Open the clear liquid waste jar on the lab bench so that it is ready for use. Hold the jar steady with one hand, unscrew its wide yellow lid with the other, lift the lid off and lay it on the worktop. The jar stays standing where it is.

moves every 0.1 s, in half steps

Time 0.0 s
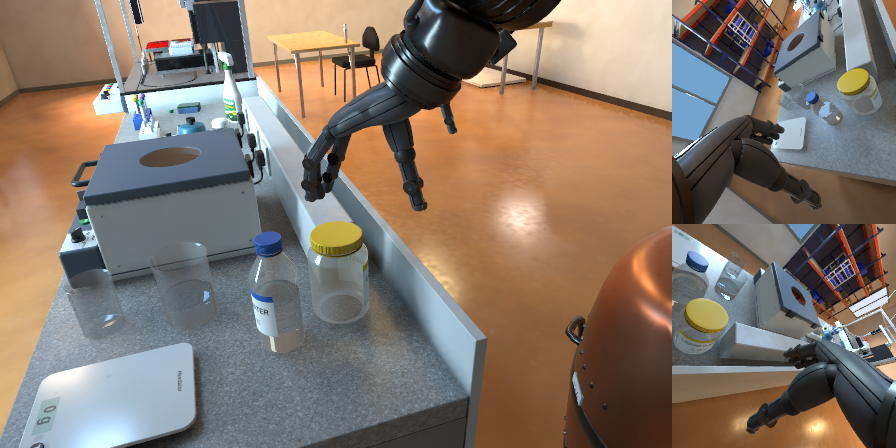C528 R535559441501600500412501548081t513490603i518589604m503590605r489590602e620469418 L507548351500600499588500453081t513510603i518411604m503411605r489410602e577466289

hold
Lt500501500i500498500
Lt500507497i500492496m500495498r500498499
Lt500513493i500486492m500490494r500492496
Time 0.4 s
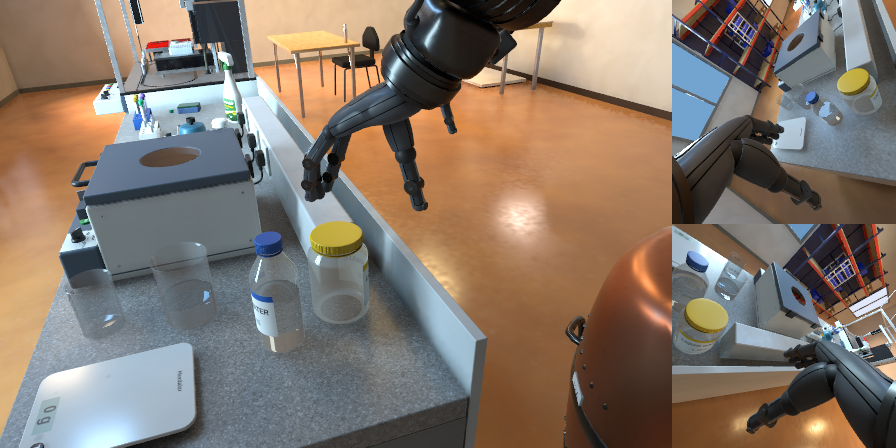C528 R535559441501600500412501548081t513490603i518589604m503590605r489590602e620469418 L507548351500600499588500453081t513512603i518410604m503409605r489410602e577466289

Lt499517489i500481487m500483488r500488493
Lt500515488i500485489m500487490r500483488
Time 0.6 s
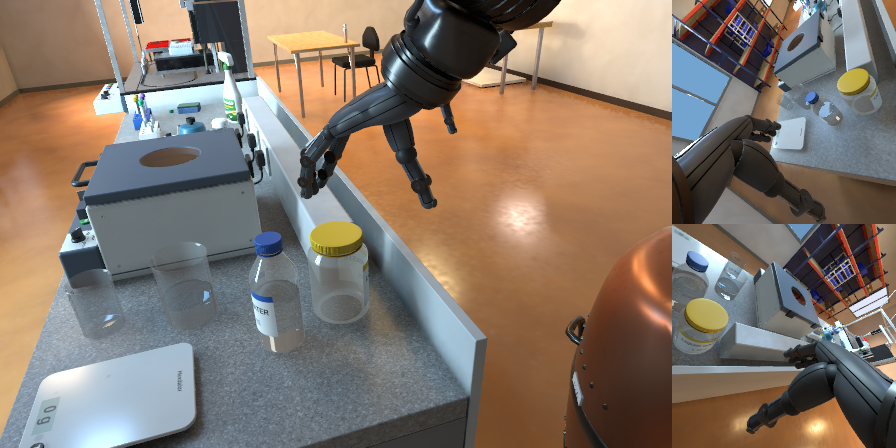C528 R535559441501600500412501548081t513490603i518589604m503590605r489590602e620469418 L507548351500600499588500453081t512522597i518399599m503401599r489403599e577466289

Lt500509492i500491491m500491493r500487490
Lm500494495r500492493
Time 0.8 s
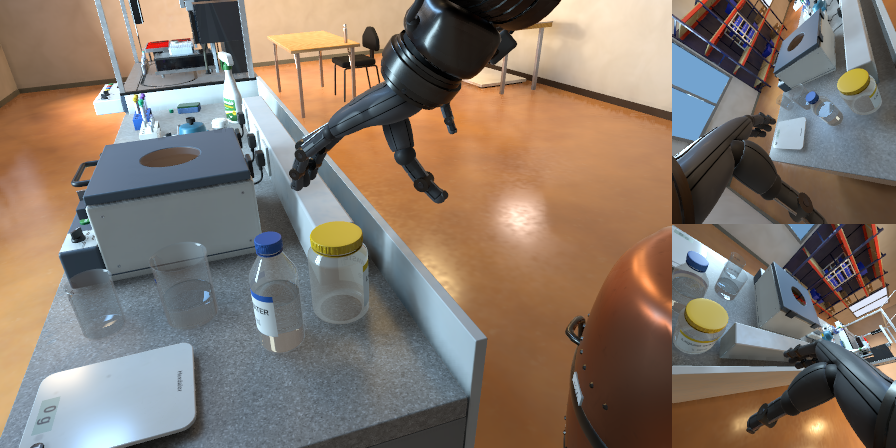C528 R535559441501600500412501548081t513490603i518589604m503590605r489590602e620469418 L507548351500600499588500453081t512530591i518392592m503393594r489393591e577466289

Lt500501498m500496497r500496497
hold
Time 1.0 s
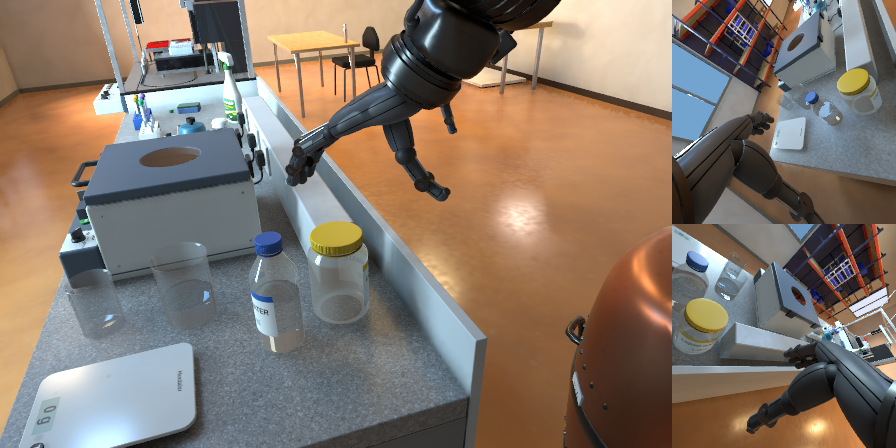C528 R535559441501600500412501548081t513490603i518589604m503590605r489590602e620469418 L507548351500600499588500453081t512531589i518390590m503390591r489390588e577466289

Rt500499500i500502500 Lr500499499
Rt500493497i500508496m500505498r500502499
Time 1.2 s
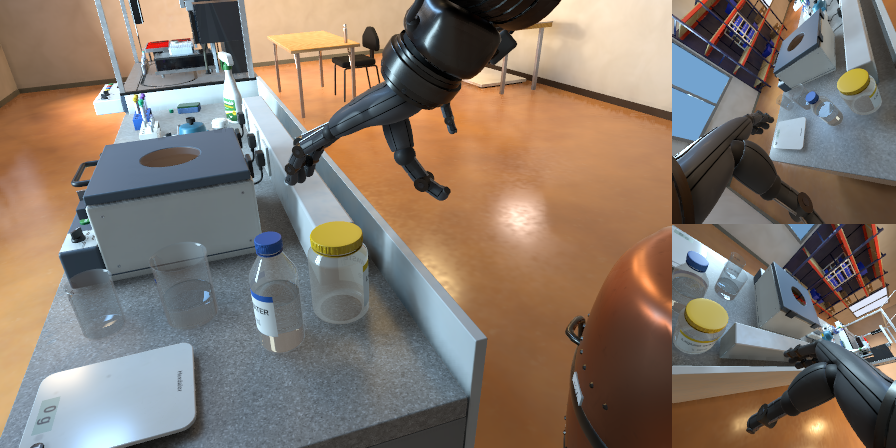C528 R535559441501600500412501548081t512490603i518589604m503590605r489590602e620469418 L507548351500600499588500453081t513531589i518390590m503390591r489389588e577466289

Rt499487493i500514492m500512493r500508496
Rt500482488i500519487m500517488r500515490
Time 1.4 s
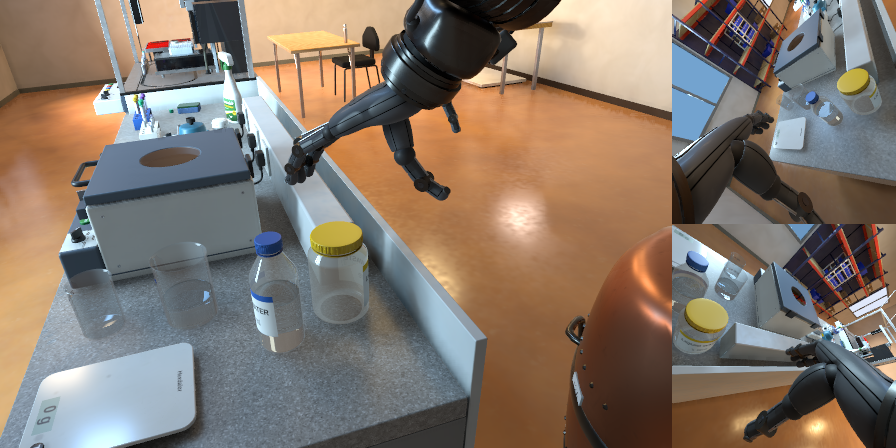C528 R535559441501600500412501548081t512481599i518597601m503597601r489595600e620469418 L507548351500600499588500453081t513531589i518390590m503390591r489389588e577466289

Rt500485489r500516489
Rt501491492i500510491m500510492
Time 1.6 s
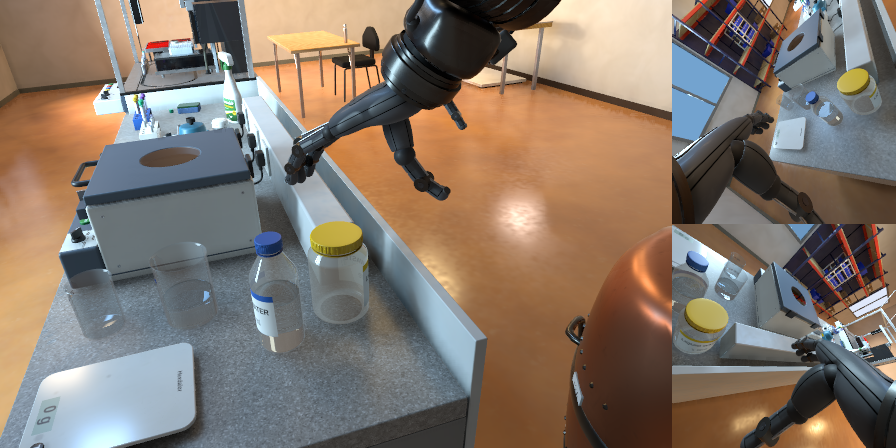C528 R535559441501600500412501548081t513472593i518607593m503606594r489606592e620469418 L507548351500600499588500453081t513531589i518390590m503390591r489389588e577466289

Ri500504496r500508494
Rt500498497i500502498
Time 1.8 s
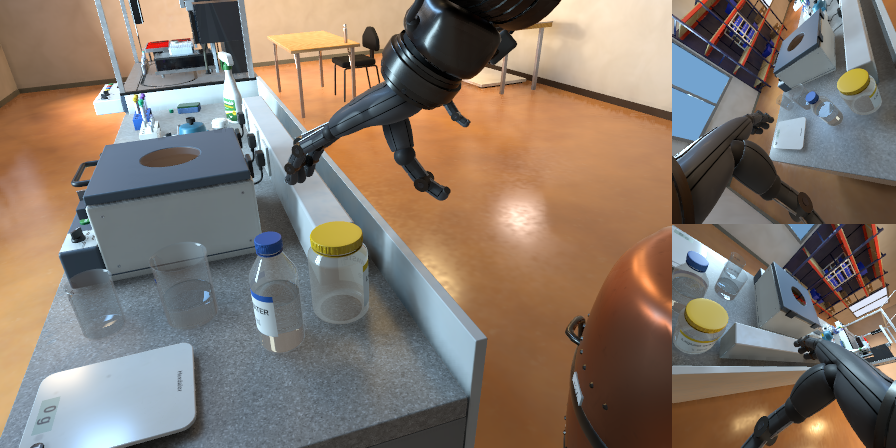C528 R535559441501600500412501548081t513469590i518610590m503609592r489609590e620469418 L507548351500600499588500453081t513531589i518390590m503390591r489389588e577466289

Rt500500499i500498501m500499501r500500499
R497502498498504499500t500507507i500493505m500489509r500492506 L500512510506498502500
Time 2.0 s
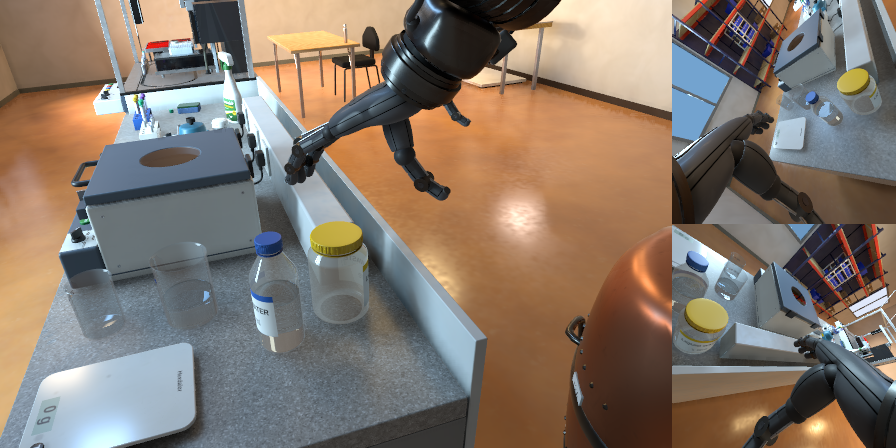C528 R535559441501600500412501548081t513469589i518609591m503609592r489609589e620469418 L507548351500600500588500453081t513531589i518390590m503390591r489389588e577466289

R489508494497510500500t500509508i500496503m500497502r500494505 L497530526516494502500
R483512492496512499500t500508506i500494504m500498500r500495504 L496534538522494502500
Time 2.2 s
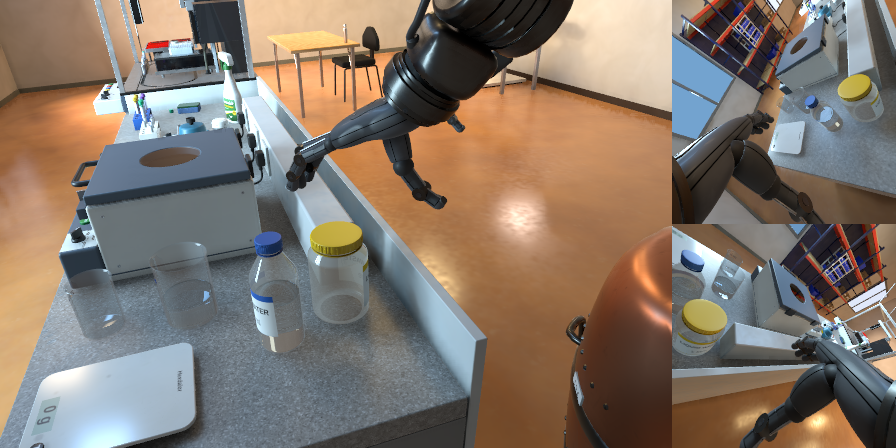C528 R533560440501600499414501552081t513475595i518605594m503604596r489605593e618470418 L507552355499600507589504455081t513531589i518390590m503390591r489389588e574467290

R483512492497512498500t500500499i500495503m500495503r500495504 L497524543522496502500
R486510492497514498500t500499499m500496504r500495503 L497516543522496502500
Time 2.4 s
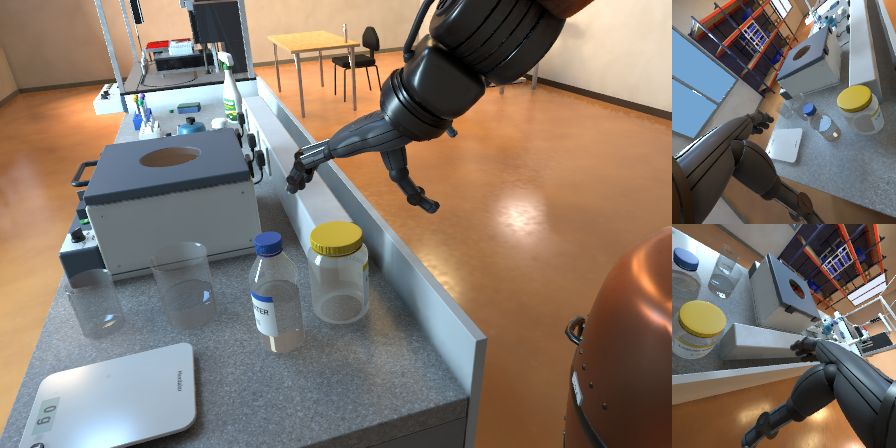C528 R531562440502600497417503556081t513476595i518602596m503602597r489602595e615470418 L506554360498599515590508457081t513531589i518390590m503390591r489389588e571467292

R487508490497516500500t500499500i500497503 L500514546524496501500
R486508492497518500500t500502501i500498502m500498502 L499508550527496498500
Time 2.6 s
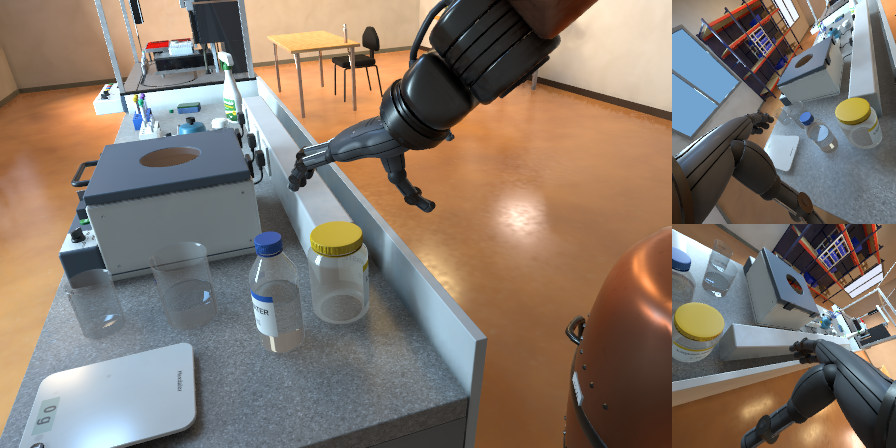C528 R530563439501600496421504561081t513476596i518600597m503601599r489600596e613470417 L507556366498597524590512459081t513531589i518390590m503390591r489389588e568468294

R483510489498520499500t500503502i500498502m500498501 L497504556528498497500
R481510488500524497500t500506503i500497501m500497501 L493502563531498496500e449522500
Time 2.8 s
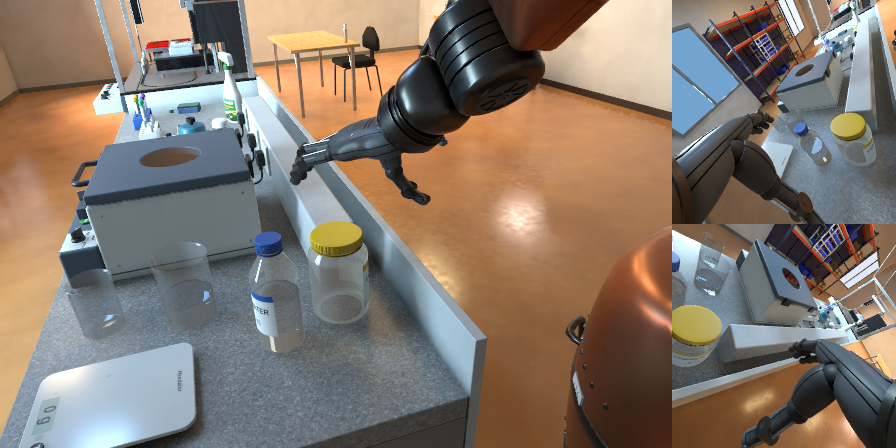C528 R528564438502600495426505568081t513478597i518599598m503600600r489599596e610471415 L506556373500594534591514460081t513531589i518390590m503390591r489389588e564469296

R478512486498526499500t500517507i500489504m500493502 L494500569535500494500e433534488
R475514483498528499500t500501501i500500501m500499500 L492498568538500494500e421546481
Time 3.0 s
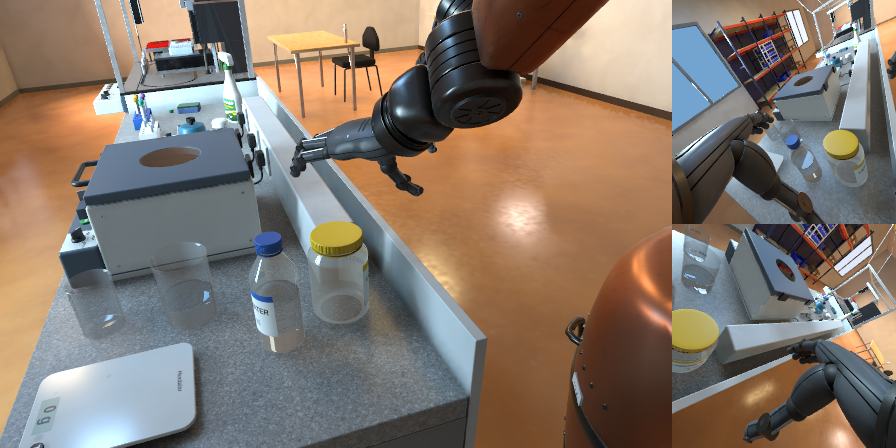C528 R526565436502600494434505575081t513486601i518593600m503596601r489599596e606472413 L506556381502589546591517463081t513531589i518390590m503390591r489389588e557472295

R475514483500530497500t500504502i500499501m500499501 L494500569539502492500e410562475
R474514485500530497500t500493497i500505498m500503499 L491506564537502491500e404582467
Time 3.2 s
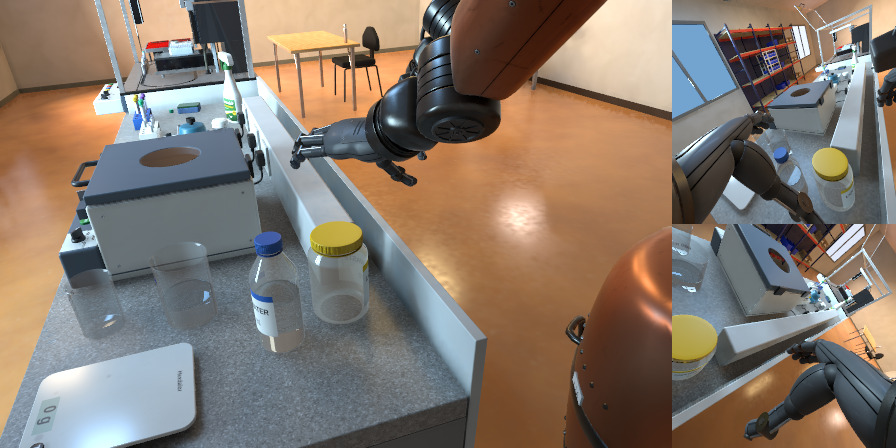C528 R523567434502600494443506582081t513485601i518596600m503597601r489599596e601473411 L505556389505581558592519465081t513531589i518390590m503390591r489389588e547479293

R475516483501530498500 L491510559536502490500e399606464
R474518482501530498500m500502499 L491518554536504490500e400628465
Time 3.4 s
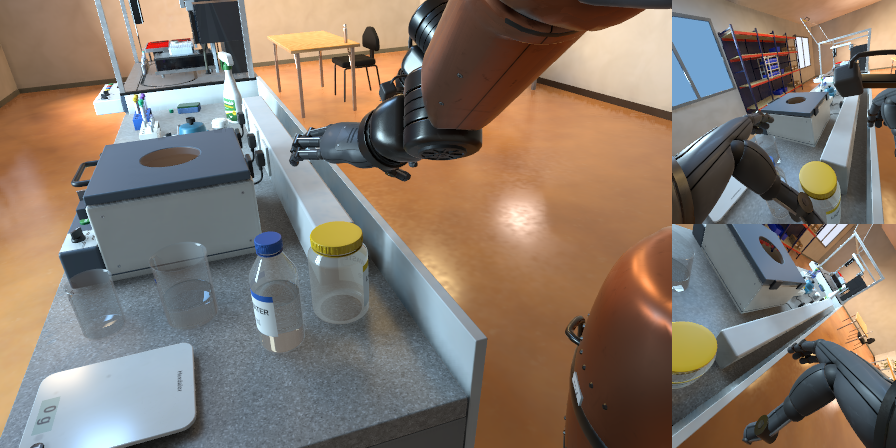C528 R521568433502600494450506587081t513482599i518597599m503598600r489599596e596475409 L504557394508575566592520466081t513531589i518390590m503390591r489389588e536490289

R472518481501532498500 L492526549537504488500e405654466
R470518479503530500500 L492534542535504487500e418688469
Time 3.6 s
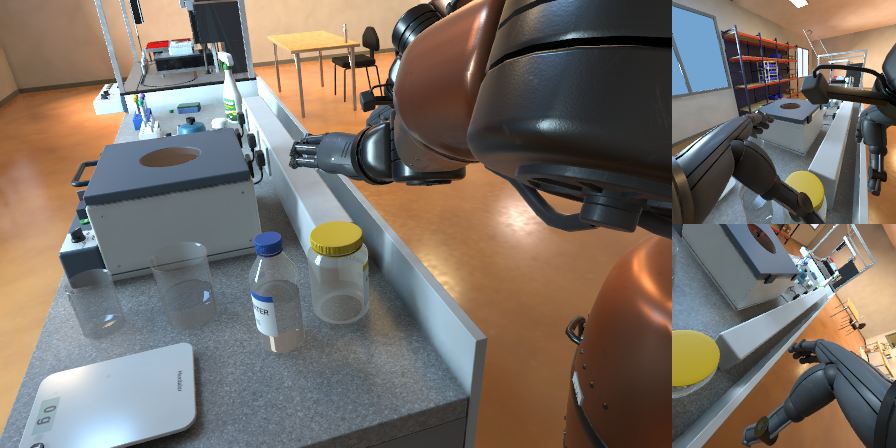C528 R517571430502600495464506593081t513480598i518598599m503599600r489599596e590477406 L503560401513562578592521468081t513531589i518390590m503390591r489389588e526506286

R474518482503528500500 L492540537531504489500e441710471
R475518480501528498500e477518487 L494546531530504488500e468724482
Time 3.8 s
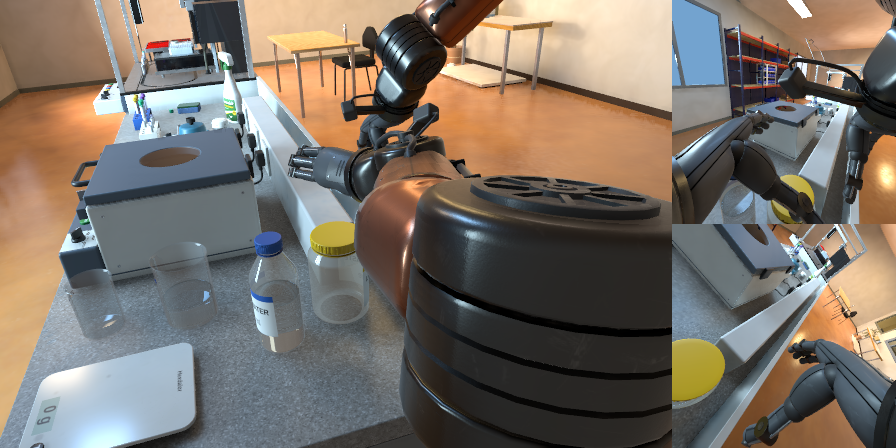C528 R514573428502600496474505597081t513480598i518598599m503599600r489599596e585480403 L502564405517552584593520469081t513531589i518390590m503390591r489389588e519528283

R475518480501526498500e457530477 L495550526528504487500e499720494
R475520483503526500500e456532468 L494554523528504487500e525706510
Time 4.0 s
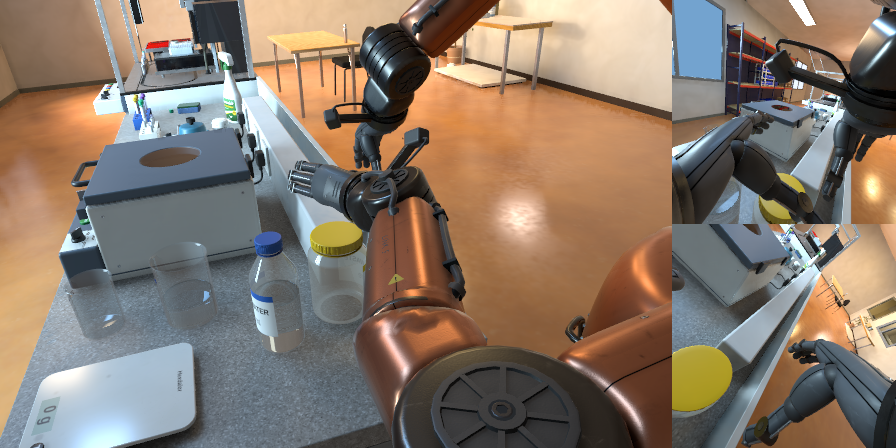C528 R511575426502600496484504599081t513480598i518598599m503599600r489599596e580484401 L502569408520542589593519470081t513531589i518390590m503390591r489389588e518552282

R476520479503524500500e461532475 L494554521527504488500e542674518
R479518481503522500500 L496550518523504490500e545634520
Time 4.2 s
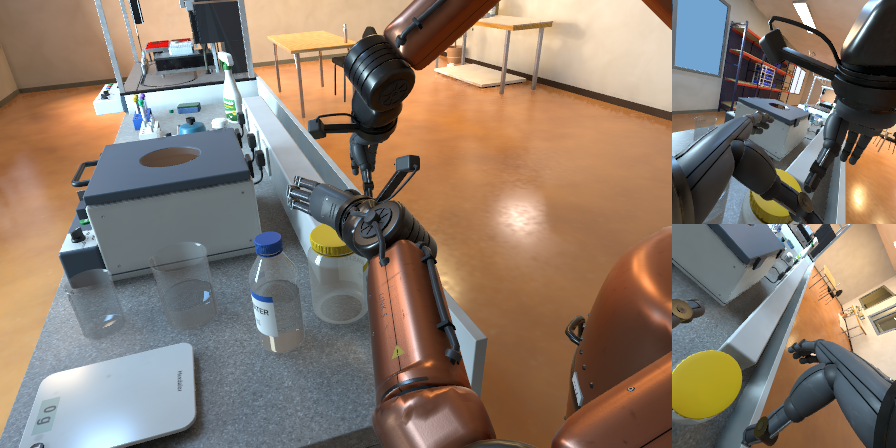C528 R508577424502600497493503600081t513480598i518598599m503599600r489599596e576487398 L501575410523532592594518470081t513531589i518390590m503390591r489389588e523572284

R489510491 L500530510512502494500
L502510504504500498500
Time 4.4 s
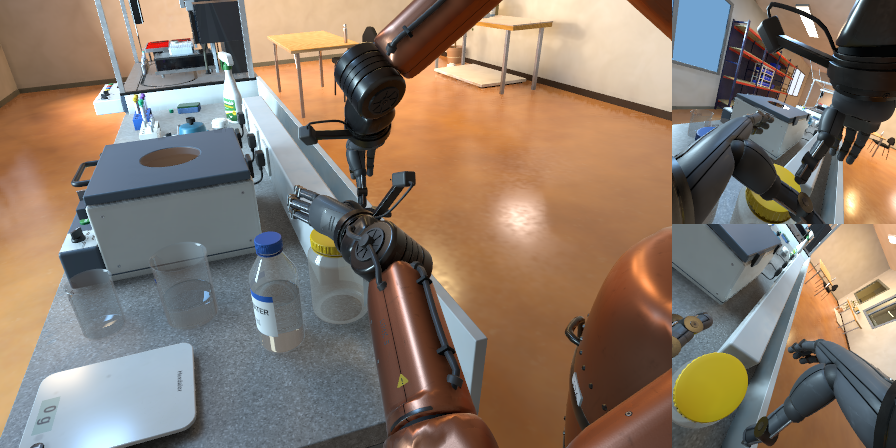C528 R507578423502600497497503600081t513480598i518598599m503599600r489599596e574490396 L500577411524528593594517471081t513531589i518390590m503390591r489389588e526580285

R502498501499500502500 L503500500
L503500500
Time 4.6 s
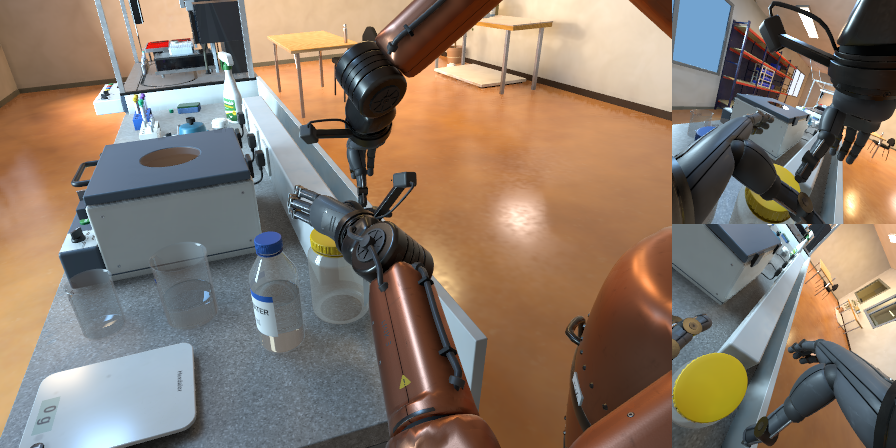C528 R507578423501600497497503600081t513480598i518598599m503599600r489599596e574490397 L501577411524528593594517471081t513531589i518390590m503390591r489389588e526581285

R500500500500502500500 L502500501
R494502501502508501500 L503498510503500500500
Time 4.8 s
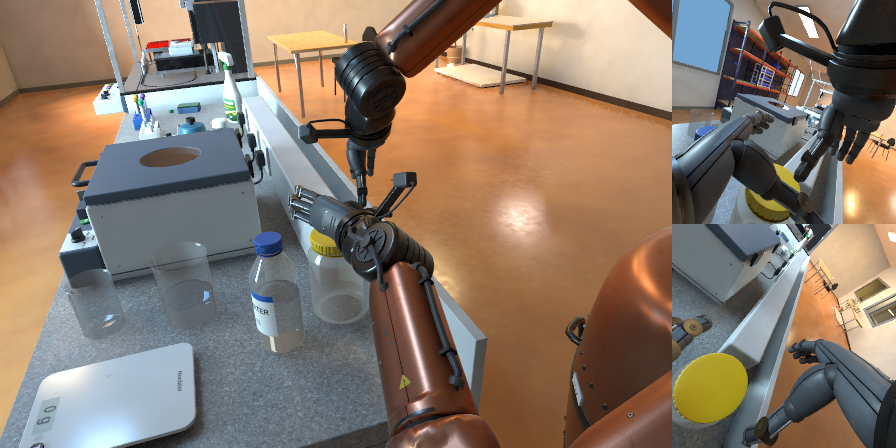C528 R507578423501600497497503600081t513480598i518598599m503599600r489599596e574490397 L501577411524528593594517471081t513531589i518390590m503390591r489389588e526581285

R487504500502514504500 L504502518505500497500e510528520
R479510494503522502500 L496526515510502490500e527552521
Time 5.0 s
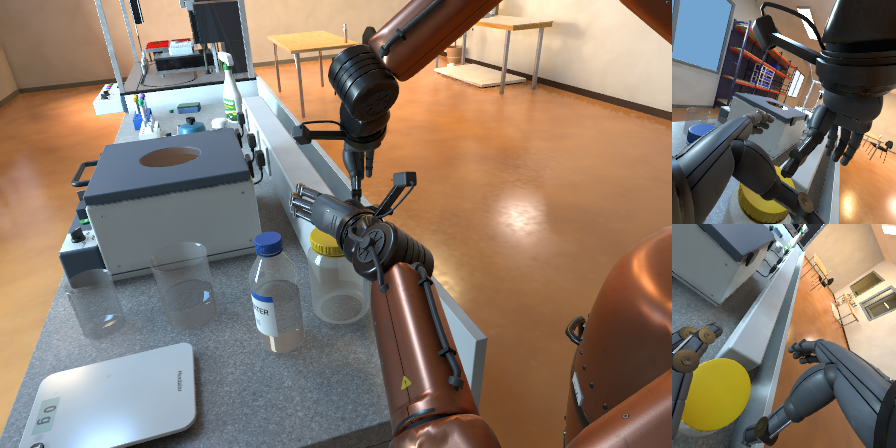C528 R505579423499600498505502600081t513480598i518598599m503599600r489599596e572492396 L501578413525525594594516471081t513531589i518390590m503390591r489389588e527583288

R476516486503526500500 L486552504518504484500e540564514
R476520481501522498500 L485566496519504482500e543560511
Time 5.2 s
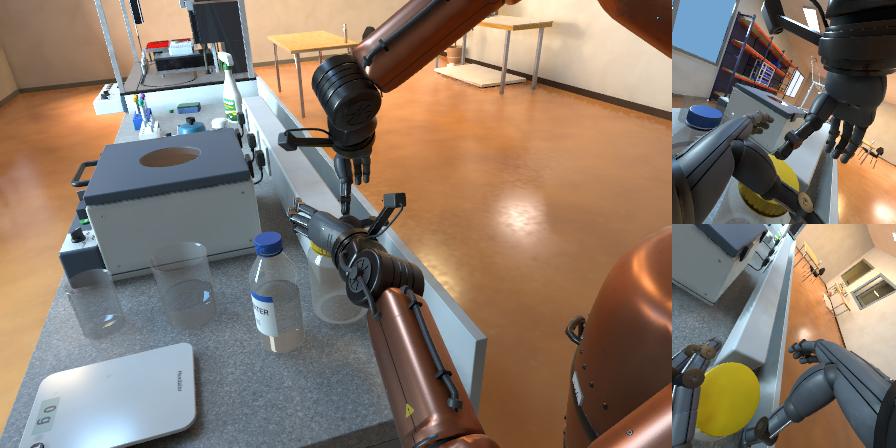C528 R502581421500600499515501599081t513480598i518598599m503599600r489599596e568496394 L499584413528516595595512470081t513531589i518390590m503390591r489389588e532591289

R479520481501518498500 L491572495514502486500e537548508
R484516485502514501500 L495570496510502487500e529536508
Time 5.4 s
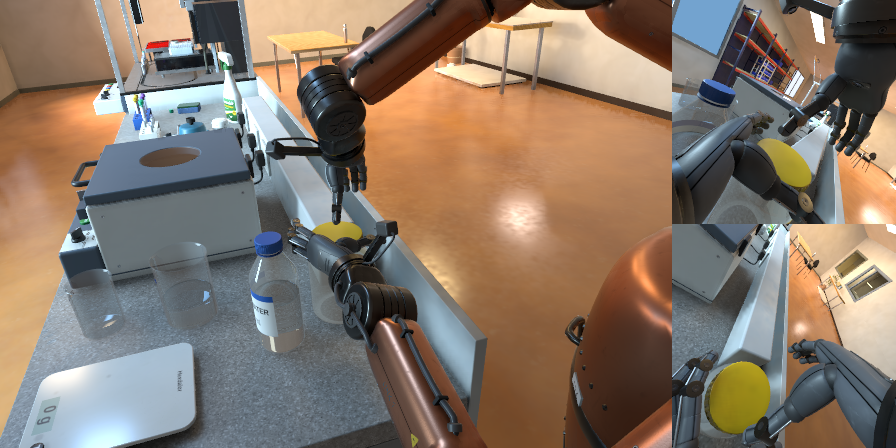C528 R500584419500600500521500598081t513480598i518598599m503599600r489599596e565501392 L498592413529510595595508470081t513531589i518390590m503390591r489389588e536596290

R486514486502512501500 L497564498509502489500
R487512487501510498500 L497556498509502492500
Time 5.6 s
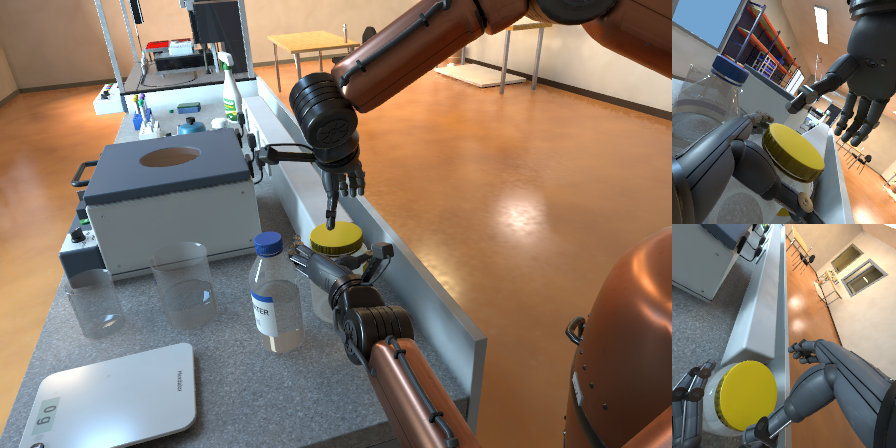C528 R498585418500600500525500597081t513480598i518598599m503599600r489599596e563505391 L498599413530506595595506470081t513531589i518390590m503390591r489389588e538599291

R489512489501508498500 L497548498506502492500
R491508493500506500500 L498540499504500495500
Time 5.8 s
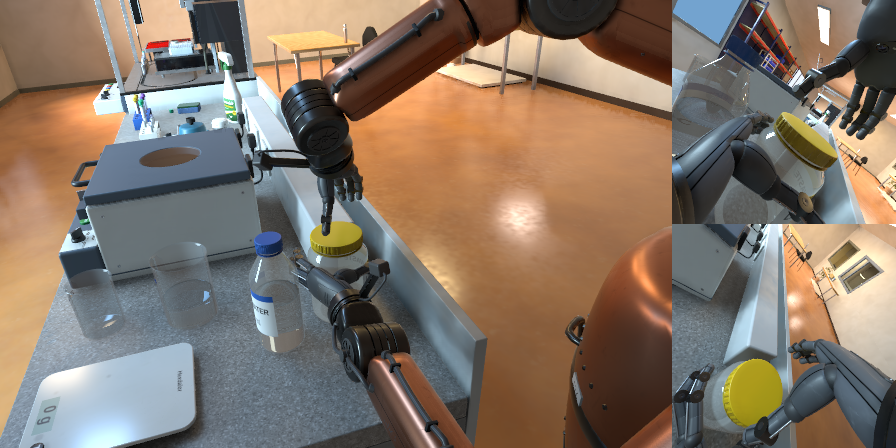C528 R497586417501600501528499596081t513480598i518598599m503599600r489599596e561508390 L498604412531503595595504469081t513531589i518390590m503390591r489389588e538599291

R493506492500504500500 L500534500504500495500
R495504493500504500500 L500528500e495494503
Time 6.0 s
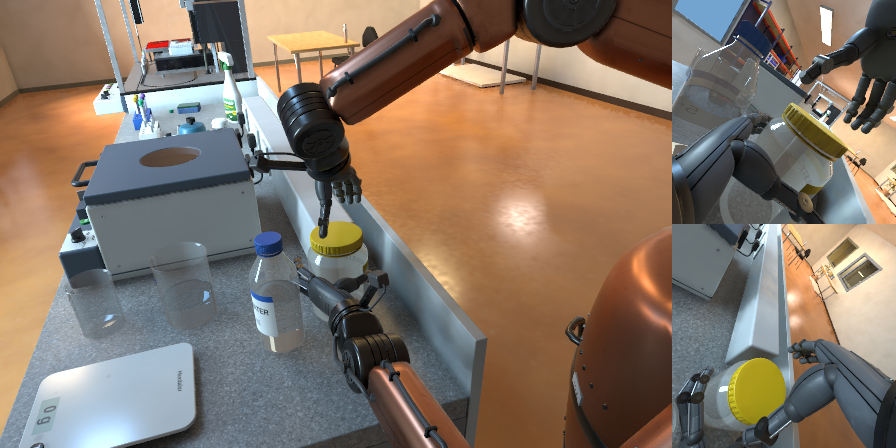C528 R496587416501600501529499596081t513480598i518598599m503599600r489599596e560510389 L498607412531501595595503469081t513531589i518390590m503390591r489389588e539600292

R497504495 L500520500501500498500
L498510499501500498500
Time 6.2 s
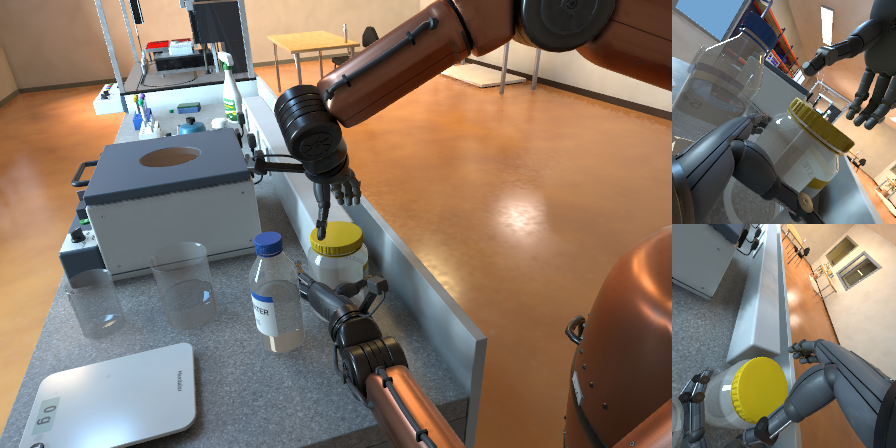C528 R496587416501600501530499595081t513480598i518598599m503599600r489599596e560511389 L497609412531500595595502469081t513531589i518390590m503390591r489389588e538599292

hold
R500500500
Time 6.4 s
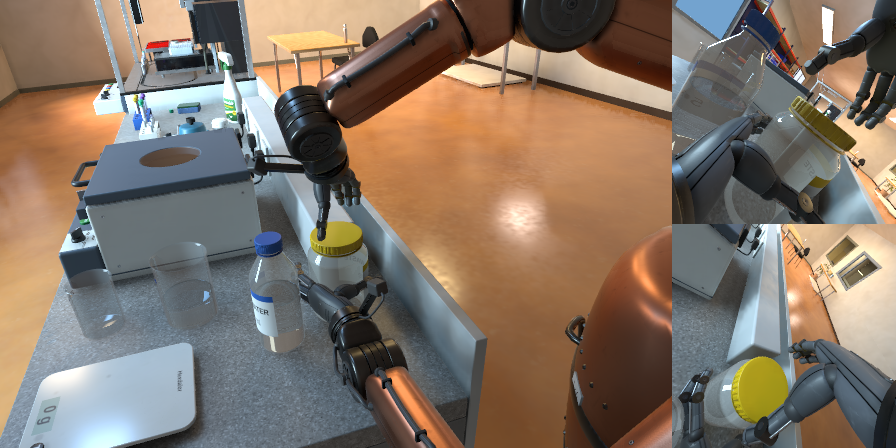C528 R496587416500600501530499595081t513480598i518598599m503599600r489599596e560511389 L497610412531500595595502469081t513531589i518390590m503390591r489389588e538599292

hold
hold
hold
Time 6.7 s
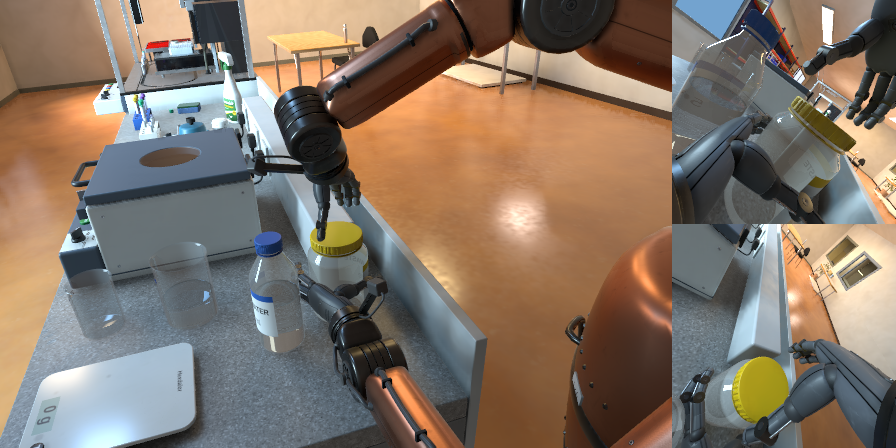C528 R496588416500600501530499595081t513480598i518598599m503599600r489599596e560511389 L497610412531500595595502469081t513531589i518390590m503390591r489389588e538599292

R500504500 L501500498t500494506i500512509m500512509r500512509
R501512498 L500500497t500488510
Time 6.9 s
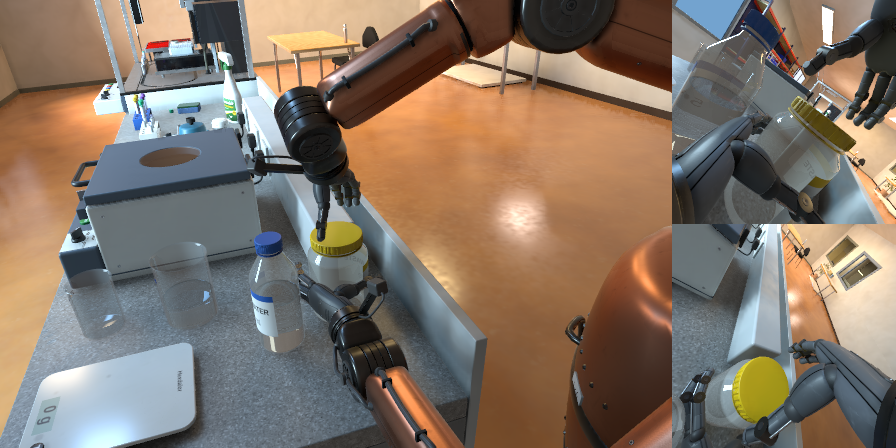C528 R496588416500600501530499595081t513480598i518598599m503599600r489599596e560511389 L497610412531500595595502469081t512530590i518392592m503392593r489391590e538599292

R501518498 Li500512509m500512509r500512509
R500520500 L497498500i500504503m500505503r500505503
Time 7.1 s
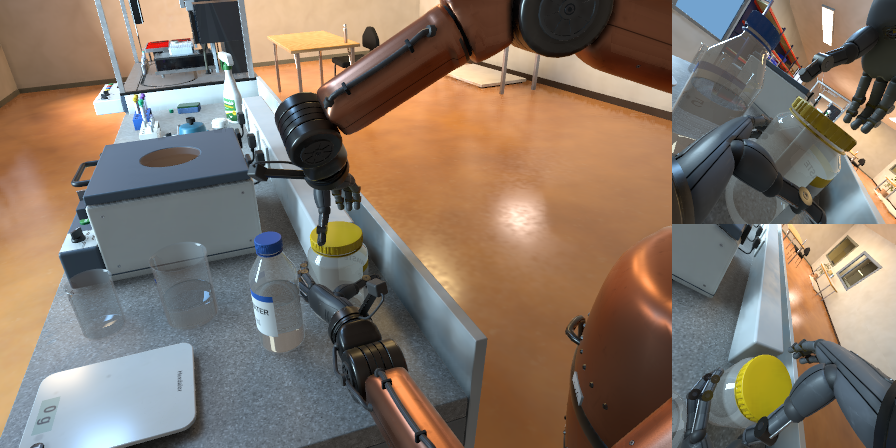C528 R496590416500600501530499595081t513480598i518598599m503599600r489599596e559512389 L497610412531500595595502469081t512522597i518401598m503401599r489400596e538598292

R502520501 L496498502t500496502i500505503m500504503r500505503
R502520501 Lt500496502m500503502
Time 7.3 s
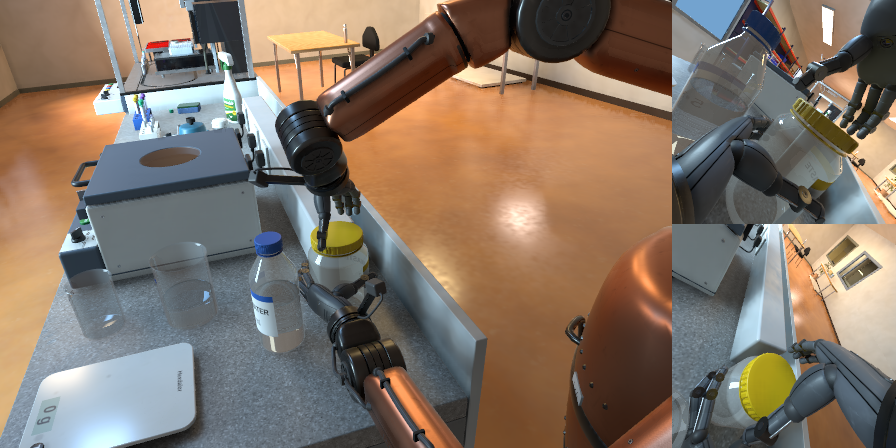C528 R496592416500600501530499595081t513480598i518598599m503599600r489599596e559513389 L497610412531500595595502469081t513519599i518403600m503403601r489403598e537598292

R500518500 Lt500498501m500501500
R501514498 L500500500t500491503i500510504m500507502
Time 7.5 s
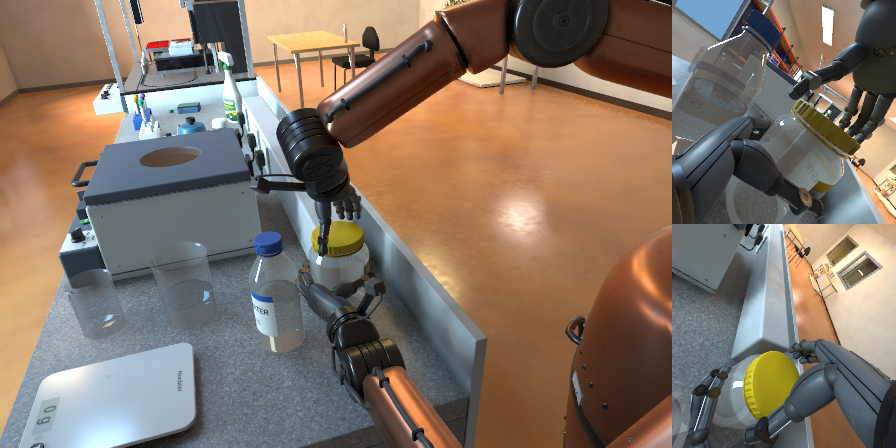C528 R496595416501600501530499595081t513480598i518598599m503599600r489599596e558515389 L497610412531500595595502469081t513516600i518406601m503405602r489405599e537598292

R501508498 Lt501476505i500518505m500511502
Lt502471505i499522505m500513503r500508503
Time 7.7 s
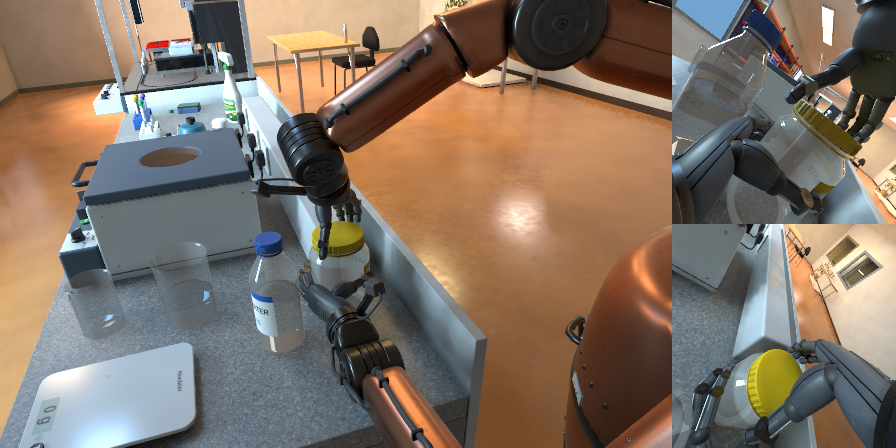C528 R496596415500600501530499595081t513480598i518598599m503599600r489599596e558515389 L497610412531500595595502469081t513514601i518408602m503408603r489405599e537598292

Lt501478504i499518504m500508502
Lt500482504i499516505r500508502
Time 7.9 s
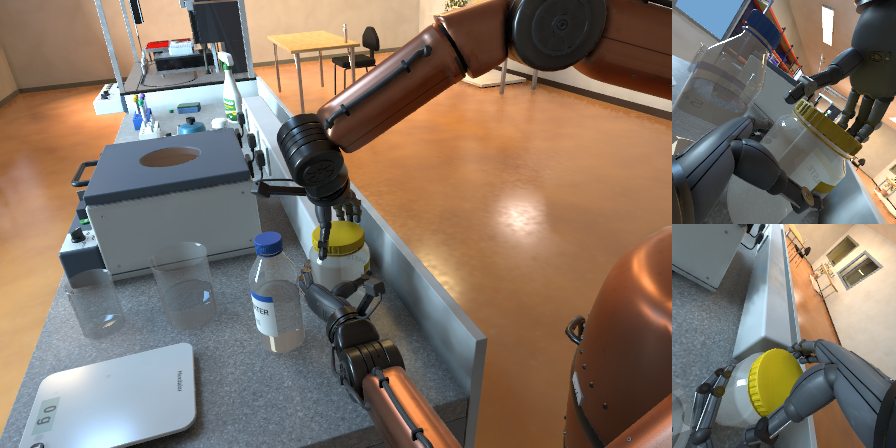C528 R496596415500600501530499595081t513480598i518598599m503599600r489599596e558515389 L497610412531500595595502469081t513513601i518410603m503410604r489410601e537598293

Lt499489503i500511504m500505502r500504501
Lt499493502i500508503m500502501
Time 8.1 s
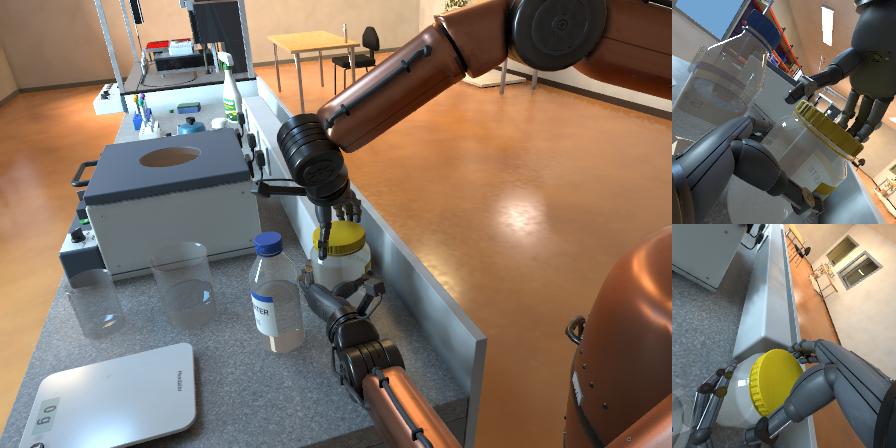C528 R496596415500600501530499595081t513480598i518598599m503599600r489599596e558515389 L497610412531500595595502469081t513515601i518410604m503411604r489411601e537598293

Rt500504502i500495503m500495503r500496503 Lt499497500i500505501m500500501r500502501
R503498502t500505503 Lt498499499i500504501
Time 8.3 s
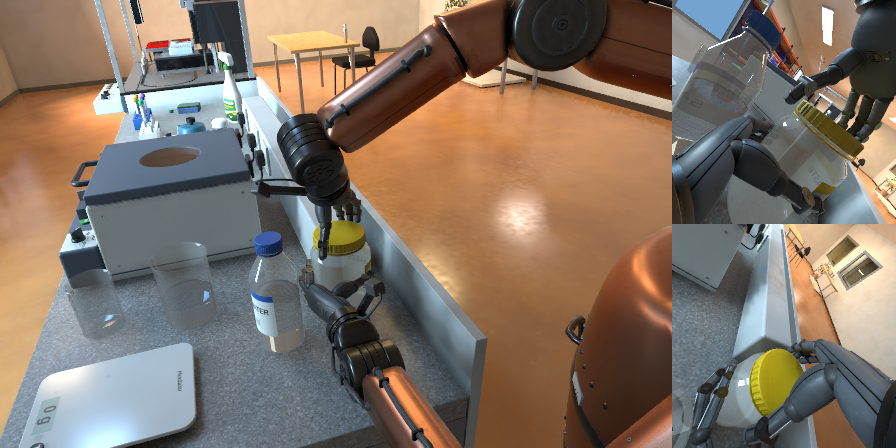C528 R496596415500600501530499595081t513481598i518597599m503598600r489599597e558515389 L497610412531500595595502469081t513515601i518409603m503410605r489411601e537598292

R508498503i500494503m500495503r500496503 Lt498501499i500503501r500501501
Rt500502501i500495503m500496503r500495503 Li500502501m500500499
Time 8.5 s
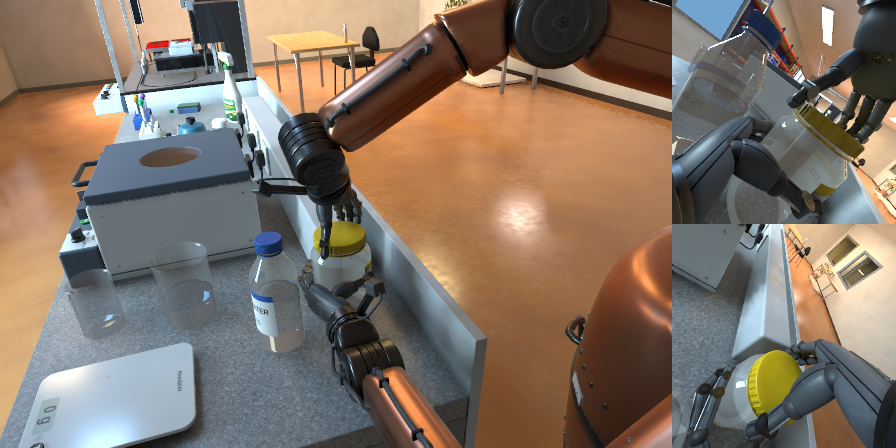C528 R496596416500600501530499595081t513484601i518593602m503594603r490596599e558514389 L497610412531500595595502469081t513516600i518410603m503410605r489411602e537598293

R502500501t500502501i500496503m500496503r500495503 Lt499501500i500501501
Rt500504502i500495502m500495502r500494502 Lt500501500r500499500
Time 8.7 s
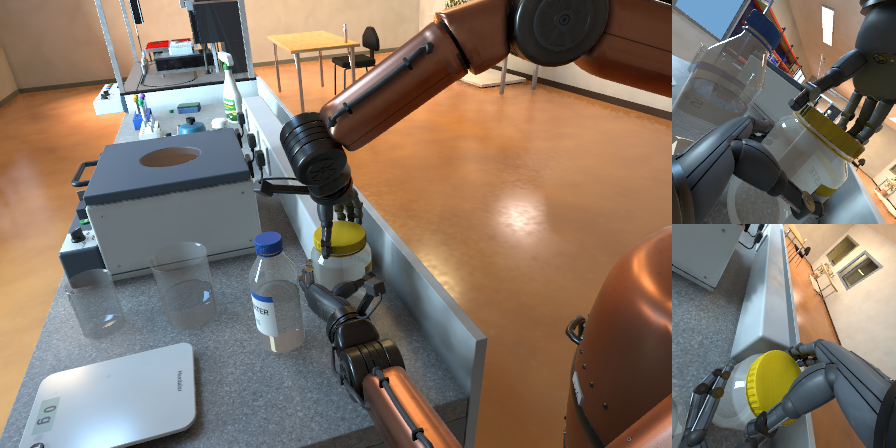C528 R497596416500600501530499595081t513485601i518591603m503592605r490593601e558514389 L497610412531500595595502469081t512517600i518409604m503410604r489411602e537598293

Rt500504502i500495502m500494501r500494501
Rt500504502m500494500r500495500 Lt500500499r501500500
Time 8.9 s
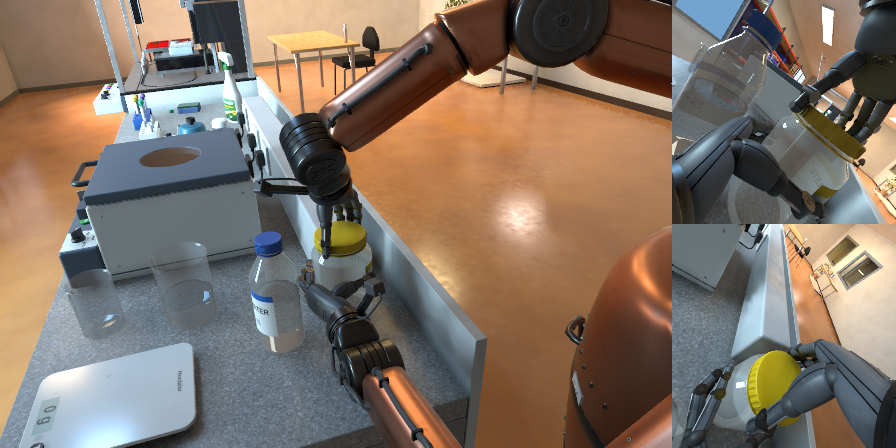C528 R497596416500600501530499595081t513488602i517588604m503588605r490589602e558514389 L497610412531500595595502469081t513519599i518410604m503410604r489410602e537598292

Rt500505502i500502499m500495500r500494500 Lt500500499
Rt500499500m500495500r500495500
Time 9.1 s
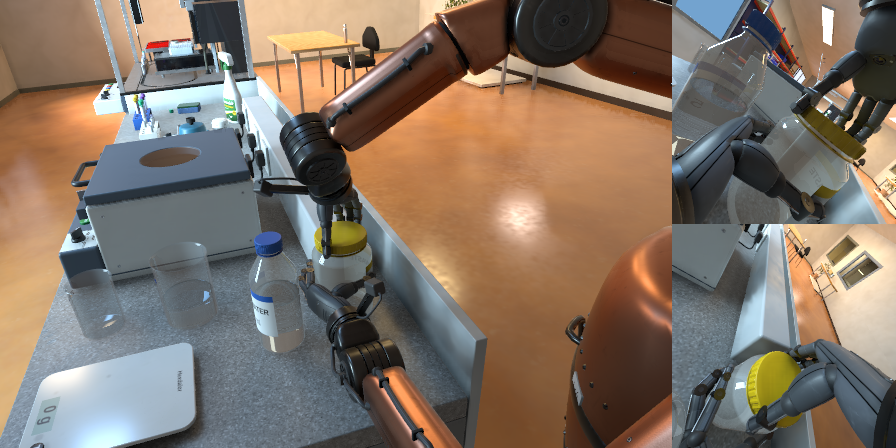C528 R497596416500600501530499595081t513488603i517589604m503585605r490585602e558514389 L497610412531500595595502469081t513519599i518410604m503410604r490410602e537598292

Rt500507502i500496501m500498500
Rt500524504i500486503m500494500 Lt500495502r499501500
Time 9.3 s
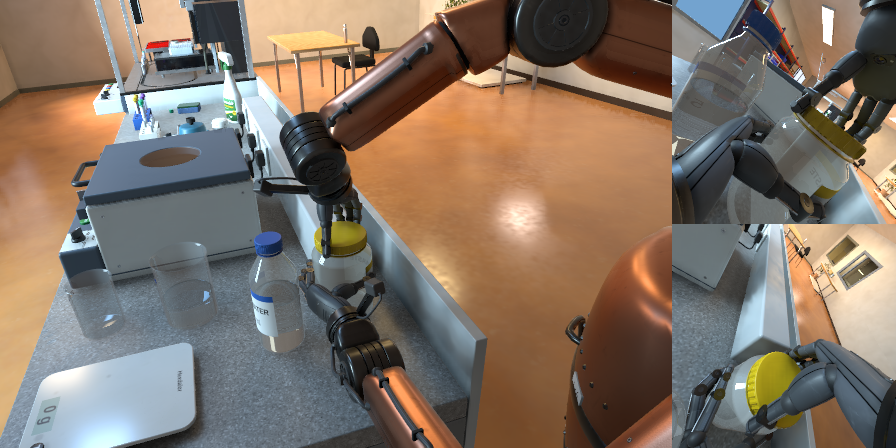C528 R497596416500600501530499595081t513488602i517588605m503584605r490582602e558514389 L497610412531500595595502469081t513519598i518410604m503410604r490411602e537598292

Rt501542503i500478504m500490500 Lt500493503m500501501
Rt502547501i499476503m500488500 Lt500493503
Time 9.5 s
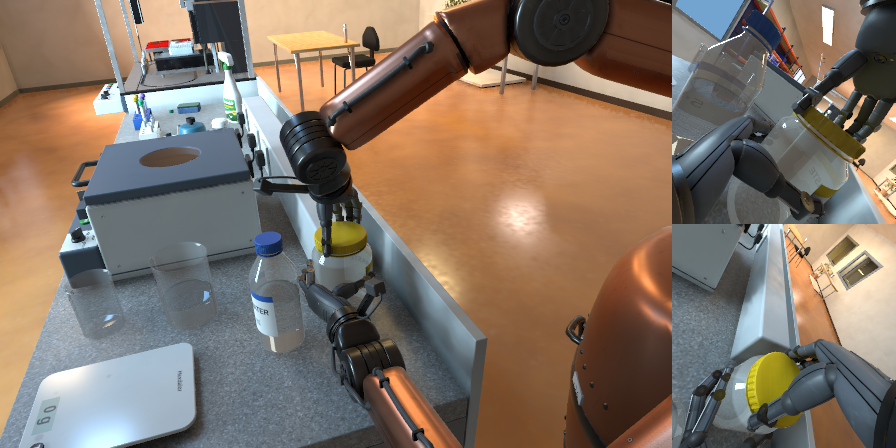C528 R497595416500600501530499595081t513492604i518586605m503584605r490583602e559514389 L497610412531500595595502469081t513516600i518409604m503410605r489411602e537598292

Ri499476503m500487500r500493501 Lt499496502
Rt501542500r500492501 Lt499494502i500503501m500502500r500502500
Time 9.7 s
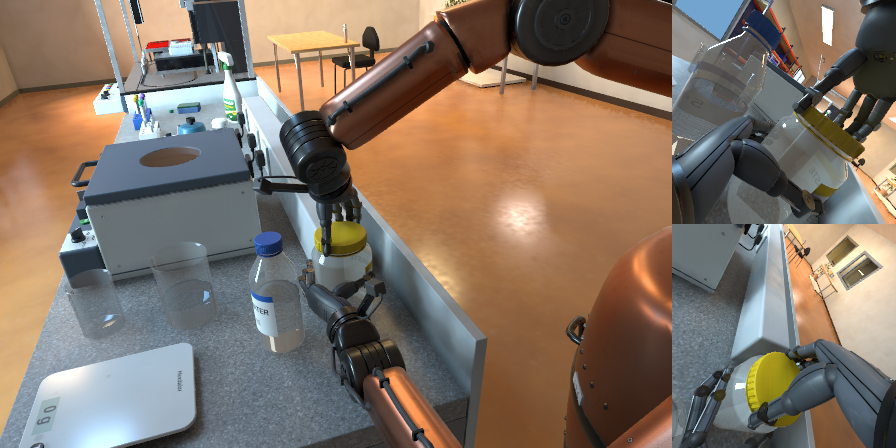C528 R496595416500600501530499595081t513492604i518586605m503584605r489582602e559514389 L497610412531500595595502469081t513516600i518409604m503410605r489411602e537598292

R503508500 L499498504t500482505i499510503m500506501r500504501
R503510500 L501500506t501467505i499518504m500510501r501506501
R502512497498496499500 Lt502459503i499522504m500512501r501507502
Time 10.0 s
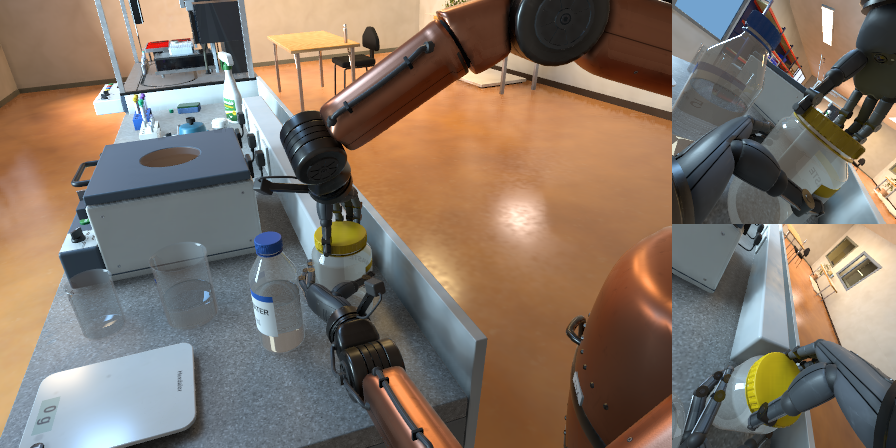C528 R497595416500600501530499595081t513492604i518586605m503584606r489581602e559514389 L497610412531500595595502469081t513516601i517411604m503412605r489412602e537598293

R502512497498488499500 Lt502458503
R501512496498480499500 Lt501459503r500506501
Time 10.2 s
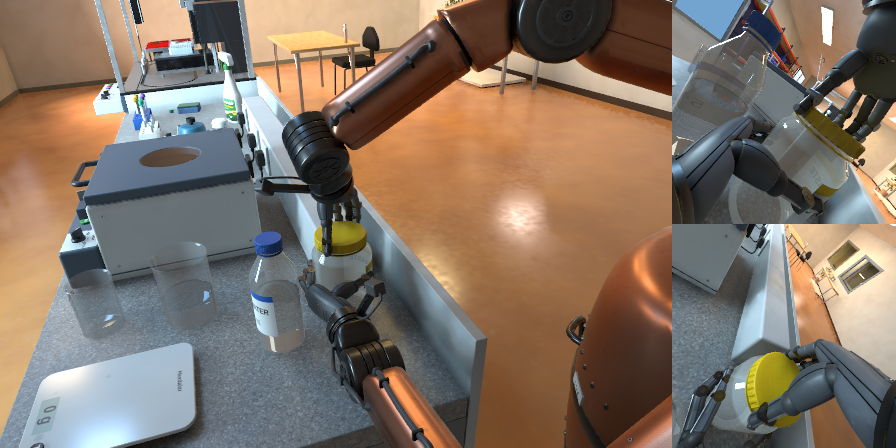C528 R497595416500600502526499597081t514492604i518586605m503584606r489581602e559513389 L497610412531500595595502469081t513515601i517411604m503412605r490412602e537598293

R501514496498474499500
R501514493498468499500t497543500m502487500r502496500
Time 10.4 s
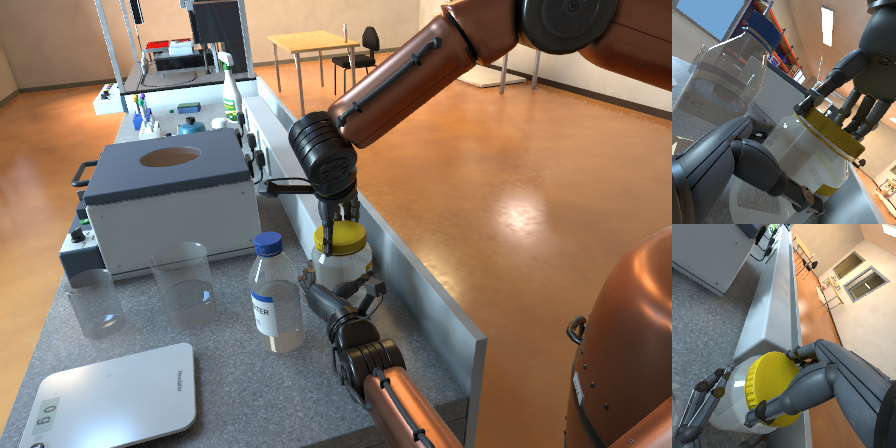C528 R497595417500600502518498598080t518492604i517586605m502583606r488580602e560511389 L497610412530500595595502470081t513515601i517411604m503412605r489412602e538598293

R501512493498464499500t493543499i500476503r502498500
R499512492497460498500t489543499r502500500
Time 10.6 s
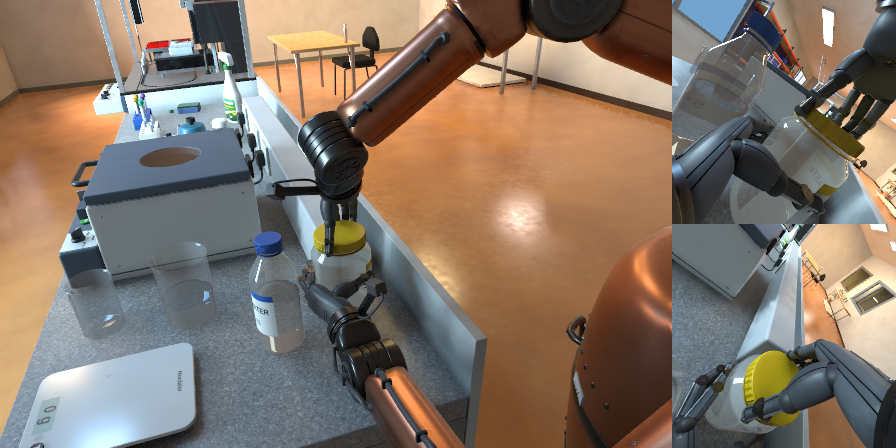C528 R497595417499600502506498600079t523493604i516586605m502583606r489579602e561507389 L496610412530500596596502470081t513514602i517410604m503412605r489412602e538599293

R497514490497458498500t485542499r502502500
R500512487498456499500t484541498i502474503r502497500 Lt499462502i500519504m501512501r501508501
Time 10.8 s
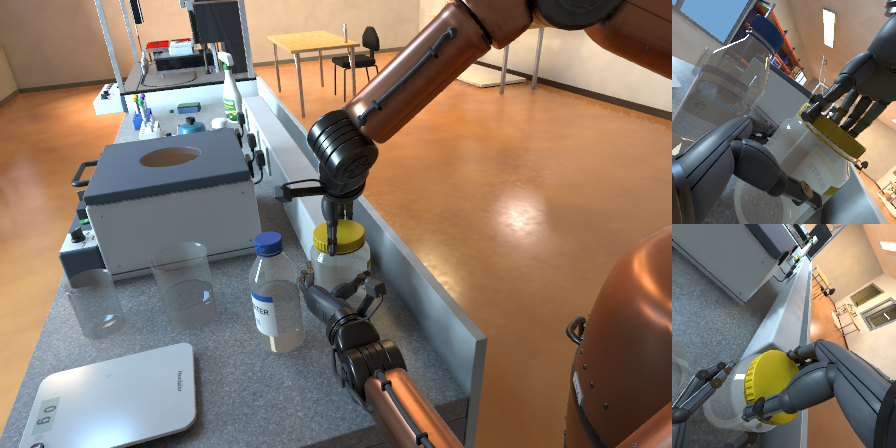C528 R496595417500600502493498600079t522494605i515588604m502584606r489581602e563505389 L496610411529500596596502471081t514511603i517412604m503413605r489413602e539599292

R503512487498452499500t483540498r502493500
R503512487497448498500t481540498i503475504m504486499
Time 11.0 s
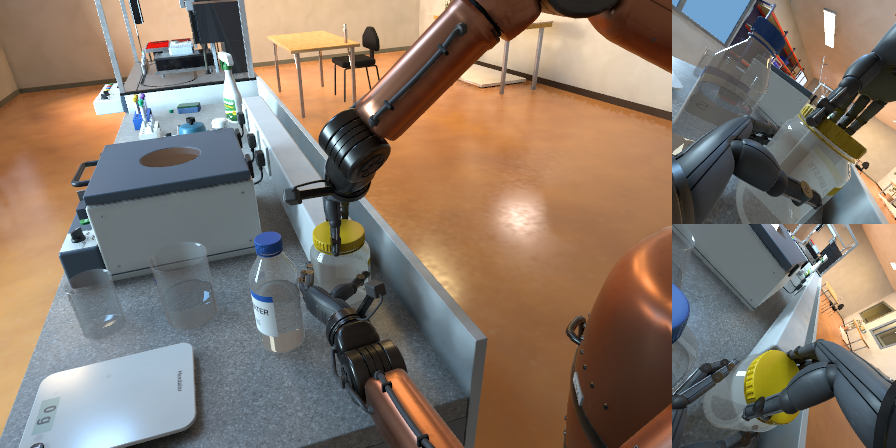C528 R497595417499600502479497598079t522495605i515588604m501584606r489581602e564502389 L496610411528500596596502472081t513511603i518414605m504414605r490415602e539600292

R502510484497444498500t479540497r502495500e519472515
R502510484498436499500 Lr500507501
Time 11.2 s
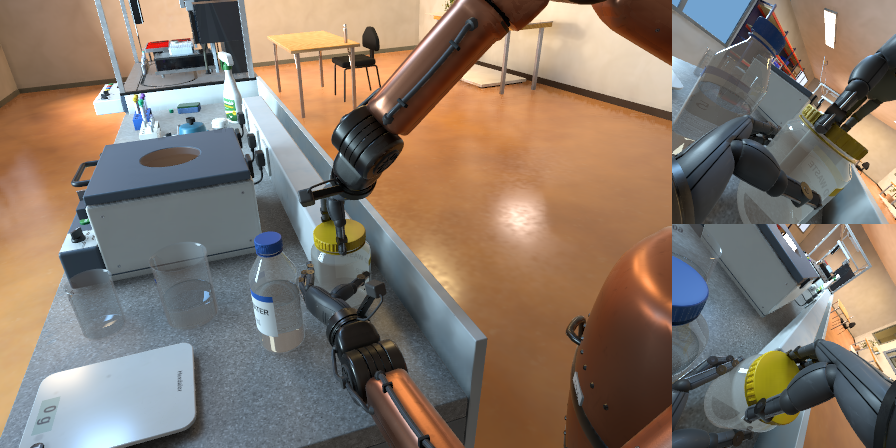C528 R497595417499600502462498592080t515494605i516588605m502585606r489582602e566499391 L496610411528500596596502472081t513511603i518414605m504415605r490415602e539600292

R503508487498432499500t484540497i502473504r502492501
R504506488497432498500t499539499i500475503r501489502
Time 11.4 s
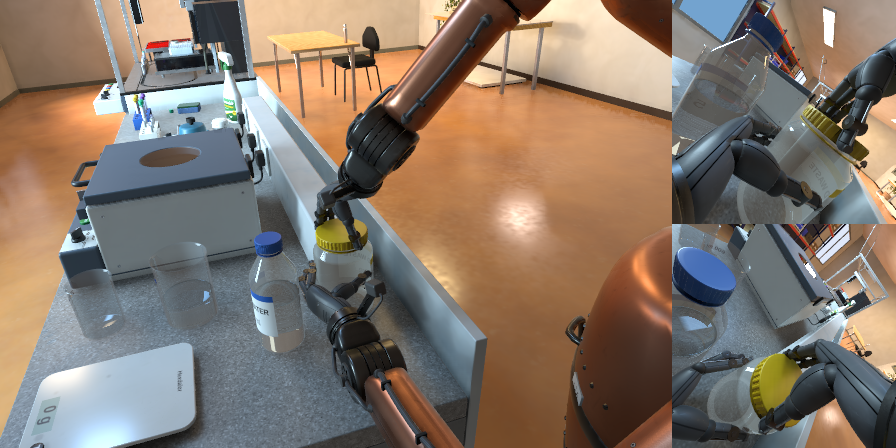C528 R496595416499600502441497580079t498494602i519586605m505586605r491586601e569496392 L496610412530500595595502470081t513512603i518415606m504415606r490416603e538599292

R505504491497432498500t508539501
R505504494498434499500t513539502i498478503m499484500r499489502e512486517
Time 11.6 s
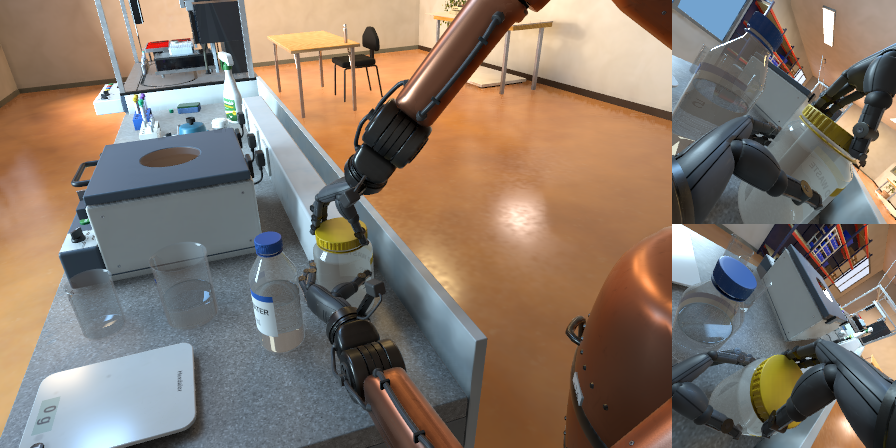C528 R496595415498600501423498563079t498493602i520584606m505585606r492585602e571493393 L496610412530500595595502470081t514511603i517415605m504415606r490416603e538598292

R508506493500436497500t514541502i497480502e514492550
R508506493498436496500t514543501m499487499r498492501e519498589 Lt498463501i500515503
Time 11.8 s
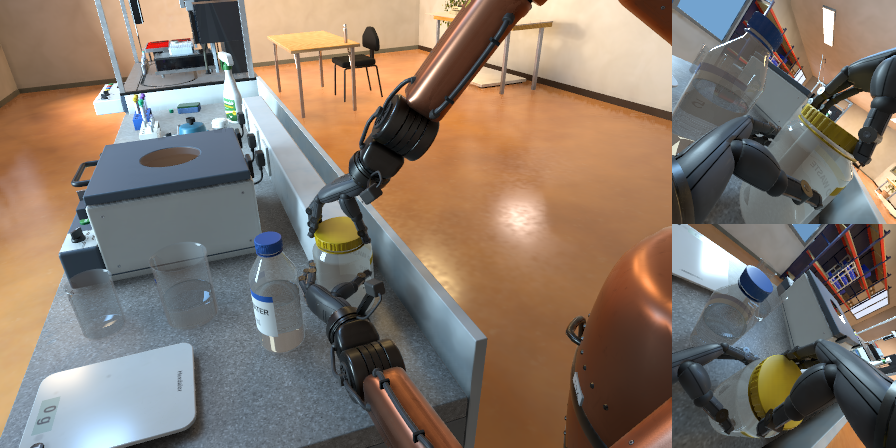C528 R497595415498600502410498543080t503491602i519583606m504584606r491583602e572492398 L496610412530500595595502470081t514511603i517415605m504415606r490416603e537598292

R505506497497436498500e520506597 L504500508
R505506497498434499500t510544501
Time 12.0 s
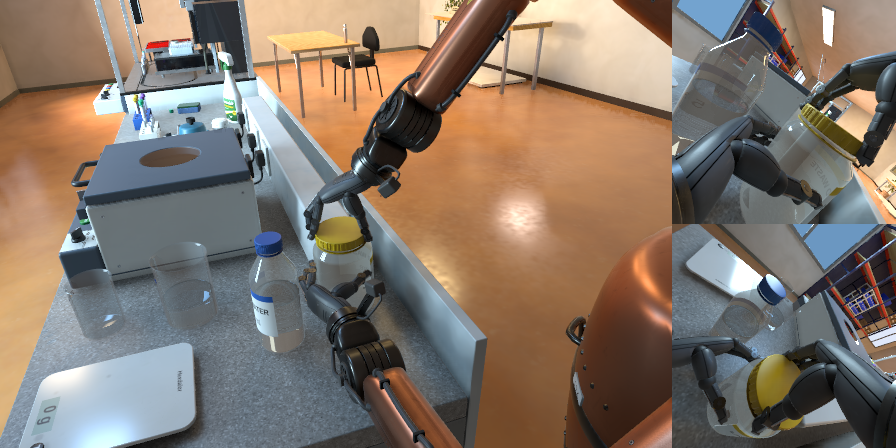C528 R497595415499600500402499522080t508491603i518584606m503583606r489582603e575492408 L496610412531500595595502469081t514511603i517414605m504415606r490416603e537598292

R505504494501432498500
R502504494500434500500
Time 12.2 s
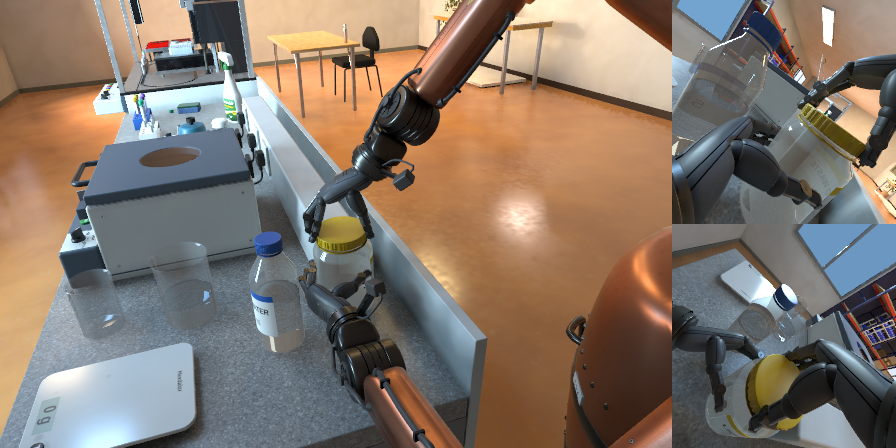C528 R498595415499600501400499497080t512491603i517584606m502582606r489581603e577494416 L497609412531500595595502469081t513510603i518414605m504415606r490416602e537598292

R502504494498434499500 L502500507
R502504497498434499500
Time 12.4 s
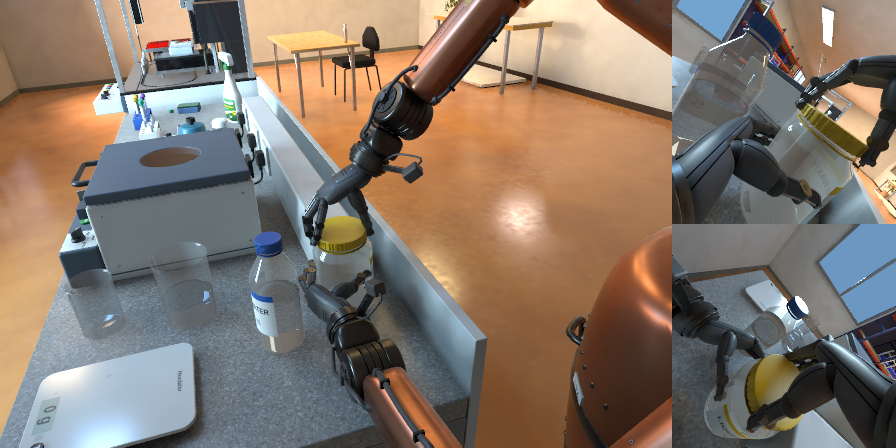C528 R498595415499600500404500473080t513490603i517583606m503582606r489580603e577496420 L496609412530500595595502470081t513510603i518414605m504414606r490416602e537598292

R502506497500434500500t502545500i499481502m502490500
R501506496499442502500 Lt498465501i500515503r500508501
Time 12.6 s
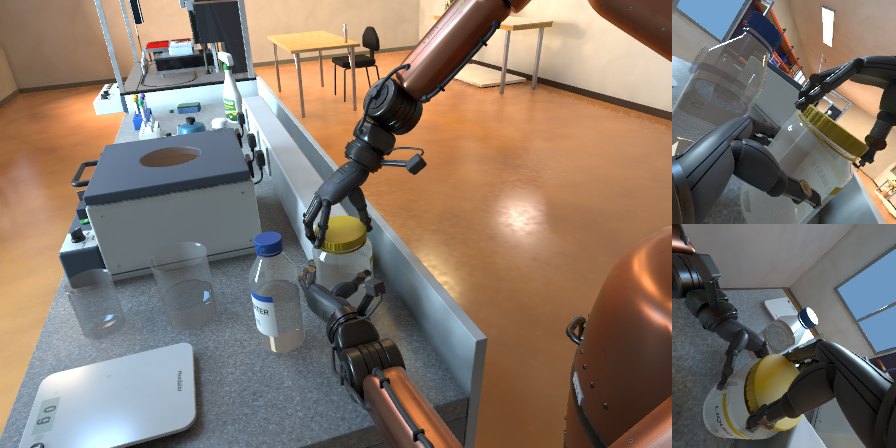C528 R498595415500600500410500457080t514490603i517583606m503581606r489580603e576498423 L496609412530500595595502470081t513510603i518414605m504414606r490416602e537598293

R501504496499452502500e483524499
R501506496499470502500
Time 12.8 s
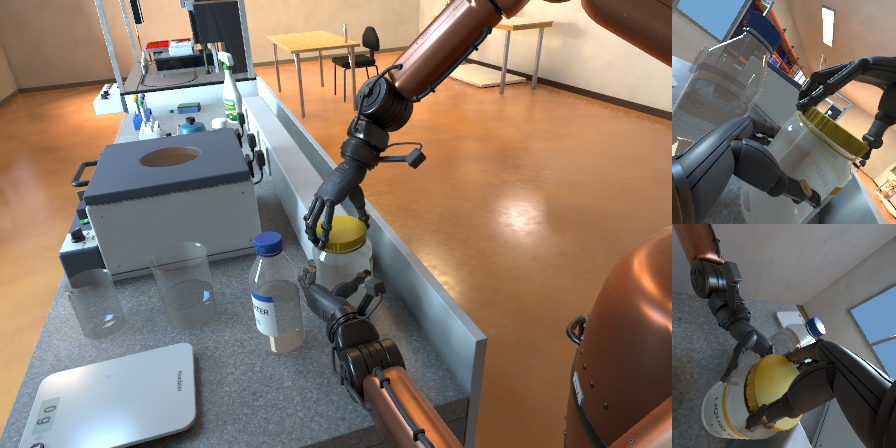C528 R499595416500600500423500437080t514490603i516583606m503581606r489580603e575501423 L496609412530500595595502470081t513510603i518414605m504414606r490416602e537598293

Rt499545500i500482502
hold
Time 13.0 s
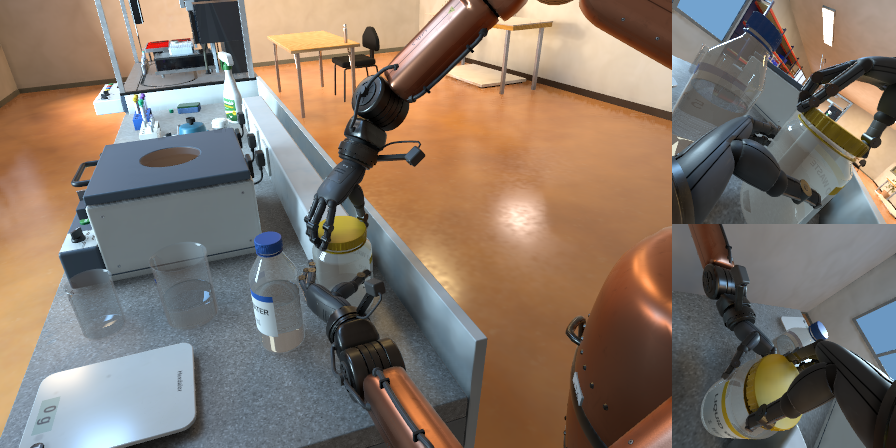C528 R499595416500600500425500433080t514490603i516583606m503581606r489579603e574501422 L496609412530500595595502470081t513510603i518414605m504414606r490416602e537598293

hold
Lt499481503i500507502m500506500r500504501
Lt500498500i500501500m500501500r500501500
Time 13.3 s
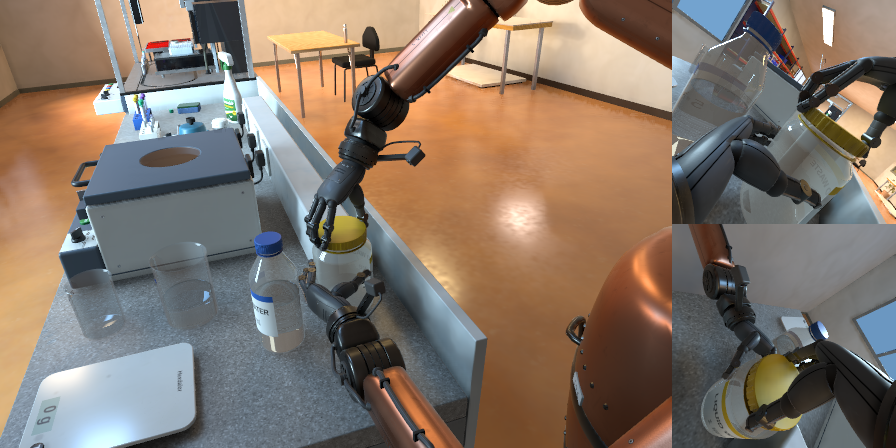C528 R499595416500600500425500433080t514490603i516583606m503581606r489579603e574501422 L496609412530500595595502470081t513510603i518414605m504414606r490416602e537598293

Rt498545500i501482502 Lt500502499i500498499m500498500r500498500
Lt500503499i500496499m500496499r500497500
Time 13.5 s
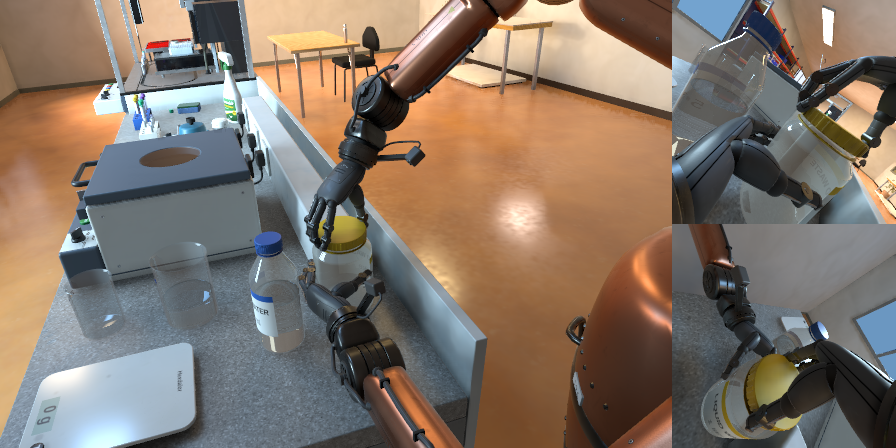C528 R499595416500600500426500433080t514490603i517583606m503581606r489579603e574501422 L496609412530500595595502470081t513512602i518413605m504413606r490415602e537598293

Lt500506498i500490495m500491496r500490497
Lt498510495i500489493m500489494r500487494
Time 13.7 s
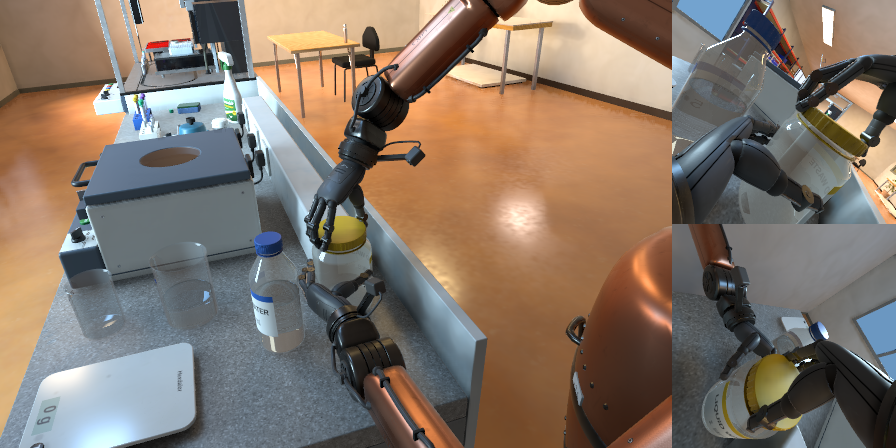C528 R499595415500600500426500433080t512490603i518583606m504582606r489580603e574501422 L497609413531500595595502469081t513515602i518409604m504409604r490411602e537599293

Lt499506496i500488491m500493496r500490495
Li500495495
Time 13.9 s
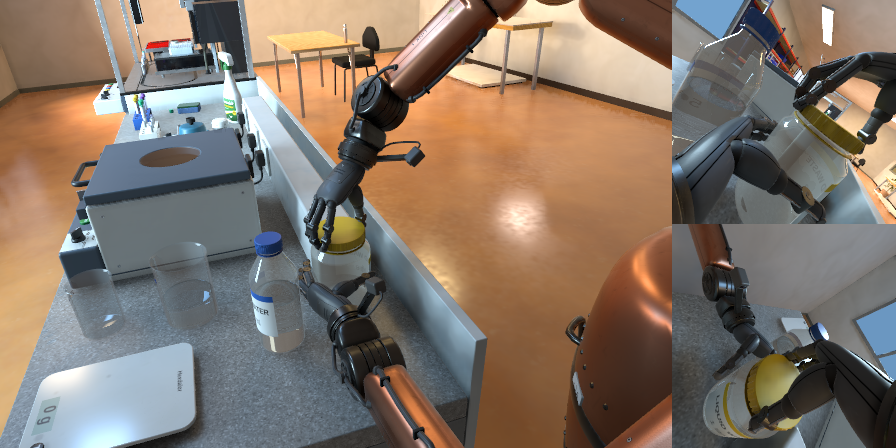C528 R499595415499600500426499433080t511490603i518583606m504582606r489581603e574501422 L497610413531500595595502469081t512521598i518402599m504403601r490402598e537598293

Li500499500m500499500
Li500502502
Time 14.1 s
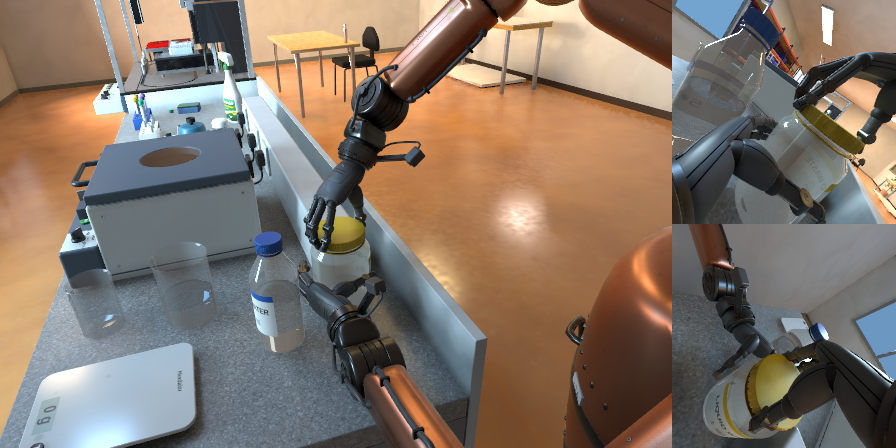C528 R499595415499600500426499433080t510490603i518583606m504582606r489581603e574501422 L497610413531500595595502469081t512520598i518400597m504402600r489401597e537598293

Lt500499500
Rt503545500
R500504500
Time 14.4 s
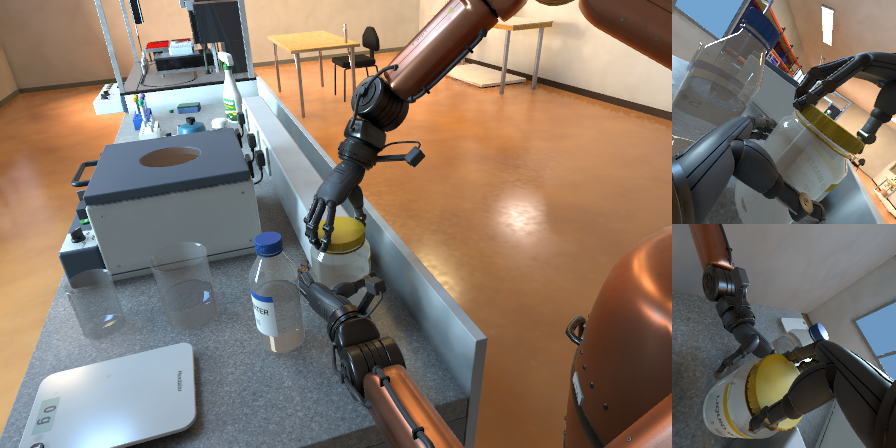C528 R499595415499600500426499433080t510490603i518583606m504582606r489581603e574501422 L497610413531500595595502469081t512519598i518402599m504402601r489401597e537598293

hold
R502502501t504545500i498482502m500490499
R501500498 L502500501
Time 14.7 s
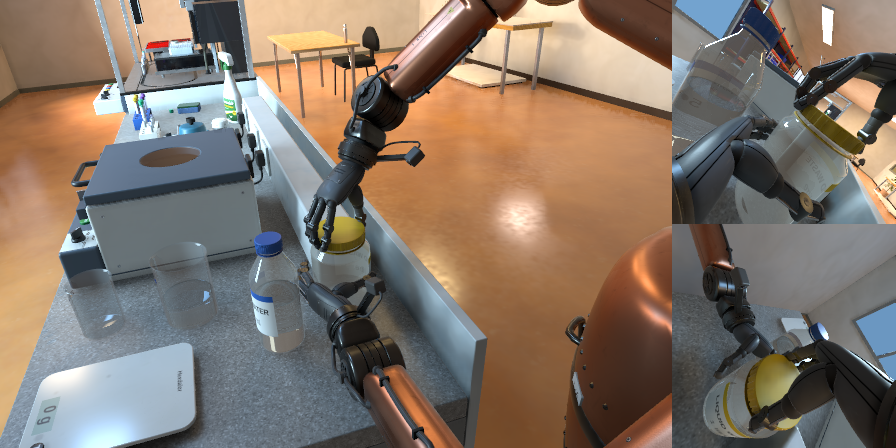C528 R499595415499600500426499433080t511490603i518583606m504582606r489581603e574501423 L497610413531500595595502469081t512519598i518402599m504402601r489401597e537598293

R498500496497502500500 L500500503
R498500493496502502500 L500498503
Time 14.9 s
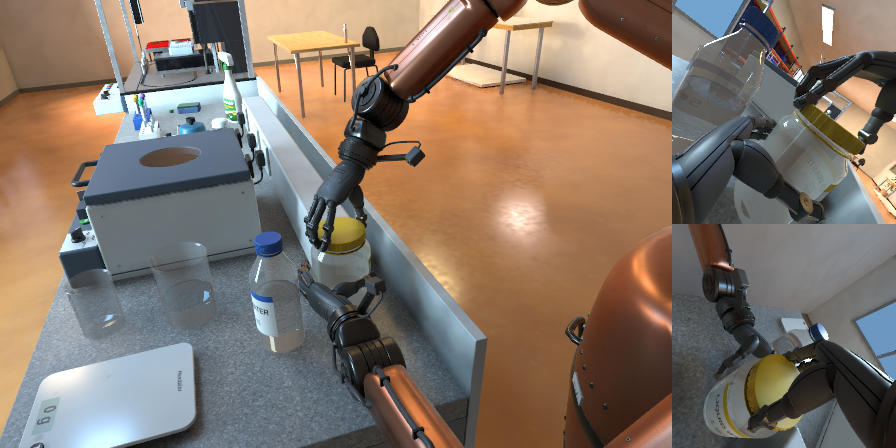C528 R499595415499600499426499433080t512491603i517583606m503582606r489581603e574501423 L497610413531500595595502469081t512519598i518402599m504402601r489401597e537598293

R498500493496500502500 L502498504
R498502493496500502500
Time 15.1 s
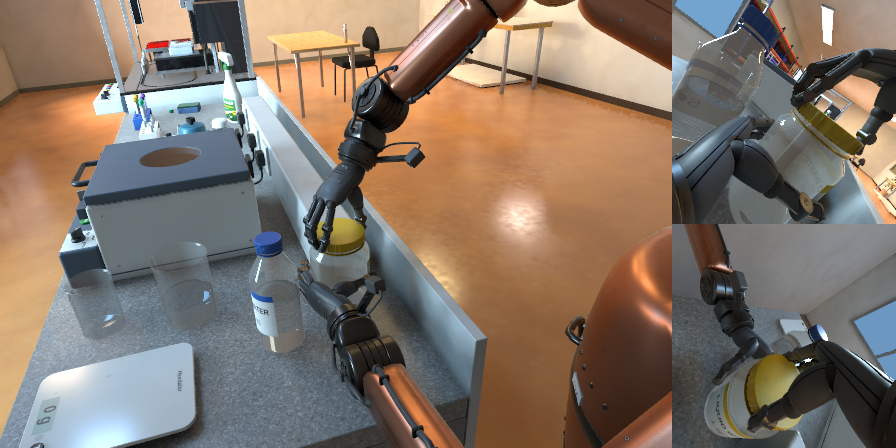C528 R498595414499600497426497433080t512491603i517583606m503582606r489580603e574502423 L497609414531500595595502469081t512519598i518402599m504402601r489401597e537599294

L502500501
R500504497
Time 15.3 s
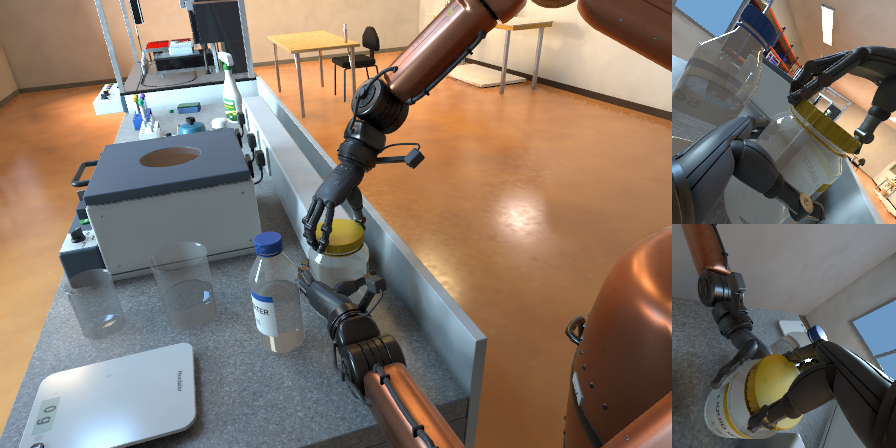C528 R498595413498600496426496433080t512490603i517583606m503582606r489580603e574502423 L497609414531500595595502469081t512519598i518402599m504402601r489401597e537599294

hold
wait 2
L500500503t501496502i500504503m500506503r500505503
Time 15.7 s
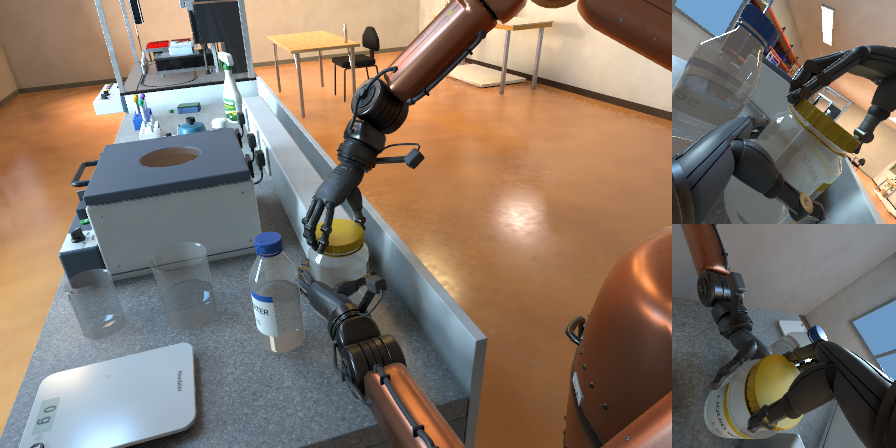C528 R498595413498600496426496433080t512490603i517583606m503582606r489580603e574502423 L497610414531500595595502469081t512519598i518402599m504402601r489401597e537599294

L499500504
L498500506i500505503m500505503
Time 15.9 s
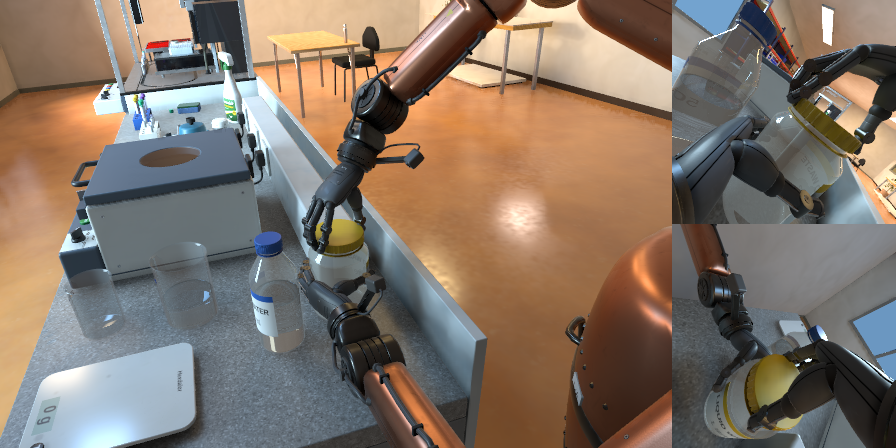C528 R498595413498600496426496433080t512490603i517583606m503582606r489580603e574502423 L497610414531500595595502469081t513517600i518403600m504406603r490404599e537599294

Lt500500501i500500499m500505502r500504503
R501504498t503546500i500483502m501490500r501496500 Lt500503499i500499499m500505502r500504503
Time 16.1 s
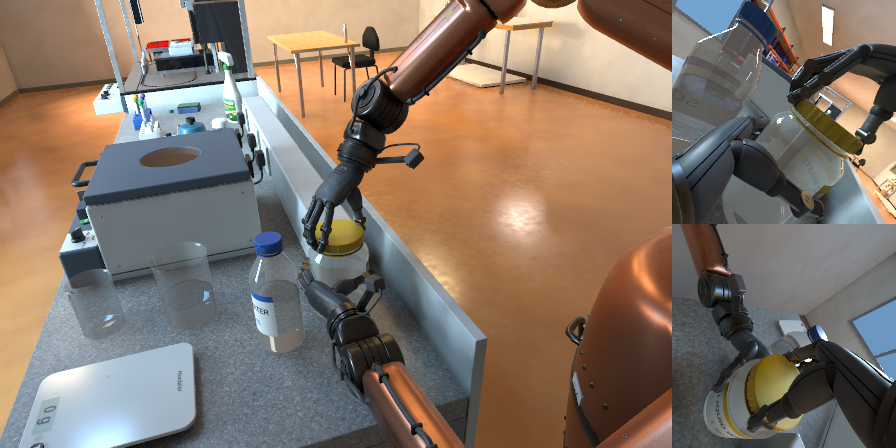C528 R498595414498600496425496434080t512490603i517583606m503582606r489580603e574502423 L497610414531500595595502469081t512518600i518405601m504407604r490407601e537599294

L502498504t500495501i500506502m500502500r500506502
Lt501478505i500515505m500506500
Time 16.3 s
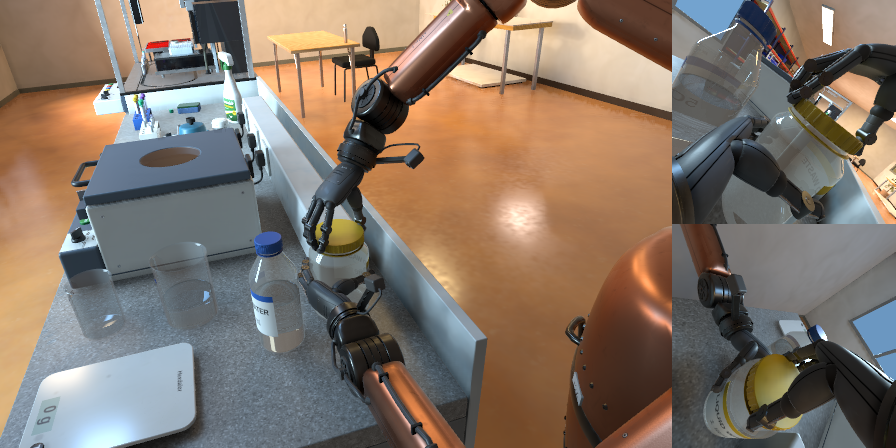C528 R498595414498600496425496434080t513490603i517583606m503582606r489580603e574502423 L497610415531500595595502469081t512517600i518407601m504408604r490409602e537599295

Lt502463505i499523506m500511501r500506502
Lt502460504i499523505m500513502r500506502
Lt502460503m500514502r500507502
Rt500535502i500488502m501492500 Lr500508502
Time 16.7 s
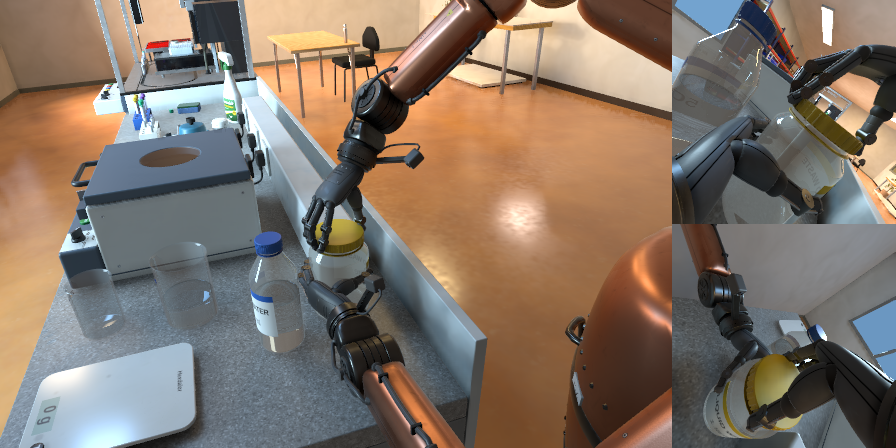C528 R498595414498600496425496434080t513490603i517583606m503582606r489580603e574502423 L497610414531500595595502469081t512514601i517409602m503409604r489409602e537599295

Rt500511502i500496501m500497500r500499500
R501502496t500499500i500501500m500501500r500501500
Rt501497499i500503499m500503500r500503500
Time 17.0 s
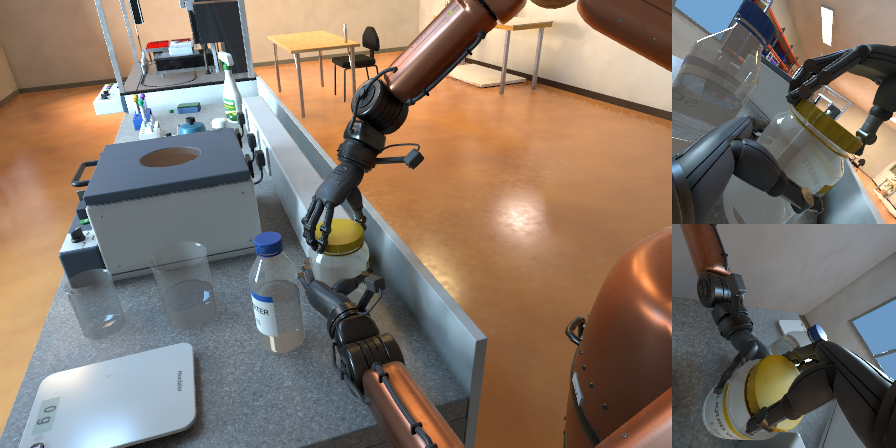C528 R498595414498600496425496434081t512487602i517583606m503583606r489581603e574502423 L497610415531500595595502469081t513514602i517409602m503409604r489409602e537599295

R502500497500502500500t501497499i500506498m500506500r500506500
R501500498498512499500t501491495i501518491m500514495r500516496
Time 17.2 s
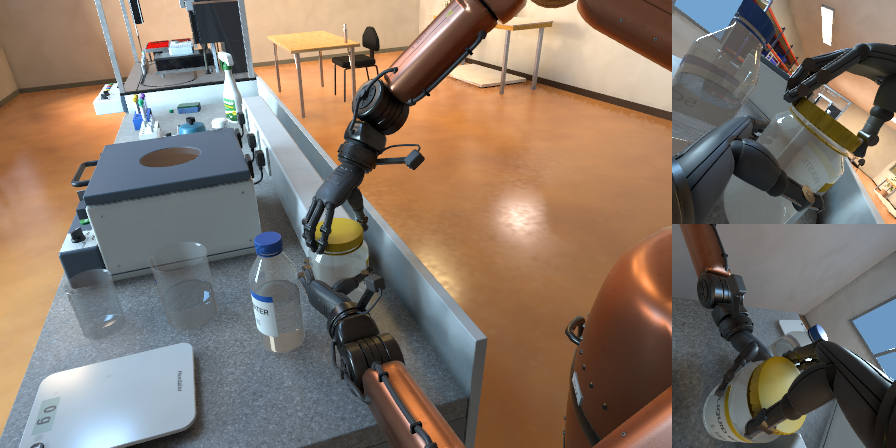C528 R498595413498600496424496435081t513485602i517586605m503587606r489585603e574502423 L497610415531500595595502469081t514513602i517408602m503409604r489409602e537599295

R500498500498526499500i501517491 L500498500
R500498500501544498500t500497497i501508495r500509496
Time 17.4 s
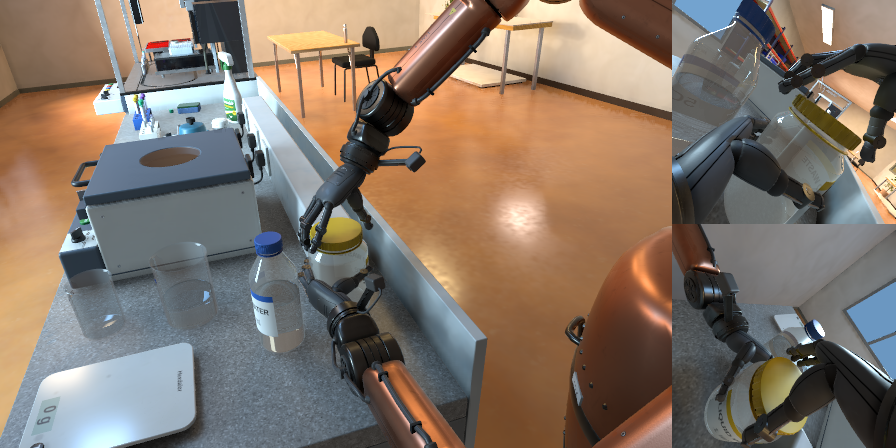C528 R498595413499600496416497445081t513479598i517597601m503596602r489596599e575501423 L497610415531500595595502469081t515513602i517407602m503408604r489409602e537599295

R497498500501558498500t500502500i500501498 Lt498462502i500525505r501508502
R497500500501568498500
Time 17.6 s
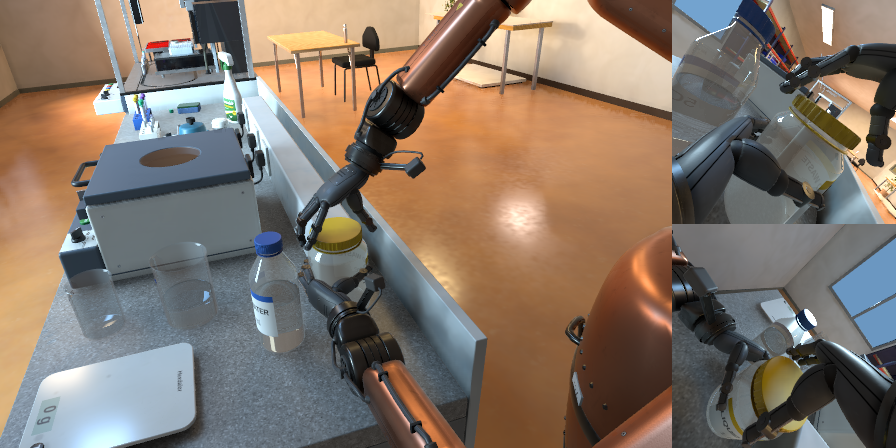C528 R497595414498600497406497467081t513481598i517594602m503597601r489597598e576498421 L497610415531500595595502469081t515513602i517407602m503408604r489409602e537599295

R497500500501574498500 Lt496463501m501516501r502509502
R497500500500578497500m501500500
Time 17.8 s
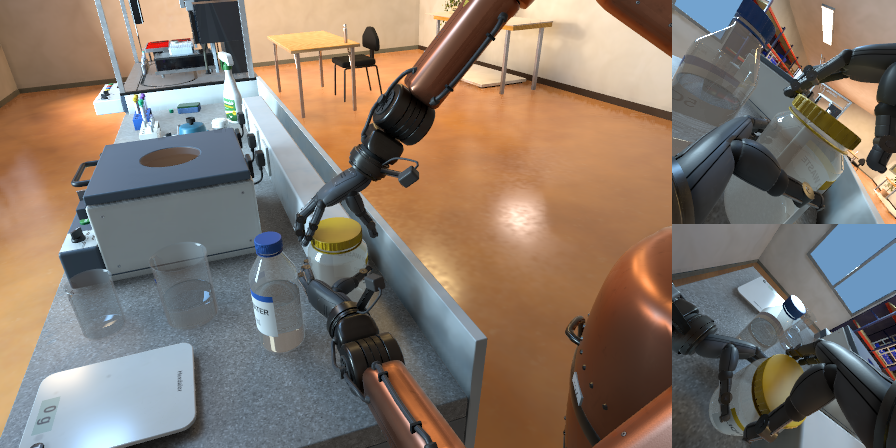C528 R497595414498600497401498488081t513482599i517594602m503597601r489597598e577495418 L497610415531500595595502469081t515513602i517407602m503408604r489409602e537599295

R498500503501578498500e488486450
R498502503502578497500e481490434
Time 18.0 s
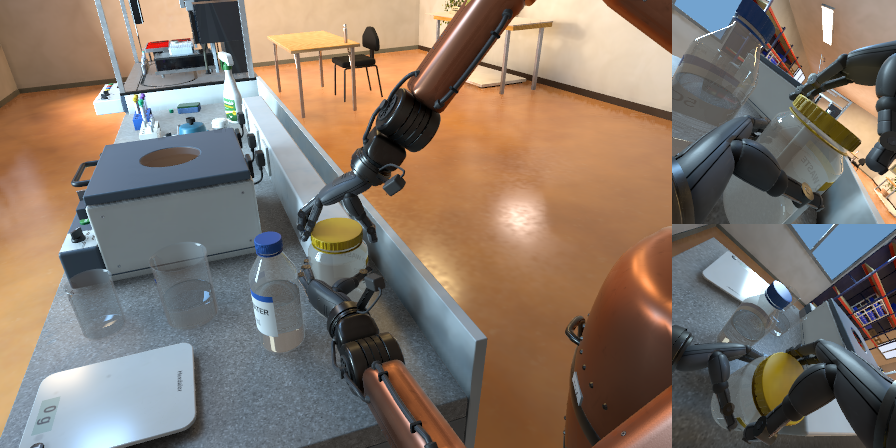C528 R497595414498600498403499525081t513482599i517594602m504597601r489597598e576493413 L497610415531500595595502469081t514512602i517407602m503408604r489408602e537599295

R496500502502578497500i500503497
R498500503501578498500i500504496 Lt497464502i500525505r501510502
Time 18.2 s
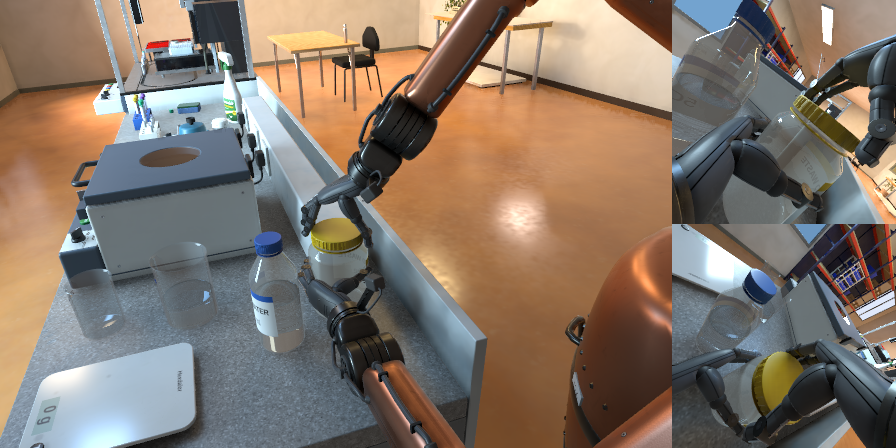C528 R496595414499600499415500553081t513482599i518595602m504597601r489597598e573493406 L497610415531500595595502469081t513512602i517407602m503407604r489408602e537599295

R499502507501578498500
R498500506501578498500
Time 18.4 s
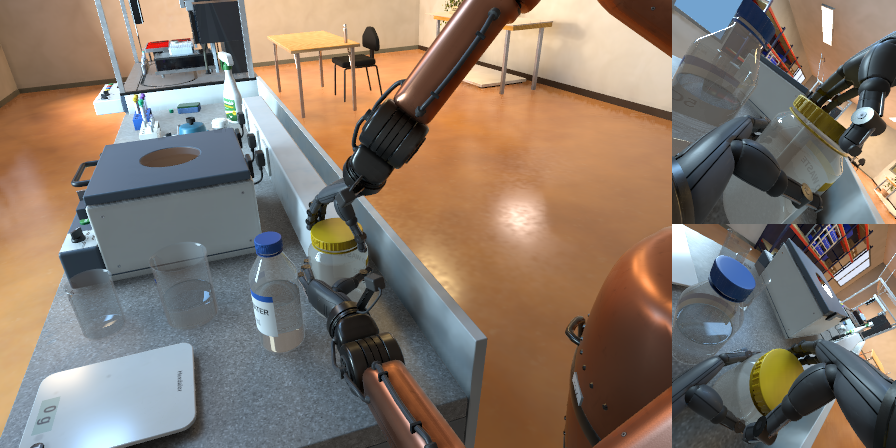C528 R496595415499600500435500576081t513482599i517597599m504597601r489597598e571495402 L497610415531500595595502469081t513513602i518407602m503408604r489408601e537599295

R498500503501578498500i500501499
R499500502501578498500i500499501
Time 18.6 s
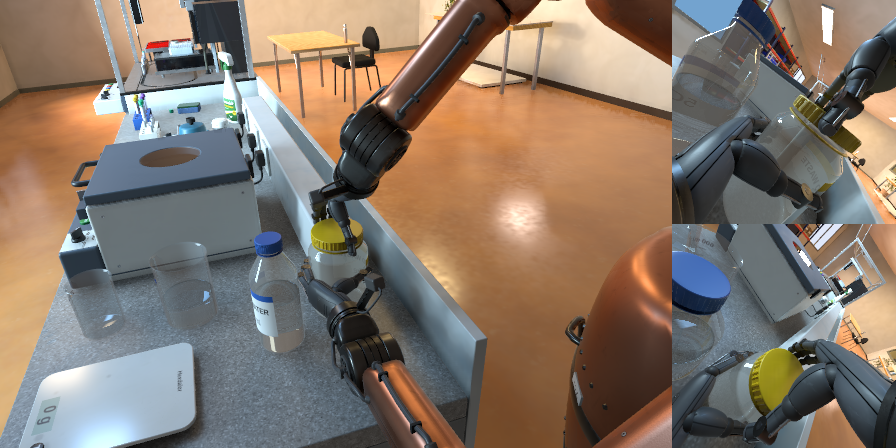C528 R496595415500600500460500592081t513482599i517598599m504597601r489597598e568498398 L497610415531500595595502469081t513513602i518407602m503408604r489408601e537599295

R500500503501578498500
R500500503500578500500
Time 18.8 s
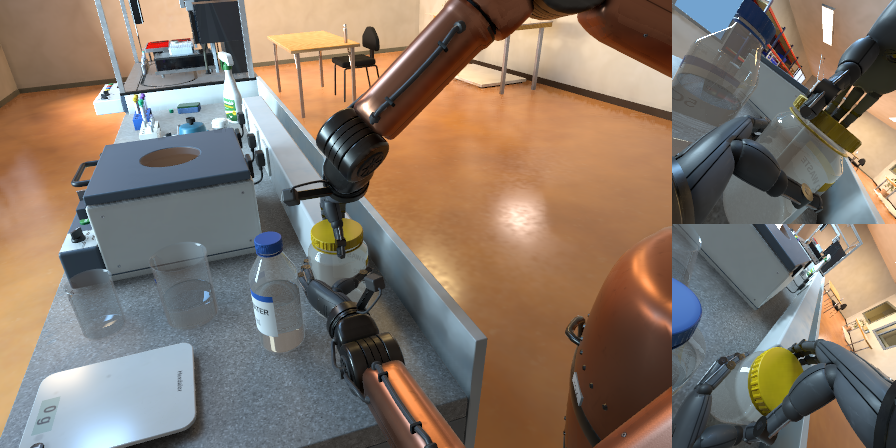C528 R496595416500600501489499599081t513482599i517596600m504597601r489597598e564503396 L497610415531500595595502469081t513513602i518407602m503408604r489408601e537599295

R502500504500576500500
R502500504501566498500 Lt497465502m501517502
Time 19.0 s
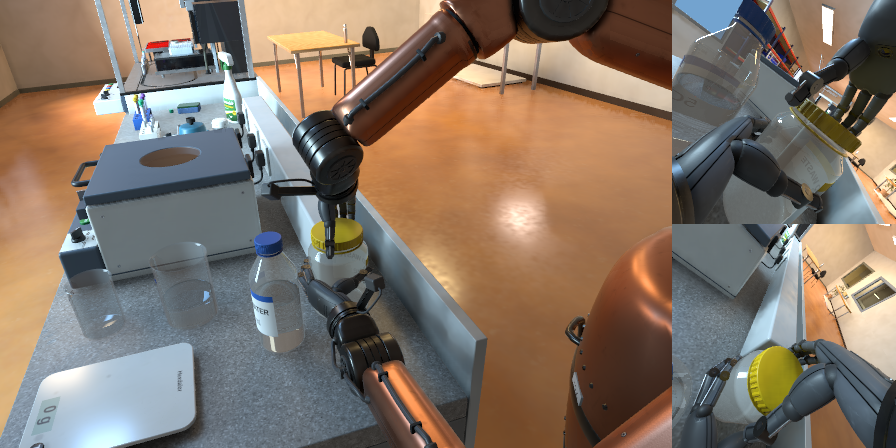C528 R496595416500600501517499599081t513482599i517596600m504597601r489597598e561510393 L497610415531500595595502469081t513513602i518407602m503408604r489408601e537599295

R503500502501552498500
R502498501500530500500
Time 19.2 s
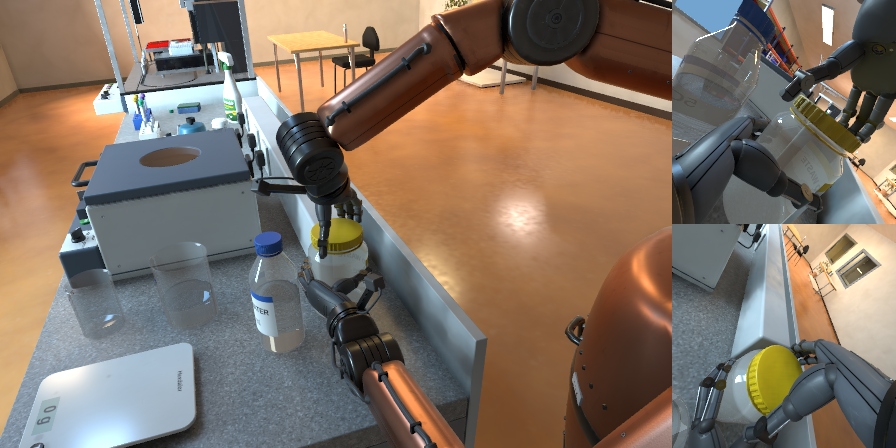C528 R496595416500600501534499594081t513482599i517596600m504597601r489597598e558516392 L497610415531500595595502469081t513513602i518407602m504408604r490408601e537599295

hold
hold
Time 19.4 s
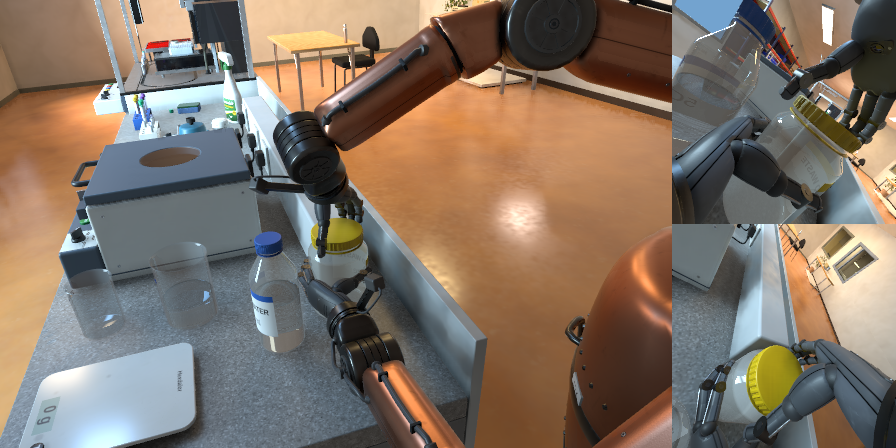C528 R496595416500600501535499594081t513482599i517596600m504597601r489597598e558517392 L497610415531500595595502469081t512513602i518407602m504408604r490408601e537599295

hold
hold
R501500506t500504503i500497502m500495503r500495503
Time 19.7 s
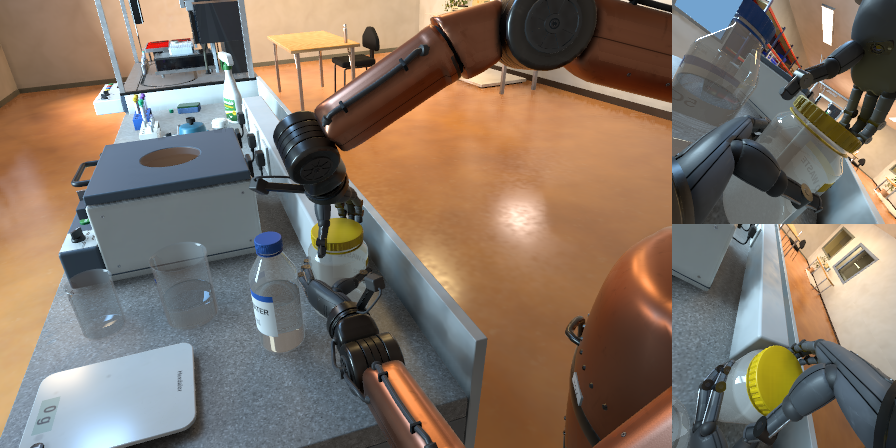C528 R496595416500600501535499594081t513482599i517596600m504597601r489597598e558517392 L497610415531500595595502469081t512513602i518407602m504408604r490408601e537599295

R501498508
Rt500504503i500496503m500495503r500495503
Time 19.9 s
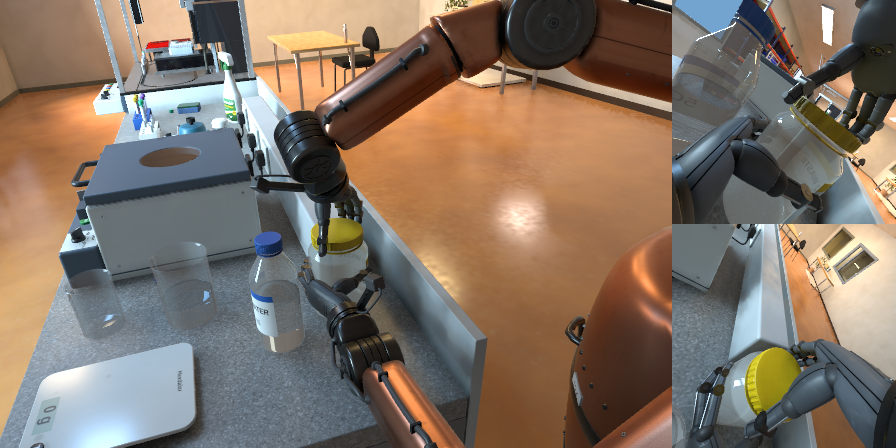C528 R496595417500600501535499594081t513485601i517594601m504593604r489593601e558517393 L497610415531500595595502469081t512513602i518407602m504408604r490408601e537599295

Rt500507503i500496503m500495502r500495502 Lt498466502r501511503
Rt500508503i500494503m500495501r500495501
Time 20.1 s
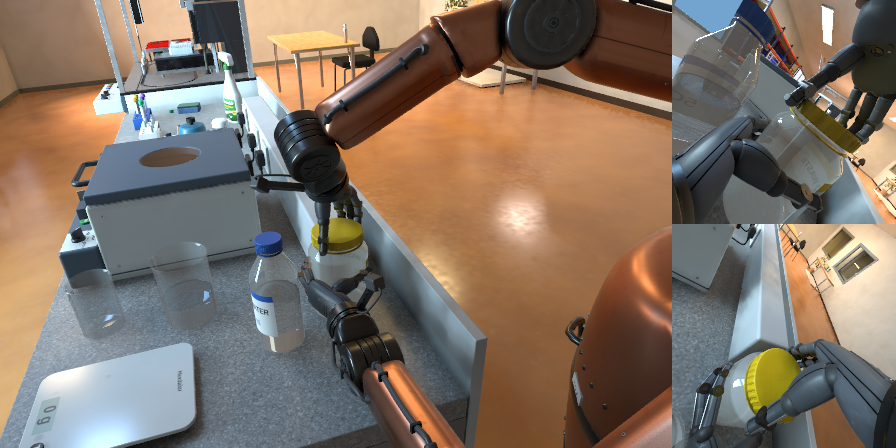C528 R496595417500600501535499594081t513488603i517592603m504590605r489590602e558517393 L497610415531500595595502469081t512513602i518407602m504408604r490408602e537599295

Ri500493503m500495501r500495501
Rt500501500i500498501m500494500r500494500
Rm500495500r500495500
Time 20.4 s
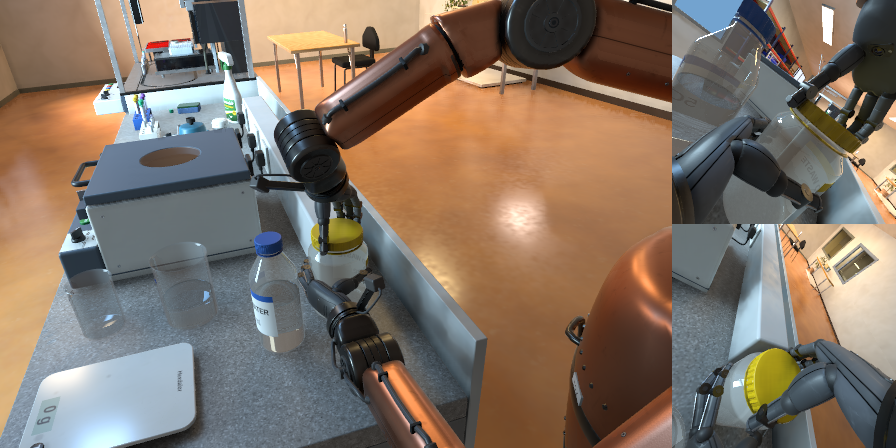C528 R496595417500600501535499594081t513489603i517591604m504587605r489587602e558517393 L497610415531500595595502469081t512513602i518407602m504408604r490408602e537599295

Ri500498501m499500500
R501500498500498500500t500517504i500490503m500497501
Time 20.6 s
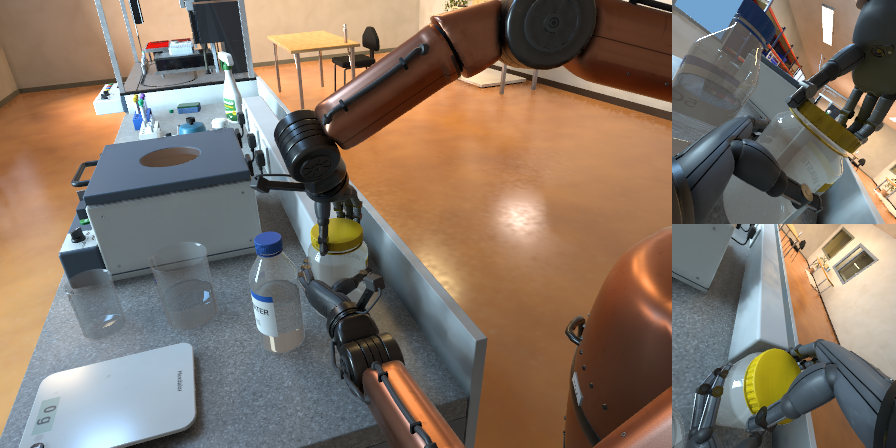C528 R496595417500600501535499594081t513489603i517591604m504586605r489583602e558517393 L497610415531500595595502469081t513513602i518407602m504408604r490408602e537599295

R500500497500484500500t500534504i500481505m500492501 Lt498467502r501512503
R500500497500466500500t501545500i499474504m500486500
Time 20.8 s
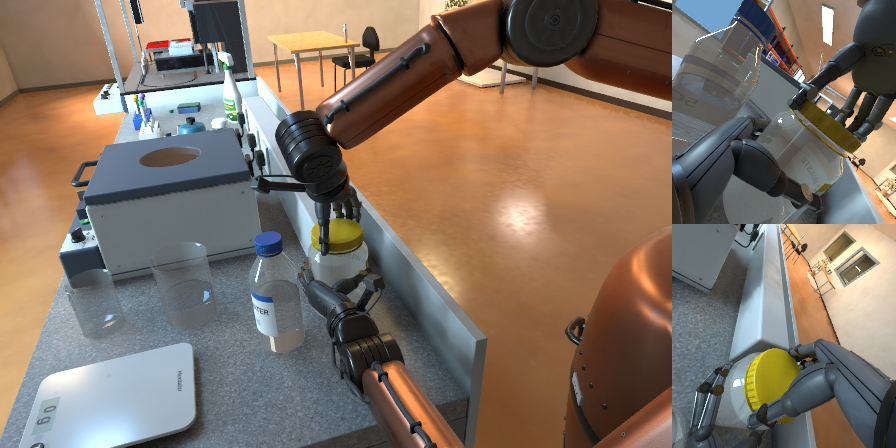C528 R496595417500600501530499595081t513493604i518589604m503586605r489583602e558515393 L497610415531500595595502469081t513513602i518407602m504408604r490408602e537599295

R501500498500450500500i499474504m501485500r500493501e521452512
R502502497500440500500t500543499i499472504m501482499r501492501
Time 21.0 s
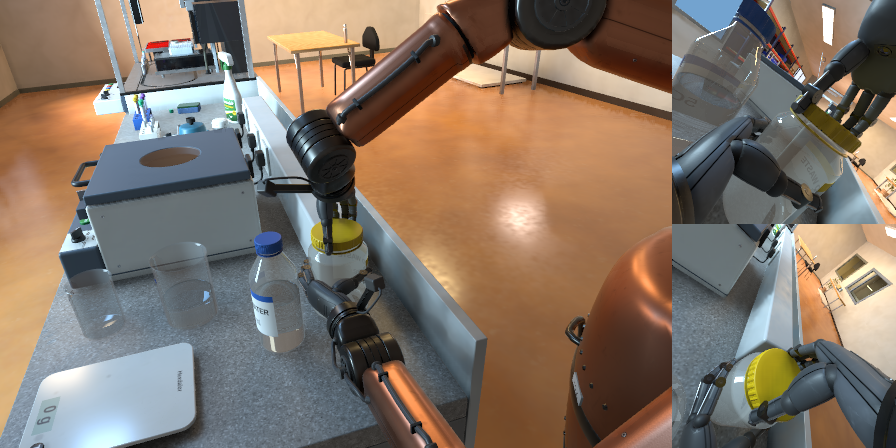C528 R496595417500600501513499599080t514495605i518588604m503586605r489583602e561510394 L497610415531500595595502469081t513513602i518407602m503408604r489408602e537599295

R502502497500436500500
R502502497500436500500
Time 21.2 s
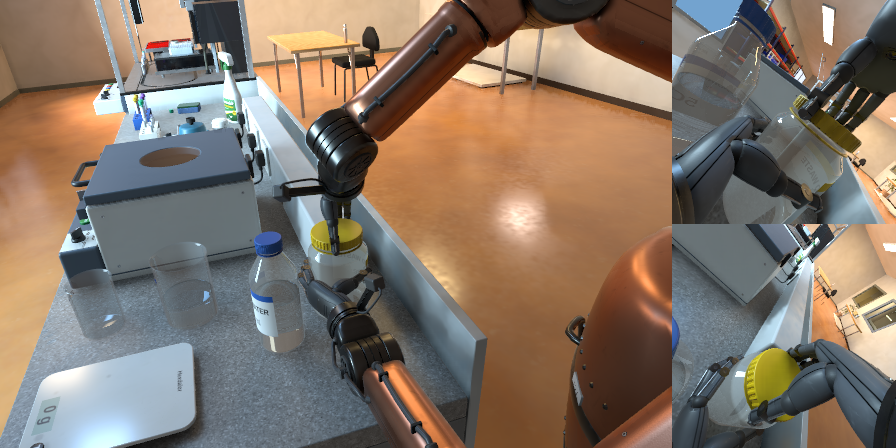C528 R496595417500600501489499599080t514494605i518588605m503586605r489582602e563504395 L497610415531500595595502469081t513513602i517407602m503408604r489408602e537599295

R502502497500438500500
R502502497500438500500
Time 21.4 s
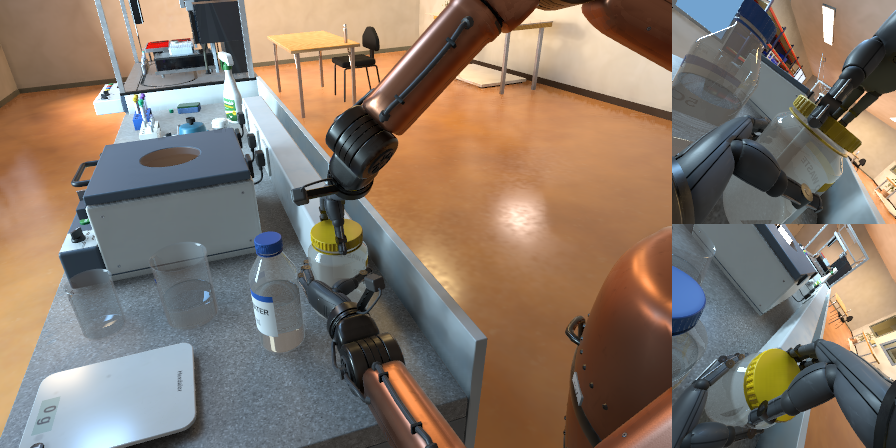C528 R496595416499600501466499594080t514494605i518588605m503586605r489582602e566500396 L497610415531500595595502469081t513513602i517407602m503408604r489408602e537599295

R502502497498436499500e523472529 Lt498468502m501518502r501513503
R502502497498436499500
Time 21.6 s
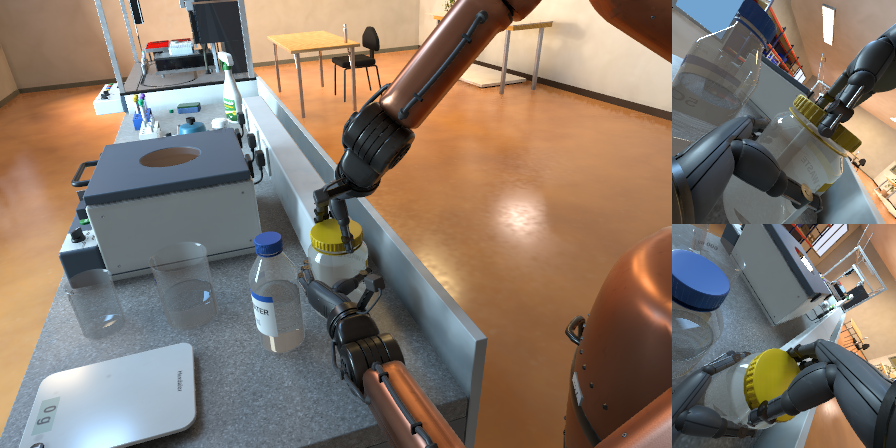C528 R496595416500600501444499583080t514494605i518588605m503586605r489582602e569497399 L497610415531500595595502469081t513513602i517407602m503408604r489408602e537599295

R502502497500436500500t498543499
R502502497500436500500
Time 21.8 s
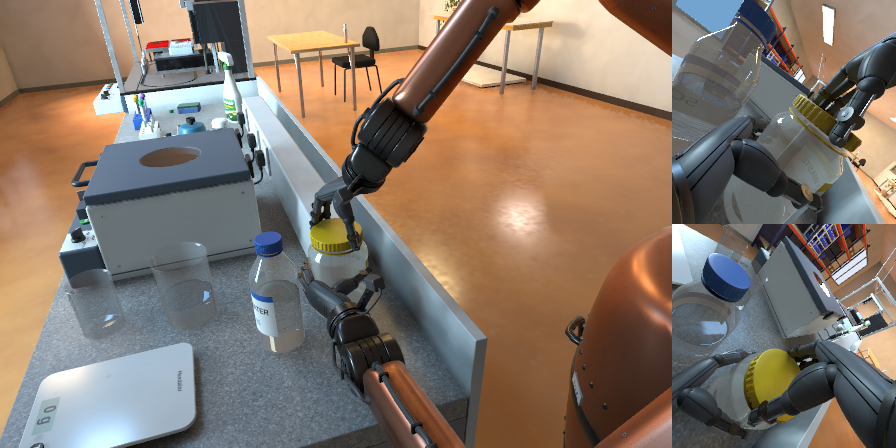C528 R496595416499600501426499567080t514494605i518587605m502586605r489582602e571494402 L497610415531500595595502469081t513513602i517407602m503408604r489408602e537599295

R502502497500438500500
R504502498500436500500
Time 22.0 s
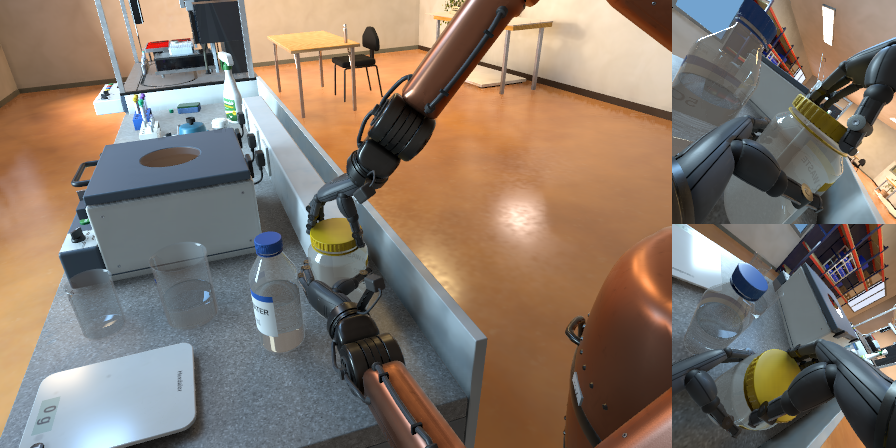C528 R496595416499600501413498549080t513494604i518587605m502586605r489582602e573493404 L497610415531500595595502469081t513513602i517407602m503408604r489408602e537599295

R506502499498436499500
R506502499498436499500 Lt497469502i500525505
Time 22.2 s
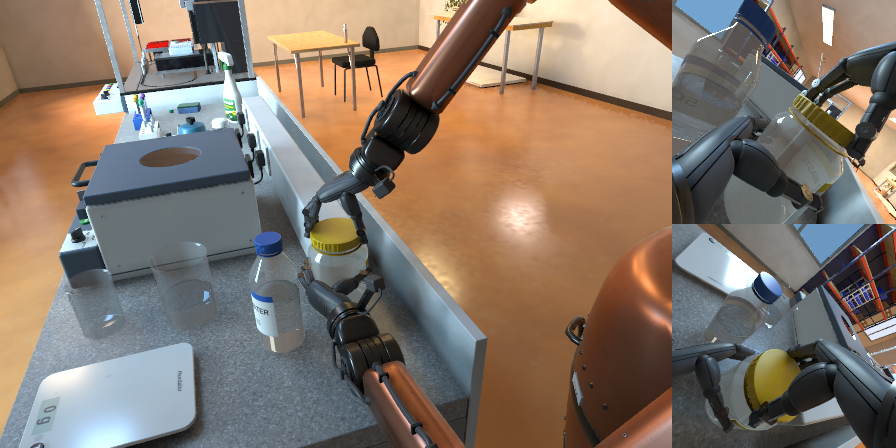C528 R497595416499600500404499526080t513494604i518587605m502586605r489582602e575492409 L497610415531500595595502469081t513513602i517407602m504408604r489409602e537599295

R503502500500436500500
R503502500500438500500
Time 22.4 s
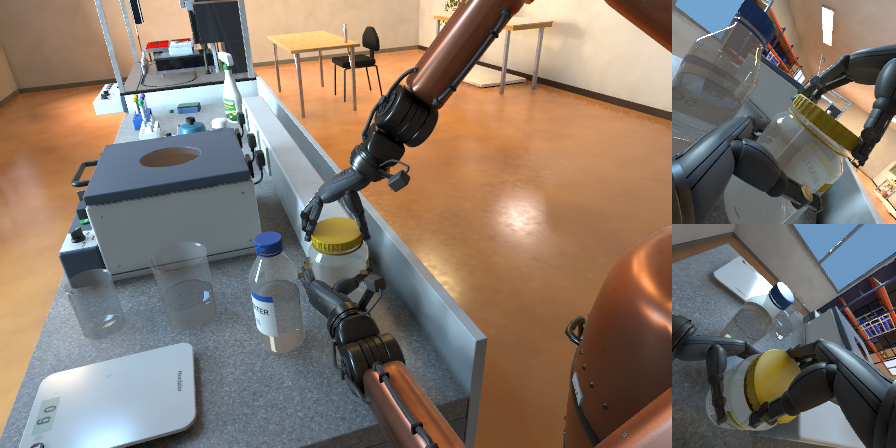C528 R497595416499600500400499502080t512494604i518587605m502586605r489582602e576494415 L497610415531500595595502469081t513513602i517407602m504408604r489408602e537599295

R503502500500438500500
R503502500500436500500
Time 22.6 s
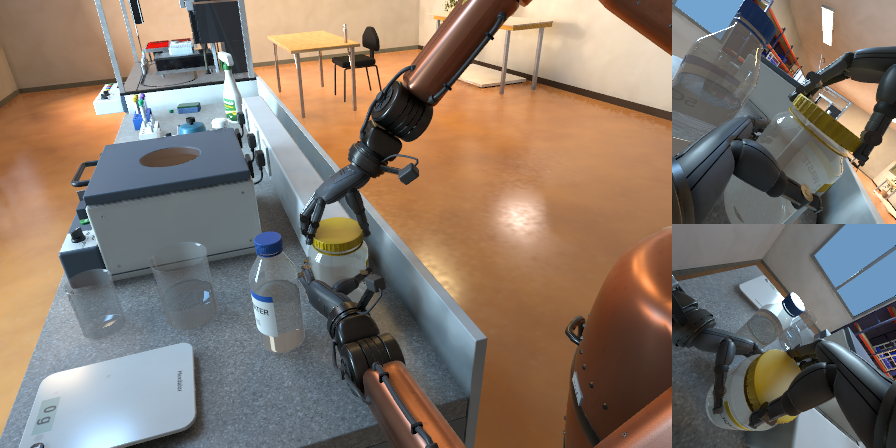C528 R497595416499600500402499479080t512494604i518587605m502585605r489582602e576495417 L497610415531500595595502469081t512513602i517407602m504408604r489408602e537599295

R503502500500436500500i498475503m502482500
R504502501500436500500
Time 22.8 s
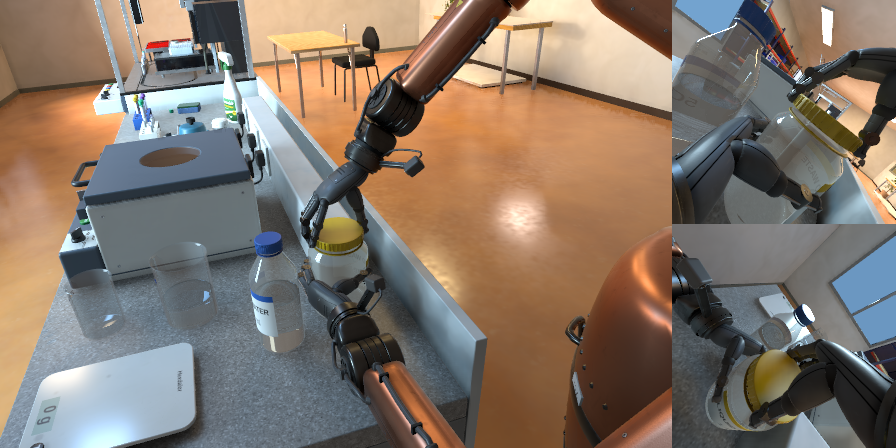C528 R498595416499600500410499457080t512493604i518587605m503585605r489582602e575497419 L497610415531500595595502469081t512513602i518407602m504408604r490408602e537599295

R502502501500444500500
R502502501500456500500 Lt499470503m500518502
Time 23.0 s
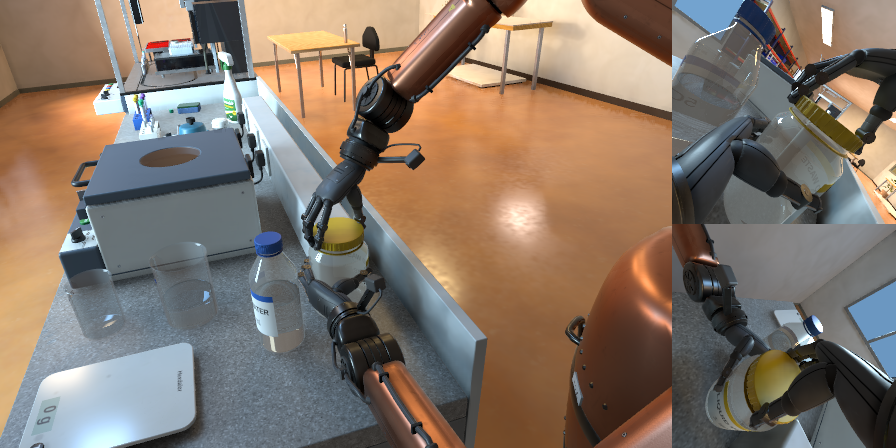C528 R498595416499600500421499438080t511493604i518586605m503585606r489582602e574500420 L497610415531500595595502469081t512513602i518408602m504408604r490408602e537599295

R502498501500476500500
R500494500500492500500
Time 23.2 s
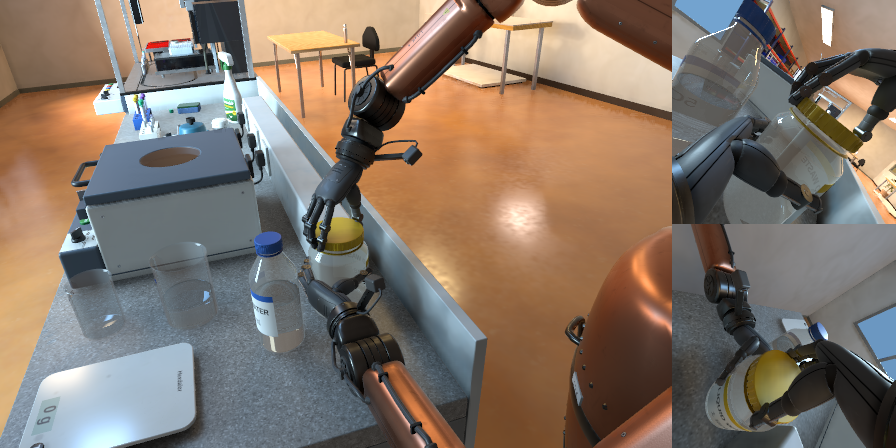C528 R498595416499600500428499431080t511493604i518586605m503585606r489582602e573502420 L497610415531500595595502469081t512513602i518408602m504408604r490408602e537599295

R501488498
R501484498t502544499m502483499
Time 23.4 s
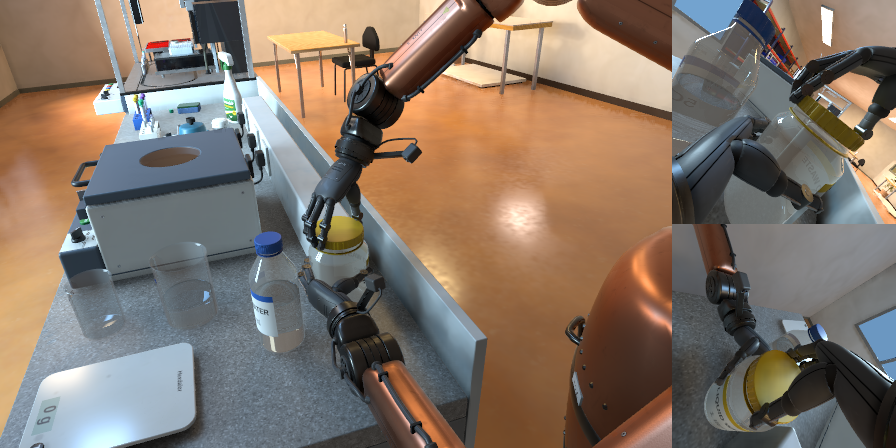C528 R498593416499600499429499430080t511493604i518586605m503585606r489582602e573501420 L497609415531500595595502469081t513513602i518408602m504408605r490409602e537599295

R500484500
R500486500
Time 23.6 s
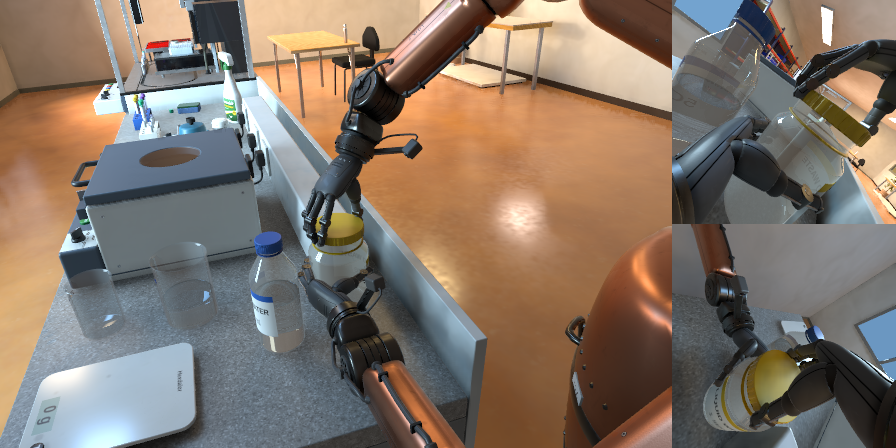C528 R498592416499600499429499430080t511493604i518586605m503585606r489582602e573500420 L497609415531500595595502469081t513513602i518408602m504408605r490409602e537599295

R500490500
hold
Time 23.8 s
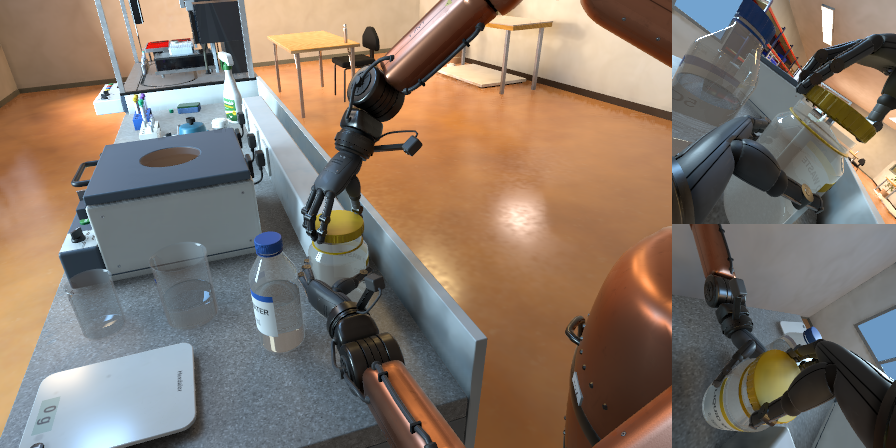C528 R498591416499600499429499430080t512493604i518586605m503585606r489582602e574500419 L497610415531500595595502469081t513513602i518408602m503408605r489409602e537599295

hold
Rt503543499i497476503
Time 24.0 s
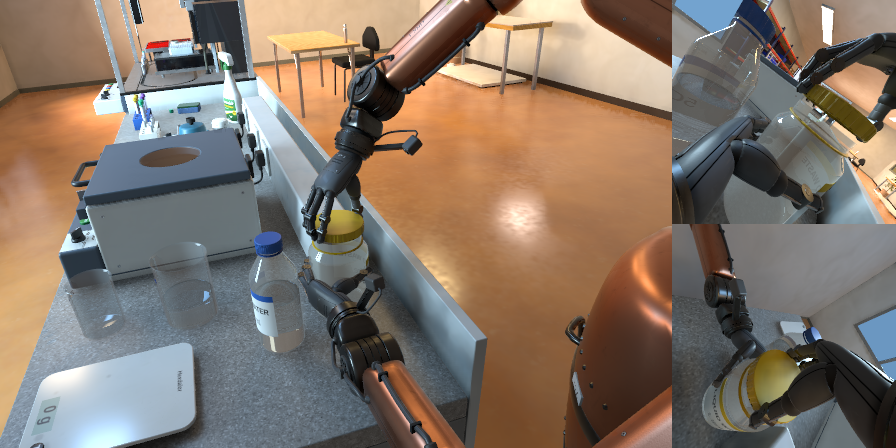C528 R498591416499600499429499430080t512493604i518586605m503585606r489582602e574500419 L497610415531500595595502469081t513513602i518408602m503408605r489409602e537599295

Lt498477503i500519504m500513501r500509502
R500498500 Lt499492502i500506502m500504501r500503501
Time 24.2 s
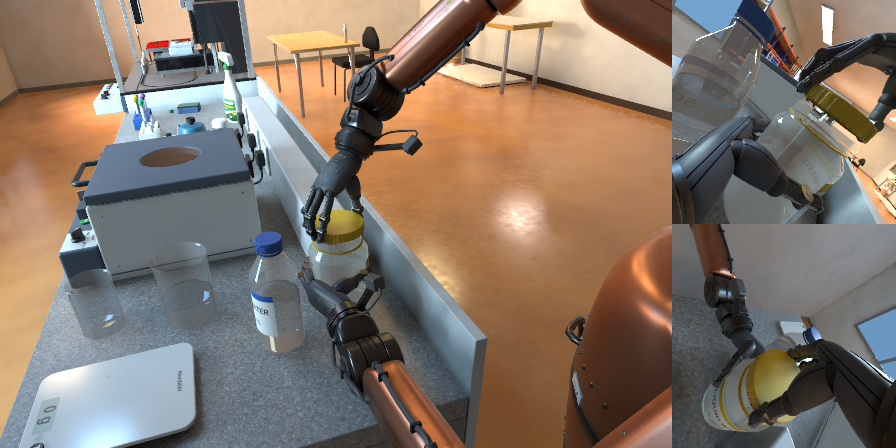C528 R498591416499600499429499430080t514494604i517587605m503585606r489581602e574500419 L497610415531500595595502469081t513513602i518408602m503408605r489409602e537599295

R500494500 Lt500501500i500499500m500499500r500499499
R500490500 Lt500503499i500497498m500497498r500497498
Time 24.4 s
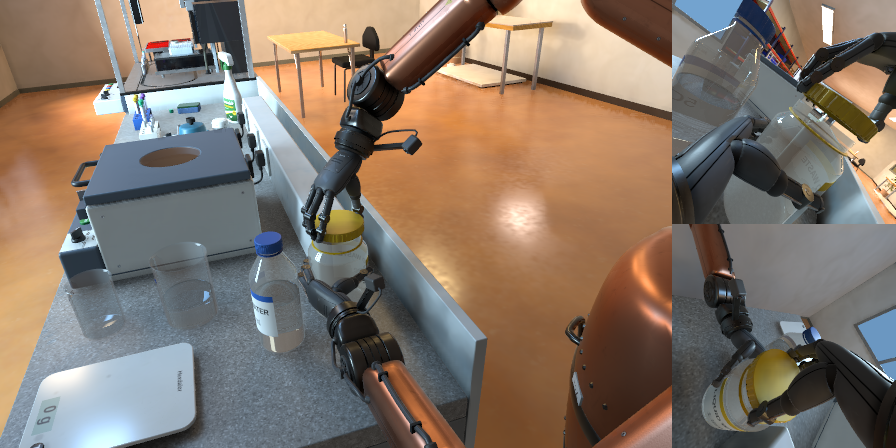C528 R498590416499600499429499430080t515494605i517587605m503585606r489581603e574500419 L497610415531500595595502469081t514514602i517406601m503407604r489408602e537599295

R501488498t499543499 Lt500504498i500496497m500496497r500495497e497496498
R503490492 L501498496502494501500t500510494i500487490m500486489r501487491e505504497
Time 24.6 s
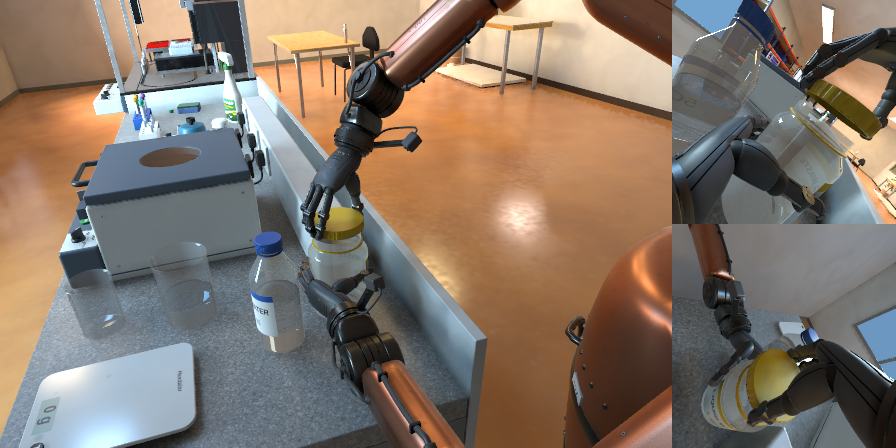C528 R498589416499600499429499430080t515494605i517587605m503585606r489581603e574499419 L497610415531500595595502469081t513518600i518404600m503405603r489405600e537598295

R504492488503500500500 L504498495502490501500t500518485i500484488m500484488r501485489e517514495
R506494487 L507496495500488500500t498513489i500489491e517514495
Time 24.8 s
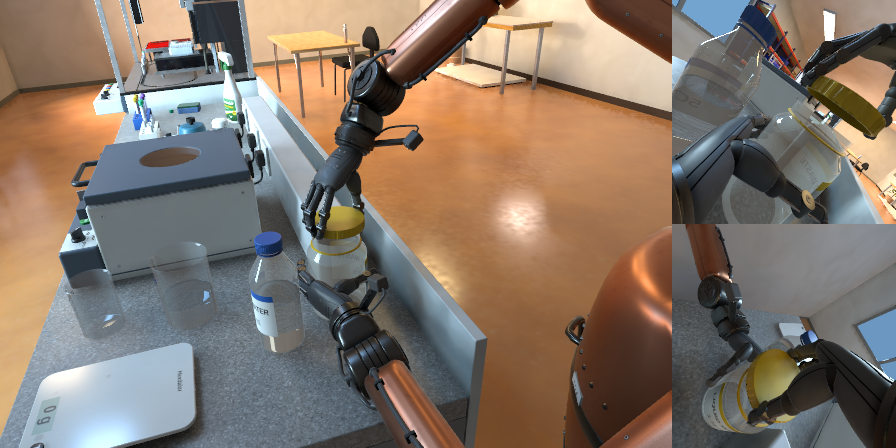C528 R498588414499600500429500430080t515494605i517587605m503585606r489581603e574498418 L497609414527499596596503473081t514525596i518394593m503395595r490396594e538600294

R506496487t498543499 L505496494500486500500t499507493i500496497r500493494e509506492
R504498485502500501500 L505498494500484500500t500502496e495492491
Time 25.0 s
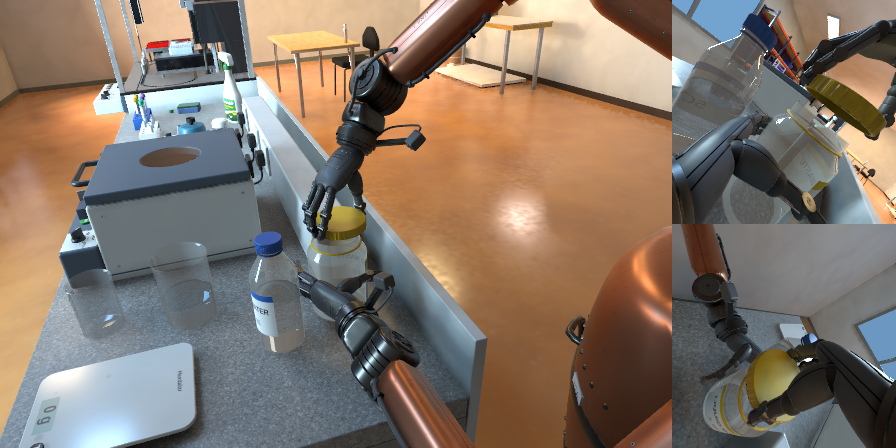C528 R499588413499600501429500430080t514494605i517587605m503585606r489581603e575497417 L497609414522499598597502478081t512531590i518390589m503389591r490391589e540601293

R504496482 L507498491500482500500t499500499
R505494474503498500500 L520494478500476500500e476466476
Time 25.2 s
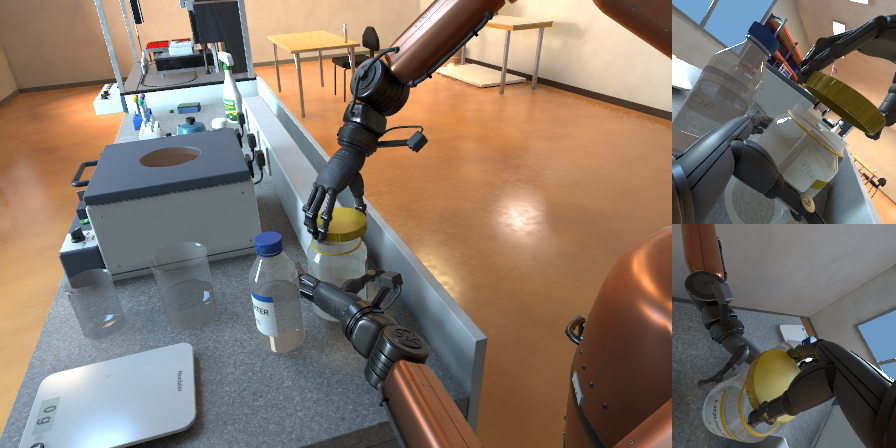C528 R499588411499600501429500430080t514494604i517587605m503585606r489581602e575496416 L498609413516499599599502484081t512531589i518390590m503389591r490389588e538599292

R508492463506498499500t498543499 L535492459499472502500t500500499e474460465
R510492455507500501500 L536490432497482500500t501500499e478448444
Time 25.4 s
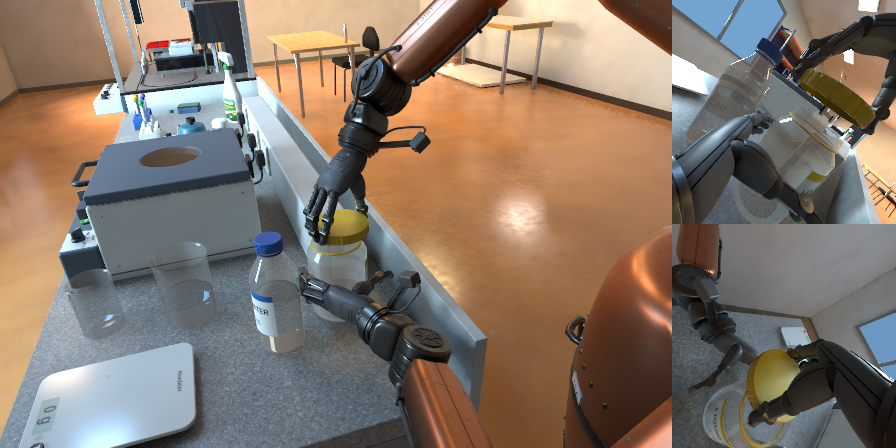C528 R500587407499600503429502429080t513494604i517587605m503585606r489581602e576494414 L501608409505500600600503495081t512531589i518390590m503389591r490389588e535594288

R510492449506500502500 L526486409498498499500e490442419
R505498445506500502500 L506484398501510498500e513448406
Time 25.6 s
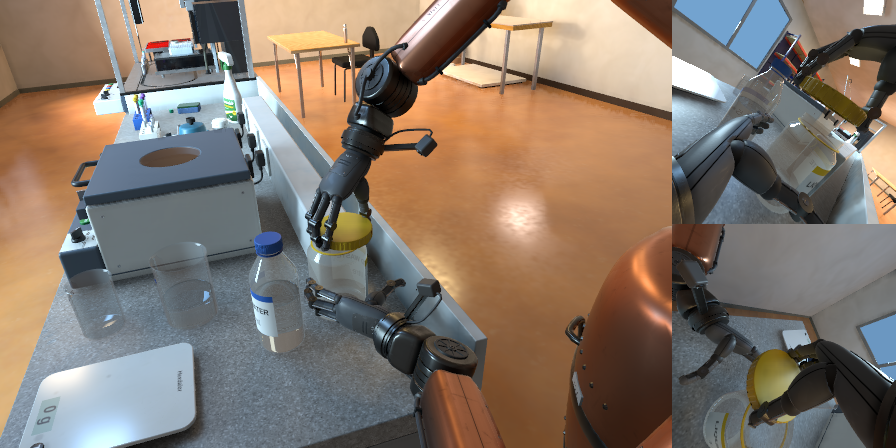C528 R501586402498600506429503430080t513494604i517587605m503585606r489581602e576491411 L504607399503501600600502497081t513531588i518390590m503389591r490389588e534588280

R503508441506500502500 L490486396503514500500e533460404
R499522440504502501500 L478488399502516501500e541464412
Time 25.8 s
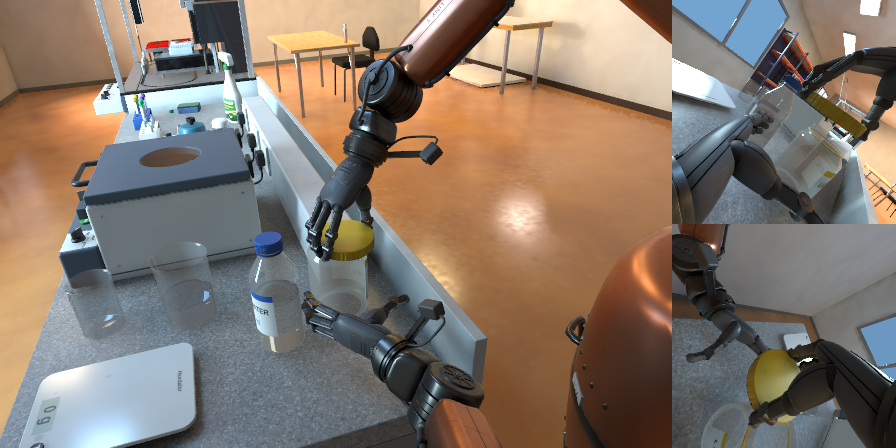C528 R501587396498600508429504430080t513494604i517587605m503585606r489581602e576490408 L503605387508500600600502492081t513531588i518390590m503389591r490389588e537583269

R495538445503504500500 L472492399500516500500e532456426
R489552453500506500500 L465496399500512500500e513434441
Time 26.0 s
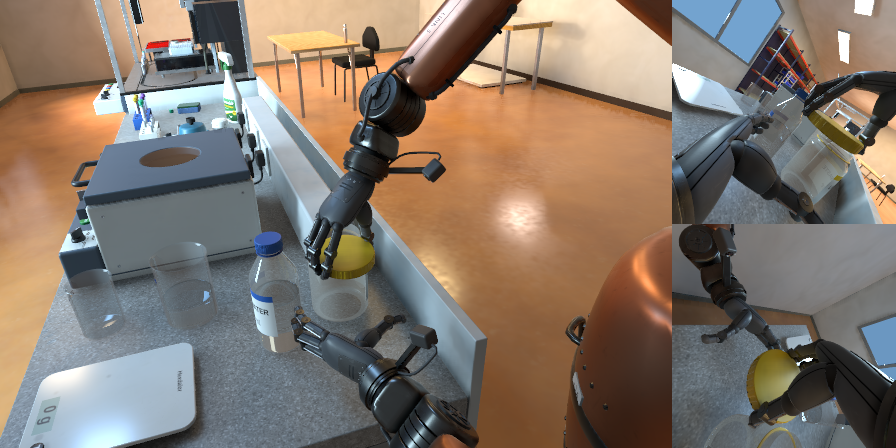C528 R500591390498600510428505431080t513494604i517587605m503585606r489581602e574492405 L500604376514500599599502486081t513531588i518390590m503389591r490389588e541578260

R487564459497506500500t498542499i498476503m503482499 L464494403500510500500
R488568470494506501500 L467494418500510500500
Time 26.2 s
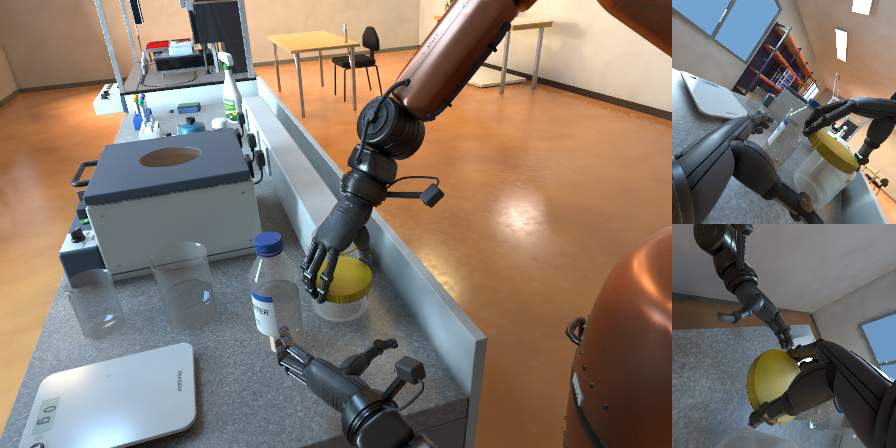C528 R499598385498600509426505432080t512494604i517587605m503585606r489581602e570496404 L496604365518500598598502482081t513531588i518390590m503389591r490389588e540569256

R490570474494506501500e470558525 L472494435
R493566479494508501500e475558529 L486496463501504498500
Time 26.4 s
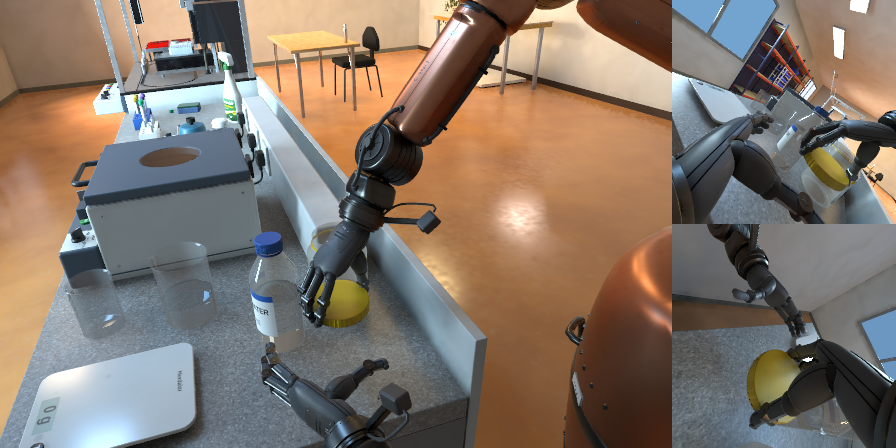C528 R498604383498600507425503434080t512493604i517587605m504585606r489581602e567503407 L494604359520500598598502480081t513531588i518390590m503389591r490389588e538561254

R495562481493508499500e479556530
R498554483493506499500 L500498500
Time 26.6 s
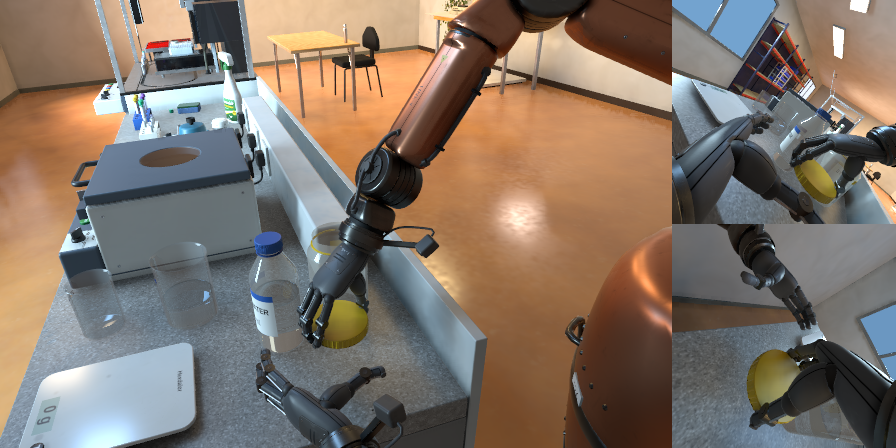C528 R497613380499600504423502437080t511493604i517586605m504585606r489581602e564509409 L493603356521500598598502479081t513531588i518390590m503389591r490389588e538560254

R498548486493504499500
R499542489494504501500t501543499i498477503
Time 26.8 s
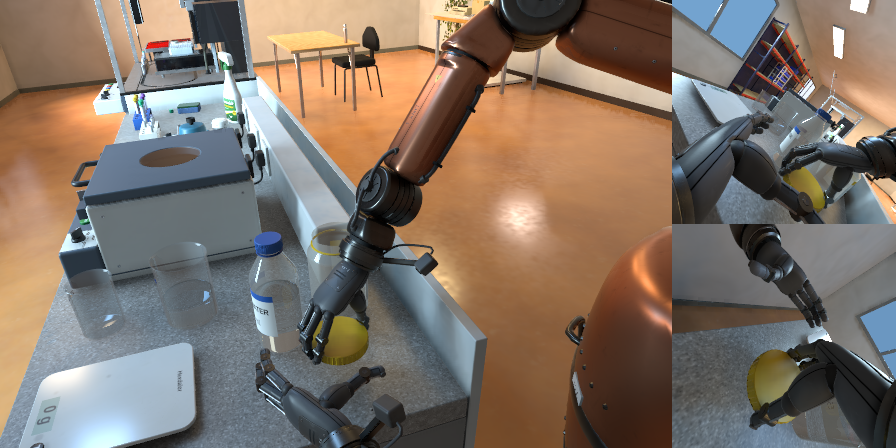C528 R497618378499600502422500438080t511493604i517586605m504585606r489581602e563514412 L492603356521500598598502479081t513531588i518390590m503389591r490389588e538560254

R501536488496504499500
R501530493
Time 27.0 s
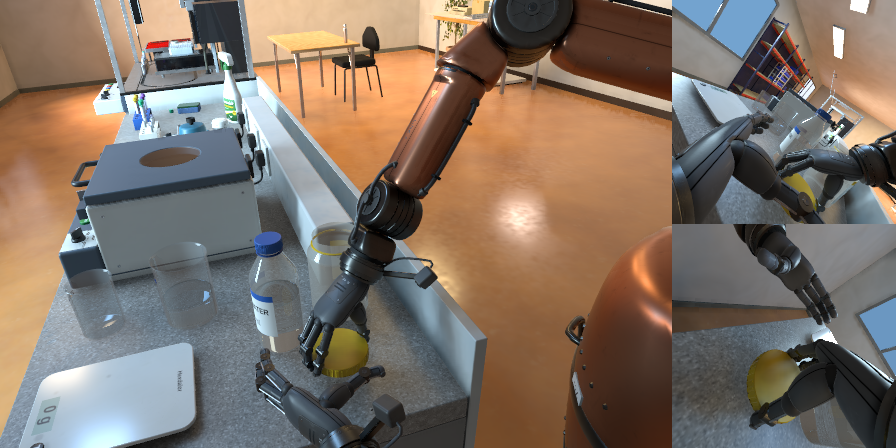C528 R497623377500600500421500439080t511493604i518586605m504585606r489581602e562519414 L492603356521500598598502479081t513531588i518390590m503389591r490389588e538560254

R500524497
R500522500
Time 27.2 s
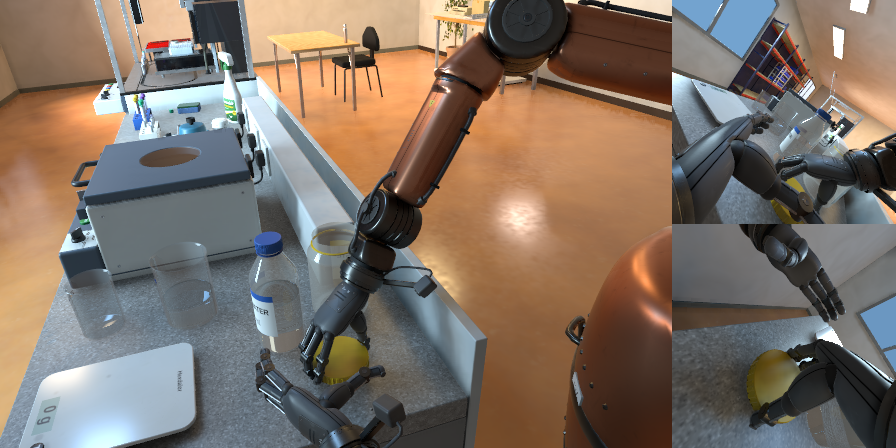C528 R497626376500600500421500439080t511493604i518586605m504585606r489581602e561522414 L492603356521500598598502479081t513531588i518390590m503389591r490389588e538560254

R500518503t502542500m501482500
R502514501
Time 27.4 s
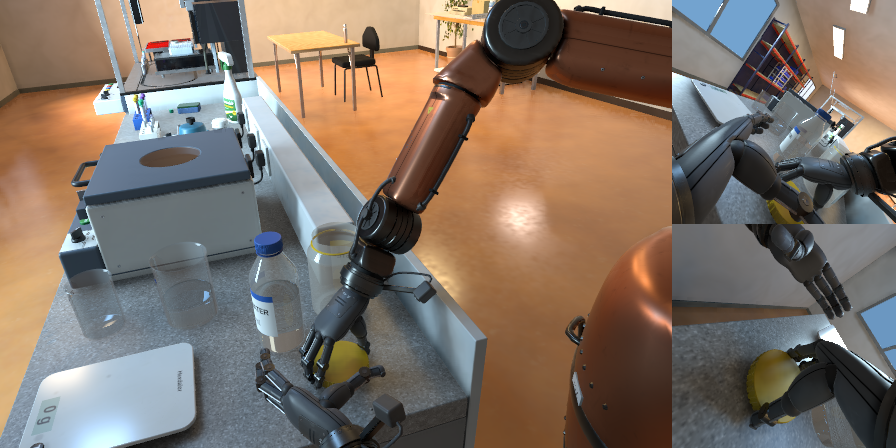C528 R497628376500600500421500439080t512493604i518586605m504585606r489581602e561524415 L492603356521500598598502479081t513531588i518390590m503389591r490389588e538560254

R501512498
hold
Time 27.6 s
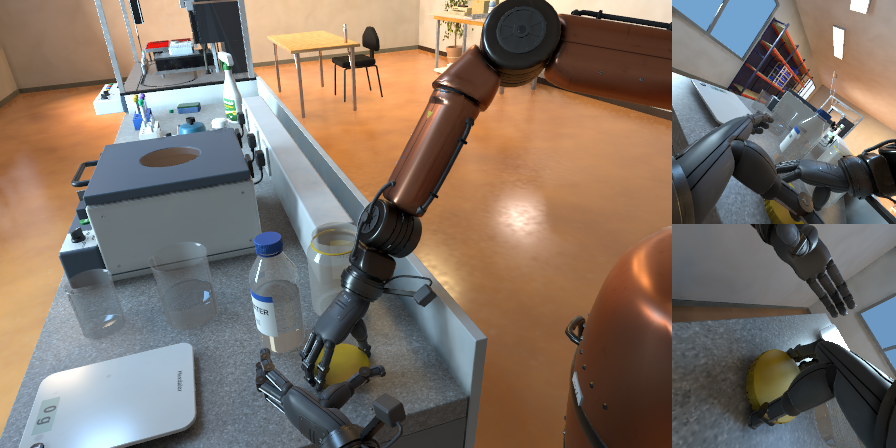C528 R497629376500600500421500439080t512493604i518586605m504585606r489581603e561525415 L493603356521500598598502479081t513531588i518390590m503389591r490389588e538560254

hold
Rt501532502i498483503m501487500r500495501
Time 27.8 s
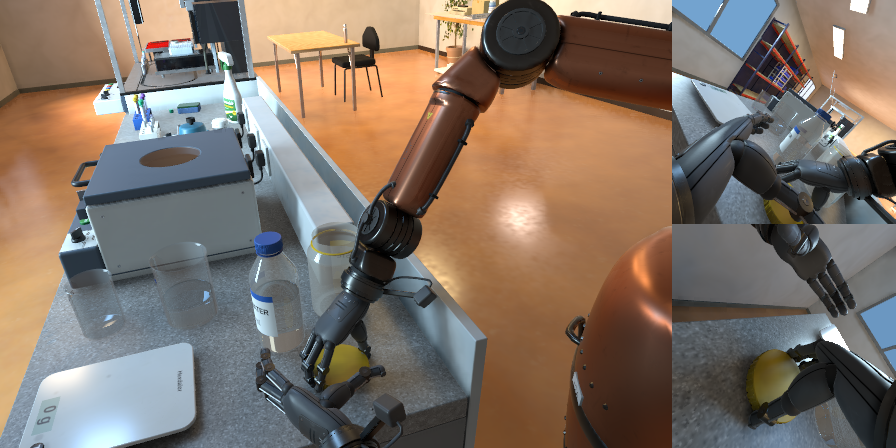C528 R497629376499600500421499439080t513493604i518586605m504585606r489581603e561525416 L493603356521500598598502479081t513531588i518390590m503389591r490389588e538560254

R502500501t500511502i499494501m501496500r500498500
Rt500499500i500501500m500501500r500501500
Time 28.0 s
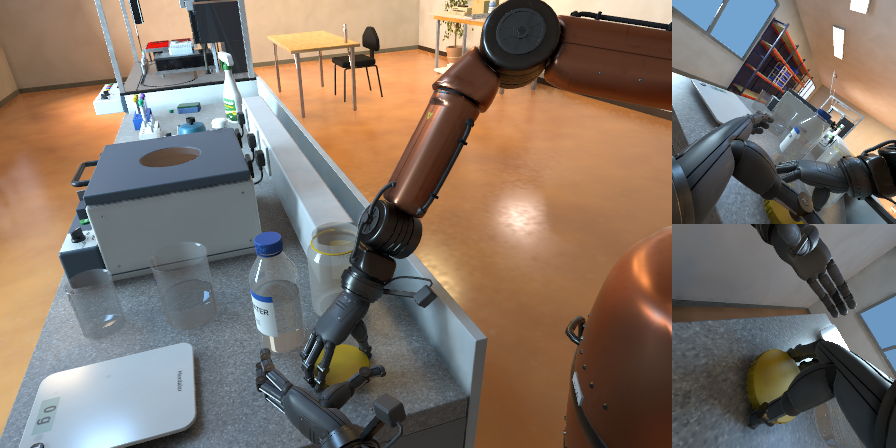C528 R497629376500600500421499439081t513492604i518587605m503585606r489581603e561525416 L493603356521500598598502479081t513531588i518390590m503389591r490389588e538560254

Rt499497499i500502499m500503500r500504500
R500498500t499496499i500504499m500505499r500506500
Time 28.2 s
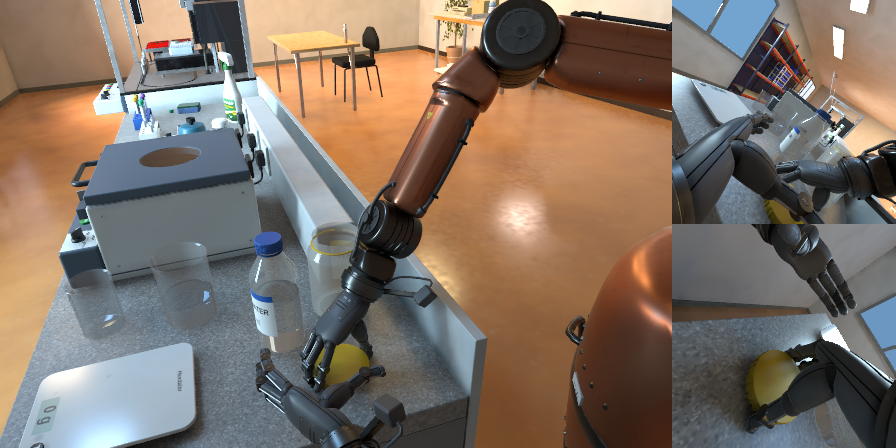C528 R497629376500600500421499439081t513489603i518589604m503587606r489584603e561525416 L493603356521500598598502479081t513531588i518390590m503389591r490389588e538560254

R500496500t500489494i500512493m500512494r501515495
R504486501t499488493i500514492m500512494r501514494
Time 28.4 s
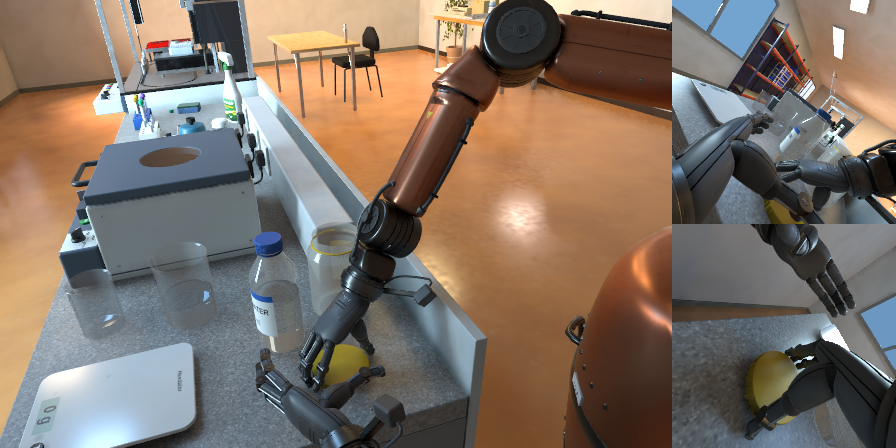C528 R497629376500600500421500439081t512483600i518594602m503594603r489592600e561525415 L492603356521500598598502479081t513531588i518390590m503389591r490389588e538560254

R512474501t499493495i500511493m500508495
R515460504t500499499i500504497m500503499
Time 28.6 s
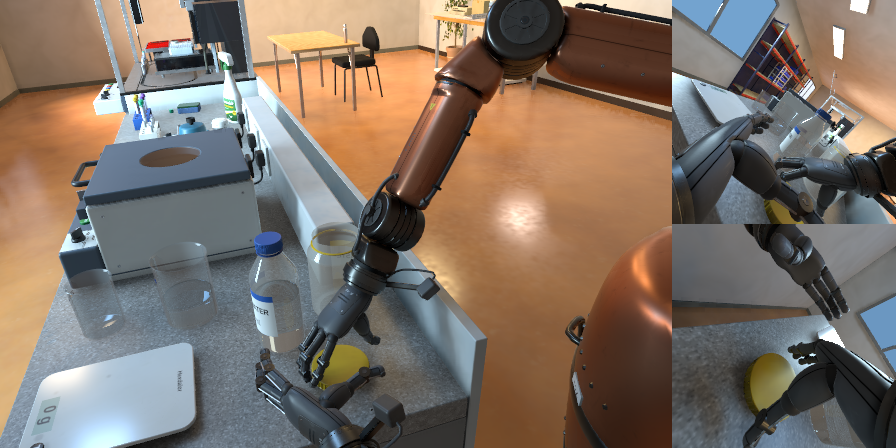C528 R498626377500600500421500439081t512478597i517599600m503599600r490598597e562522416 L492603356521500598598502479081t513531588i518390590m503389591r490389588e538560254

R521450506t500502501i500502498
R527436508t501502500
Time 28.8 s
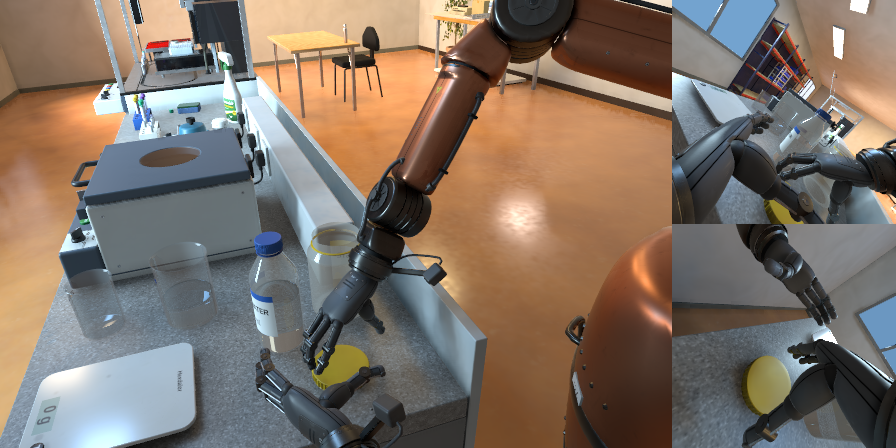C528 R501619377500600500421500439081t512480598i517598600m503599600r490599597e564517417 L492603356521500598598502479081t513531588i518390590m503389591r490389588e538560254

R531422509t501500500i500502498
R535414510
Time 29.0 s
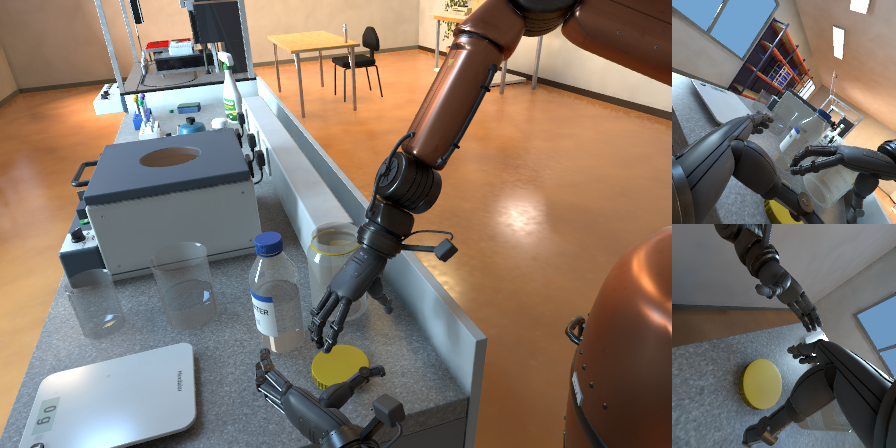C528 R504610379499600500421499439081t513480598i517598600m503599600r490599597e567509418 L492603356521500598598502479081t513531588i518390590m503389591r490389588e538560254

R535412510
R531422509e544428486
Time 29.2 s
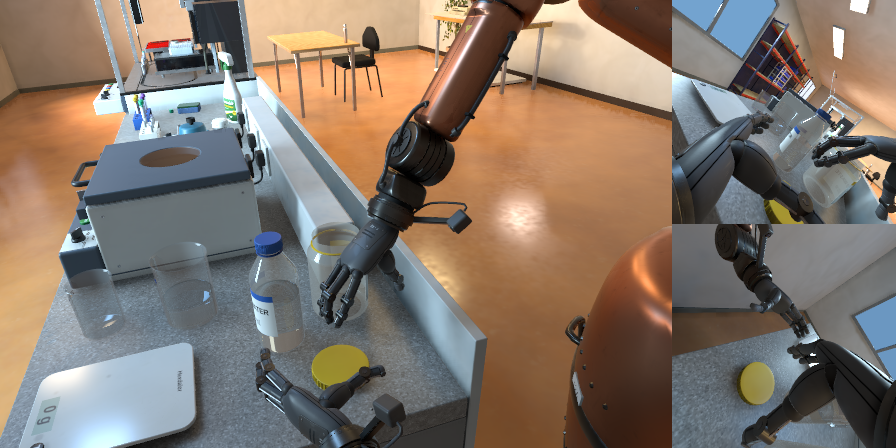C528 R508600380499600500420499439081t513480598i517597601m503599600r490599597e573499416 L493603356521500598598502479081t513531588i518390590m503389591r490389588e538560254

R525436507e538444487
R515464504e523468487
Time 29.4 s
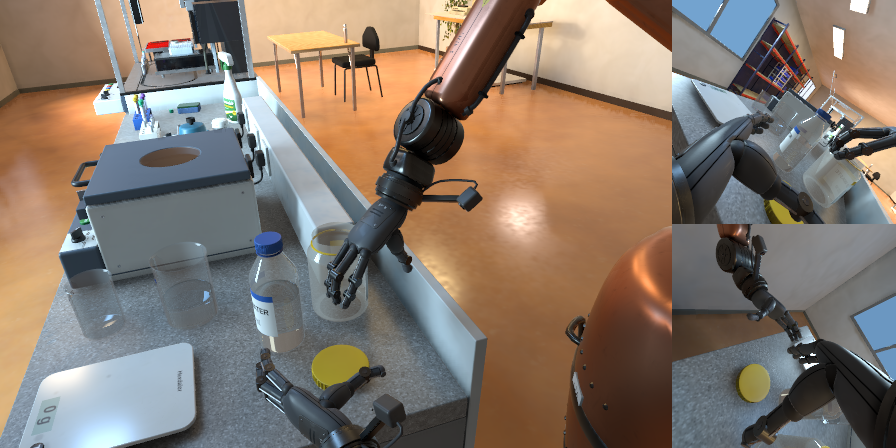C528 R510595380499600500420499439081t513480598i517597601m503599600r490599597e577493415 L493603356521500598598502479081t513531588i518390590m503389591r490389588e538560254

Re506488492
R500500500
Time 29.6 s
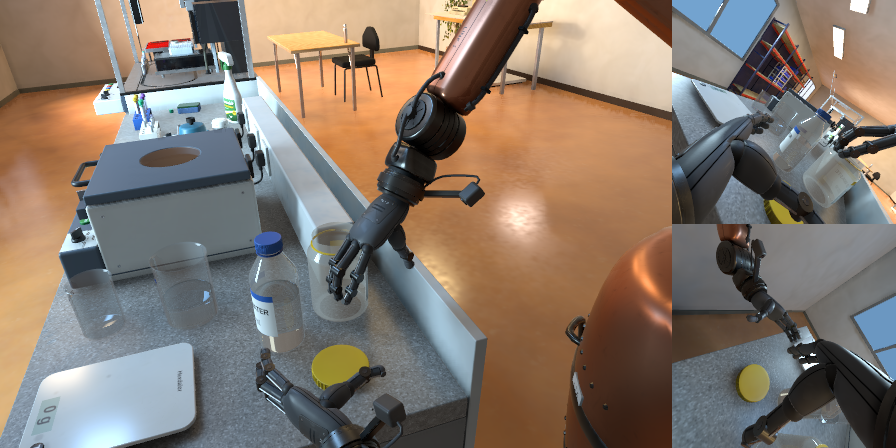C528 R510594380500600500420499439081t513480598i517597601m503599600r490599597e578491414 L493603356521500598598502479081t513531588i518390590m503389591r490389588e538560254

hold
hold
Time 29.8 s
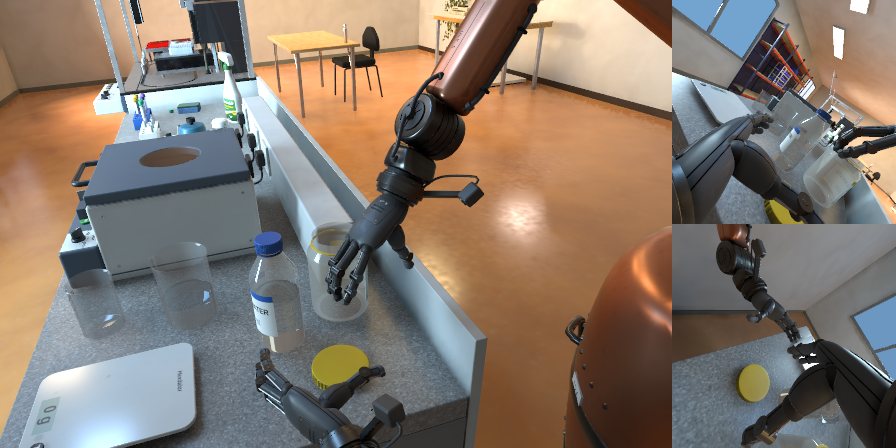C528 R510594380500600500420500439081t513480598i517597601m503599600r490599597e578491414 L492603356521500598598502479081t513531588i518390590m503389591r490389588e538560254

hold
hold
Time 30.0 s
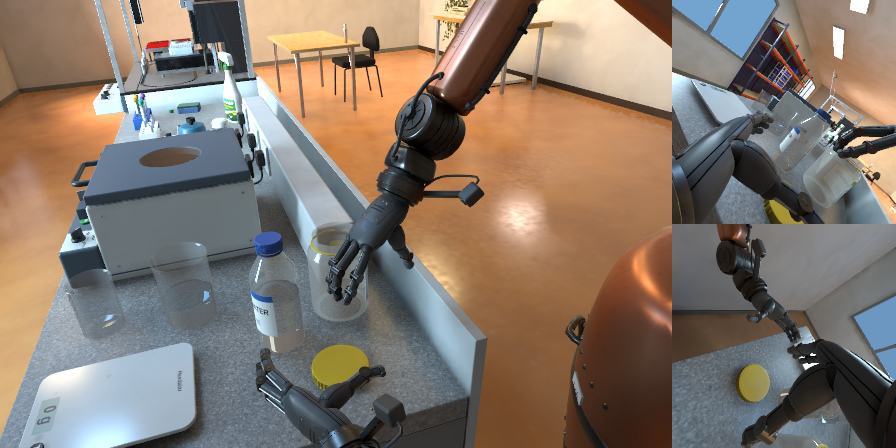C528 R510594380500600500420500439081t513480598i517597601m503599600r490599597e578491414 L493603356521500598598502479081t513531588i518390590m503389591r490389588e538560254

hold
hold
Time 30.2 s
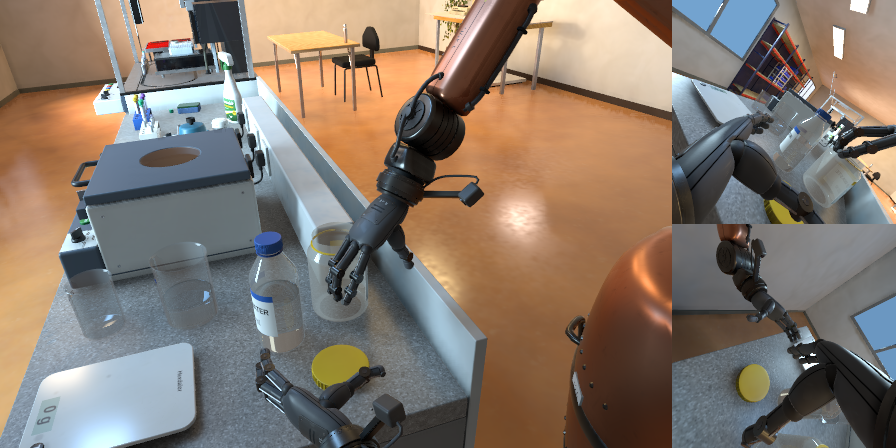C528 R510594380500600500420500439081t513480598i517597600m503599600r490599597e578491414 L492603356521500598598502479081t513531588i518390590m503389591r490389588e538560254

hold
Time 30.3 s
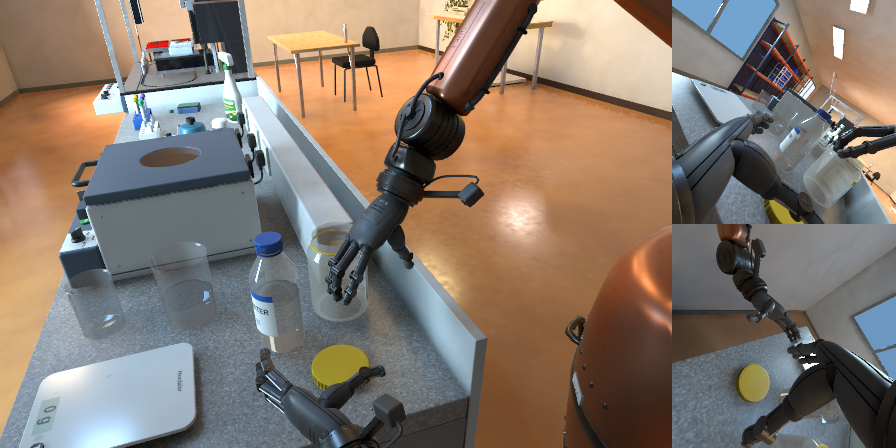C528 R510594380500600500420500439081t513480598i517597600m503599600r490599597e578491414 L493603356521500598598502479081t513531588i518390590m503389591r490389588e538560254

hold
hold
hold
hold
hold
hold
hold
Ri501503498
hold
hold
hold
hold
hold
hold
hold
hold
hold
hold
hold
hold
hold
hold
hold
Ri500503498
hold
hold
hold
hold
hold
hold
hold
hold
hold
hold
hold
hold
hold
hold
hold
hold
hold
hold
hold
hold
hold
hold
hold
Ri500502498
Ri500502498
Ri500502498
Ri500503498
hold
hold
hold
hold
hold
hold
hold
hold
hold
hold
hold
hold
hold
hold
hold
Ri500503498
hold
hold
hold
hold
hold
hold
hold
hold
hold
hold
hold
hold
hold
hold
hold
Ri500503498
hold
hold
hold
hold
hold
hold
hold
hold
hold
hold
hold
hold
hold
hold
hold
Ri500503498
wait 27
Ri500502498
done
